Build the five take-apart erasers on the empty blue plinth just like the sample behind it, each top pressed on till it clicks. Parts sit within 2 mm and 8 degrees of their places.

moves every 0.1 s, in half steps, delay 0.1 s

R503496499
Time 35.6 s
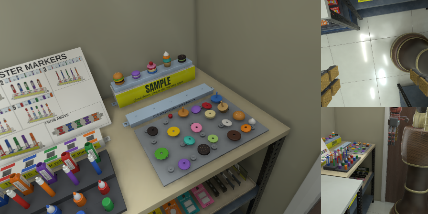C538 R443559205499600500595501532132e514412208

R512496508
R522496524
R539494548
R557492570500498500500
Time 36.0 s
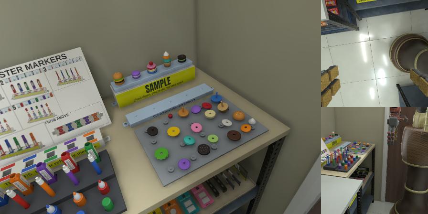C538 R446559209500600500595501532132e516412209

R569492583
R573492587
R570492588503498499500
R569492587
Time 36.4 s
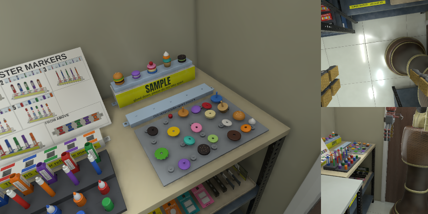C538 R460558227499600499594501533132e524408216

R570494588503498499500
R572494589501496498500
R572494589
R570492588503498499500
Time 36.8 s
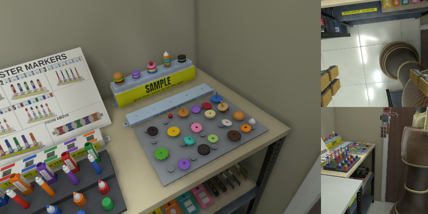C538 R474557246499600498593502536132e533405224

R572492589504498497500
R572492589504498497500
R572494589504496497500
R569494590
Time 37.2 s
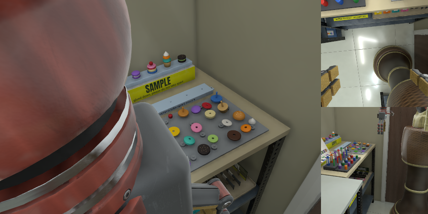C538 R489556265499600499593502537132e541403230

R569492590
R571492591501498498500
R571494591501496498500
R571494591
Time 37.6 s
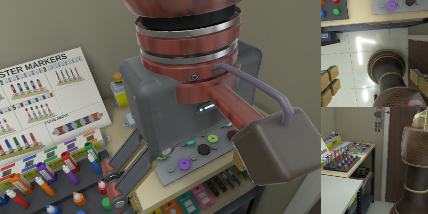C538 R504555285498600498592502539132e547403237

R569494590504498497500
R569492590504498497500
R571492591504498497500
R571492591504498497500
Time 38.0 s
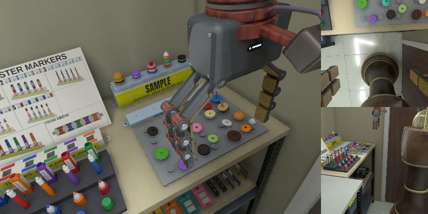C538 R519554304499600499591502541132e551404245

R569494587
R564494583
R552494566
R537494547501498498500
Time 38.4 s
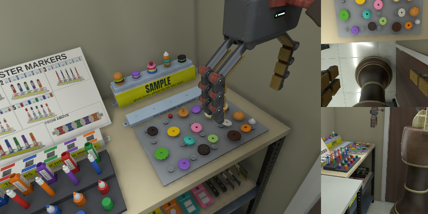C538 R533553322499600499591501541132e556407255

R522496524
hold
R503498499
R501498498503500499500
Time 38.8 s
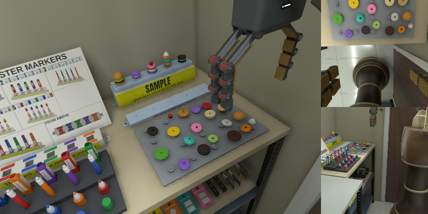C538 R536553327499600499591501542132e557408258

hold
hold
B502500500
B508501500
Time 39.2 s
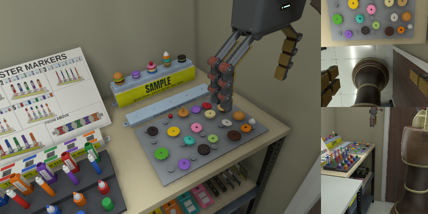C538 R536553327500600500591500542132e557408258

B516502500
B523502500
B529503500
B533503500
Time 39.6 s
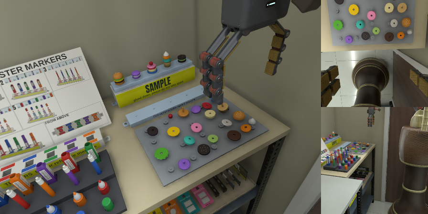C538 R533553334500600500591500542132e554408264

B534503500
B534503500
B532503500
B527503500
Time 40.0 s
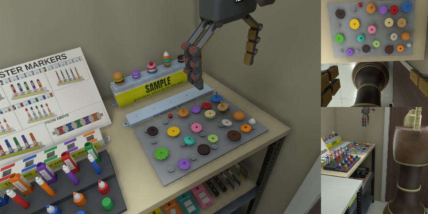C538 R527553347500600500591500542132e549408276

B521503500
B514502500
hold
hold
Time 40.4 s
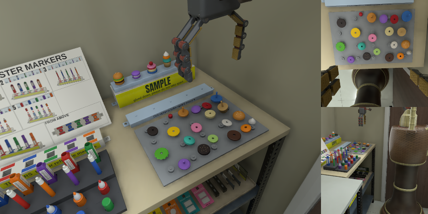C538 R523554354500600500591500542132e545408284

hold
R487510505502498501460
R466526515501496503460
R440546522502494505460
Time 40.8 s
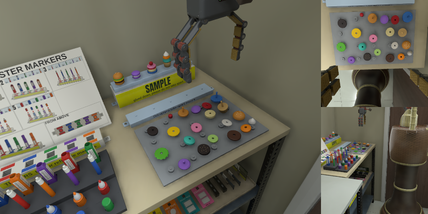C538 R522555354499600501590500543132e544408285

R422556526504490506500
R416562526506488510500
R414562525507486512460
R418566522508484515460
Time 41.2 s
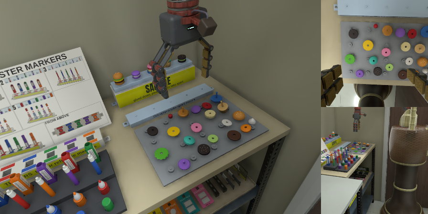C538 R505568361495600502587503550120e536417295

R420570523508484515460
R427578522509484513460
R435584519509486513460
R451588514507488512461
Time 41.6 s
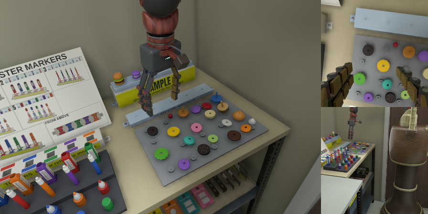C538 R488584366486599506580507560084e526429305

R466584510506490510500
R485566504505492507500
R497542501504496506500
R503516499
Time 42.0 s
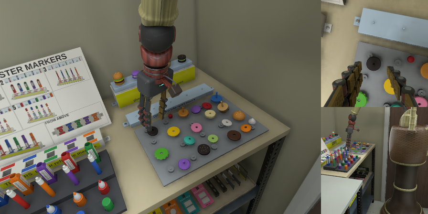C538 R481601368481598508575510565049e520444312

R504502497
hold
hold
hold
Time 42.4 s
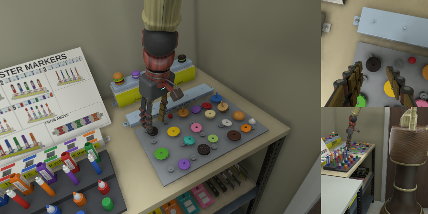C538 R481602368479597509575510565049e521446313

R503498499
hold
R504494500
hold
hold
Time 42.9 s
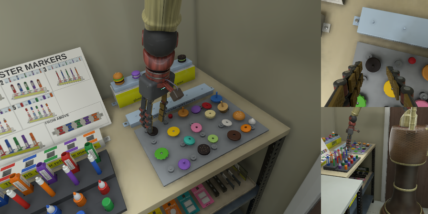C538 R481603368479597509575510565049e521446313

hold
R497510496
R493522496
R492532498499498502500
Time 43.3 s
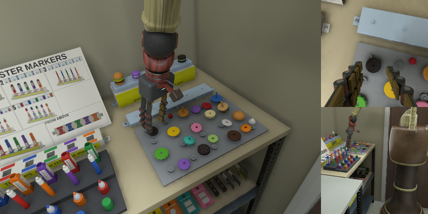C538 R480604368480598508575510565049e520447313

R494532504
R497526501
R498514499
R501504498
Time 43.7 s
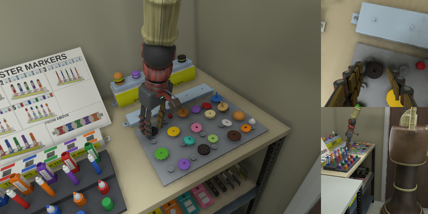C538 R479611369479597508575511566049e519453315

hold
R503498499502500501483
hold
R503498499500500500500
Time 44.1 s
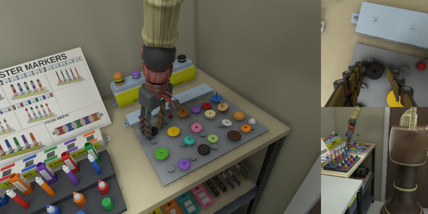C538 R479611369479597509575510566049e518454315

hold
hold
hold
R501496498500500500497
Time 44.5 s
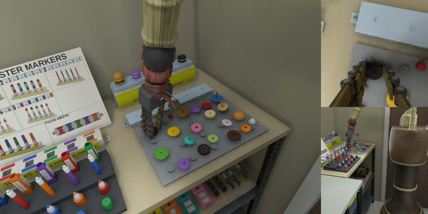C538 R479611369479597508575510566033e518454315

hold
hold
hold
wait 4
R503478499
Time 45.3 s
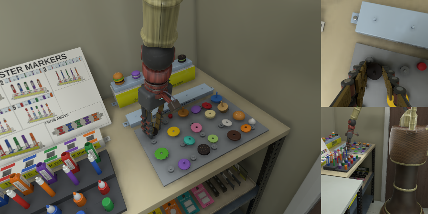C538 R478611369479597508575510566032e518454315

R507462504
R523458520500502500500
R544466537497506496500
R562472559495508496500
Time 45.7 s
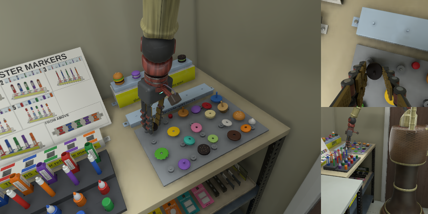C538 R480606370479597509575510565032e520449315

R573480574495510493500
R577488578495512491500
R577488578496514489500
R578488576496514489500
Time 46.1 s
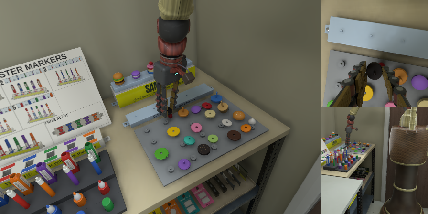C538 R495602385484599506580509559032e528449322

R579490575496514489500
R579492575495514488500
R578492576496514489500
R577494578496512489500
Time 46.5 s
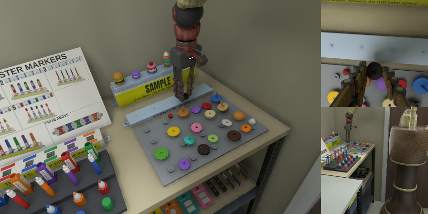C538 R511600402492600503586505550032e535455329

R575500575497510492500
R565508563498508495500
R549516546500506496500
R526520524
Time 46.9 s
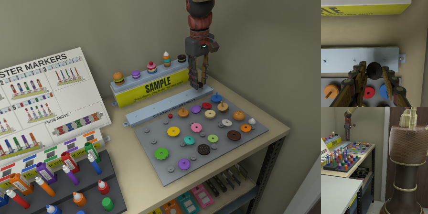C538 R527601418498600500590502544032e542464337

R508518506
R499512497501500498500
hold
hold
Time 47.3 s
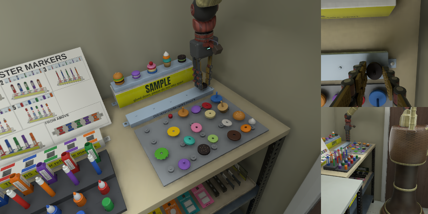C538 R531605421499600500591501542032e544470339

hold
hold
hold
R497496496
hold
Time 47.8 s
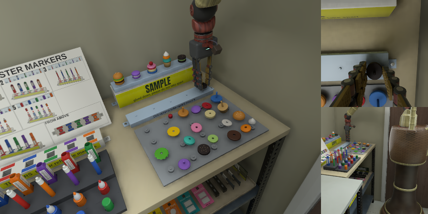C538 R530605421499600500591501542032e544470339

hold
R500496496
hold
hold
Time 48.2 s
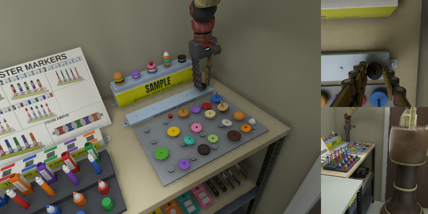C538 R530605421499600500591501542032e543470339

R498500499
R497506501
R498510499
R501510498
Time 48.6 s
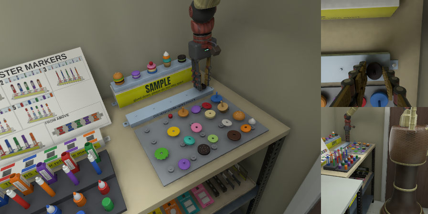C538 R529607421499600500591501542032e543470340

R501508498
R501504498
R500504496
hold
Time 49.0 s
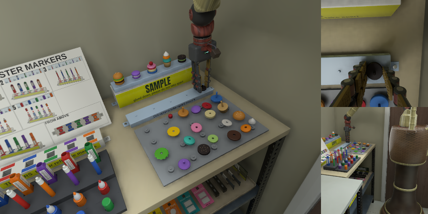C538 R529609421499600500591501542032e543472340

hold
hold
R499498497500500500513
hold
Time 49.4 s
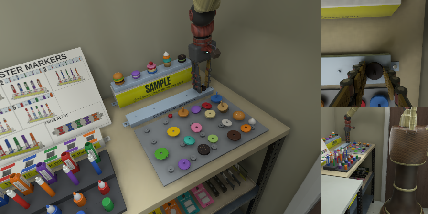C538 R529609421499600501591500542035e543472340

hold
hold
hold
hold
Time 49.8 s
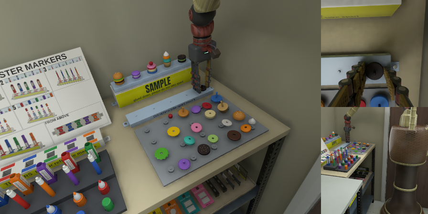C538 R529609421499600500591500542041e543473340

R502498496
hold
hold
hold
R503480495501498498500
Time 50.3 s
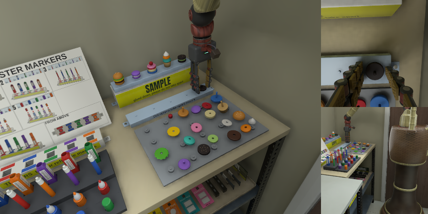C538 R529609421499600501591500542047e543472340

R503462490502492496500
R504450478501482494500
R508454457500472491500
R509462451501466489500
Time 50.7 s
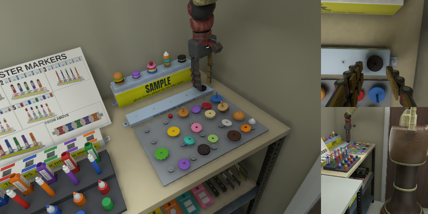C538 R530602418503600501586497550048e542466338

R509470451502466487500
R508478453502466487500
R507482454500466487500
R508484457500466487500
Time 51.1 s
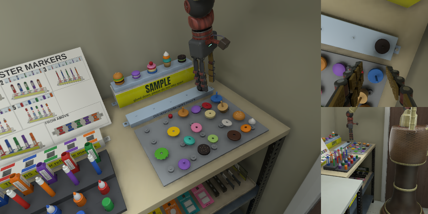C538 R532597409510599504572490568048e540455331

R508486457502466487500
R509484455501466489500
R510486453501466489500
R510486453502466487500
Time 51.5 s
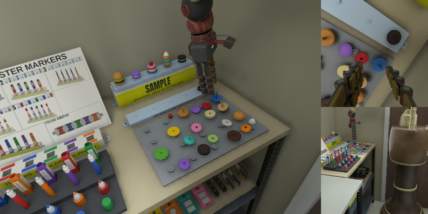C538 R533594399518598510549483586048e538448326

R509488451502466487500
R510488447502466487500
R512492444502468487500
R510500452500474491500
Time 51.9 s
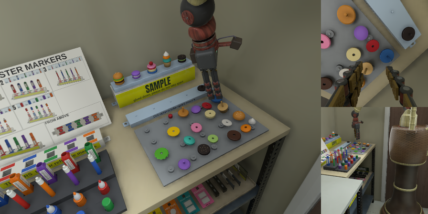C538 R535592388523596517524478595048e536441319

R506506465498484495500
R504506482499492497500
hold
hold
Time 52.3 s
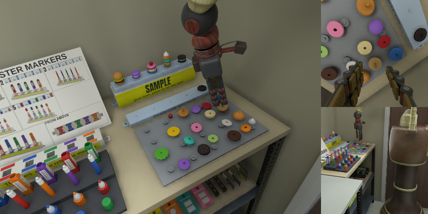C538 R536594382525595519512477597048e536440315

R504496497
hold
hold
hold
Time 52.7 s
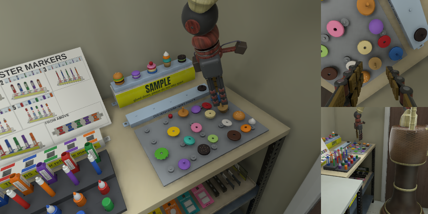C538 R536594382525595519512477597048e536439315

R504498500
hold
hold
R502496496
hold
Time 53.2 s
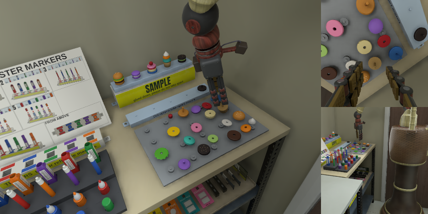C538 R537594382525595519512477597048e536440315

R506506501
R513526506
R518546509
R521560512
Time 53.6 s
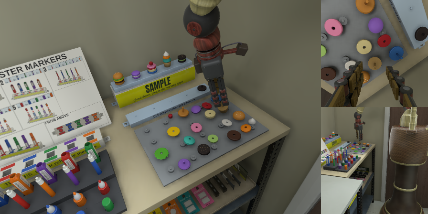C538 R538596383525595519512477597048e536442316

R517554511
R513538506
R508516502
R504504497
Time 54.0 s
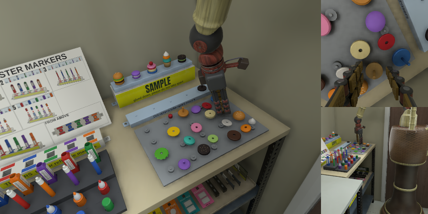C538 R541608386525595519512478597048e537451322

hold
hold
R501496498500500500483
hold
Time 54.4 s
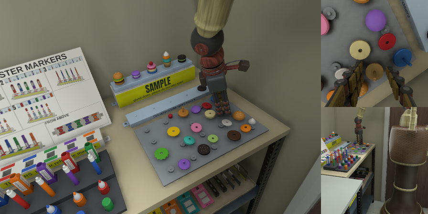C538 R541609385525595519512477597048e537452322

hold
hold
hold
hold
hold
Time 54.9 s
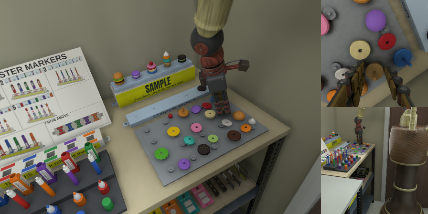C538 R541609385525595519512478597038e537452322

R501498498500500500494
hold
hold
hold
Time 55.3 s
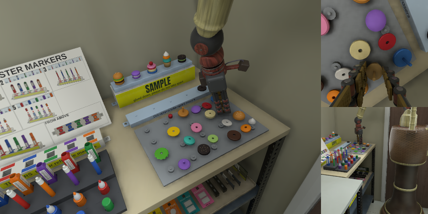C538 R541609385525595519512478597032e537452322

hold
R503498499502500501496
R503488499502502501490
R501474498
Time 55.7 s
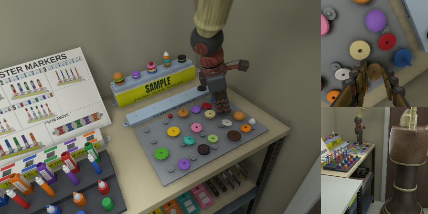C538 R541609385525595519512478597030e537452322

R492464507499508502510
R480464519499518506500
R470472530497528510500
R465482534497532510500
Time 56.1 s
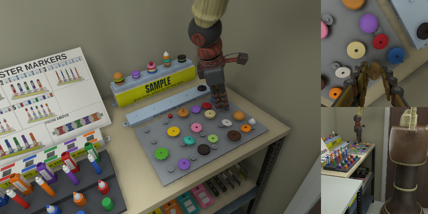C538 R539603387524595518519477595026e537448321

R466488532498532513500
R468488529498534513496
R472488526498534513500
R472490526498534513500
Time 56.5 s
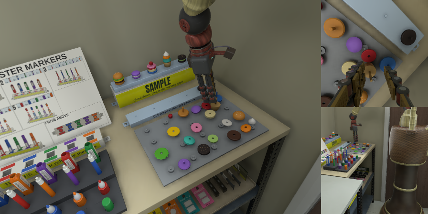C538 R533600394520597512540481590039e535449325

R473492527498532513500
R473492527499532511500
R473494527499534511500
R471492528498534513500
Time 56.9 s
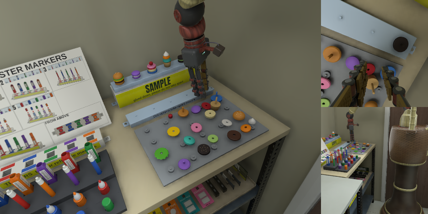C538 R525599401513599505565487575030e535453328

R470492530498534513500
R467494531500534513500
R466500532500532513500
R465506534499528511500
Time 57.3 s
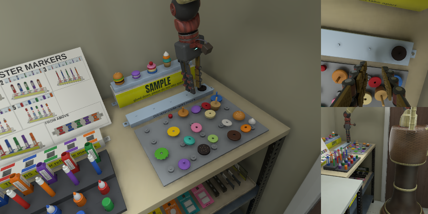C538 R518598408505600502583495556030e534457332

R474514525498522508500
R486518511500512504500
R497514501
R501504498
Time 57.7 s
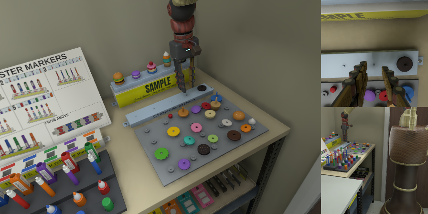C538 R513601413500600500591500542030e534464335

hold
hold
hold
hold
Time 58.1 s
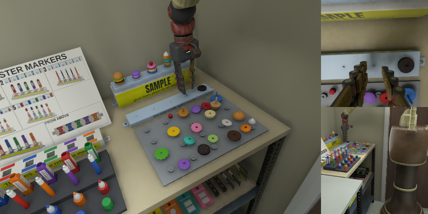C538 R513602413500600500591500542030e533464335

hold
R501496498
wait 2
R517494493500510500525
R534490485500522500500
R545486482500530500500
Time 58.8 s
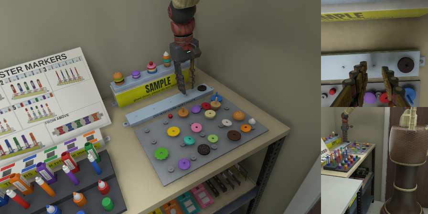C538 R513602413500600500592500540030e534464335

R543486481500534500500
R541488485500538500500
R537490485500538500500
R534490485500538500500
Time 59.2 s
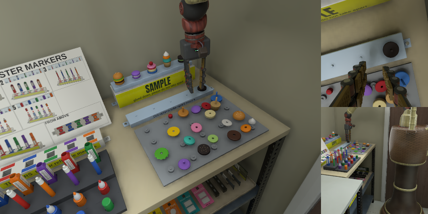C538 R522600410500600501599500516037e539459333

R534490485500538500500
R537488485500538500500
R537490483500538500500
R542492483500538500500
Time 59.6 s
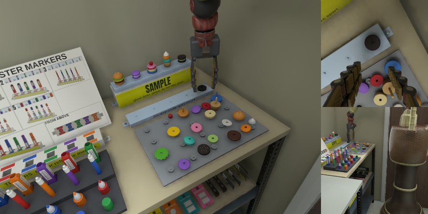C538 R529599407499600501600501491055e543455332

R542494483498536499500
R537502485498530499500
R529508487500522500500
R515506492
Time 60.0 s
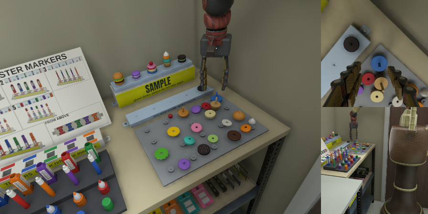C538 R538598404499600500592501462055e548453331

hold
hold
hold
hold
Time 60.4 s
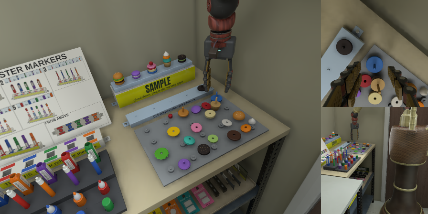C538 R540600403499600501591501458055e549453331

hold
R499496497500502500500
hold
R499496497500500500500
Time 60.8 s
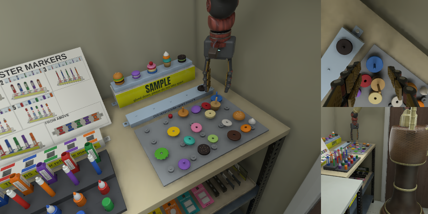C538 R540600403499600501590501457055e549453331

hold
hold
R501512498500494500500
R501528498500488500500
R501542498500488500500
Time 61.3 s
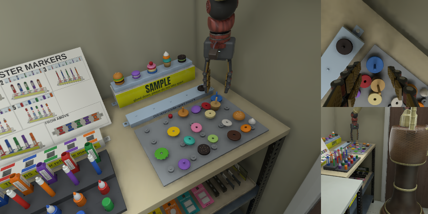C538 R540602403499600500592501460055e549454331

R501542498500490500500
R502532496
R501518498
hold
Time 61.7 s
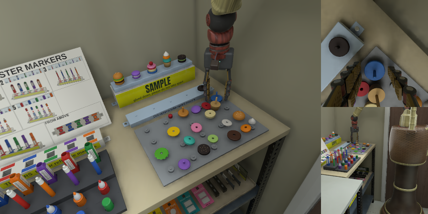C538 R540610403500600500594500465055e548461334

R500500496
R500496496502500501483
hold
hold
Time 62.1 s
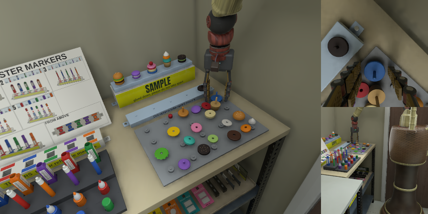C538 R540611403499600501594501465055e548461335

hold
hold
hold
hold
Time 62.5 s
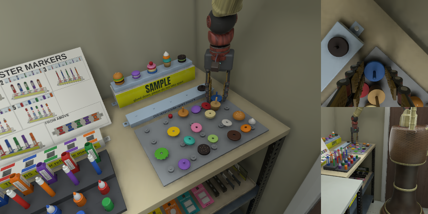C538 R540611403499600501594501465042e549461334

hold
R499496497500500500494
hold
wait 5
R496482498500498500500
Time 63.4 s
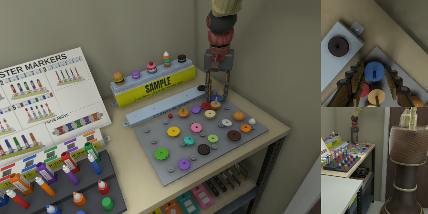C538 R540611403499600500594501465042e548461334

R487470498500494500500
R462464501501484498500
R437468500501472498500
R426476501500466500500
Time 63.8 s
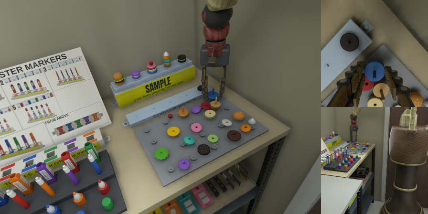C538 R535605403500600501596501474042e546458333

R428482500500464500500
R435488501500464500500
R439488501499464502500
R440490500499462502500
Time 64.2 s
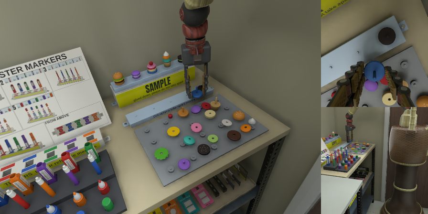C538 R520603404500600501600500500042e538458332

R439490501502462501500
R435492501502464501500
R430494501499466502500
R434500503499470502500
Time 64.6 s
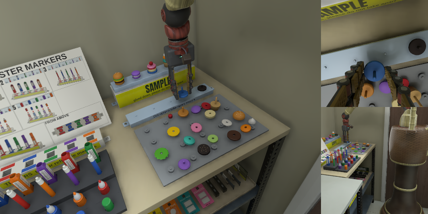C538 R506601405500600501596500527042e530459331

R441508502500474500500
R465516498502484501500
R489518499
R504510497
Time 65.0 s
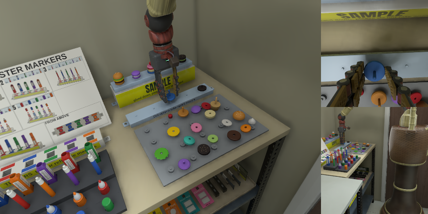C538 R495604405500600501591500542042e523464331

hold
R503494499
hold
hold
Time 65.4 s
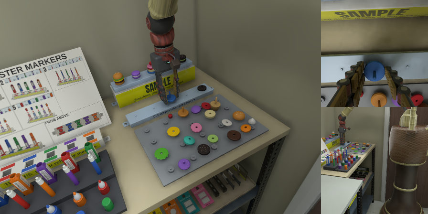C538 R495605405499600501591500542042e523465332

hold
hold
R504496500
hold
hold
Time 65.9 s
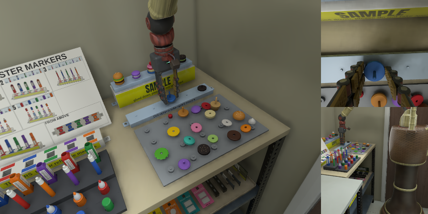C538 R495605406499600501591500542042e523465332

hold
R504502497
R504506495
R504510495
R502508496
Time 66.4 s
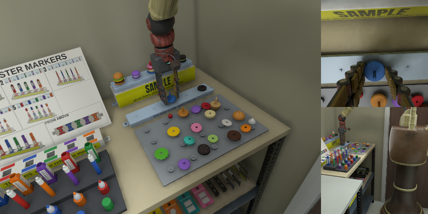C538 R495607405500600501591500542042e523466332

R501508498
R503506499
R504504497
R503500499500500500500
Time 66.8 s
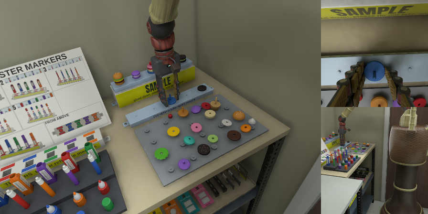C538 R495609405500600501591500542042e523467332

hold
hold
R504500497500500500512
hold
hold
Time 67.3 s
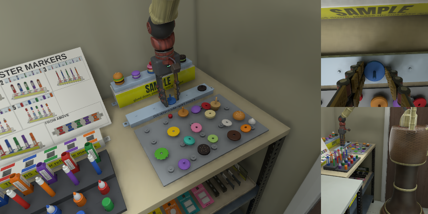C538 R495609405500600500591500542042e523468333

hold
hold
hold
hold
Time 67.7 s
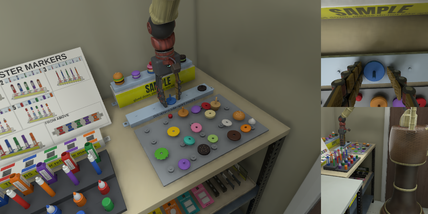C538 R496609405500600500591500542054e523468333

hold
R502482496
R507460495500502500500
R522440486500506500500
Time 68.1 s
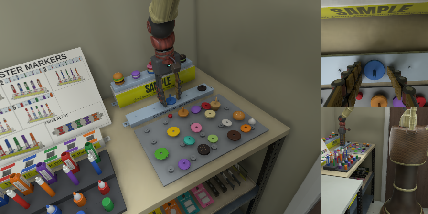C538 R495607405500600500591500542054e523467332

R544436470500510500495
R567452455500516500500
R584474443500518500500
R591496438497520501500
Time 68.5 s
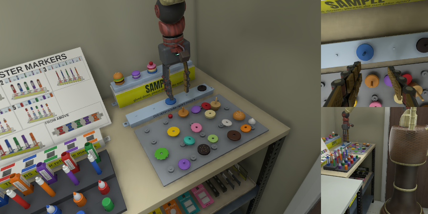C538 R506596398499600501594500533053e529454327

R590508439498520499500
R584516443498516499500
R572518449498514499500
R552518463
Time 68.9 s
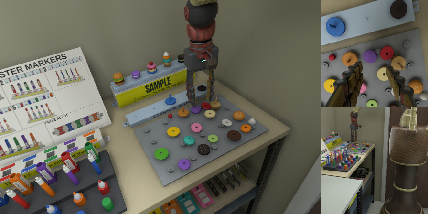C538 R524599386499600501598501521049e538446324

R531518477500504500500
R512512488
R504502497499502497500
hold
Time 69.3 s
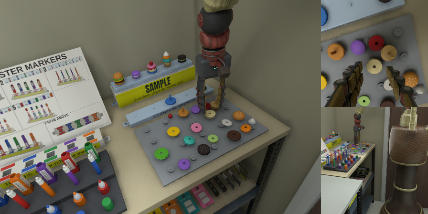C538 R530603382499600501598501517049e542446323

R501496498500500500500
hold
R501496498
hold
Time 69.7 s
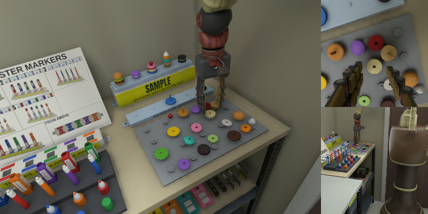C538 R530603382499600500599501517049e542446324

hold
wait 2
R499496497
hold
hold
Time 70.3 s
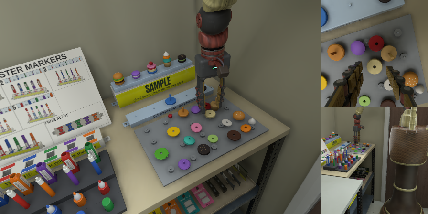C538 R529603382499600500599501517049e542446324

hold
R503518499
R503536499
R504540497
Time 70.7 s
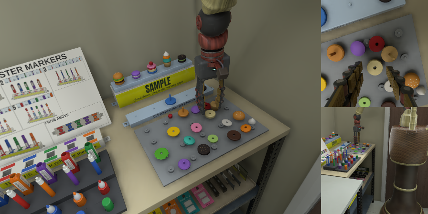C538 R529604382499600500599501517049e542447324

R501526498
R502512496
hold
hold
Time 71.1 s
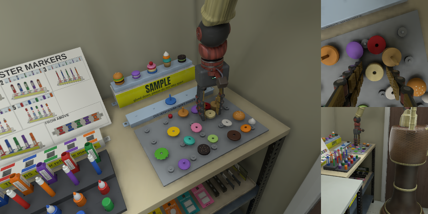C538 R530611382499600500599501517049e541453327

R501496498500500500476
hold
hold
hold
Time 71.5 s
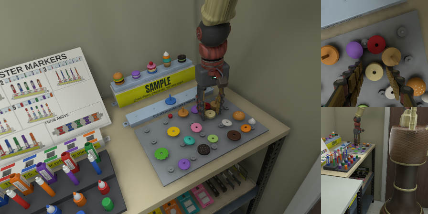C538 R530611382499600500599501517049e541453327

hold
hold
hold
hold
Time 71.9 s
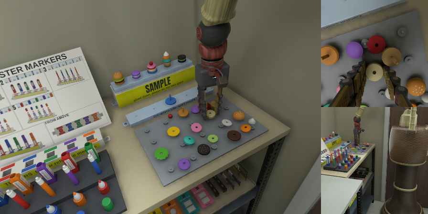C538 R530611382499600500599501517035e541453327

hold
hold
R497478501
R490458506501498498500
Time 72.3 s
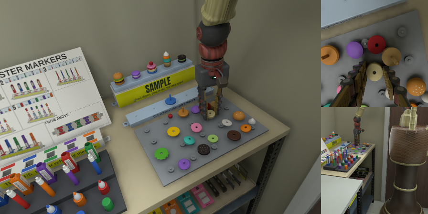C538 R530611382499600500599501517034e541453327

R466442523500492500500
R439442539500486500500
R420450554500480500500
R413462560500478500500
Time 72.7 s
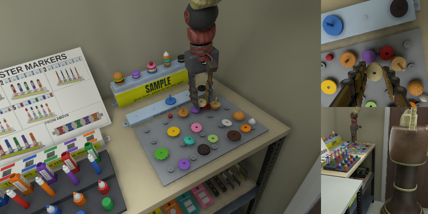C538 R520599388500600501597500524034e538448324

R410472561500480500500
R413476560502480501500
R427484549501484503500
R446494538501490503500
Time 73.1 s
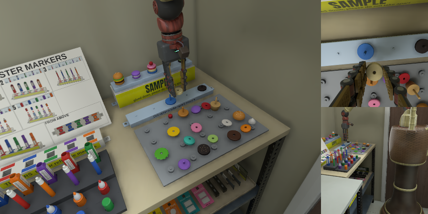C538 R501594402501600500592499539034e528453327

R470510521
R490518506502498501500
R501512498
hold
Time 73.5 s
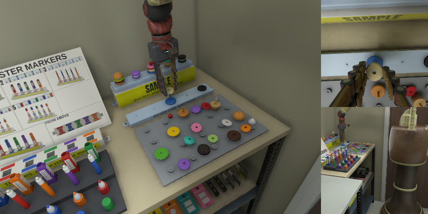C538 R495597406500600500591500542034e524459330

hold
R503496499
R503498499
R503506499
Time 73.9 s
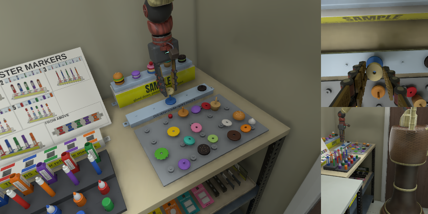C538 R495597406500600500591500542034e524459330

R504514497
R504514497
R503510499
R503512499
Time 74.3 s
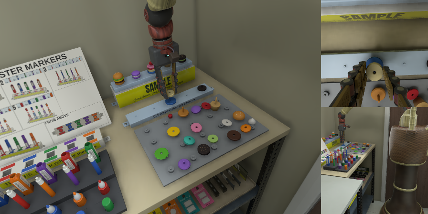C538 R495600406500600500591500542034e524461330

R503520499
R503528499
R503530499501500503514
R503516499
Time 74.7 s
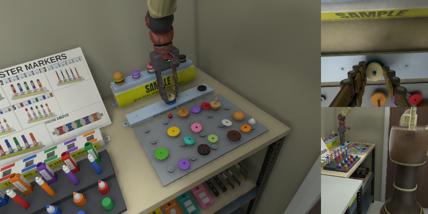C538 R495605406500600500591500542035e523465332

hold
R504498497500500500500
hold
hold
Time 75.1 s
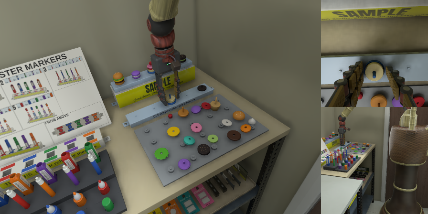C538 R495607406499600500591501542048e524466332

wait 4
R504496497
hold
hold
hold
R504478497
R509458495500496500500
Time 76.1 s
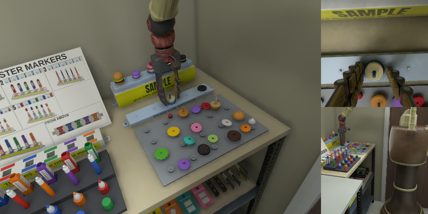C538 R495607406499600500591501542048e524466332

R532446489500486500500
R555452478500474500500
R570462474500468500500
R572474475500464500500
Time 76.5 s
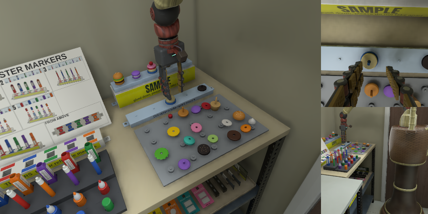C538 R500599404499600500588500548048e528457329

R571484477498462499500
R568490475498462499500
R570492474500464500500
R573492474500464500500
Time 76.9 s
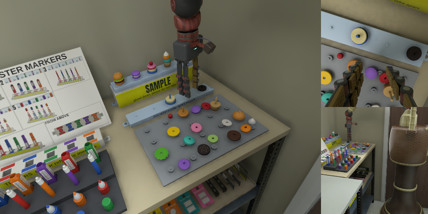C538 R515595399499600500571500570048e536450327

R577496471500464500500
R574500472501468498500
R558508477499478497500
R536512486498488499500
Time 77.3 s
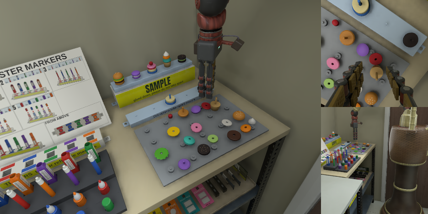C538 R532595393499600501548500588048e544445325

R516508495500494500500
R504502497
hold
hold
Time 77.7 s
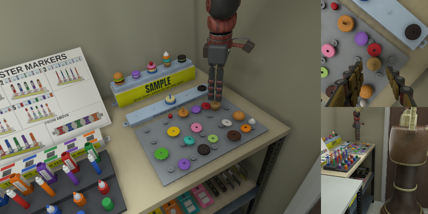C538 R537597391499600501542500591048e547446325

hold
hold
hold
R498496499
hold
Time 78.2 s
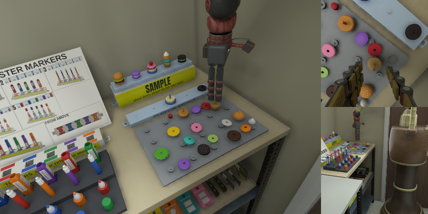C538 R537597391499600501543500590048e547446325

R499496497
hold
hold
R501514498
R501534498
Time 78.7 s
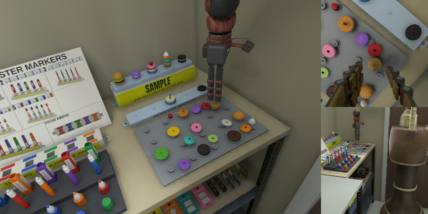C538 R536597391499600501543500590048e547446325

R499548497
R498548499
R501538498
R501522498
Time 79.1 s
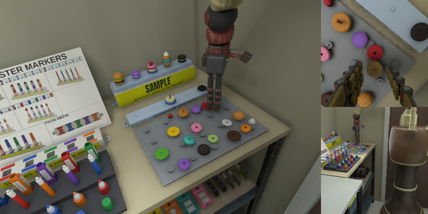C538 R536606391499600500543500590048e546453329

R502506496
hold
R501496498
R500498500500500500482
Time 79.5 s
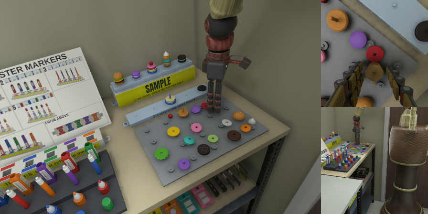C538 R536609391499600501543500590048e546455330

hold
hold
hold
hold
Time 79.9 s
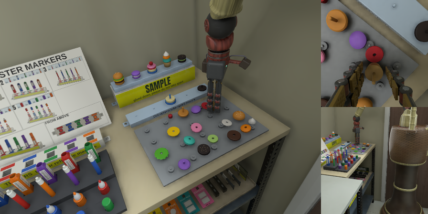C538 R536610392499600500543500590044e546455330

R500496496
hold
hold
R501496498500500500497
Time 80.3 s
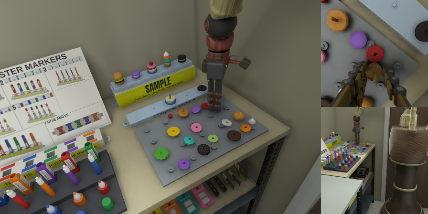C538 R536610391499600500543500590033e546455330

hold
hold
hold
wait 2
R501482498
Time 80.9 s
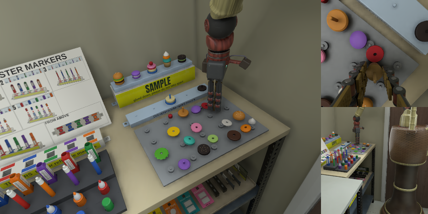C538 R536610391499600500543500590031e546455330

R497466501500502500500
R485460513501512498500
R471466523500522500500
R462474532500528500500
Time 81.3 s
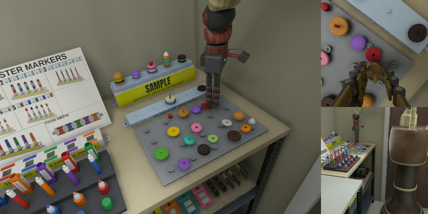C538 R534604393500600501548499588031e545452328

R462482532500532500500
R464486532500534500500
R465486530500534500500
R467486531500534500500
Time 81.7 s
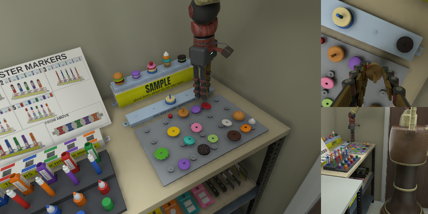C538 R526600401500600500567500574031e541453330

R467490531500534500500
R464492532502534501500
R462494532502532501500
R462500532499528502500
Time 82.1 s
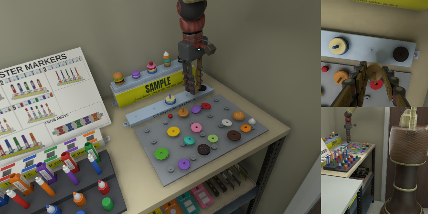C538 R518599408500600500584500555031e537457332

R465506530501524503500
R480514517502514501500
R496516505
hold
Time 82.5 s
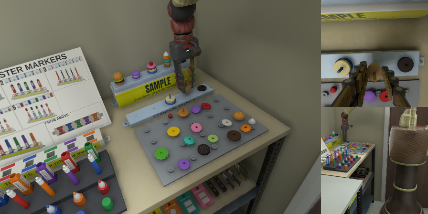C538 R512602413500600500591500542031e534463335

R504500497
hold
hold
R501502498500502500500
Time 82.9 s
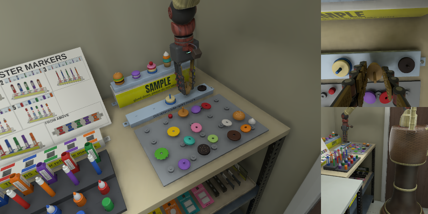C538 R513603413499600500591500542031e534465335

R501506498
R501508498
R501508498
R502508496
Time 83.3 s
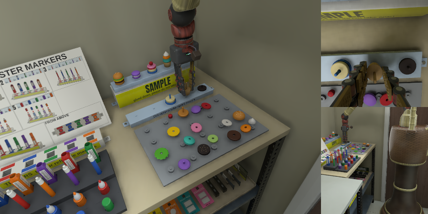C538 R512605413499600500591500542031e533466335

R502508496
hold
R502502496
hold
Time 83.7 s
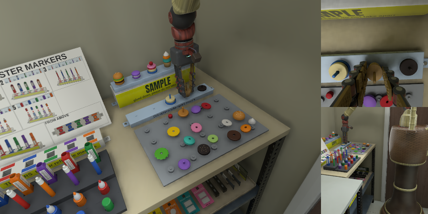C538 R513606413500600500591500542030e533467336

hold
R502498496500500500515
hold
hold
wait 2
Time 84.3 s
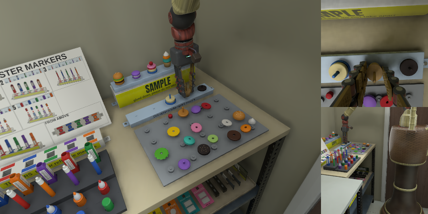C538 R513606413500600501591500542031e533467336

hold
hold
hold
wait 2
R503480499
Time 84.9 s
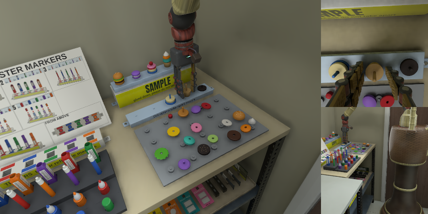C538 R513606413500600500591500542045e533467336

R503464495
R502460479501492503500
R500468455500484504500
R500476437501476507500
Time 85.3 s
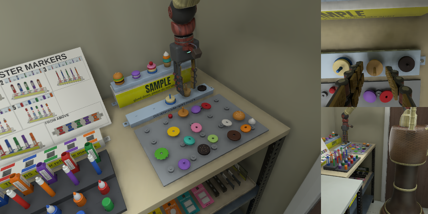C538 R513601411499600501590501544045e534462334

R498484428500470509500
R499492426500466509500
R498496432500466509500
R498498437499466511500
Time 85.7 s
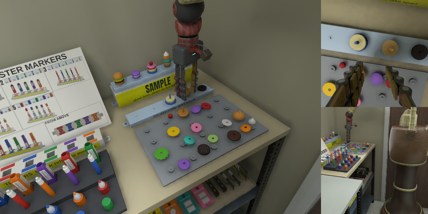C538 R512598397493600501579505561045e535452327

R499496439499466511500
R500496440500466509500
R501498438500466509500
R500500437499466511500
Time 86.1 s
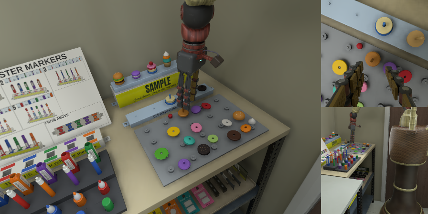C538 R511598384486599499560509579045e537446322

R500498437499466511500
R499500435500466509500
R499502430500466509500
R499506426500468509500
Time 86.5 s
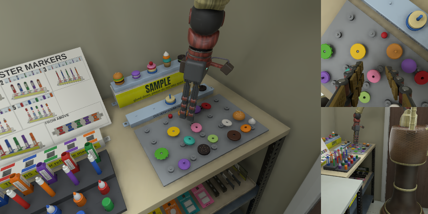C538 R511599371480598496538511592045e539443318

R500510428500472509500
R499514444499478506500
R501514467500486504500
R501510485
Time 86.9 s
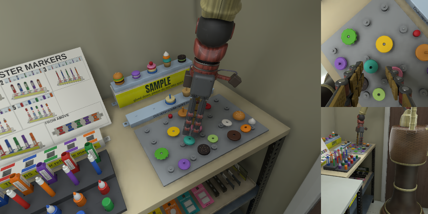C538 R510602357476597492517512598045e539443314

hold
hold
hold
hold
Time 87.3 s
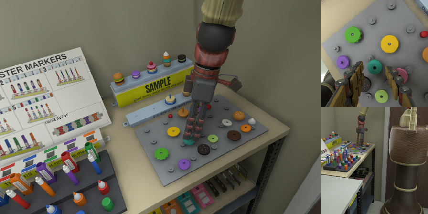C538 R510603355476597491515513598045e539444314

hold
R501508498
R499520497
R495530496
R495528496
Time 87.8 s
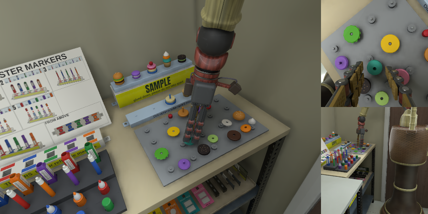C538 R510606355476597491515513598045e539446315

R495522496
R497512496
R499504497
hold
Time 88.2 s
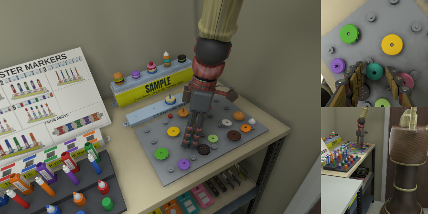C538 R508611355476597491515513598045e538450317

hold
R503498499500500500478
hold
hold
hold
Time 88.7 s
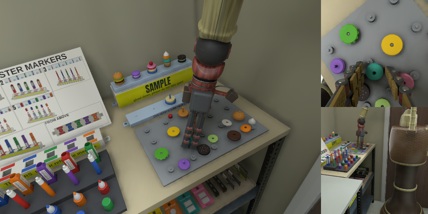C538 R508611355476597491515513598045e537450317

hold
hold
hold
hold
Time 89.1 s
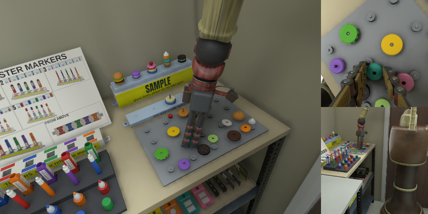C538 R508611355476597491515513598033e537450317

hold
hold
R503478499
R503458504500504500500
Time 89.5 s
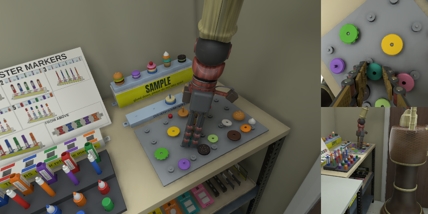C538 R508611355476597491515513598032e537450317

R503444526500514496500
R505442549499524493500
R505450567497530492500
R505462572498532490500
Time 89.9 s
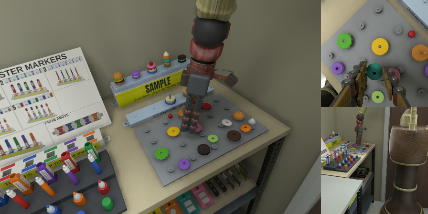C538 R509601360478597494525512596031e538443315

R506472570500534491500
R506476565500536491500
R507478563500536491500
R505478563501534489500
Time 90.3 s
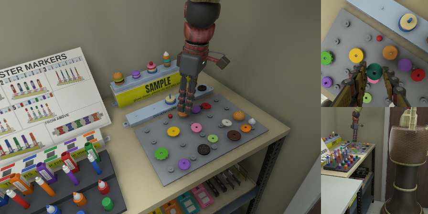C538 R510595377483599497552511585031e538442318

R505480563501534489500
R505482563499536488500
R506482565500536491500
R507482568500536491500
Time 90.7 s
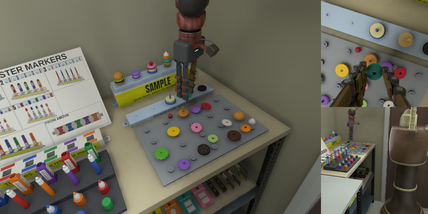C538 R511592389490599499570508571031e536444322

R506482574500534491500
R506484579500534491500
R507492572500528491500
R505502558501520494500
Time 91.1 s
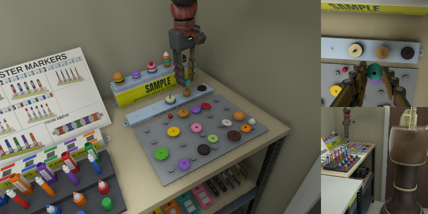C538 R512588405496600500586503550031e535450328

R505512531502510496500
R503516508503504499500
R502510496
hold
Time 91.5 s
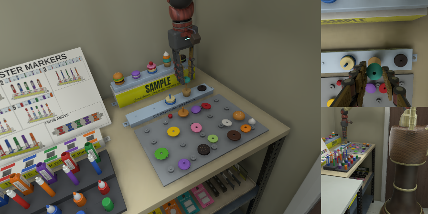C538 R512592413500600500591500542031e534457332

hold
hold
hold
hold
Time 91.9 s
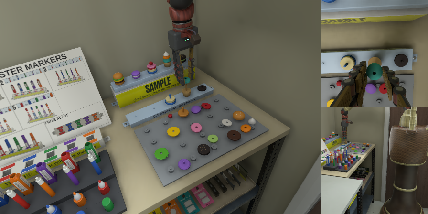C538 R512592413499600500591500542031e534457332

R503504499
R503512499
R501514498
R501512498
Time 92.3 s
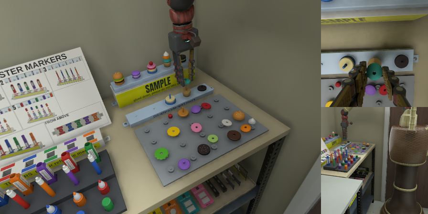C538 R512594414499600500591500542031e534459333

R501518498
R502528496
R503540495
R501538498500500500514
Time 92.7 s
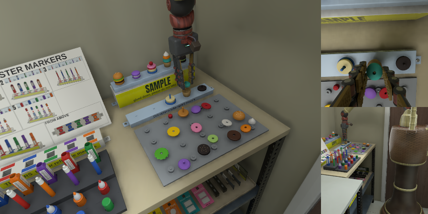C538 R512599414500600500591500542032e534462334

R501516498
R502500496
hold
hold
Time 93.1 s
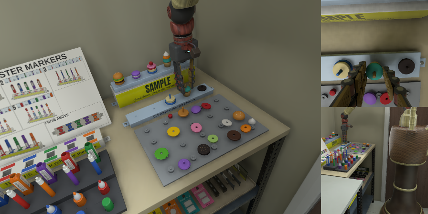C538 R512602414500600500591500542033e533465335

hold
hold
hold
hold
hold
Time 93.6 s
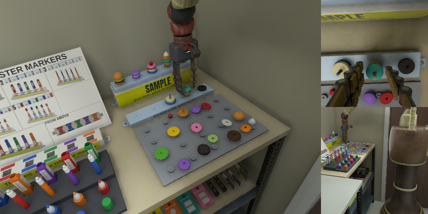C538 R512602414500600500591500542046e533465335

R502480496
R505466494500498500500
R518462478501490498500
R533472456499480497496
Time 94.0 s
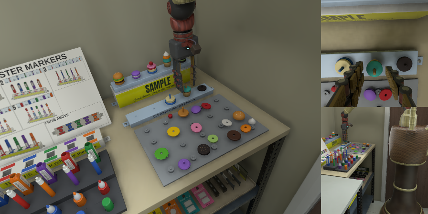C538 R513598413500600500590500543046e534462334

R542482442497470496500
R545488440498466495500
R545496440496464494500
R541500444496462494500
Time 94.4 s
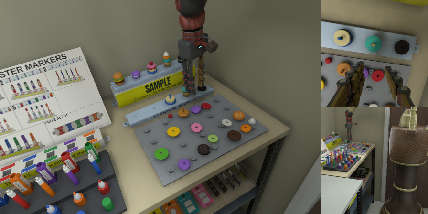C538 R520596403502600500581498559042e537452329

R538500450497462492500
R537500451497464492500
R535500451496464494500
R535502451496464494500
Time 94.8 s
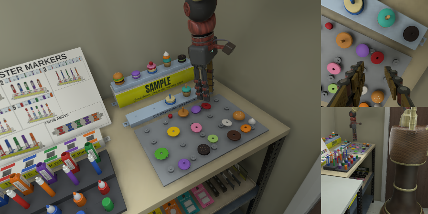C538 R529596391508600500558495581042e539447325

R537500451498464495500
R536500453499464493500
R536502449497464492500
R536502449496462494500
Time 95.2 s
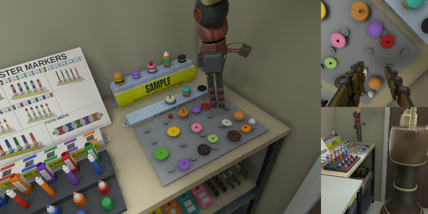C538 R537597380512599501534494594042e541443321

R537504447496462494500
R541506444499464493500
R545510440498466495500
R545514440498468495500
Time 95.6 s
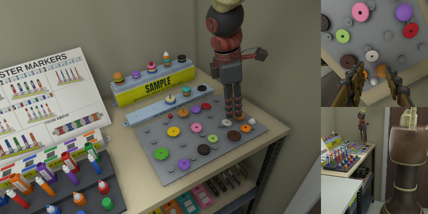C538 R545599369516599504507495600042e543439317

R534518454498476495500
R519518469497486496500
R508510488499494497500
hold
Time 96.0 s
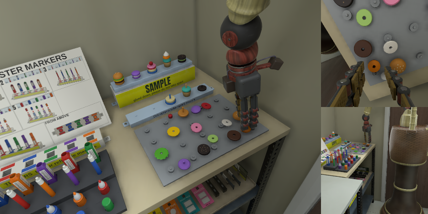C538 R551603361518598505491496600042e546439315

R501498498
hold
R502498496500498500500
R503504499497486496500
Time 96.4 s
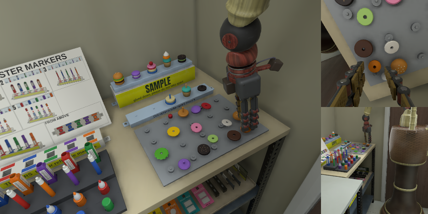C538 R551604361519598505491496600042e546440315

R504514502495476493500
R504524502495478493500
R506530501496486494500
R507526499
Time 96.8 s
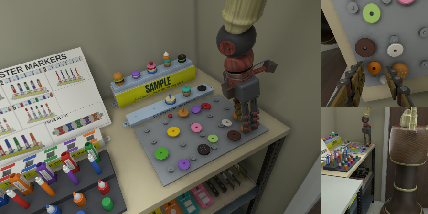C538 R552608361522597505477501597042e545443317

R505518498
hold
R504500497
hold
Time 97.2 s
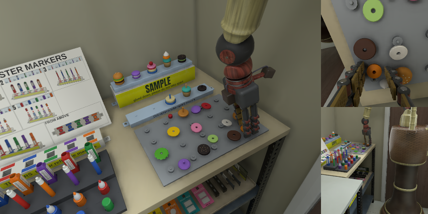C538 R553612361523597505476501597042e544447319

R501498498500498500476
hold
hold
hold
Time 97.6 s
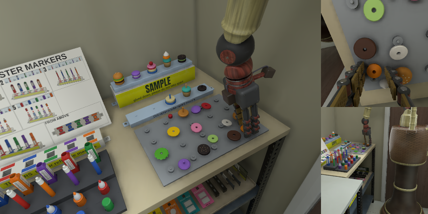C538 R553612361523597505475501597042e544447319

hold
hold
hold
hold
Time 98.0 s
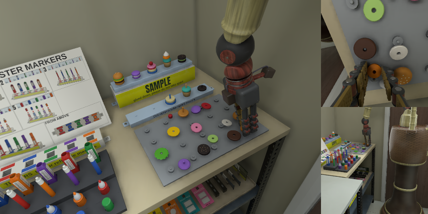C538 R553612361523597505475501597028e544447319

hold
hold
hold
R501480498500502500500
R497462501502504501500
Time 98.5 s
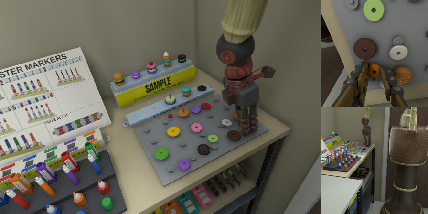C538 R553612361523597505475501597026e544447319

R485450517503514504500
R473450533502524505500
R466458546500532504500
R463470549502534505500
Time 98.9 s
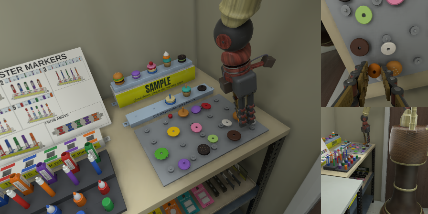C538 R551604364522597505482499598026e544441317

R465476545502536505500
R466476541504536506500
R470480539504534506500
R470482539505534507500
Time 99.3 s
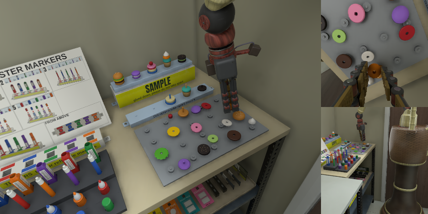C538 R542598375519598500511498599026e541441320

R471484537504536506500
R470484539504536506500
R471486537504534506500
R471486537504534506500
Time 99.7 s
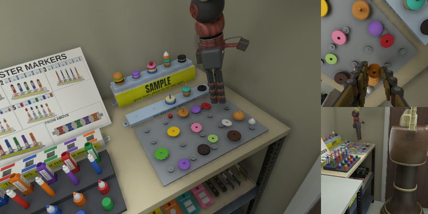C538 R535594384514599498536496593026e540443322

R471484537504534506500
R471484537504536506500
R470484539505536507500
R470486539505534507500
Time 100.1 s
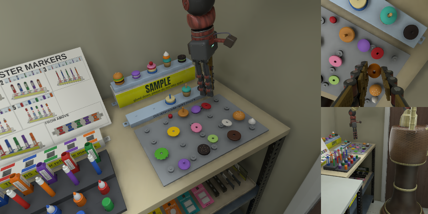C538 R529592392509600498559496580026e539445325

R469484540504534506500
R467484544504534506500
R463486549504534506500
R459490551504534506500
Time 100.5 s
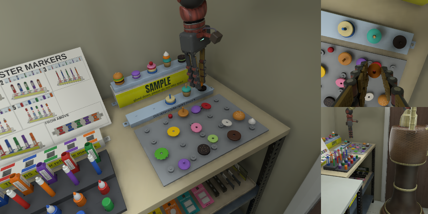C538 R522589401504600498578498563026e537448327

R461496548504530506500
R466504541504524506500
R481512524
R495516506502504501500
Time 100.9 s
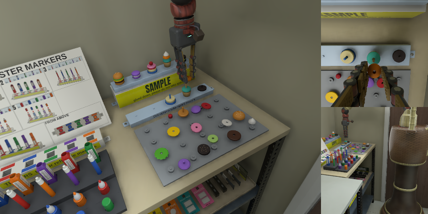C538 R513589412500600499590500544026e535455332

R502510496502502501500
hold
hold
hold
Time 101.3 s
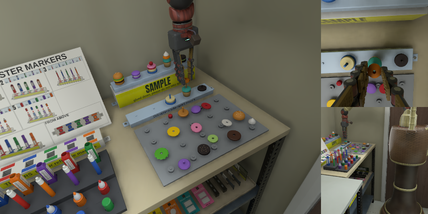C538 R512592413499600500591500542026e534457332

hold
hold
R503506499
R503512499
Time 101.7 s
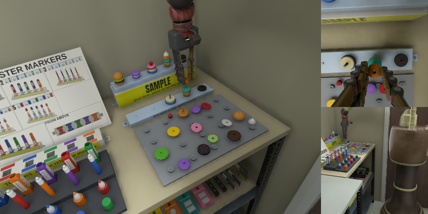C538 R512592413499600500591500542026e534457332

R503514499
R501508498
R502508496
R502508496
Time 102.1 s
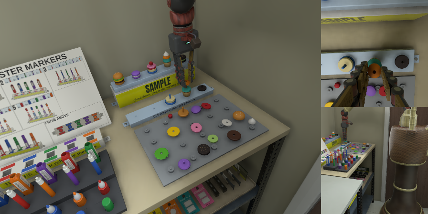C538 R512595413499600500591500542026e534459333

R502518496
R501522498500500500515
R501514498
hold
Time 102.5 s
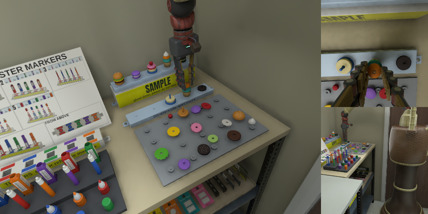C538 R512599413500600500591500542027e534462334

hold
hold
hold
hold
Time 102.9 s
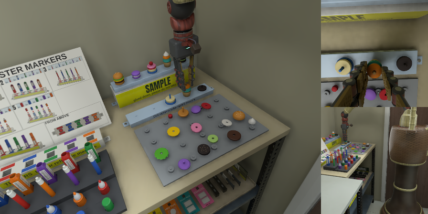C538 R512599413500600500591500542028e534462334

hold
hold
hold
hold
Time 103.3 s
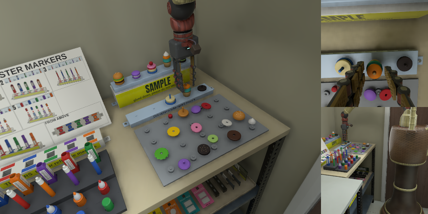C538 R512599413500600500591500542041e534462335

hold
hold
R504480497500498500500
R504466495502494501500
R512468488503482504500
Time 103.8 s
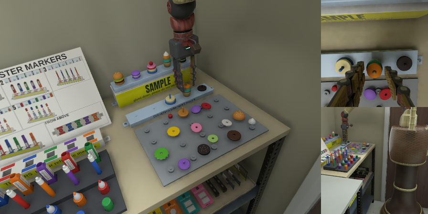C538 R513598413500600500591500542041e534461334

R524484478502470505500
R528496474500464504500
R524500478502464505507
R520502481502464505500
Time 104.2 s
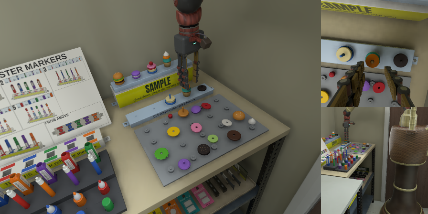C538 R516594410497600501581502559041e537455332

R521504479502462505500
R519504480503462504500
R518504482503464504500
R519506480502464505500
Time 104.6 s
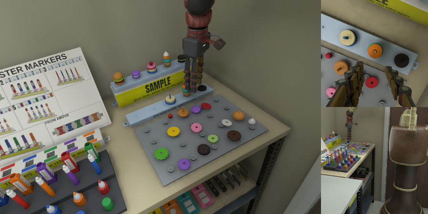C538 R520596407493600502564503577045e541453330

R520504483504462506500
R518502482504462506500
R519504480502464505500
R519506480502464505500
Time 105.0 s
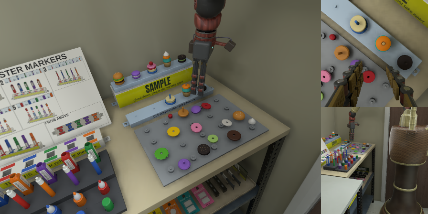C538 R524598403488599502537503593048e544452330

R518508482502462505500
R519510480502462505500
R521512479503464504500
R519516480503468504500
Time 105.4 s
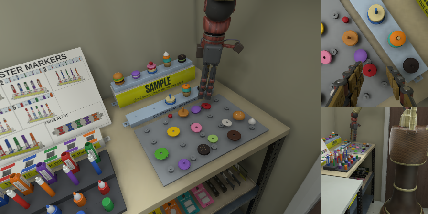C538 R528600399485599499510502599048e548453330

R514518485503474504500
R507512490501486503500
hold
R501496498
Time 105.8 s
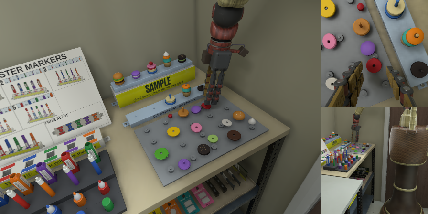C538 R531604396483598498492501600048e550455330

hold
R499500497
R495514496503500499500
R494532495504500500500
R494534495
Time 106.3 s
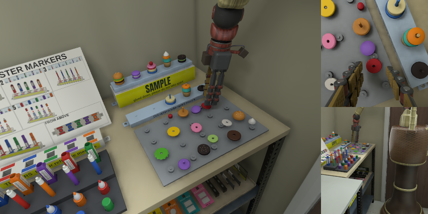C538 R531605396483598498492500600048e550456330

R495526497
R497512496
hold
hold
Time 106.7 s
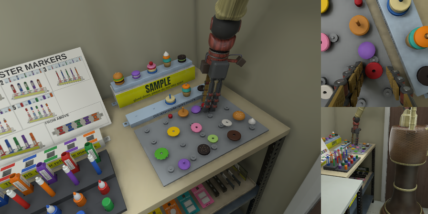C538 R530612396483598499492499600048e549460332

R501496498502500501477
hold
R501498498500500500500
hold
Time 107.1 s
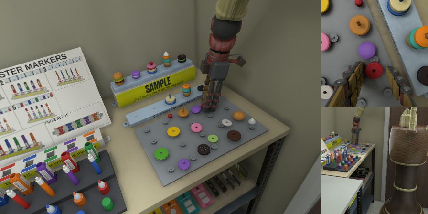C538 R530611396482598500492498600048e549460332

hold
hold
hold
hold
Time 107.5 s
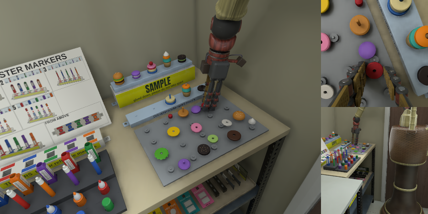C538 R530611396483598500492499600037e549460332

hold
hold
R498478499500502500500
R497460501500506500500
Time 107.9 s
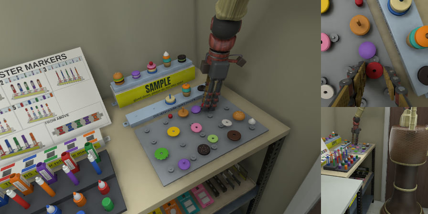C538 R530611396483598499492499600036e549460332

R488448501499518497500
R478450500496530494500
R468456506496536494500
R466468510496536494500
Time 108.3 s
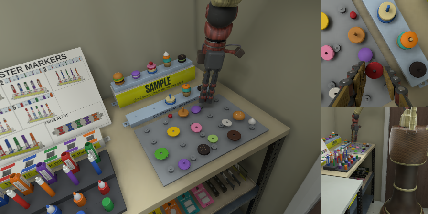C538 R527602396485599501508500600036e547453329

R466476510495534493500
R467480508495534493500
R470482507496536494500
R471486506496536494500
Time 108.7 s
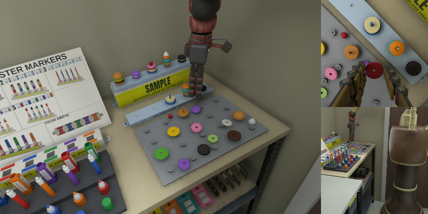C538 R519597399490600501534503594036e541451328

R468486506496536494500
R468486506496536494500
R469486509498536495500
R467488508495536496500
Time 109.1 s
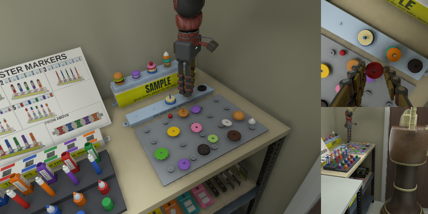C538 R512595401495600500558503581036e536451328

R468490506495536496500
R465490507496534494500
R464490509496534494500
R460492509496536494500
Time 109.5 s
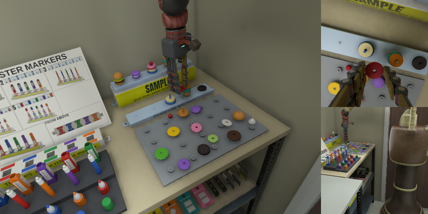C538 R505593403499600497577503564036e530454329

R457498510498534495500
R459508511498530495500
R475516506499518497500
R493518501500508500500
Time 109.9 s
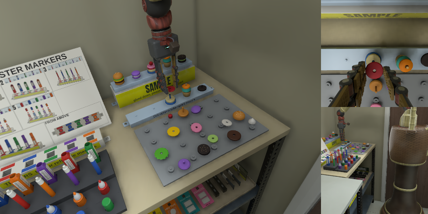C538 R495594405503600495590500544036e524459331

R504510497
R505500498
hold
hold
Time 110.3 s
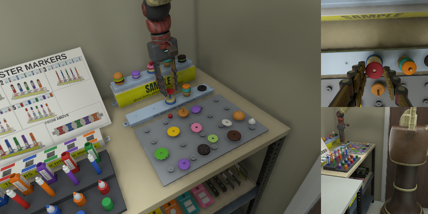C538 R495597406502600495591500542036e523462331

R501506498
R501514498
R504514497
R504508497
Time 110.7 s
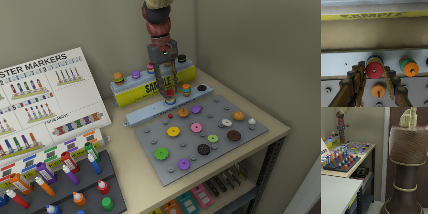C538 R495599406502600495591500542036e523463332

R504506497
R504510497
R503516499
R503520499500500500512
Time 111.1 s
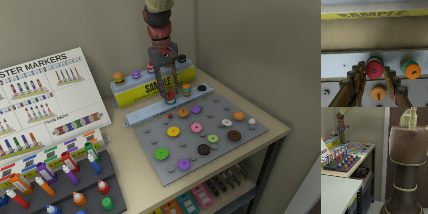C538 R495601405502600495591500542036e523465332

R501512498
hold
hold
hold
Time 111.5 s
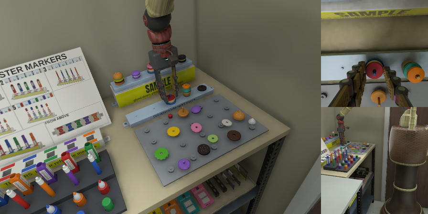C538 R495604406502600495591500542037e523467333

hold
hold
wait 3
R505496498
hold
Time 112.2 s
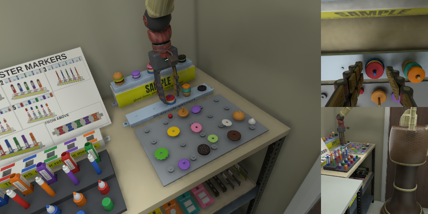C538 R495604405502600495591500542048e523467333

hold
R503496499
hold
R504494497
R505482494
R509472487502500501500
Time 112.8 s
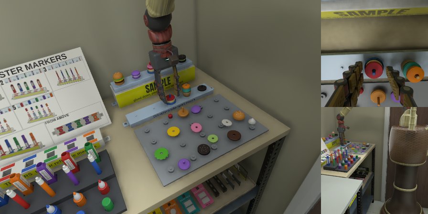C538 R495604405502600495591500542048e523467333

R520470463505500503500
R536478435509500504500
R547484414514500507500
R550490407518500509500
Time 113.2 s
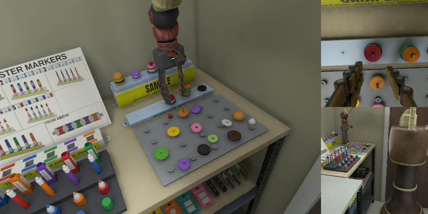C538 R500600396500600500591500542048e525456328

R551498405518500509500
R550504407516500508500
R548508412514500507500
R542510423513500506500
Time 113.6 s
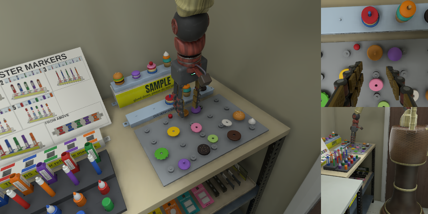C538 R511600376493599514591500542048e532442317

R532514444507500504500
R520516468504500502500
R509510487
hold
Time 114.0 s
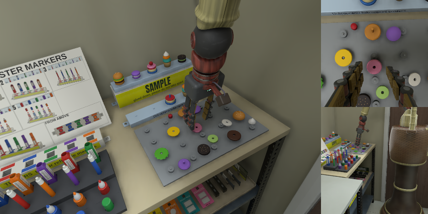C538 R516603366491598520591500542048e536440311

hold
hold
hold
hold
R502518501
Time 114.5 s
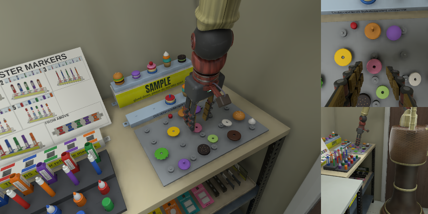C538 R516603366491598520591500542048e536440311

R500536504
R500538504
R499526506
R500512500
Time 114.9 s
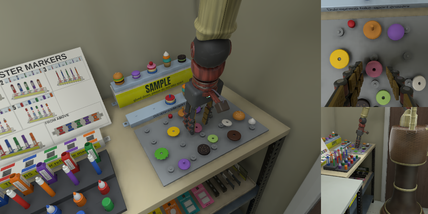C538 R516610367491598519591500542048e535446314

hold
hold
R504498497502500501477
hold
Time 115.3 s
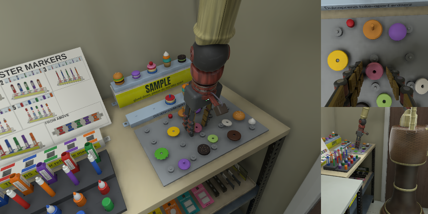C538 R516611367491598520591500542048e535448314

hold
hold
hold
hold
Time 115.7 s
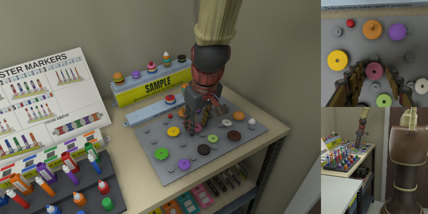C538 R516611367491598520591500542046e535448313

hold
hold
hold
hold
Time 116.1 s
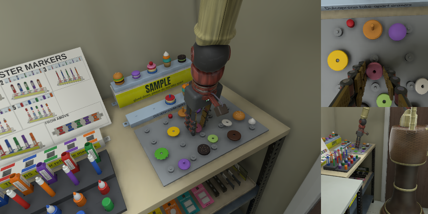C538 R516611367491598520591500542034e535448313

hold
hold
R503500499
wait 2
R503482499
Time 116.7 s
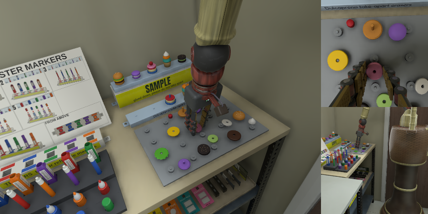C538 R516611367491598520591500542034e535448313

R501466503497500501500
R489450522496500500500
R480446541493500496500
R467450566489500495500
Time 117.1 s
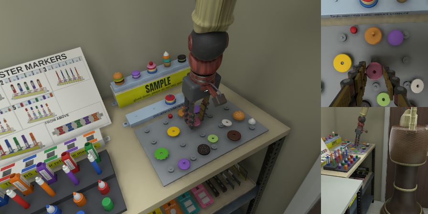C538 R514604370491598518591500542034e535443313

R460460581487500494500
R457466588487502494500
R456470585487500494500
R456474585487500494500
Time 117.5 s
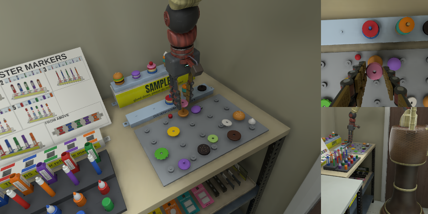C538 R505596387496600509591500542034e530443320

R458478582491500496500
R465490567495500497500
R476502548496500498500
R489512523
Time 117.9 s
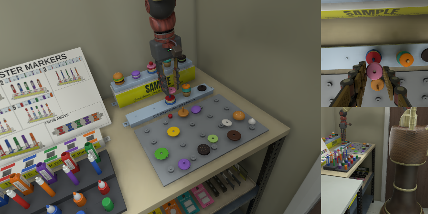C538 R496594403500600501591500542034e525453327

R498514508
R503508499
hold
hold
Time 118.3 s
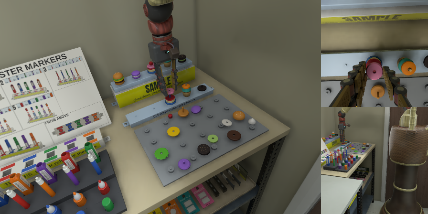C538 R495597406500600501591500542034e524458330

hold
R501508498
R501516498499500502500
R503516499
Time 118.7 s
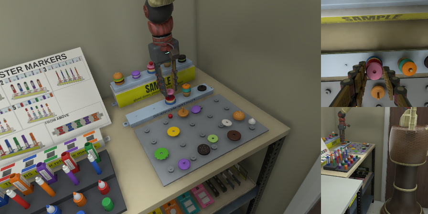C538 R495597406500600501591500542034e524459330

R503510499
R504512497500500500500
R504518497500500500514
R503512499
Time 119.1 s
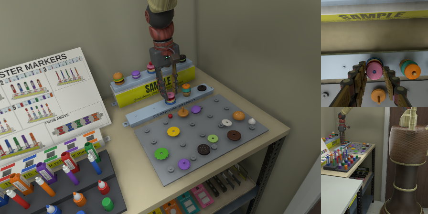C538 R495601406499600500591501542034e524462331

hold
hold
hold
hold
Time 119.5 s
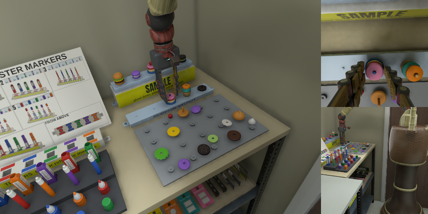C538 R495603406499600500591501542044e524463332

hold
hold
hold
hold
R502482496500506500500
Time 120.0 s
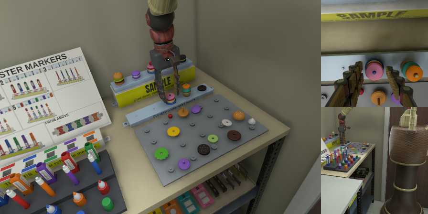C538 R495603406499600500591501542048e524463332

R502470492500512500500
R500472482500522500500
R501486471500532500500
R501494471500536500500
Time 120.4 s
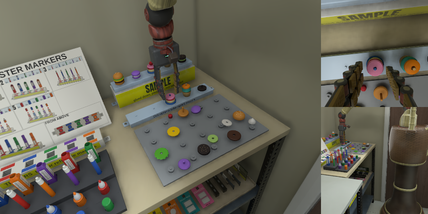C538 R495599404499600500594501533048e524459330

R502498474500538500477
R501500476500538500500
R501500476498538499500
R502500479498538499500
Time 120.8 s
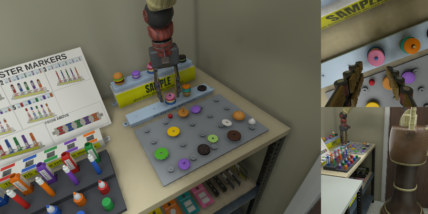C538 R495599399500600501600500506048e523456328

R502500479499538502500
R503502477499536502500
R502500479500536500500
R502502479500538500500
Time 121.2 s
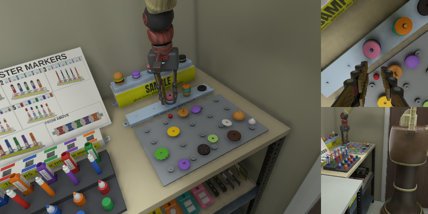C538 R494600394499600500598501478025e523455326

R501502476500538500500
R501506476500538500500
R501508476500536500500
R502512479500532500500
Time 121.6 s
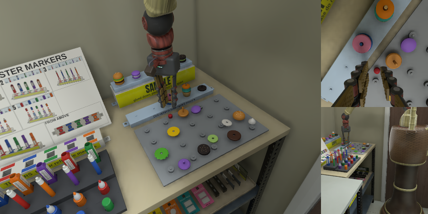C538 R494602389500600500588500452025e522454325

R502514483500528500500
R502510487500516500500
hold
hold
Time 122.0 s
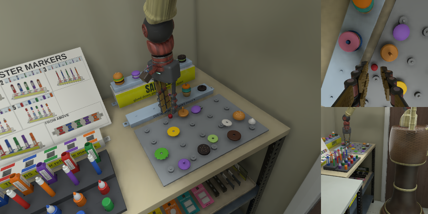C538 R494605386500600500576500436025e521454324

hold
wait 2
R501516498
R501534498
R502538496
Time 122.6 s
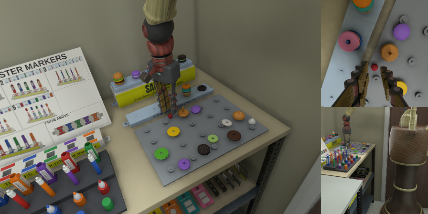C538 R494606386500600500577501436025e521455325

R500526500
R501512498
hold
hold
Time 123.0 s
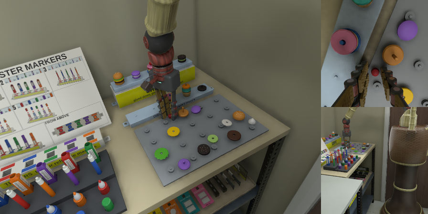C538 R493613386500600500577500436025e520460326

R504498497500502500475
hold
hold
hold
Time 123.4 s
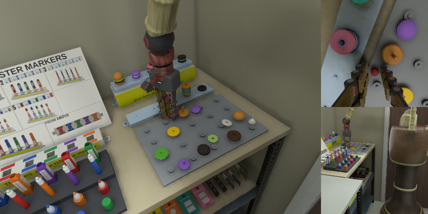C538 R493613386500600500576501435025e520460326

hold
hold
hold
hold
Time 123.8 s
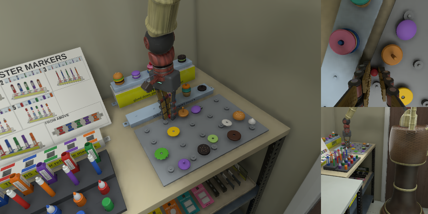C538 R494613386500600500576500435015e520460326

hold
hold
hold
hold
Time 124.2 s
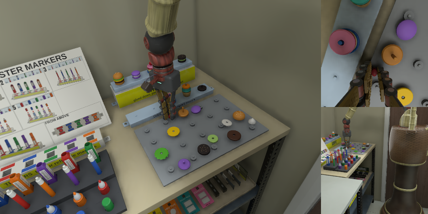C538 R494613386500600500576500435011e520460326

hold
R503494499
hold
hold
R501496498
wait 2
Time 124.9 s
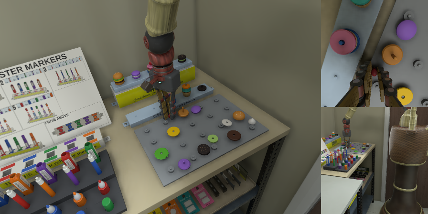C538 R493612386500600500576500435011e520460326

R503478499499496502500
R503460499499492502500
R504452502500482500500
R505456503500470500500
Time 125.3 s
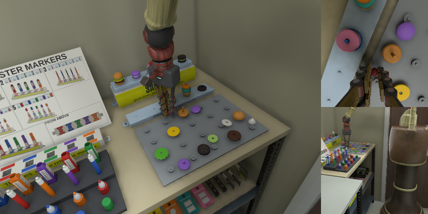C538 R493607386499600500579501438011e521457325

R503460508500464500500
R504464511500462500500
R503472513498462499500
R505474513500464500500
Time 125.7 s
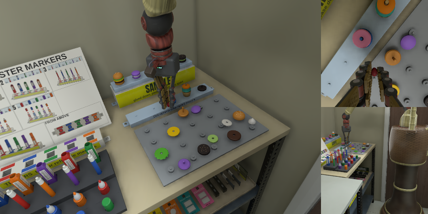C538 R494600388499600500592501462011e522452324

R505476518500464500500
R504478520500464500500
R503482521500464500500
R505486522500462500500
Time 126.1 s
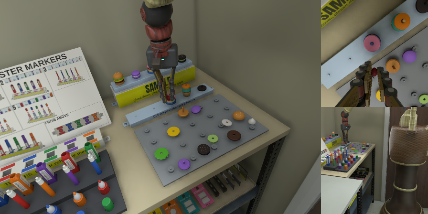C538 R494596392500600500599500488011e523451324

R506488523500462500500
R506488528502464501500
R506490528502464501500
R506492529500464500500
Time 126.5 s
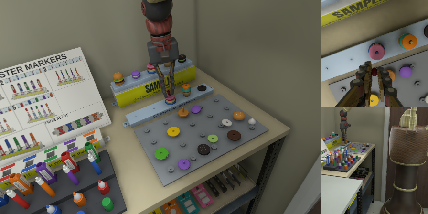C538 R495594398500600500599500515011e524452326

R506496532500464500500
R506504534502468501500
R506514521502478501500
R504518506502490501500
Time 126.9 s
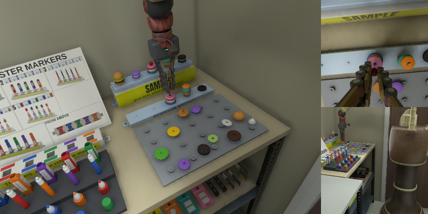C538 R495595405500600500592500539011e524456329

R503510499
hold
R501494498500500500500
R503496499
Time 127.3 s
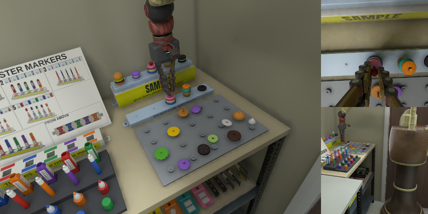C538 R496597405499600501591500541013e524458330

R503498499
hold
hold
R504506497
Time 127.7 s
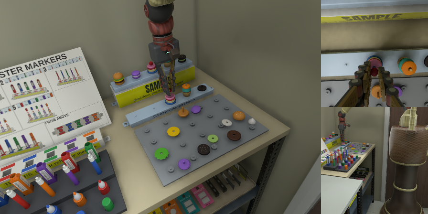C538 R496597405500600500591500541014e524459330

R502516496
R502522496
R503518499
R504516497
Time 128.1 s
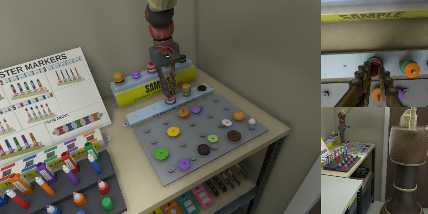C538 R495601405500600500591500541014e524461331

R504514497
R504514495
hold
hold
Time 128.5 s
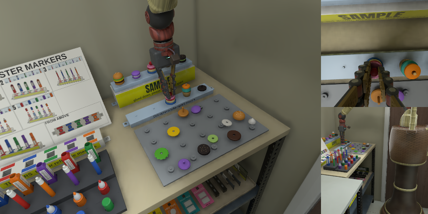C538 R495601406499600501591500541014e524462331

R503506495
R502498496
R504494497
R504492497
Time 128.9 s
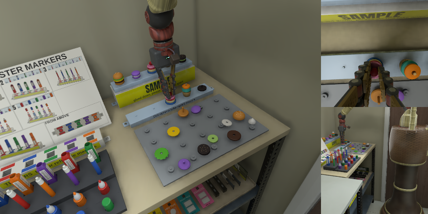C538 R495601406500600501591500541014e524462331

hold
R503492495
hold
hold
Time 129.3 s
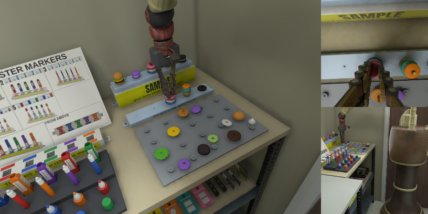C538 R495601405500600501591500541014e524461331

hold
R503498499
R503500499499500502513
hold
R504498497500500500500
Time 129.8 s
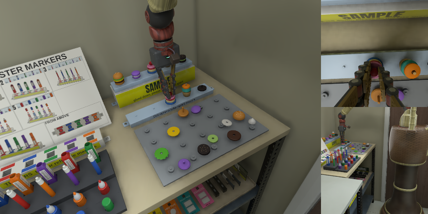C538 R495601405500600500591500541014e524462331

hold
hold
hold
R503498499
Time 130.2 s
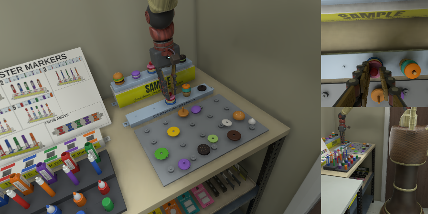C538 R496601405499600500591500541024e524462331

hold
hold
hold
R503480499
R503464495500498500500
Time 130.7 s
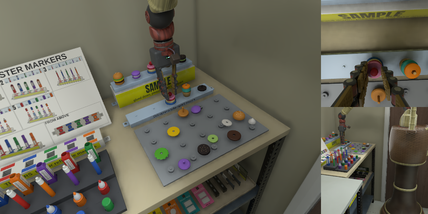C538 R496601405499600500591500541027e524462331

R503458477500494500500
R505468449500488500520
R508480419500478500500
R509490400500468500500
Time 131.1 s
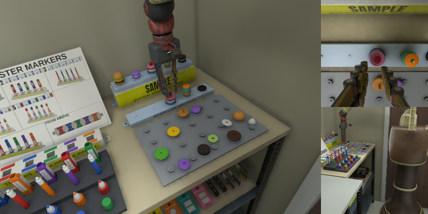C538 R496594398499600500588500547027e524454327

R510500393500464500500
R509506400498464499500
R509508404497462501500
R509508409497462501500
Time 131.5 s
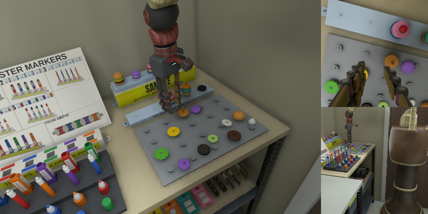C538 R497595376500600501573500569042e524444318

R511506410498462499500
R510506407498462499500
R511508401499462502500
R510510398499464502500
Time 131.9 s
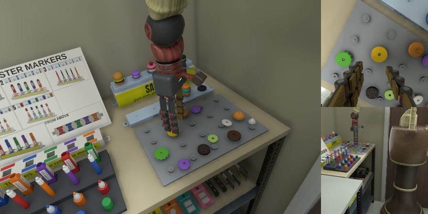C538 R499598357500600501550500587047e523438310

R509516400500468500500
R508520410498472499500
R508524435498480499500
R507522463497490501500
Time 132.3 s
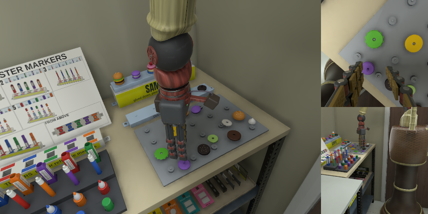C538 R500602337500600501529499596047e521435304

R505512485
Re488502514
R503496499500500500500
hold
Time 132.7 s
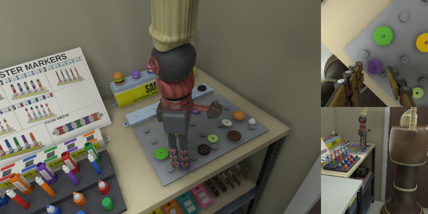C538 R501605334499600500527500596047e519437304

hold
R504508497500492500500
R505520498500486500500
R505528498500486500500
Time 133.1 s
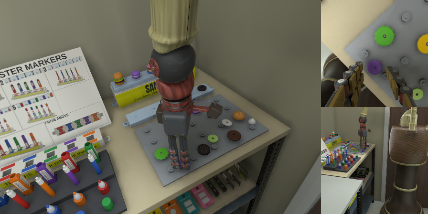C538 R501606334500600500523500597047e519437304

R505528498
R503522499502496501500
R503514499
hold
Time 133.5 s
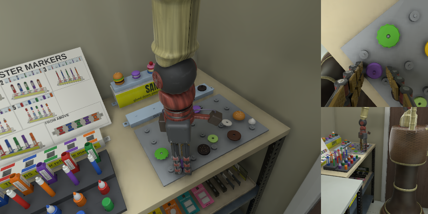C538 R501612334500600500517500598047e517443307

hold
R503496499500502500483
hold
hold
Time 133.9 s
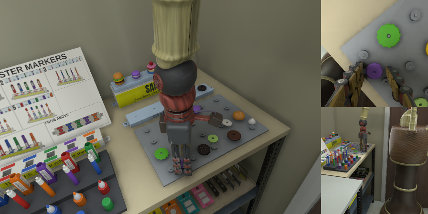C538 R501613334500600500518500598047e517443308

hold
hold
hold
hold
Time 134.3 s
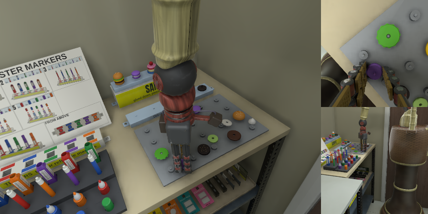C538 R501613334500600500518500598033e517443308

hold
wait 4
R501500498
hold
Re497502512
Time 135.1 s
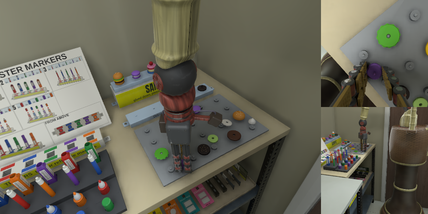C538 R501613334500600500518500598031e517443308

hold
hold
R503482499
R501466503
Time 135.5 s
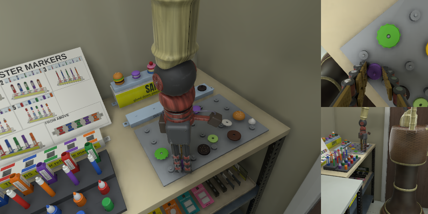C538 R501613334500600500518500598031e517443308

R492460525499508502500
R485466548500518500500
R477474574500526500500
R472480584500532500500
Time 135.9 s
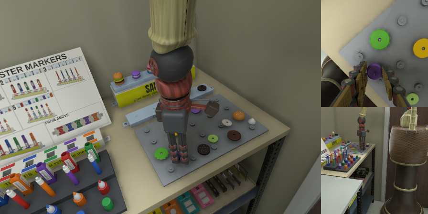C538 R500607337499600500522500597031e518439307

R470484583500536500500
R474486576500538500500
R476488571502536501500
R477488569502536501500
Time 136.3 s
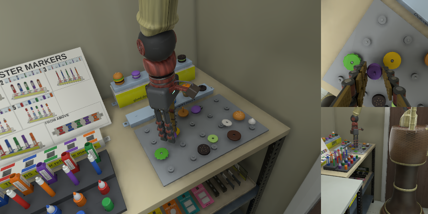C538 R493603357500600499548501588031e518442312

R477490569502536501500
R476490571502536501500
R475492573502536501500
R475494574502536501500
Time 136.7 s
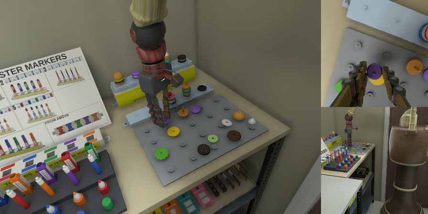C538 R487601372499600500570500572031e517447317

R474494581502536501500
R473498582502534501500
R475506574502528501500
R480514559502520501500
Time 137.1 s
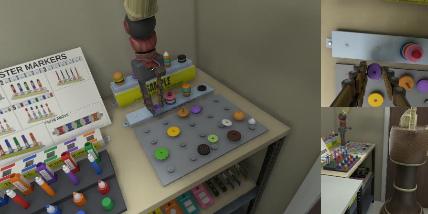C538 R481601389499600500586500551031e515456324

R490518533502510501500
R497518510502504501500
R502510496
hold
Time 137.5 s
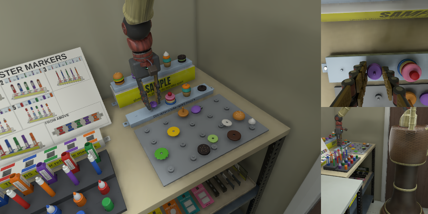C538 R478605398500600500591500542031e514464328

hold
hold
R503502499
R504506497
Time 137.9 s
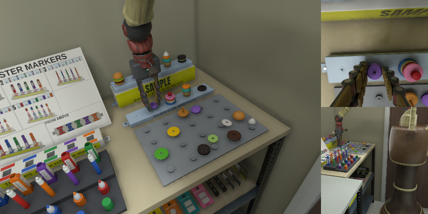C538 R478606398499600500591500542031e514465328

R504508497
R504508497
R503506499
R501504498
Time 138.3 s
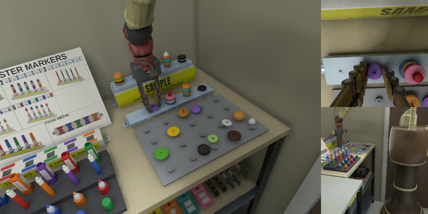C538 R478608398499600500591500542031e513466329

R503502499
hold
hold
R503500499500500500513
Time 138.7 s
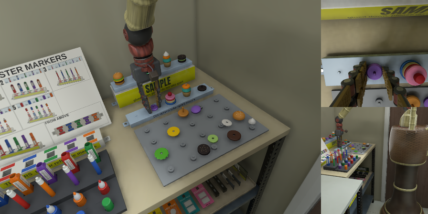C538 R478609398499600501591500542032e513467329

hold
hold
hold
hold
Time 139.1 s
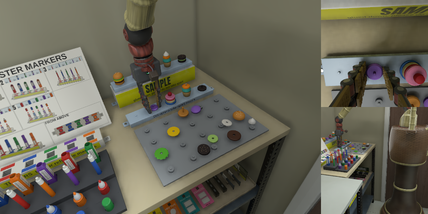C538 R478609398500600500591500542034e513467329

hold
R502500496
hold
hold
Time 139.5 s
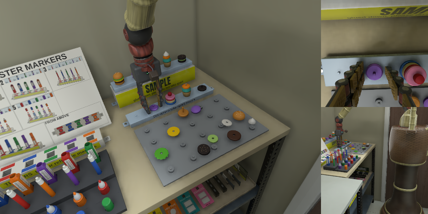C538 R478609398499600500591500542045e513467329

hold
R504482495499502502500
R510464494497506501500
R530452488497516501500
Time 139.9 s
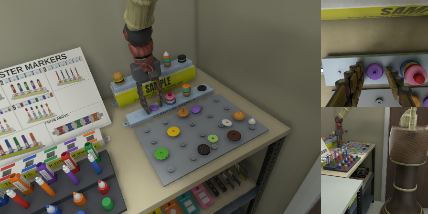C538 R478608397499600500591501541045e513466329

R555456478496526503500
R570466472496534505500
R570478472494536504500
R564490474492536503500
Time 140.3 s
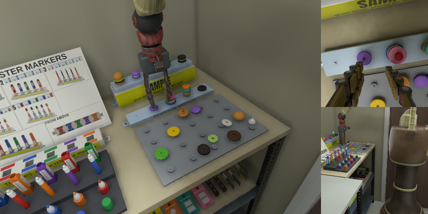C538 R488600394497600498597503525045e520456326

R558494477492536503500
R556496476494536504500
R556496476494536504500
R556496476494536504500
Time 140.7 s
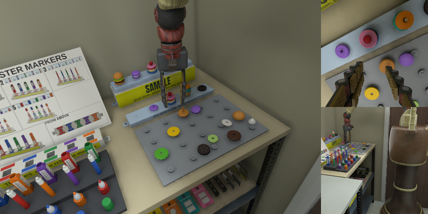C538 R499599389494600495600506501045e528451326

R556498476494536504500
R553496479494536504500
R554498477492536503500
R554498477494536504500
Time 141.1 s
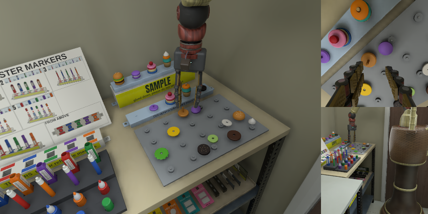C538 R512599384488599493595509471045e536448326

R554500477494536504500
R554498477495536502500
R556498476495536502500
R560500474494538504500
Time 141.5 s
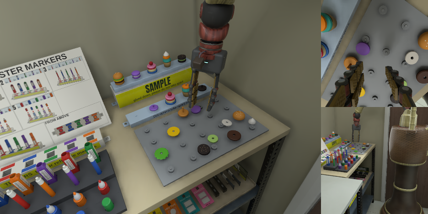C538 R523599380484598492584510446046e544445325

R564502474494536504500
R568506471494534504500
R568512471494532504500
R554516477495524502500
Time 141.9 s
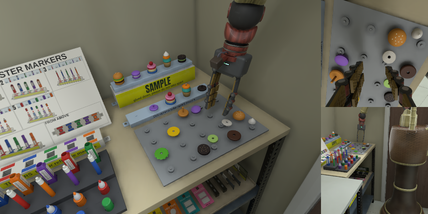C538 R536600374479597493566509425046e555443324

R532518485497514501500
R512512490498506499500
hold
R498496499501500498500
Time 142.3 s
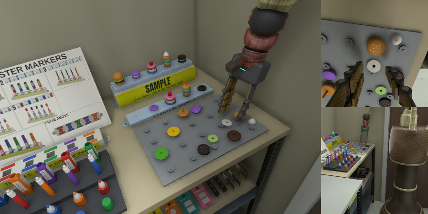C538 R545604371476597493556508417045e560445325

hold
R499498497
R495514497498500499500
R489532499496500500500
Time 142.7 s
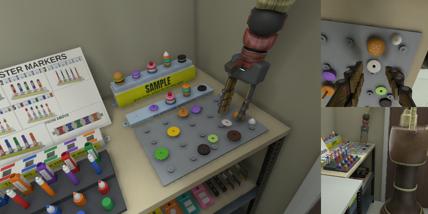C538 R545604371477597493556508417045e560445325

R487536498
R492526498
R496510494
R500500496
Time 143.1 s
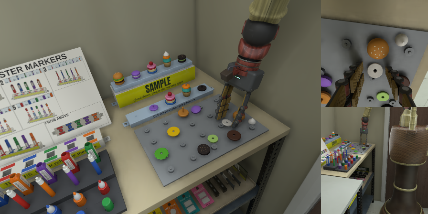C538 R542611371477597491556505417045e559451328

hold
R501498498500500500475
hold
hold
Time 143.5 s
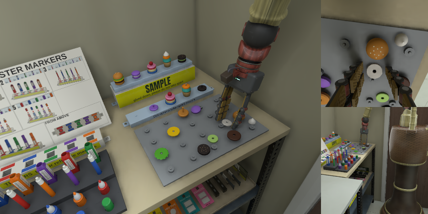C538 R543612371477597491556506417045e559452328

hold
hold
hold
R500498496
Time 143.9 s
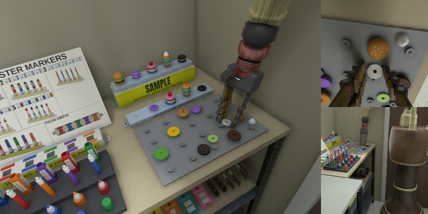C538 R542612371477597492556506417036e559452328

hold
hold
hold
R499482497501498498500
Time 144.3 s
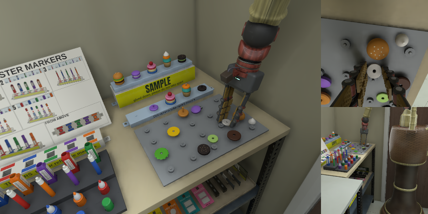C538 R543612371477597491556506417030e559452328

R496466500501496498500
R475458510503488499500
R454462513503478499500
R441470520504470497500
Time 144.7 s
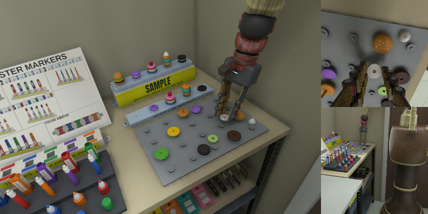C538 R541607372478597492559506420030e557448326

R437476525506466496500
R439484524506466496500
R446486520507466499500
R448488519507464499500
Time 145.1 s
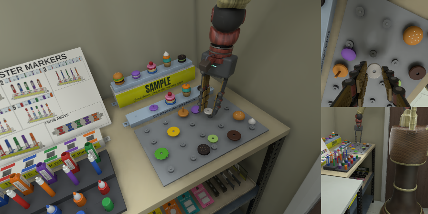C538 R526602378484598490579507439030e547446326

R451488518507464499500
R454488517506466496500
R453488519506466496500
R453490519505464498500
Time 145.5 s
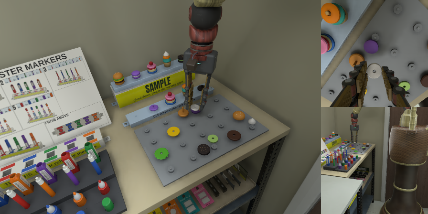C538 R516600382488599491592508462030e539447326

R455490518507464499500
R456490516507464499500
R454490517508466497500
R454490517506466496500
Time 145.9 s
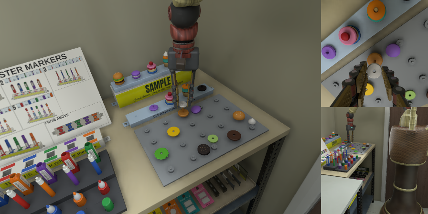C538 R505598386492599493599507488030e532449326

R452490521506464496500
R450490520505464498500
R447492521507464499500
R443492525508466497500
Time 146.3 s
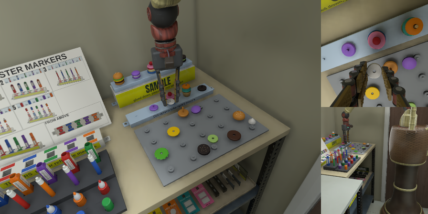C538 R494597391496600496599504514030e525452326

R441496525506466496500
R439502524505470498500
R448510519504476500500
R472518511504486500500
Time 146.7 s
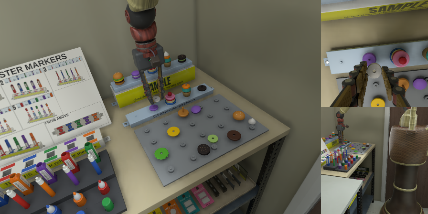C538 R481598396500600499593501537030e517457326

R491518505504494502500
R503510499
hold
hold
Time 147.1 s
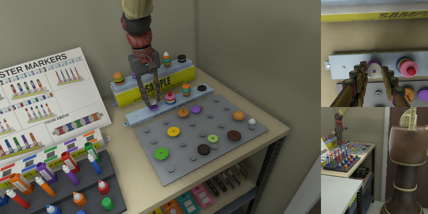C538 R478601398499600501591500542030e514461327

hold
R501506498
R502514496
R502514496
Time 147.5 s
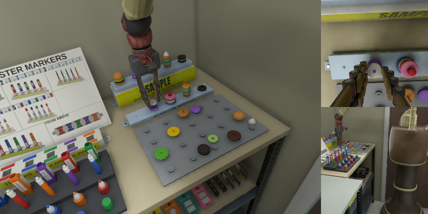C538 R478602397499600500591500542030e514461327

R501510498500500500500
R503510499
R504514497500500500514
R502516496
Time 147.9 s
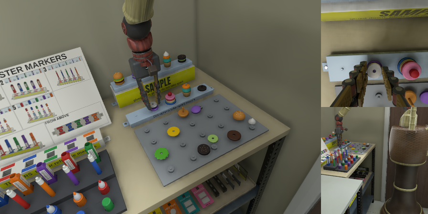C538 R478604397500600500591500542030e514464328

hold
hold
hold
hold
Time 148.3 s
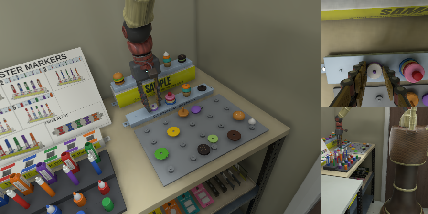C538 R478607397500600500591500542034e513465328

hold
hold
hold
R503496499
hold
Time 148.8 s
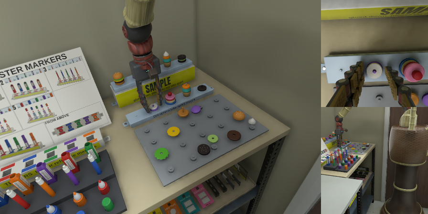C538 R478607397500600500591500542044e513465328

hold
R505480498500504500500
R511462496503510499500
R522456495504522500500
R536464491505530498500
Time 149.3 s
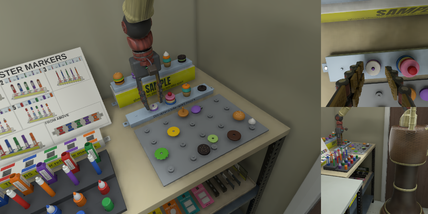C538 R479602397500600502593499537044e514462327

R543476490505534498500
R542484492505536498500
R541488493505536498500
R539492493505536498500
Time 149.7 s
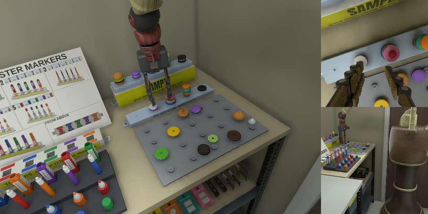C538 R488598395502600505599498512044e518454324

R536492491505536498500
R536492491508534497500
R536494491508534497500
R535496493505536498500
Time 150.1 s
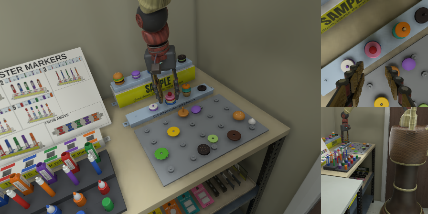C538 R495597394505599510599497485044e521451323

R535496493505536498500
R538496492505536498500
R538496492505534498500
R538498492506534496500
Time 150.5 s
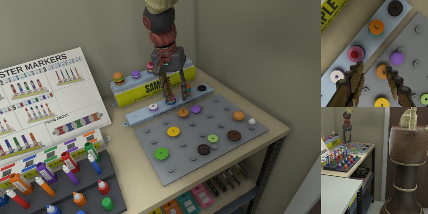C538 R502597393509599512591497459044e523449321

R538502490506536496500
R540502491507536499500
R543508490507534499500
R543518490505534498500
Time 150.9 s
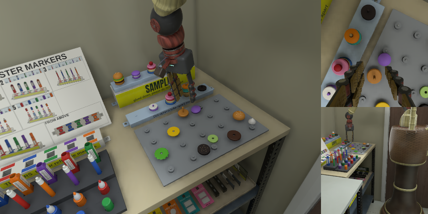C538 R510598391513598513577498437044e525448320

R532522494505528498500
R520524496505520498500
R508514497503510499500
hold
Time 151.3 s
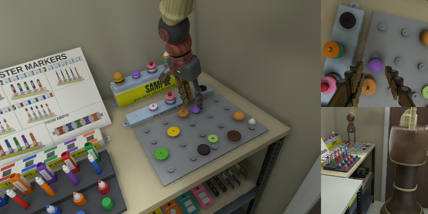C538 R516603390517598514564500423044e527451321

hold
hold
hold
hold
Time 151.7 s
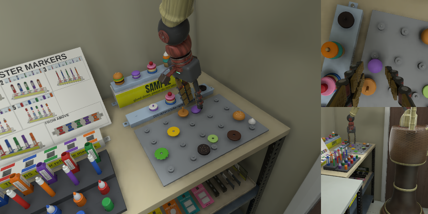C538 R516603390517598514564500423044e527451321

R506516501500500500503
R510534503
R511538501
R507524504
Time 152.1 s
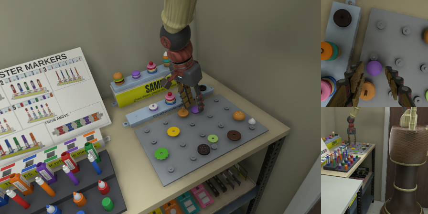C538 R517608390517598513564499423044e527455323

R504512500
hold
hold
R504498497500500500460
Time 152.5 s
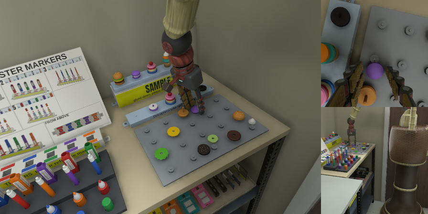C538 R517611391517598514564500423047e527458324

R503498499500500500460
R503498499500500500460
hold
R504498497500500500460
R504498497500500500460
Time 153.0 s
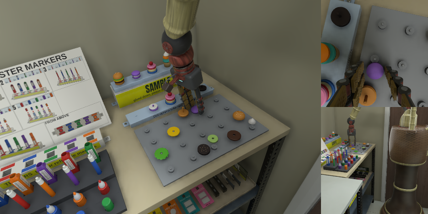C538 R517611391517598514564500423040e527458324

hold
hold
hold
hold
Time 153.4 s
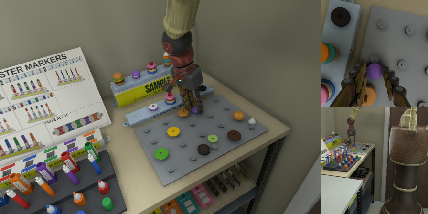C538 R517611391517598514564500423032e527458324

R502480496500498500500
R501462498500494500500
R490448502497484501500
R479452503495472502500
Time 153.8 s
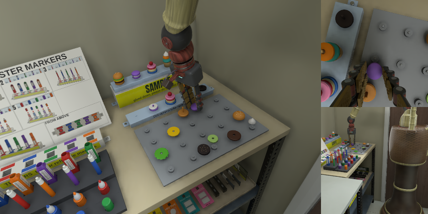C538 R517607391516598515567500426031e527455323

R470460507493466501500
R466474506493466501500
R466482506495466502500
R466484506495466502500
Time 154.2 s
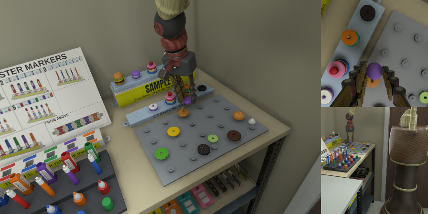C538 R510600392512598513583497444031e526450322

R469484505494466504500
R469488505492466503500
R471492506494464504500
R470494503495464502500
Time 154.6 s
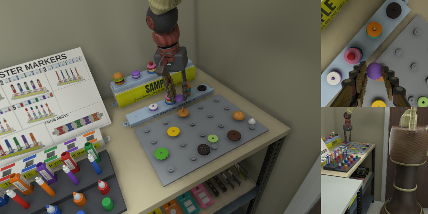C538 R502598393508599511594496467031e524449322

R470492503495466502500
R469492505495466502500
R469494505494466504500
R469494505494466504500
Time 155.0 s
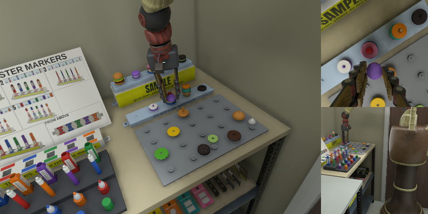C538 R495597394504600509600496493031e522450323

R469494505493466501500
R467496504493466501500
R462496506495466502500
R460500505494466504500
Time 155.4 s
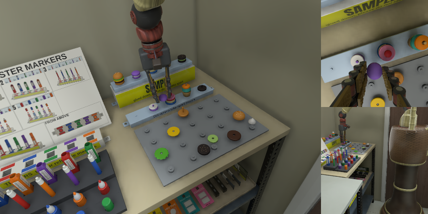C538 R488597396502600504598498519031e519453324

R459504507495468502500
R462510506496472503500
R477516502498482504500
R493516501499492502500
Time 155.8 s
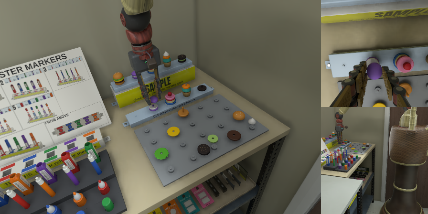C538 R479599397500600501592500540031e515459326

R503508499
hold
hold
hold
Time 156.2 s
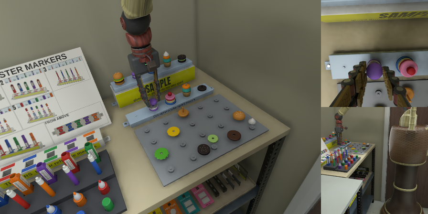C538 R478601398500600500591500542032e514461327

R501508498
R501516498
R504518497
R503512499502498501500
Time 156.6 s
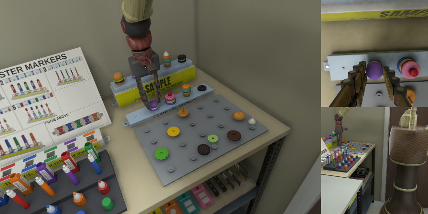C538 R478604397500600500591500541034e514463327

R504512497
R504516497
R504518497
R504522497
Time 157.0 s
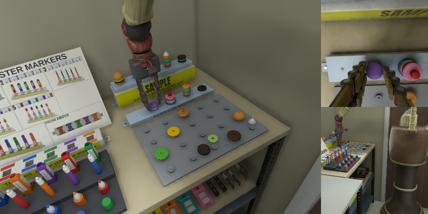C538 R478605397500600501591500542034e513464328

hold
hold
hold
R504518495
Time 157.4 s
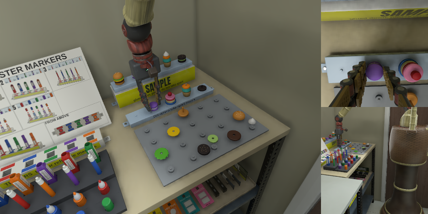C538 R478606398500600501591500542034e513466328

hold
hold
R504506495
R504498495
R504496495
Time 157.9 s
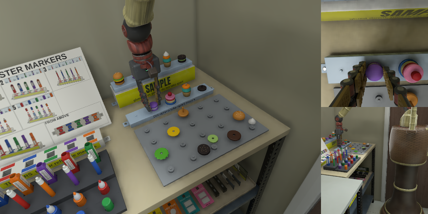C538 R478606398500600501591500542034e513466328

R504492495
hold
hold
hold
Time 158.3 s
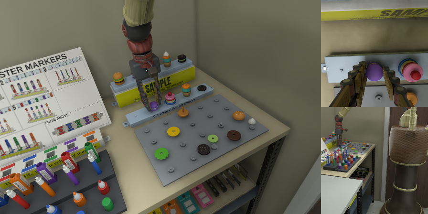C538 R478606398500600501591500542034e514464328

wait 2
R504498497
R504500497498500499512
R504502497
hold
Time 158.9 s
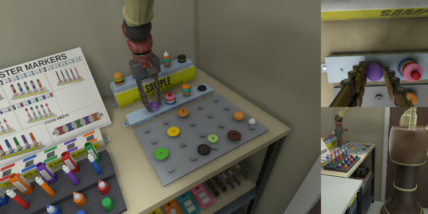C538 R478606398500600500591500542034e513464328

hold
hold
hold
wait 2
R501492498
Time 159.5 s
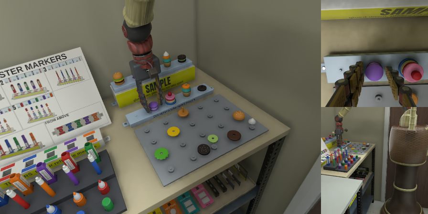C538 R478606397500600500591500542046e513465328

R503488499502500501460
R503488499502500501460
R504494497500500500460
hold
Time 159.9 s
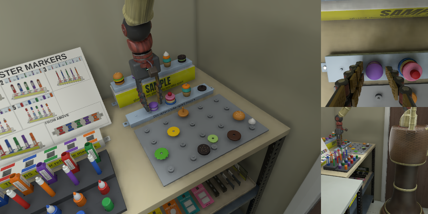C538 R478605397500600501591500542046e514464328

hold
R503496499499500502460
R503496499499500502464
hold
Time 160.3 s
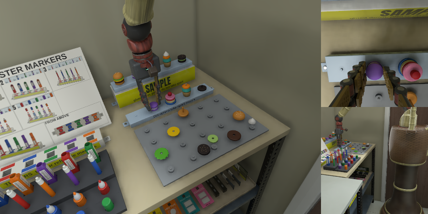C538 R478605397500600500591500542034e514464328

hold
hold
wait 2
R504492497
R504490497
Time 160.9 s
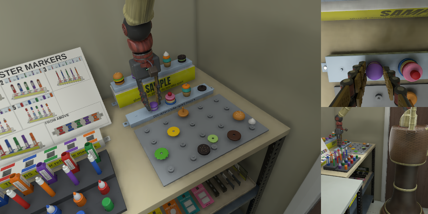C538 R478605397499600500591501542034e514464328

hold
hold
hold
hold
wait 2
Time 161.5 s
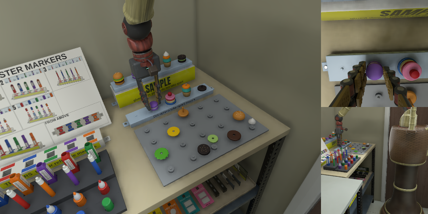C538 R478604397499600500591501542034e514464328

hold
R501494498
hold
hold
R504496497
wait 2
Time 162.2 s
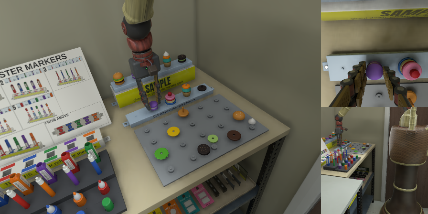C538 R478604397499600500591501542034e514463328

hold
R503496499
R503498499
R503500499
R503502499500500500512
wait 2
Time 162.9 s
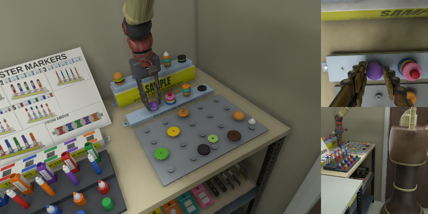C538 R478605397499600500591500542034e514464328

hold
hold
hold
hold
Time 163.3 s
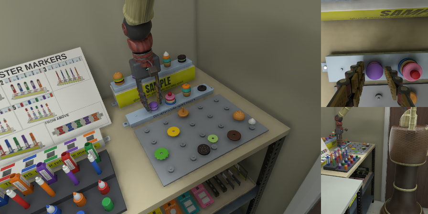C538 R478605397500600500591500542046e514464328

hold
R503480499
R506466496
R528460489
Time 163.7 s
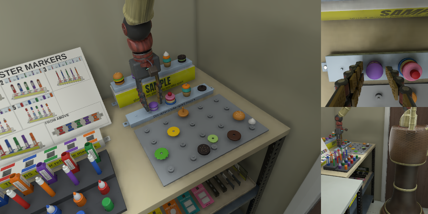C538 R478604397500600500591500542046e514463328

R553470479500500500505
R577478471
R592486467
R592494467
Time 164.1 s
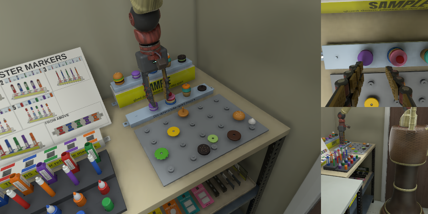C538 R485598395499600500591500542046e519454325

R582502469
R556510476
R531512486
R514510494
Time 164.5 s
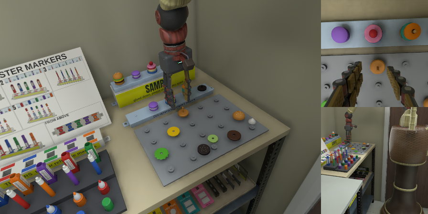C538 R504599388499600500591501542051e528449324

R506502496
hold
hold
R504510497
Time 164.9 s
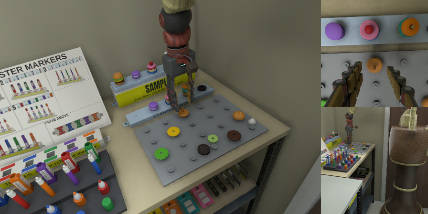C538 R506600387500600500591500542051e529449324

R504526497
R504538497
R502536501
R500528500
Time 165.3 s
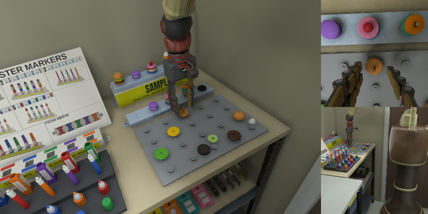C538 R506606387500600500591500542051e528453326

R502516496
R502504496
R504500497
R503498499
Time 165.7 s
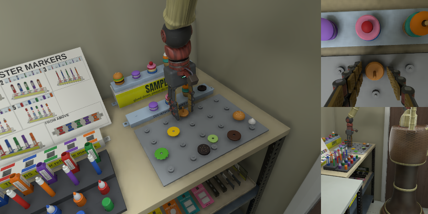C538 R506610387500600500591500542051e527457327

R503498499502502501483
hold
R503496499500500500500
hold
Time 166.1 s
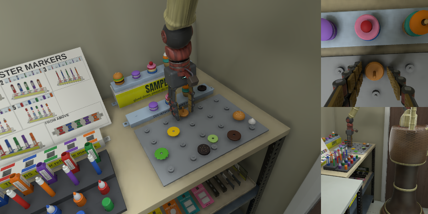C538 R506611387500600501591500541051e527457327

hold
hold
hold
hold
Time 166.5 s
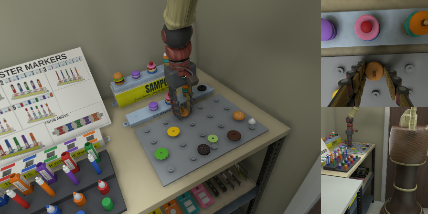C538 R506611387500600500591500542039e527457328

hold
R501496498500500500493
R501496498500500500504
hold
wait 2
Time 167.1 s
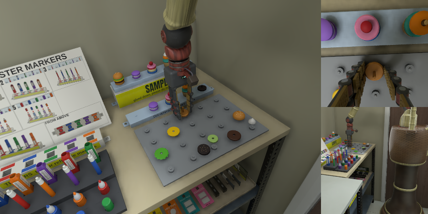C538 R506611387500600500591500542038e527457327

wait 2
R499482497
R492470498
R467462499
R442464500
R420468505
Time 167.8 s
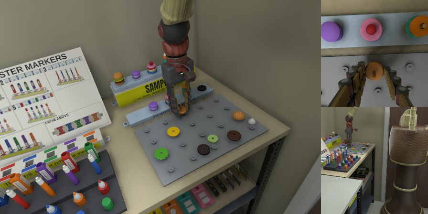C538 R503606387500600500591500542038e526454326

R407474503
R403476503
R404478504
R407486503
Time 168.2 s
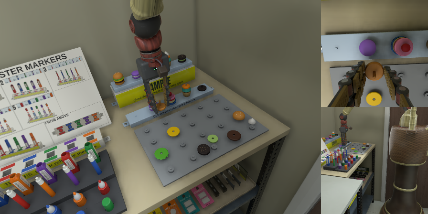C538 R486601388500600500591500542038e516455323

R411494503
R430512501
R453524501
R478528500
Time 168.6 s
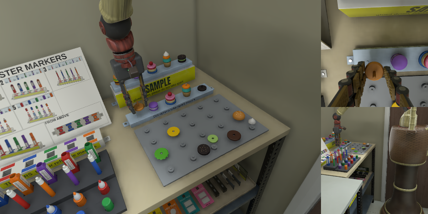C538 R465600389501600500591500542038e506461322

R496518500
R505508498
hold
hold
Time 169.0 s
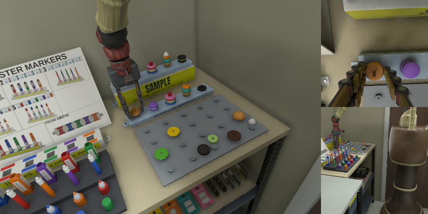C538 R461605389500600500591500542038e504465323

hold
R501502498
R501506498
R502510496
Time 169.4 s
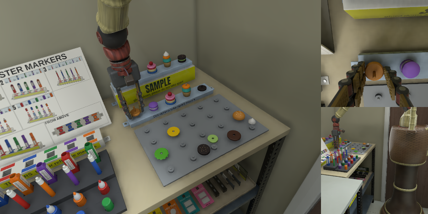C538 R461605389500600500591500542038e504466323

R504508497
R504508497
R503506499
hold
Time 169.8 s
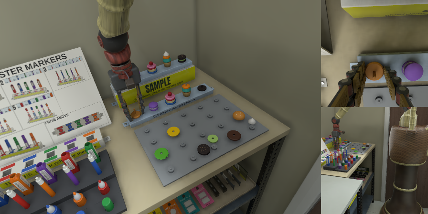C538 R461608389500600500591500542038e504467324

hold
R503500499500500500512
hold
hold
hold
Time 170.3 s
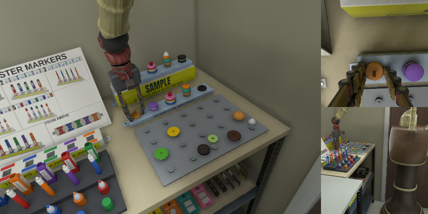C538 R461609389500600500591500542038e504468324

hold
hold
R502500496
hold
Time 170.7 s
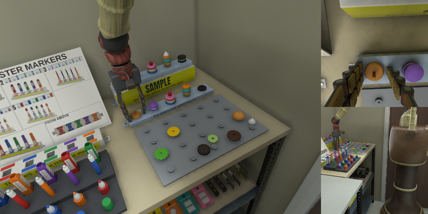C538 R461609389500600500591500542050e504468324

hold
hold
R504482495
R509462495
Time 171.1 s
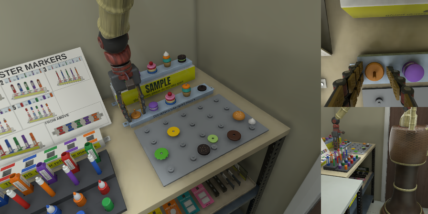C538 R461609389500600500591500542050e504468324

R528444489
R554440477
R579454465
R594470459
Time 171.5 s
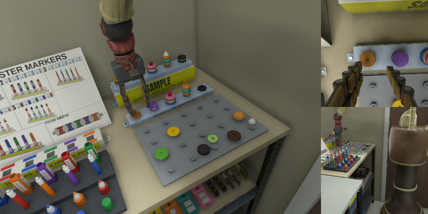C538 R469599386499600501591500542050e508458321

R600486455
R599494457
R599498457
R600498455
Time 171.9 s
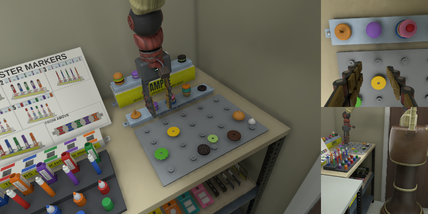C538 R490596377499600501591500542050e518446318

R600498455
R602500456
R602500456
R600500455
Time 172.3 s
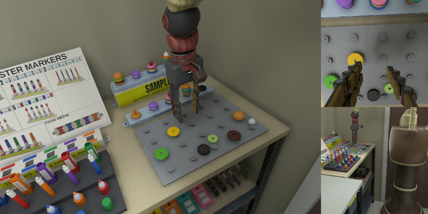C538 R511597368499600501591500542050e529439315

R600500455
R600504455
R591510460
R579516465
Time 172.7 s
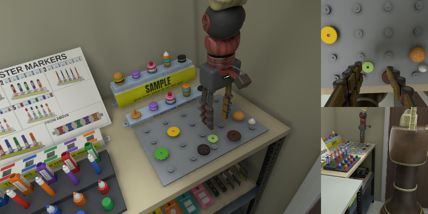C538 R532598359499600501591500542050e541435313

R554520475
R531518486500500500500
R512510493
hold
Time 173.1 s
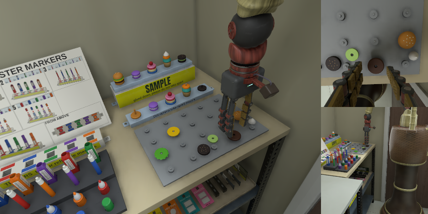C538 R542602354499600500591501542050e548436314

Re491502518
hold
hold
R502510501
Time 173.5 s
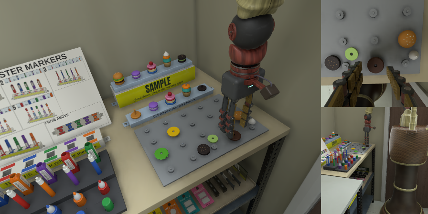C538 R542603354499600500591500542050e548436315

R504520502
R504528500
R503528499
R502524496
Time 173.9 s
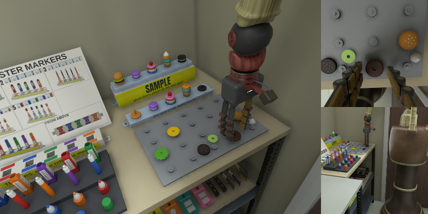C538 R543608355499600500591500542050e548440318

R501514498
R501504498
hold
R501498498500500500478
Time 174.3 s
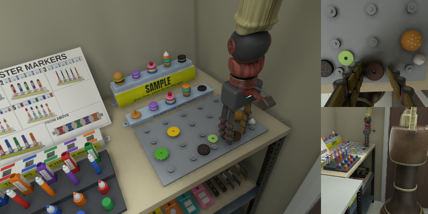C538 R543611355499600500591500542050e548443320

R501498498
hold
hold
hold
hold
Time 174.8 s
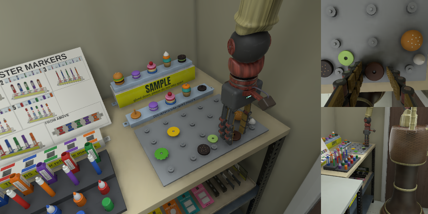C538 R543611355499600500591500542049e548443320

hold
hold
hold
hold
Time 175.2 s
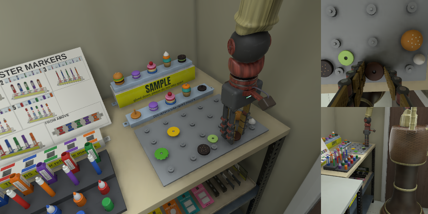C538 R543611355499600500591500542039e548443320

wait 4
R499498497
hold
hold
hold
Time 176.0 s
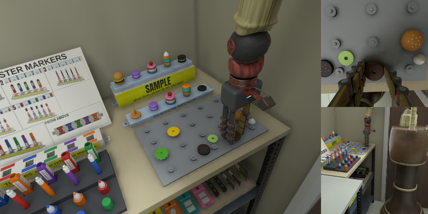C538 R543611355500600500591500542039e548443320

R496482500
R487466505
R459456515
R431460526
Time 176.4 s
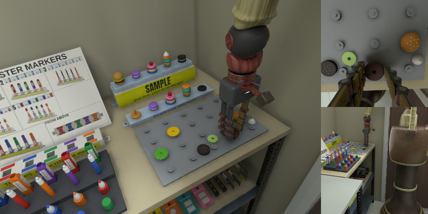C538 R541608355499600501591500542039e547441318

R413466537
R404474542500500500500
R401478543
R401480543
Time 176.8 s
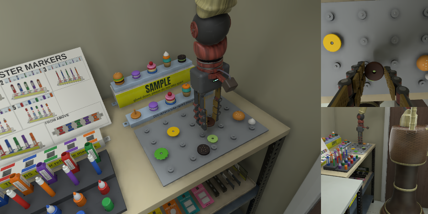C538 R521601364500600500591499542039e537439317

R402480541
R402480541
R402480541
R402482541
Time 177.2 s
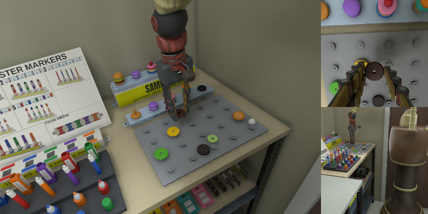C538 R499597373500600500591500542039e525441317

R401482543
R403482544
R404484542
R405490540
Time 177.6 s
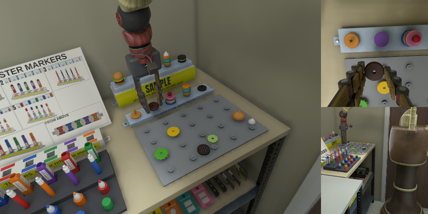C538 R480594381500600500591500542039e515447318

R419500534
R440512526
R469518514
R492520503
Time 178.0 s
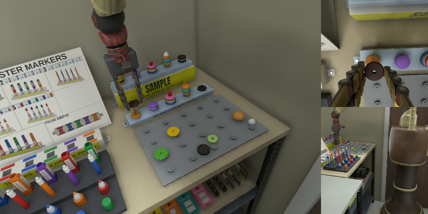C538 R461595389500600500591500542039e506457321

R503510499
R505500498
hold
hold
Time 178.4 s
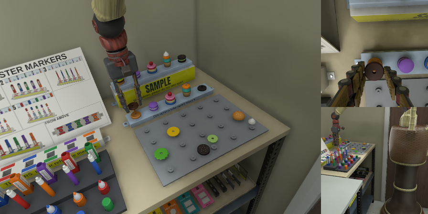C538 R461598389499600500591500542039e505460322

hold
hold
hold
R504496500
hold
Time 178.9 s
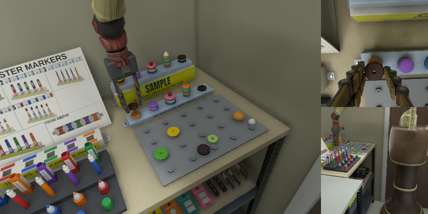C538 R461598390499600500591500542039e505460322

hold
hold
R504504497
R504510495
R504512495
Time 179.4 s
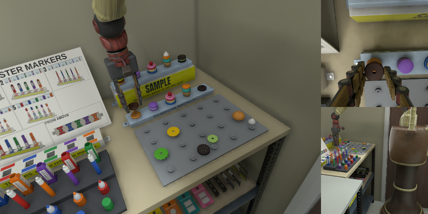C538 R461598390499600500591500542039e505460322

R501508498
R501510498
R503514499
R504524497
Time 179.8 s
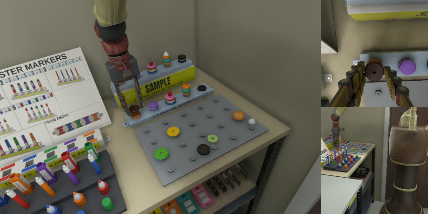C538 R461601389500600500591500542039e505462322

R503524499500500500512
R504514497
hold
R504498497
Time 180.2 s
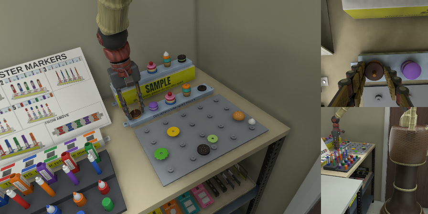C538 R461606389500600500591500542039e504466323

hold
hold
hold
hold
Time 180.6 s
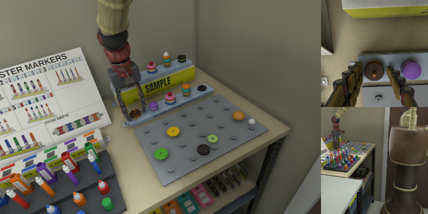C538 R461607389500600500591500542051e504466323

hold
hold
R504480497
R507466495
R527464482
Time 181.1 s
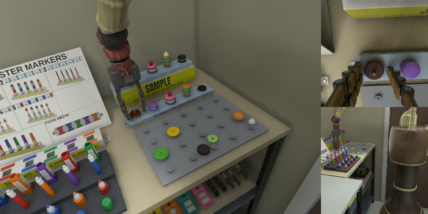C538 R461605389500600500591500542051e504465323

R551474465500500500503
R570478452
R583484445
R588492439
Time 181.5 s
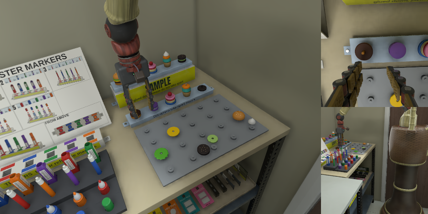C538 R470600383499600501591500542051e509454320

R587496440
R581500444
R571506450
R551512465
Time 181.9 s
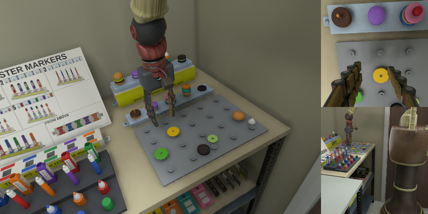C538 R490600369499600501591500542054e518445316

R530514479
R513508491
hold
R503496499
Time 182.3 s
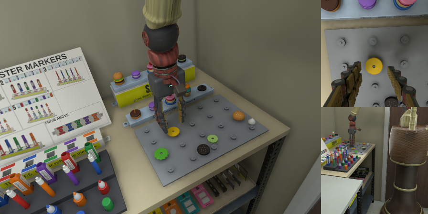C538 R496603366500600501591500542054e520444316

hold
R503500499
R501516498
R501534498
R501536498
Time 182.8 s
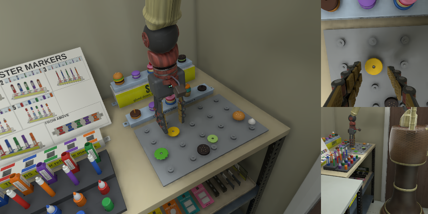C538 R495604366500600501591500542054e520445316

R501526498
R502510496
R504502495
hold
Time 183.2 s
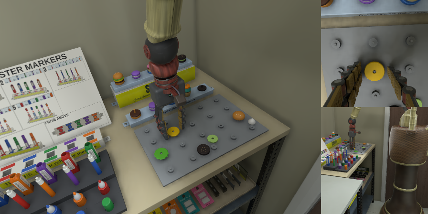C538 R495611366500600500591500542054e519450318

R503496499500500500476
hold
hold
hold
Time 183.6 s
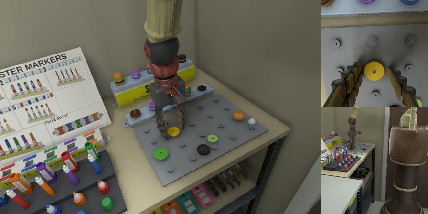C538 R495611366500600500591500542054e519450319

hold
hold
hold
hold
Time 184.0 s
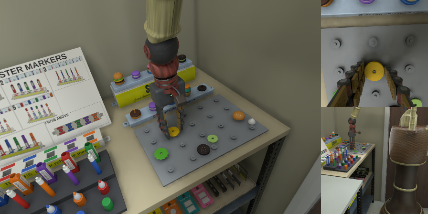C538 R495611366500600500591500542041e519450319

hold
hold
R500478500
R490460506
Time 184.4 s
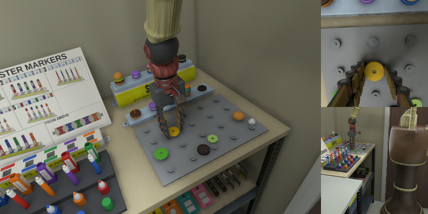C538 R495610366500600500591500542041e519450319

R466446523
R441446542
R423452558
R414464562
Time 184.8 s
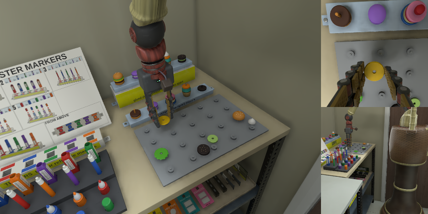C538 R488601371500600501591500542041e517446316

R413470564
R416474561
R429484550
R446496538
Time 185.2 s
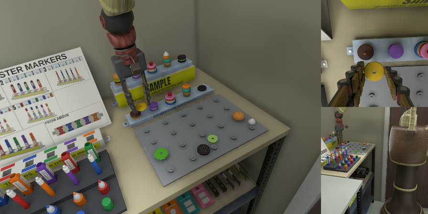C538 R467595386501600500591500542041e509453319

R470510521
R492516507
R503512499
hold
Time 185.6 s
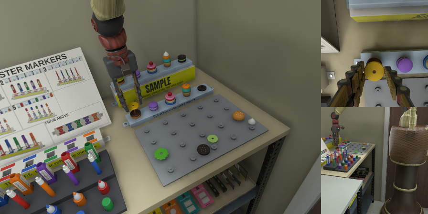C538 R461597390500600500591500542041e505460321

hold
R504504497
R504514497
R504514497
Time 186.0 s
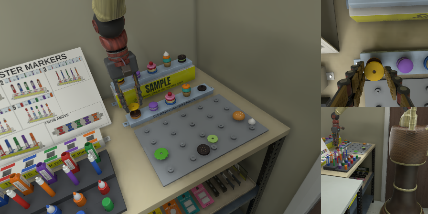C538 R461598390500600500591500542041e505460322

R504508497
R503504499
R504508497
R504514497
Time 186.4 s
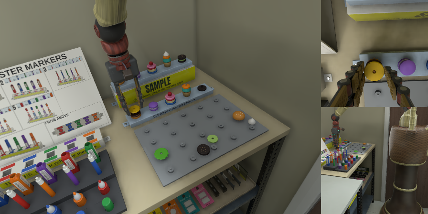C538 R461601390500600500591500542041e505462322

R501516498500500500512
R503510499
hold
R503498499
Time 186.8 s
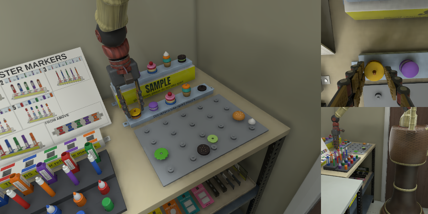C538 R461604390500600500591500542041e504465323

hold
hold
hold
hold
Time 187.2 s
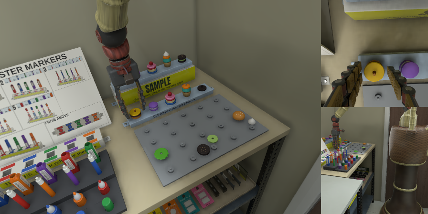C538 R461605390500600500591500542053e504465323

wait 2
R504484495
R507472490
R518468469
R530476443500500500504
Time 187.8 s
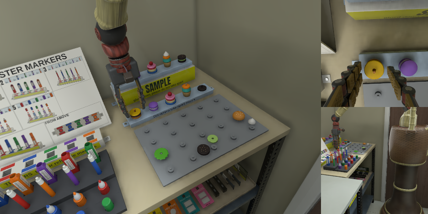C538 R462602389500600500591500542053e505462322

R542482425
R547486414
R549492410
R549496410
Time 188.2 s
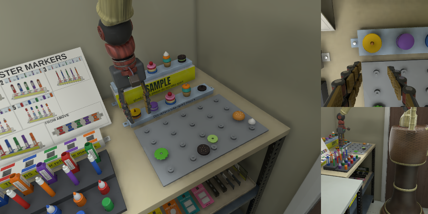C538 R469599374500600501591500542056e508450315

R549500410
R548502412
R542506418
R537508429
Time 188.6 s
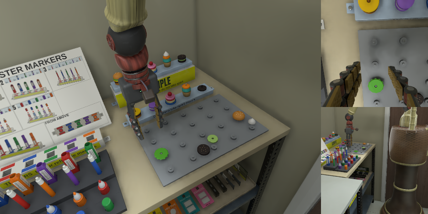C538 R479599356500600501591500542057e511441308

R528512452
R519514471
R508508488
hold
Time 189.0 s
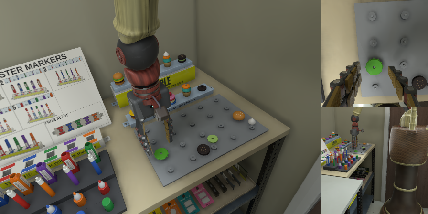C538 R484602344500600501591500542057e512440305

hold
R504496497
hold
hold
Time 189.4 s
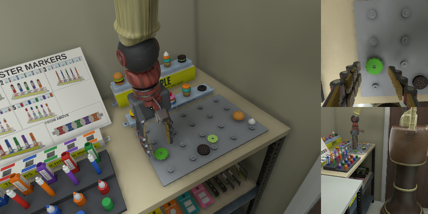C538 R485603344500600500591500542057e512440305

R504516497
R502536496
R503540495
R502526496
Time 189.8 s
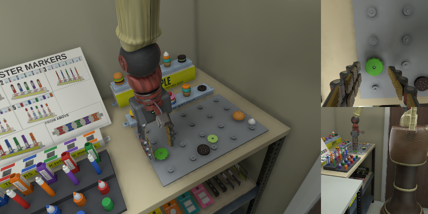C538 R485607344500600500591500542057e511443307

R503510499501500503500
hold
hold
R503496499500500500472
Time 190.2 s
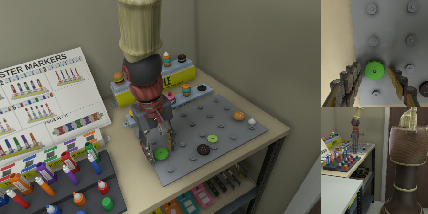C538 R485611344499600500591500542057e510446308

hold
hold
hold
hold
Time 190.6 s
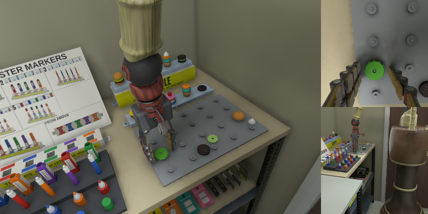C538 R485611344500600500591500542057e510446308

hold
hold
hold
hold
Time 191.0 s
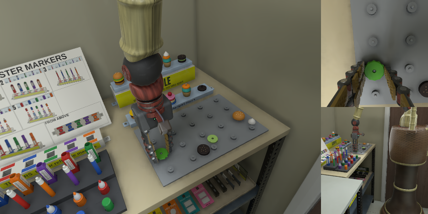C538 R485611344500600500591500542040e510446308

hold
R501482503
R497466512
R482456536
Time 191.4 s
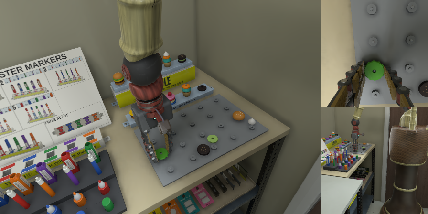C538 R485611344500600500591500542040e510445308

R470458561
R459462583
R455466592
R453468595502500501500
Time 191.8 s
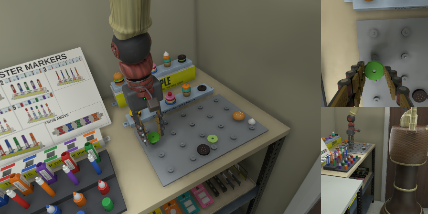C538 R479601356500600500591500542040e510444309

R454470593
R455472592
R454476589
R462488577
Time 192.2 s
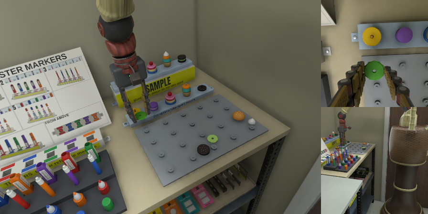C538 R468596376500600500591500542040e508450316

R472502557
R487512531
R497516510
hold
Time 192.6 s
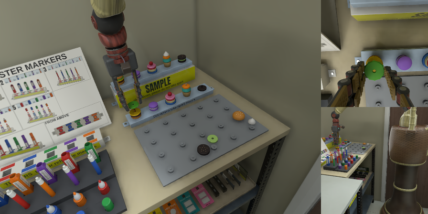C538 R461596389500600500591500542040e506459321

hold
hold
R503498499
hold
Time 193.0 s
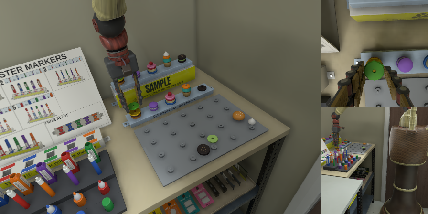C538 R461597389499600501591500542040e505459321

hold
R504504497
R503512495
R503516495
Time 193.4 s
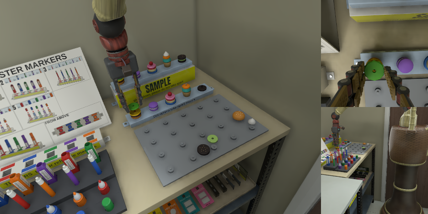C538 R461598390499600500591500542040e505460321

R503510499
R503512499
R504514497500500500515
R504510497
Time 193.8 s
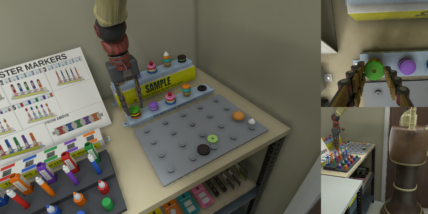C538 R461602389499600500591500542040e505463322

hold
hold
hold
R503494499
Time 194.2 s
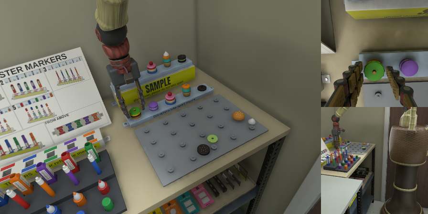C538 R461604389500600500591500542049e504464322

hold
hold
hold
R505480498
R515466496
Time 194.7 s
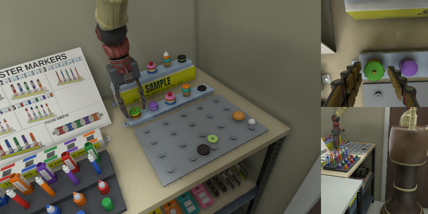C538 R461603389500600500591500542055e505464322

R543462494
R574472485500500500496
R597480483
R606488483
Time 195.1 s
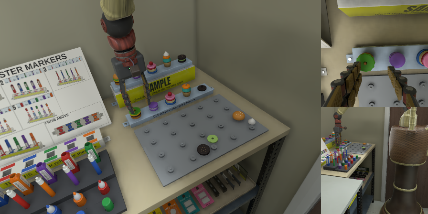C538 R470597388499600501591500542055e510456321

R609496482498500499500
R608498484
R609498482
R609498482
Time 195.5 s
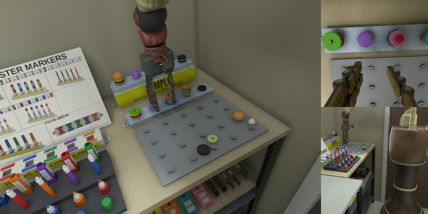C538 R492596385499600501591501542051e522448321

R612498481
R612498481
R611498483
R608500484
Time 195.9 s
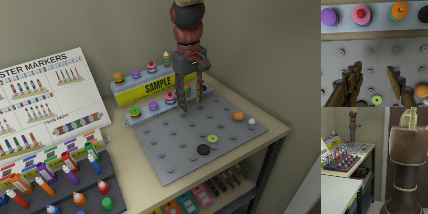C538 R516597381499600501591501542051e534443321

R609502482
R608504484
R602508483
R588514485
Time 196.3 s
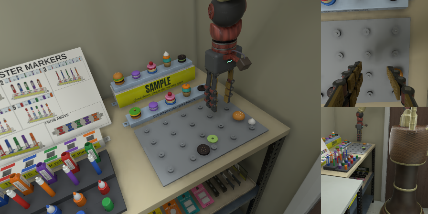C538 R539598378499600501591501542051e548440321

R560518492
R532520494
R511512496
hold
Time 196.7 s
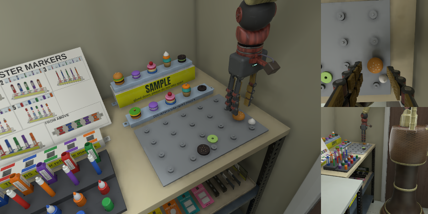C538 R553602376499600500591501542051e556443322

hold
R500496496500500500500
hold
hold
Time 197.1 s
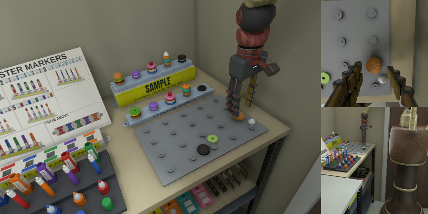C538 R553603376500600500591500542051e556443322

hold
hold
R496498498
hold
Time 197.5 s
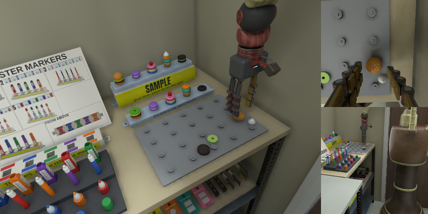C538 R553603376500600500591500542051e556443322

R497496496
hold
hold
hold
R500518500
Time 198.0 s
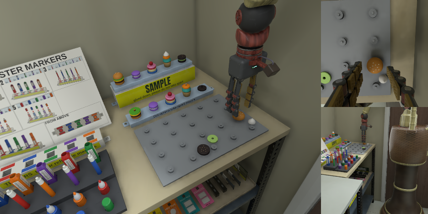C538 R553603376500600500591500542051e556443322

R500536500
R501538498
R500526500
hold
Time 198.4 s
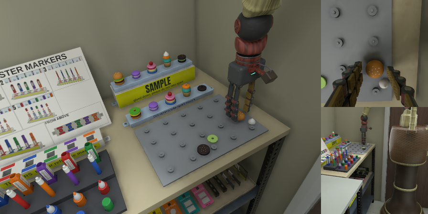C538 R553609376500600500591500542051e555448325

R499500497
hold
R500498496500500500460
R501498498500500500460
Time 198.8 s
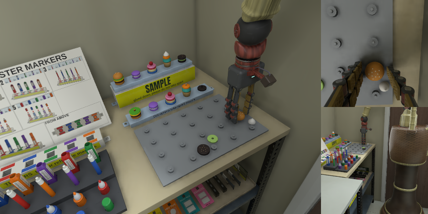C538 R553611376500600500591500542051e555449326

R500496500502500501460
hold
R500496496500500500460
R500498496500500500461
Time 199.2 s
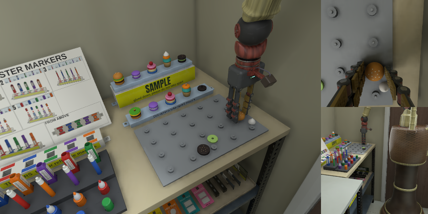C538 R553611376499600501591500542039e556449326

hold
hold
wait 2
R497482496
R487468498
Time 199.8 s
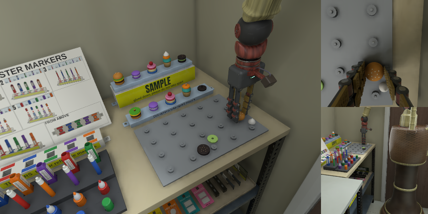C538 R553611376499600501591500542038e556449326

R461458503
R434460508
R412466512
R402472514
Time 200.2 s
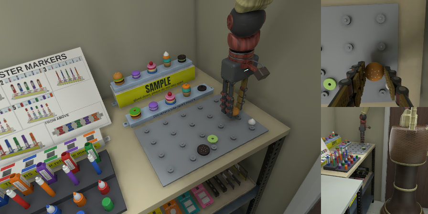C538 R545604377499600501591500542038e551444323

R397478514
R399480515
R401482511
R400482513
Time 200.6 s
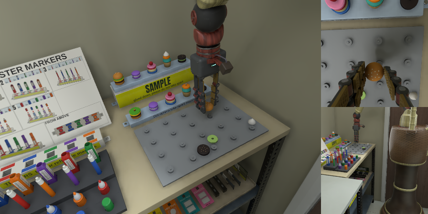C538 R524599380500600501591500542038e538444322

R400480513
R400482513
R399482515
R400482513
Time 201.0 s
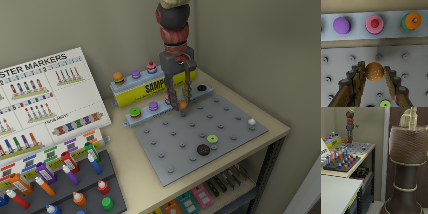C538 R502596384500600501591500542038e526446321

R400484513
R402486514500500500500
R402488514
R406492514
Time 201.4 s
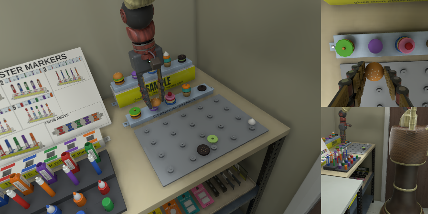C538 R479593387500600500591500542038e515450320

R423504511
R445514508
R472520502
R493516501
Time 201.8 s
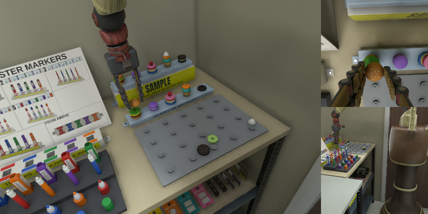C538 R462595390501600500591499542038e506458321

R504508497
hold
R503496499
Re495508511
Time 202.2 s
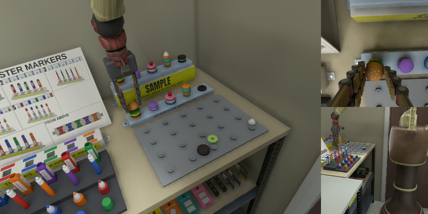C538 R461598390500600500591500542038e505460321

hold
hold
R505506498
R505514498
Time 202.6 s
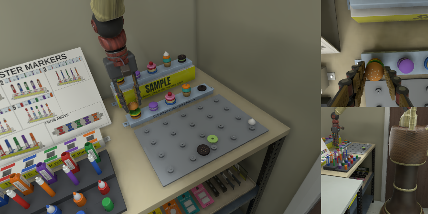C538 R461598390500600500591500542038e505460322

R504518495
R504514497
R503510499
R503516499
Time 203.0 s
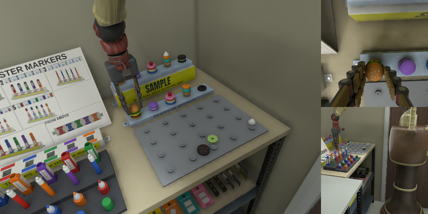C538 R461601390500600500591500542038e504462322

R504522497
R504528497
hold
hold
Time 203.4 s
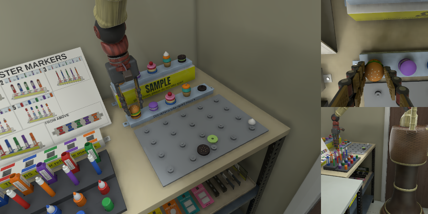C538 R461602390500600500591500542038e504464323

hold
R501508498
R501498498
R501494498
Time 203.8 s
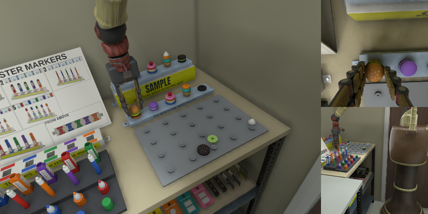C538 R461602390500600500591500542038e504464323

R501492498501500503500
hold
hold
R501492498
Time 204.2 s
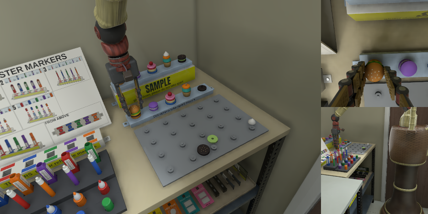C538 R461602390500600500591500542038e504463323

hold
hold
R503492499
R503490499
hold
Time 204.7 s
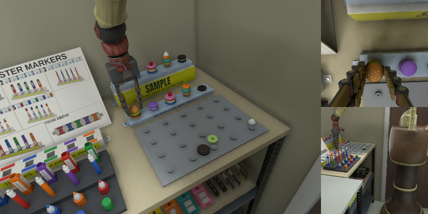C538 R461602390500600500591500542038e504463322

hold
hold
hold
hold
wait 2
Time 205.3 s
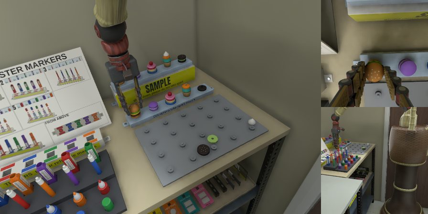C538 R461601390499600500591501542038e505462322

R505494498
hold
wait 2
R503502499
R504506497500500500512
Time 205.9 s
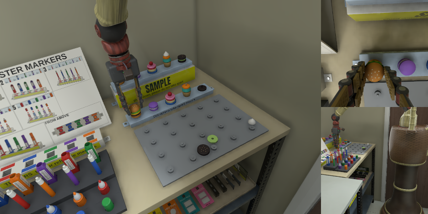C538 R461601390499600500591501542038e505462322

hold
R504502497
hold
hold
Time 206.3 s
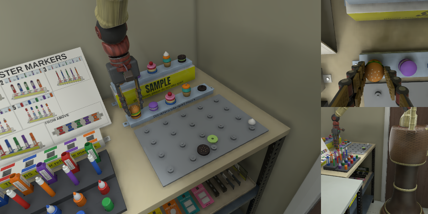C538 R461602390499600500591501542038e505463323

hold
hold
hold
hold
hold
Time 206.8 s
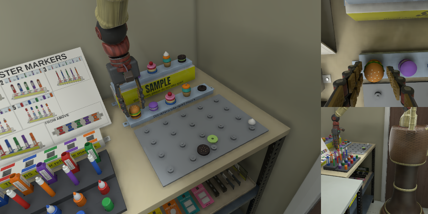C538 R461602390499600500591501542050e505463323

R503478499
R505462498500498500500
R514454494500490500500
R525462486500480500500
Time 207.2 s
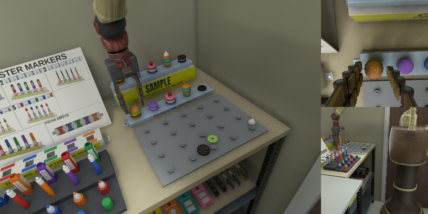C538 R462598390499600500590500543050e505460322

R535474479500472500500
R540486477500466500494
R542494478500464500500
R538496481500464500500
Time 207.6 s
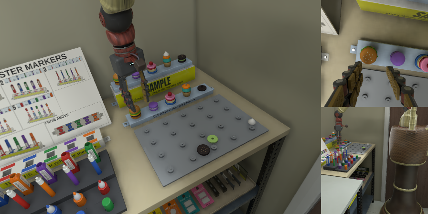C538 R468594386499600501581500559050e509453319

R537498480498464499500
R534498481498464499500
R534498481500464500500
R533498483500464500500
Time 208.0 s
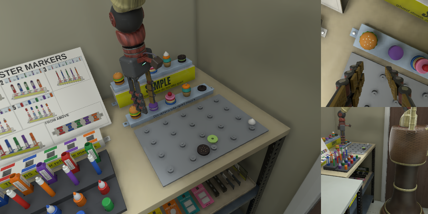C538 R476594382499600500559500581044e513449318

R530498484500464500500
R530500484500464500500
R530500484500464500500
R529498485500464500500
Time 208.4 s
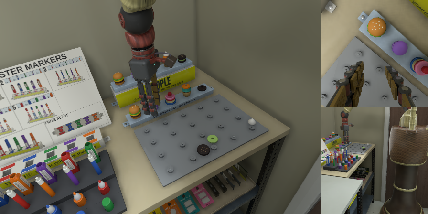C538 R482595379499600500535500594044e516446317

R528500485500464500500
R528500485500464500500
R528500485500464500500
R528500485500464500500
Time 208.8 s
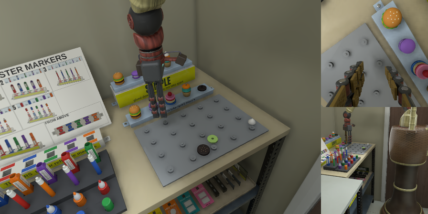C538 R487595376499600500512500599044e518444317

R528498485501464498500
R527498486501464498500
R528500485500464500500
R528500485500466500500
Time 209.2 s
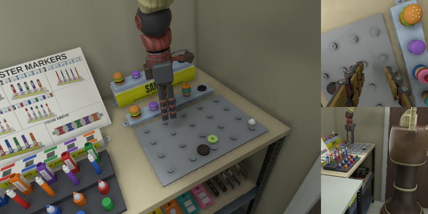C538 R492596373500600501485499599044e521442316

R527498486500466500500
R528500485500464500500
R528500485500464500500
R528500485500464500500
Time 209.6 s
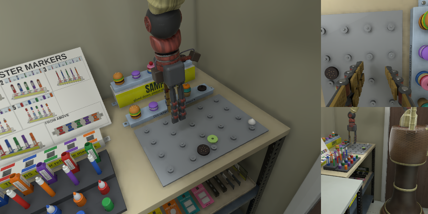C538 R499597370499600501457499590044e523441315

R528500485500464500500
R528500485500464500500
R528500485500464500500
R528500485500464500500
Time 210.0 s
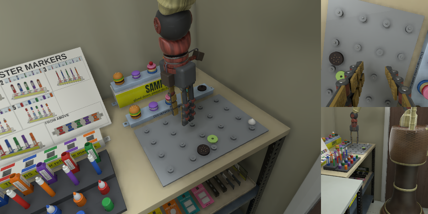C538 R504597367499600501434499575044e526439315

R529500485500464500500
R530500484500464500500
R531502482500464500500
R530502484500464500500
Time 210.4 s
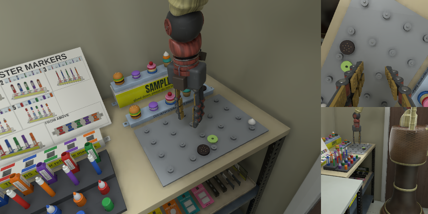C538 R510598364499600501416499555044e529438314

R533502483500464500500
R533504483500464500500
R537504480500464500500
R537506478500464500500
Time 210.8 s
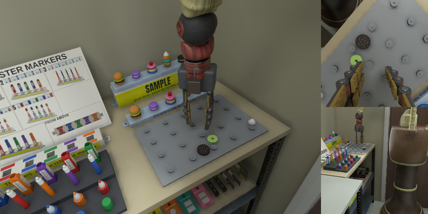C538 R516600360499600500405499530044e532437314

R539508479500464500500
R539512479500466500500
R534518481500472500500
R524518487500478500500
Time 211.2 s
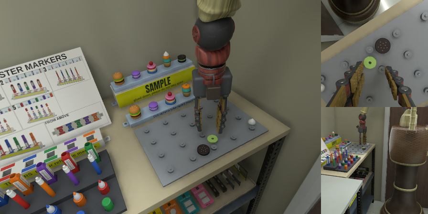C538 R524602356499600500400499504044e537437314

R512512493
R504502497
hold
hold
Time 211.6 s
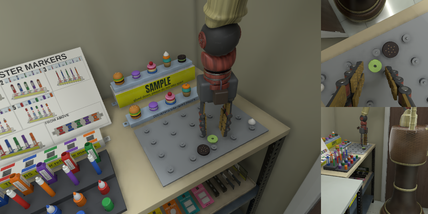C538 R526605355499600500400499497044e538439315

hold
R503496499500498500500
R503508499
R501528498
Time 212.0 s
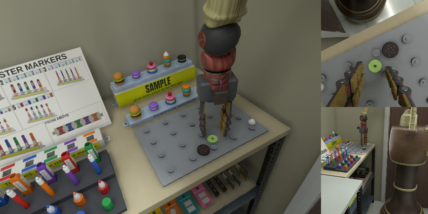C538 R526605355499600500400499497044e538439315

R501538498
R501532498
R503518499
Re492510516
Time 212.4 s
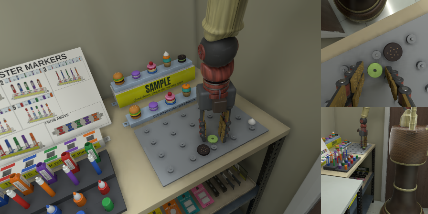C538 R526612355499600500400499496044e537445319

hold
R501498498
R501498498500500500476
hold
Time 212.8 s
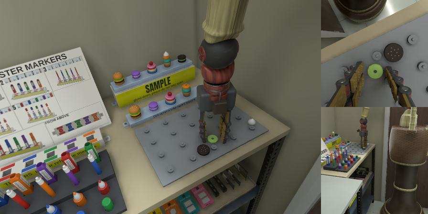C538 R526613355499600500400499497044e537445319

hold
hold
hold
hold
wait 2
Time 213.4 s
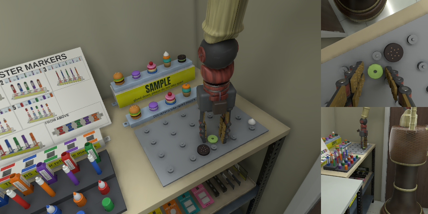C538 R526613355500600500400500497044e537445319

hold
hold
hold
hold
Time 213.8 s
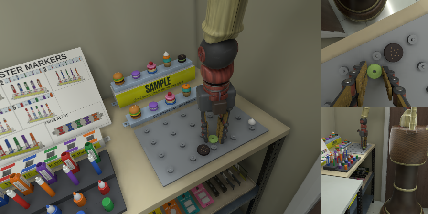C538 R526613355500600500400500497030e537445319

hold
hold
R500482500500502500500
R501466503500506500500
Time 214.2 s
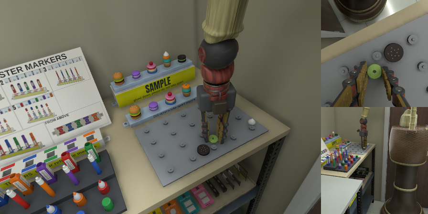C538 R526613355500600500400500497029e537445319

R503460517500518500500
R505468531500528500500
R505476540500534500500
R504484538500536500500
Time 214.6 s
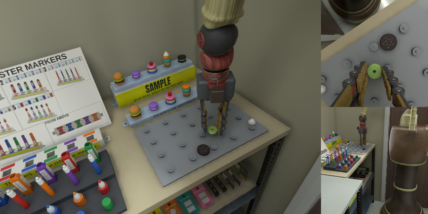C538 R527605360500600500401499512029e538441318

R503488535500536500500
R502488532500536500500
R503488530502536501500
R503488530502536501500
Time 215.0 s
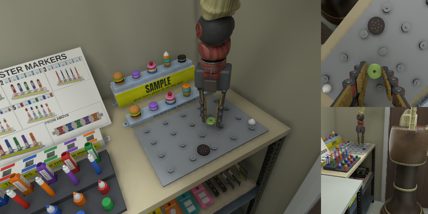C538 R527603367499600500408499538029e539441319

R504490529500536500500
R502492528500538500500
R503494526501538498500
R503492526501536498500
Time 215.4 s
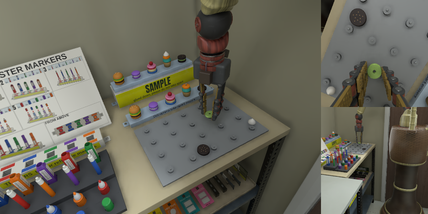C538 R527602374499600500422499562029e540442321

R503492526500536500500
R503492526502536501500
R503492526502536501500
R502494523500536500500
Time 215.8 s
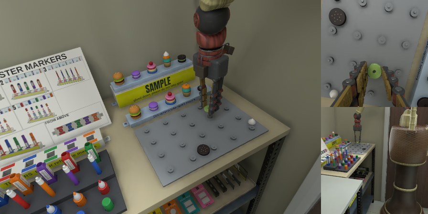C538 R528601380500600501441499581029e540444323

R502494523500536500500
R502494523500536500500
R501492525500536500500
R502492523500536500500
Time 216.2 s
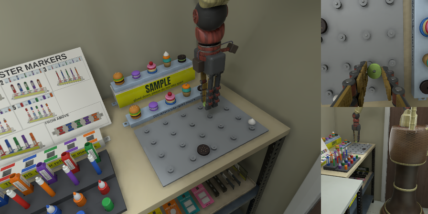C538 R528600385499600500465500594029e541445325

R503494521502536501500
R502492523502536501500
R502492523500536500500
R504492524500536500500
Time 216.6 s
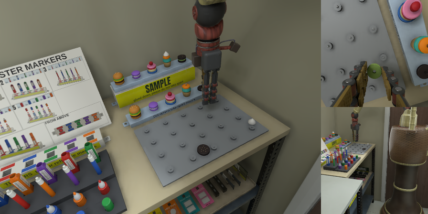C538 R528599390499600501491499600029e541447326

R504494524500536500500
R502494523500536500500
R501492525500536500500
R502492523500536500500
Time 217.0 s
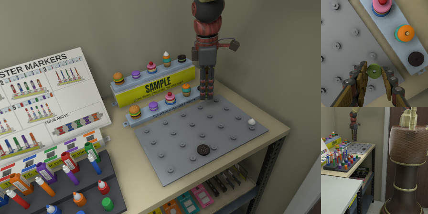C538 R528599396499600500518500598029e542449328

R503492526501536498500
R503494526501536498500
R500494527502536501500
R502494528502536501500
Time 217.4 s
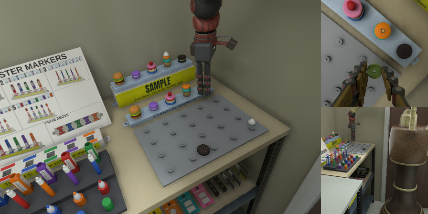C538 R529598402500600500544500590029e542452330

R502494528500536500500
R502494528500536500500
R502492532502536501500
R503496530502536501500
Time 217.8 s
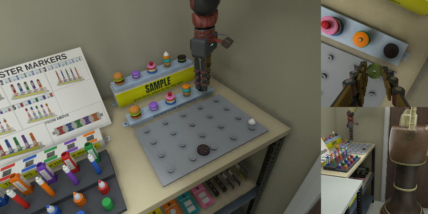C538 R529597409500600500567500575029e543455333

R504496533500536500500
R504498538500536500500
R502502541502536501500
R502510537500532500500
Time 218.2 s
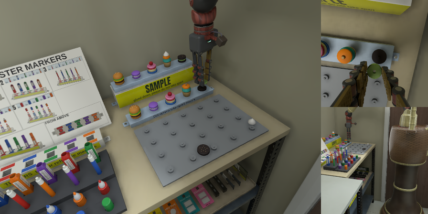C538 R530597416499600500582500557029e543460336

R502516523500522500500
R501518507503510499500
R501510498
hold
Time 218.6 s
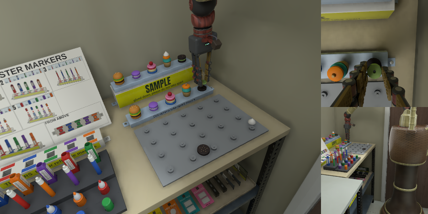C538 R530602421500600500591500542029e543466339

R500494496500500500500
hold
R499500497
R498506499
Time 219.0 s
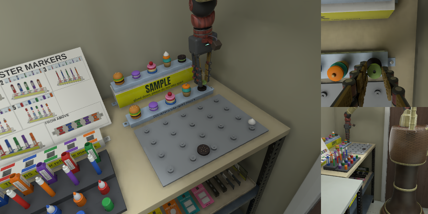C538 R530601421500600501591500542029e543466339

R498512499
R498512499
R501510498
R501512498
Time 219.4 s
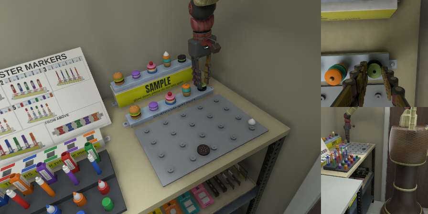C538 R529604422500600501591500542029e543468340

R502518496500500500514
hold
hold
hold
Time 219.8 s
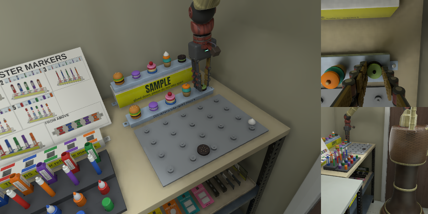C538 R530607422500600500591500542030e543471340

hold
hold
hold
R499496497
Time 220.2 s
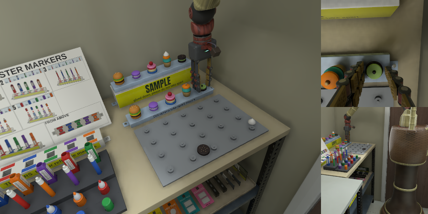C538 R530607421500600500591500542043e543471340

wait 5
R499496497
hold
hold
hold
R499478497500502500500
R499458493500506500500
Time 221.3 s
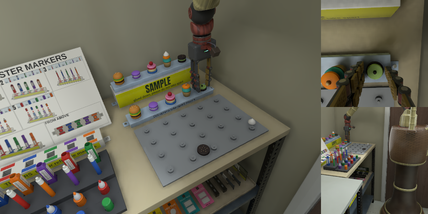C538 R529607421500600500591500542043e543471340

R496438471500514500500
R493436445500520500506
R488450420500528500500
R485472404497534501500
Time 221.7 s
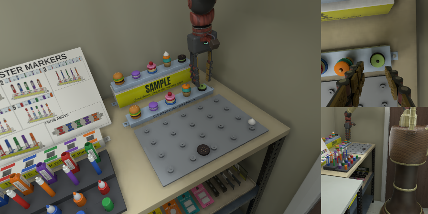C538 R528597416500600501594500534043e542459335

R484490401497536501500
R484498410498536499500
R487504413498538499500
R489506414497538501500
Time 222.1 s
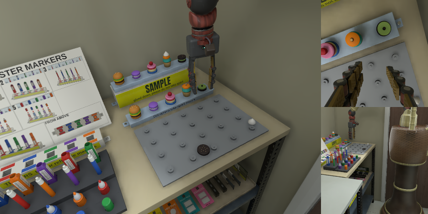C538 R525594396500600501600500508049e540446327

R489506414497536501500
R489506414498536499500
R489506414498536499500
R488506412499536502500
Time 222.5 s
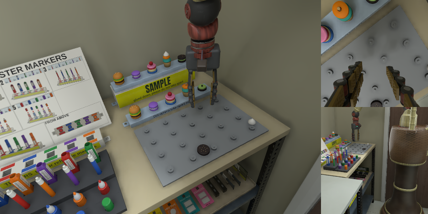C538 R522596378500600501598500480049e538440320

R486510406499536502500
R486514402498536499500
R489518405498532499500
R489520414499526502500
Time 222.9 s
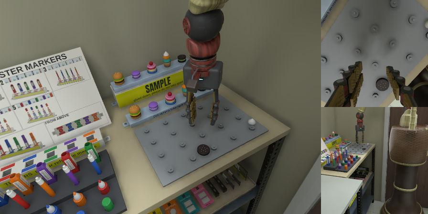C538 R519599359500600501589500455049e534436313

R492522438499516502500
R496520467499510502500
R500512487
hold
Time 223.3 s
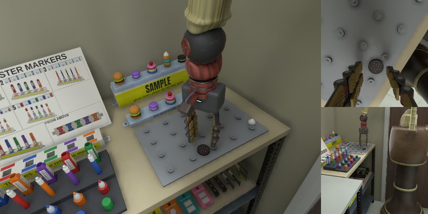C538 R517604345499600501582501443049e531437311

hold
R504496497500500500500
hold
hold
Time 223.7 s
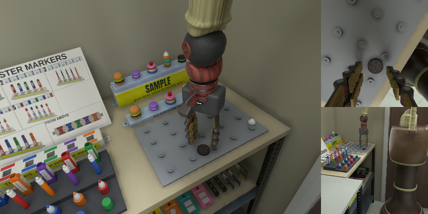C538 R517604345499600500582501442049e531437311

hold
hold
R502498501
R504498502
R504498500
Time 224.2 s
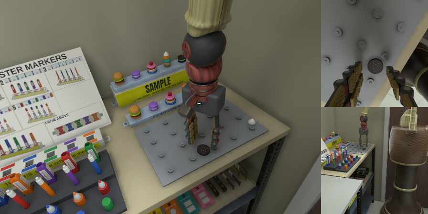C538 R516605345499600500582501442049e531437311

hold
hold
R502516496
R501536494
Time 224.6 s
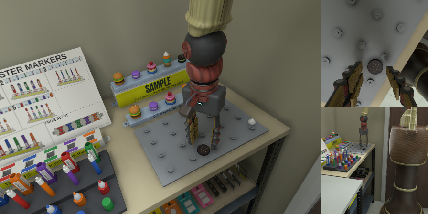C538 R517605345499600500582501442049e531438311

R503538495
R503526499
R503510499
Re492508512
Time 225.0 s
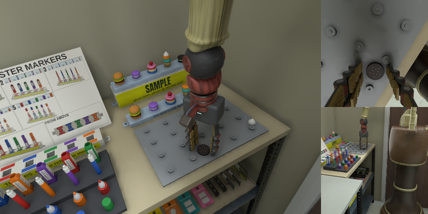C538 R517613345499600500582500442049e529443314

hold
R501498498500500500460
R502498501500500500460
R503498499500500500460
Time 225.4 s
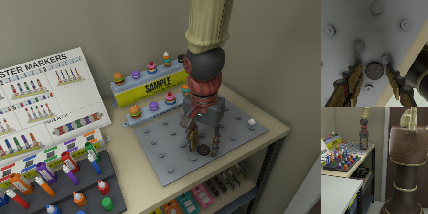C538 R517613345499600500582501442049e529444315

hold
hold
R503498499500500500460
R503498499500500500463
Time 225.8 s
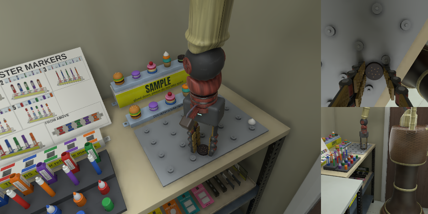C538 R517613345499600500582501442036e529444315

hold
hold
hold
R502482501
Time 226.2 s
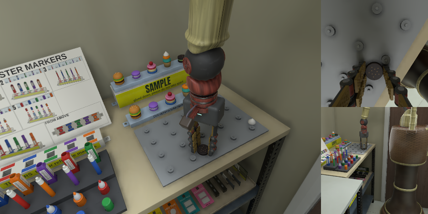C538 R517613345500600500582500442035e529444315

R503466504500498500500
R506458525500492500500
R512462548500484500500
R514466576500476500500
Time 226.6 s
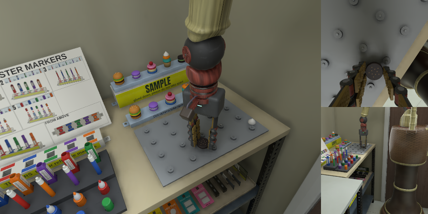C538 R517607347500600500583501444035e530440313

R519474589500468500500
R518480591500466500500
R516484586500466500500
R515486579503464499500
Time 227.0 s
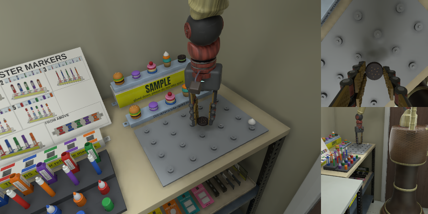C538 R520602367499600499594500466035e535440318

R515486574503464499500
R514486571502464501500
R515486574500466500500
R514488576502466501500
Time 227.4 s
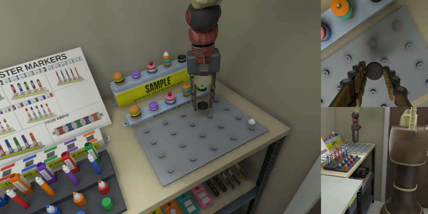C538 R523599383499600500600501493035e538444323

R514488576502464501500
R515488579503464499500
R515488583503466499500
R515490588502466501500
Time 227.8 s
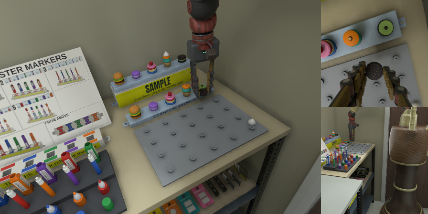C538 R526597401500600500598500519035e540450329

R516494590502468501500
R515504579502476501500
R511514559503482499500
R507518530
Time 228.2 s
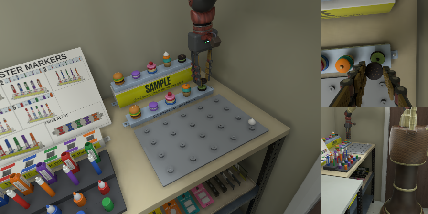C538 R529598419499600499592501539035e543461337

R503516508
R500508496502500501500
hold
R499496497
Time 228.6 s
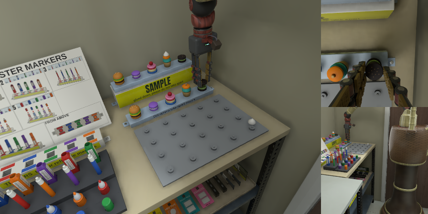C538 R530601421499600500591500542035e543466339

hold
hold
hold
R499496497
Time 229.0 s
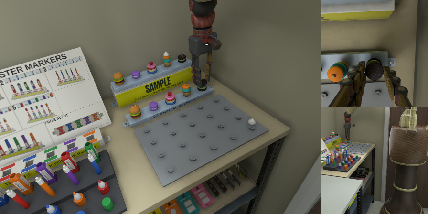C538 R530601421499600500591501542036e543467339

R497494496
hold
hold
hold
R501506498
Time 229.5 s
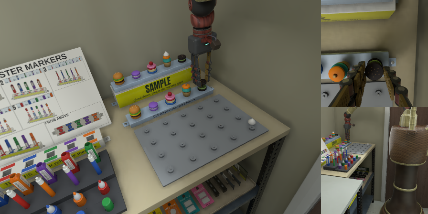C538 R529601421499600500591500542036e543466339

R502514496
R502518496
R501514498
R502512496
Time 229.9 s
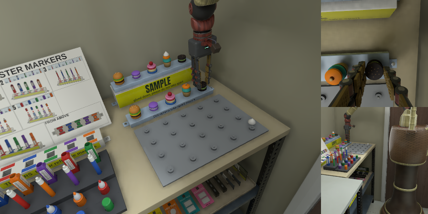C538 R530605421499600500591501542036e543468340

R500512496
R501518494
R501522494
R501524494
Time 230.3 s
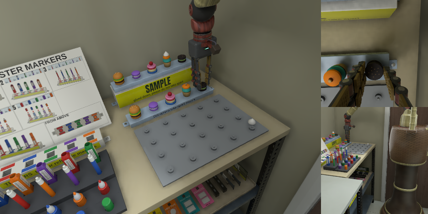C538 R530605421499600501591500542036e543470340

hold
hold
hold
R501516494
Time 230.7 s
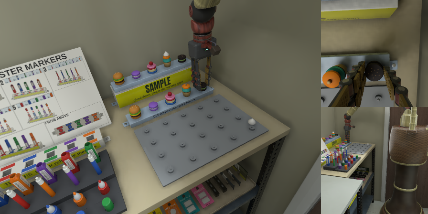C538 R529606422499600501591500542036e543471340

hold
R501514494
R501506494
R501498494
R500494496
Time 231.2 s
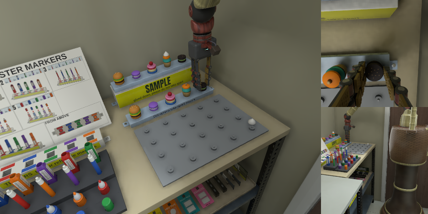C538 R529606422499600501591500542036e543471340

R500492496
hold
hold
hold
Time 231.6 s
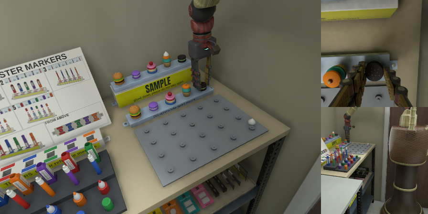C538 R529606422499600500591500542036e543470340

R502494496
hold
hold
hold
hold
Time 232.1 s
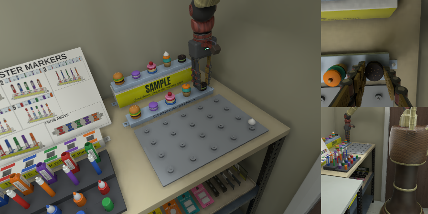C538 R530605421499600500591501542036e543469340

R499500497
R499504497500498500512
hold
R500500496500500500500
hold
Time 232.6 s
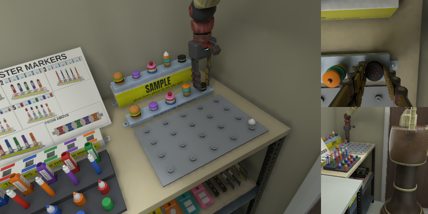C538 R529606422499600500591500542036e543470340

hold
hold
R501496498
hold
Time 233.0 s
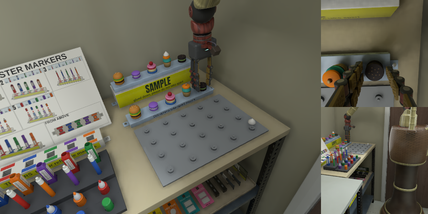C538 R529606421499600500591500542048e543470340

hold
hold
R501480498
R503464495500502500500
R513460478500508500500
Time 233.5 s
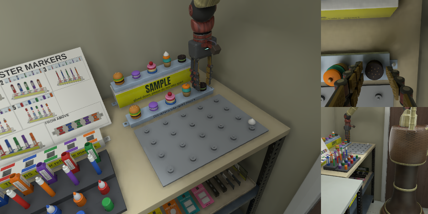C538 R530604421499600500591500542048e543469340

R527470453500516500486
R539480434500524500500
R544486424500532500500
R547494423498534499500
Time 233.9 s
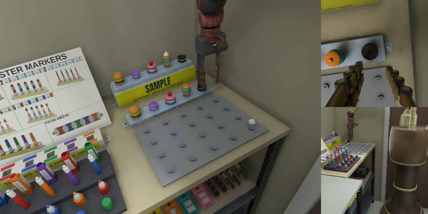C538 R536599411499600501596500529044e546458335

R544496428498536499500
R540498433498536499500
R539498434498536499500
R539498434498536499500
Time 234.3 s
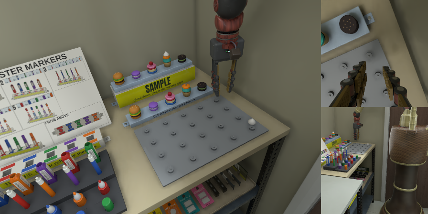C538 R545599396499600501600500502034e551449329

R538500432498536499500
R541500431498536499500
R542502427500534500500
R543506425500532500500
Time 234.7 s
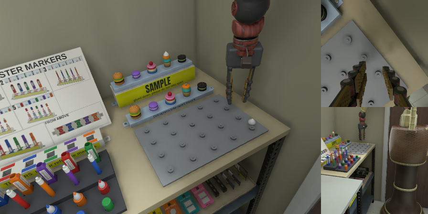C538 R554599382500600501597500476034e555443324

R542512429498528499500
R530516448498520499500
R517516470498512499500
R505512485
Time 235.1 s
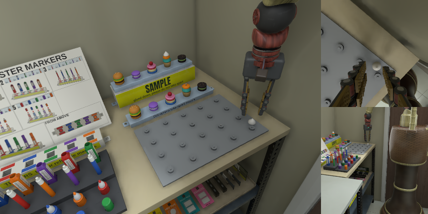C538 R561603370500600501591501458034e561441321

hold
R499496497
hold
hold
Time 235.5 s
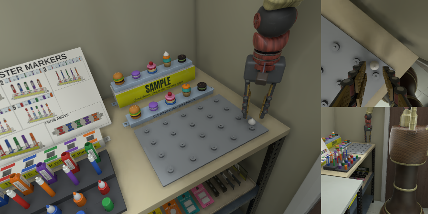C538 R562604369500600500590500457034e561442321

hold
R500508500502490501500
R502518501502482501500
R501530498500486500500
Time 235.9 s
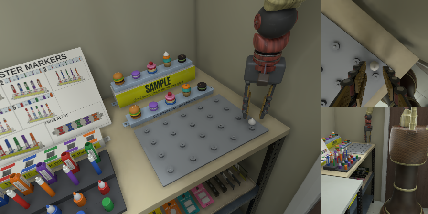C538 R562606369500600500592501462034e561442321

R500532500
R499528497
R499516497
hold
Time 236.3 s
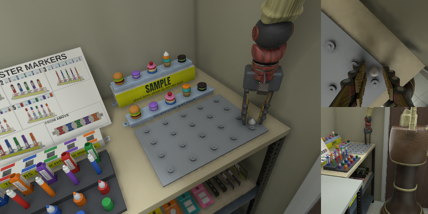C538 R562612369500600500594500466034e561448325

hold
hold
R499498497500500500466
hold
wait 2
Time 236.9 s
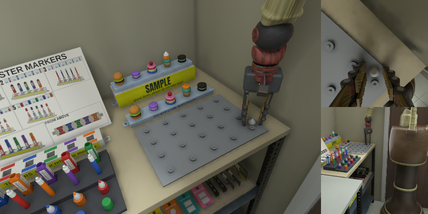C538 R562613369500600500594500466034e561448325

hold
hold
hold
hold
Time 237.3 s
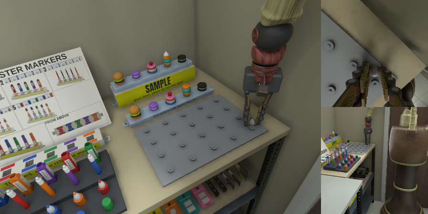C538 R562613369500600500594500466020e561448325

hold
hold
hold
hold
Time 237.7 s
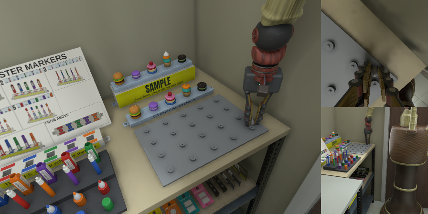C538 R562613369500600500594500466014e561448325

R499480497
R495460502500498500500
R478446518500490500500
R458444535500482500500
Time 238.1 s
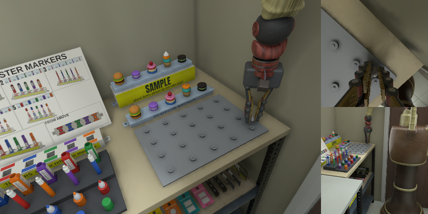C538 R561608370500600501594501467014e561445323

R439448552500474500500
R428458560500468500500
R426466564500466500500
R429470563499464502500
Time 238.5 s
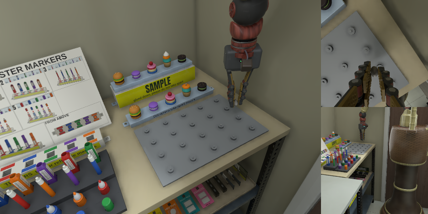C538 R548598381500600500599500487014e554442323

R432472560501464503500
R433474559502464501500
R431474560502464501500
R429472563502464501500
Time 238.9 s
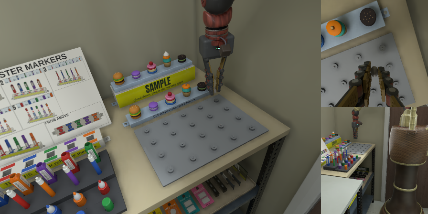C538 R533593395500600500599500514014e546444325

R427476567502466501500
R426482564502468501500
R438492554502476501500
R453502541502486501500
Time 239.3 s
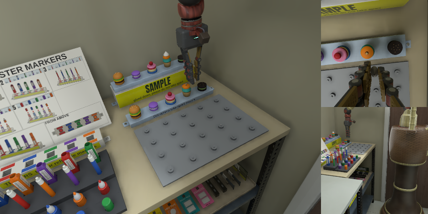C538 R517589409500600500593500537014e537451330

R476512522501492503500
R493516505
R503510499
hold
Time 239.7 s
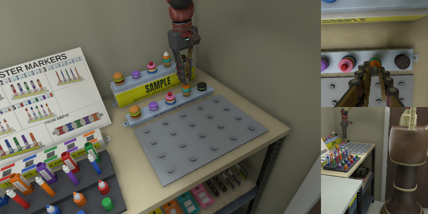C538 R512592413500600500591501542015e534457333

hold
hold
hold
hold
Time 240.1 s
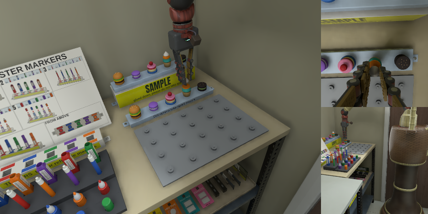C538 R512592413499600500591501542019e534457333

R504496497
hold
R504498497
hold
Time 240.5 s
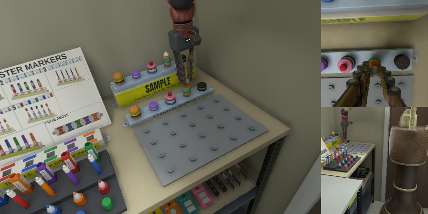C538 R513592413499600500591501542020e534457333

hold
hold
R501506498
R500516500
R501520498
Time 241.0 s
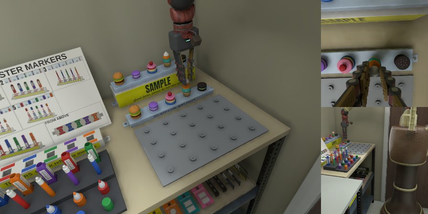C538 R513593414499600500591501542020e534458333

R501516498
R502514496
R502518496
R502520496
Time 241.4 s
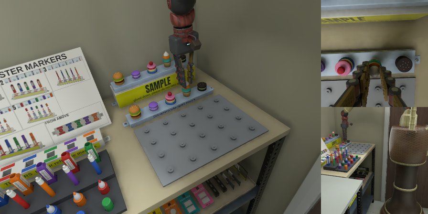C538 R512596414499600500591501542020e534460334

hold
hold
R502508496
R502498496
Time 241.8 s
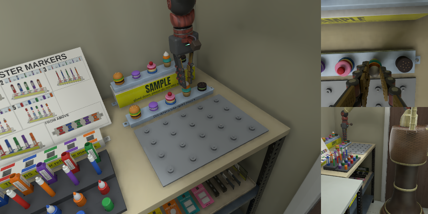C538 R512596414499600500591501542020e534461335

R504494497
R504492497
R504490497503500499500
hold
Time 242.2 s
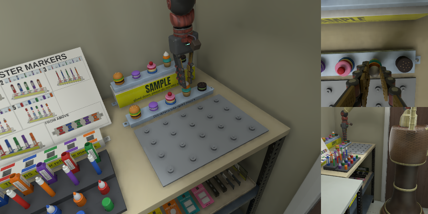C538 R512596414499600500591501542020e534460334

hold
hold
hold
R501498498
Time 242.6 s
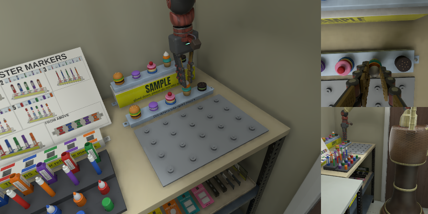C538 R513595414500600501591500542020e534459334

hold
hold
R502500496
R502502496500500500512
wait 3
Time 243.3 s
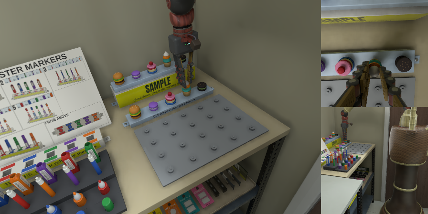C538 R512596414500600501591500542021e534460334

R503500499
hold
R502496496
hold
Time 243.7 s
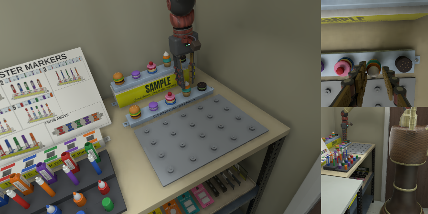C538 R513596414500600500591500542032e534460334

hold
hold
R501480498
R501458498
R504430493
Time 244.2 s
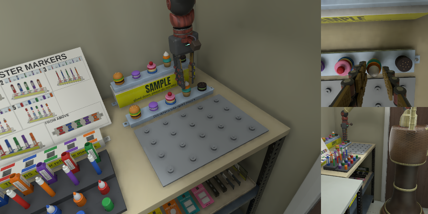C538 R513595414500600500591500542032e534459334

R510414480
R519412461
R530426439
R536452426
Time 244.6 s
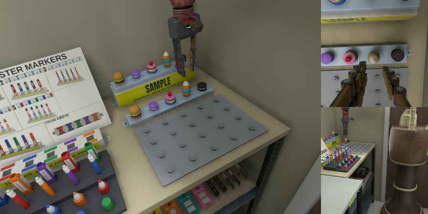C538 R514579410500600501591500542032e536446327

R536470426
R526486442
R518490464
R509496482
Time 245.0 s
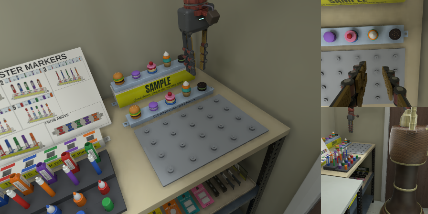C538 R521572395500600502591500542032e540433318

hold
hold
hold
hold
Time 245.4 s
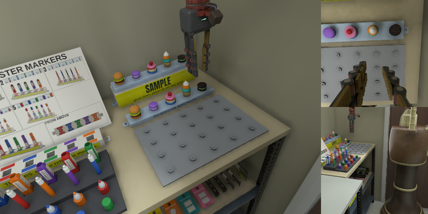C538 R522572393500600501591500542032e540432317

hold
hold
hold
hold
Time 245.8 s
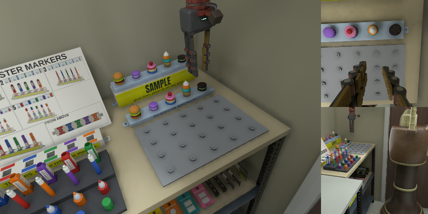C538 R522572393500600501591500542032e540432317

hold
hold
hold
hold
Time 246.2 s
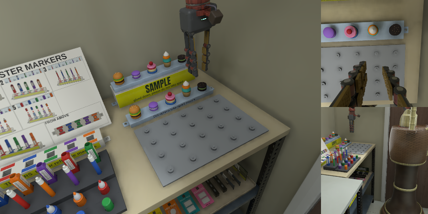C538 R522572393500600500591500542032e540432317

hold
hold
hold
hold
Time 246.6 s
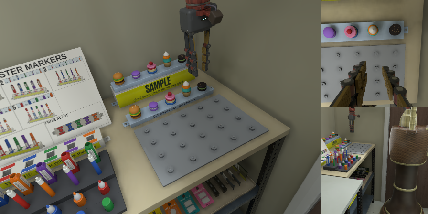C538 R522572393500600501591500542032e540432317

done
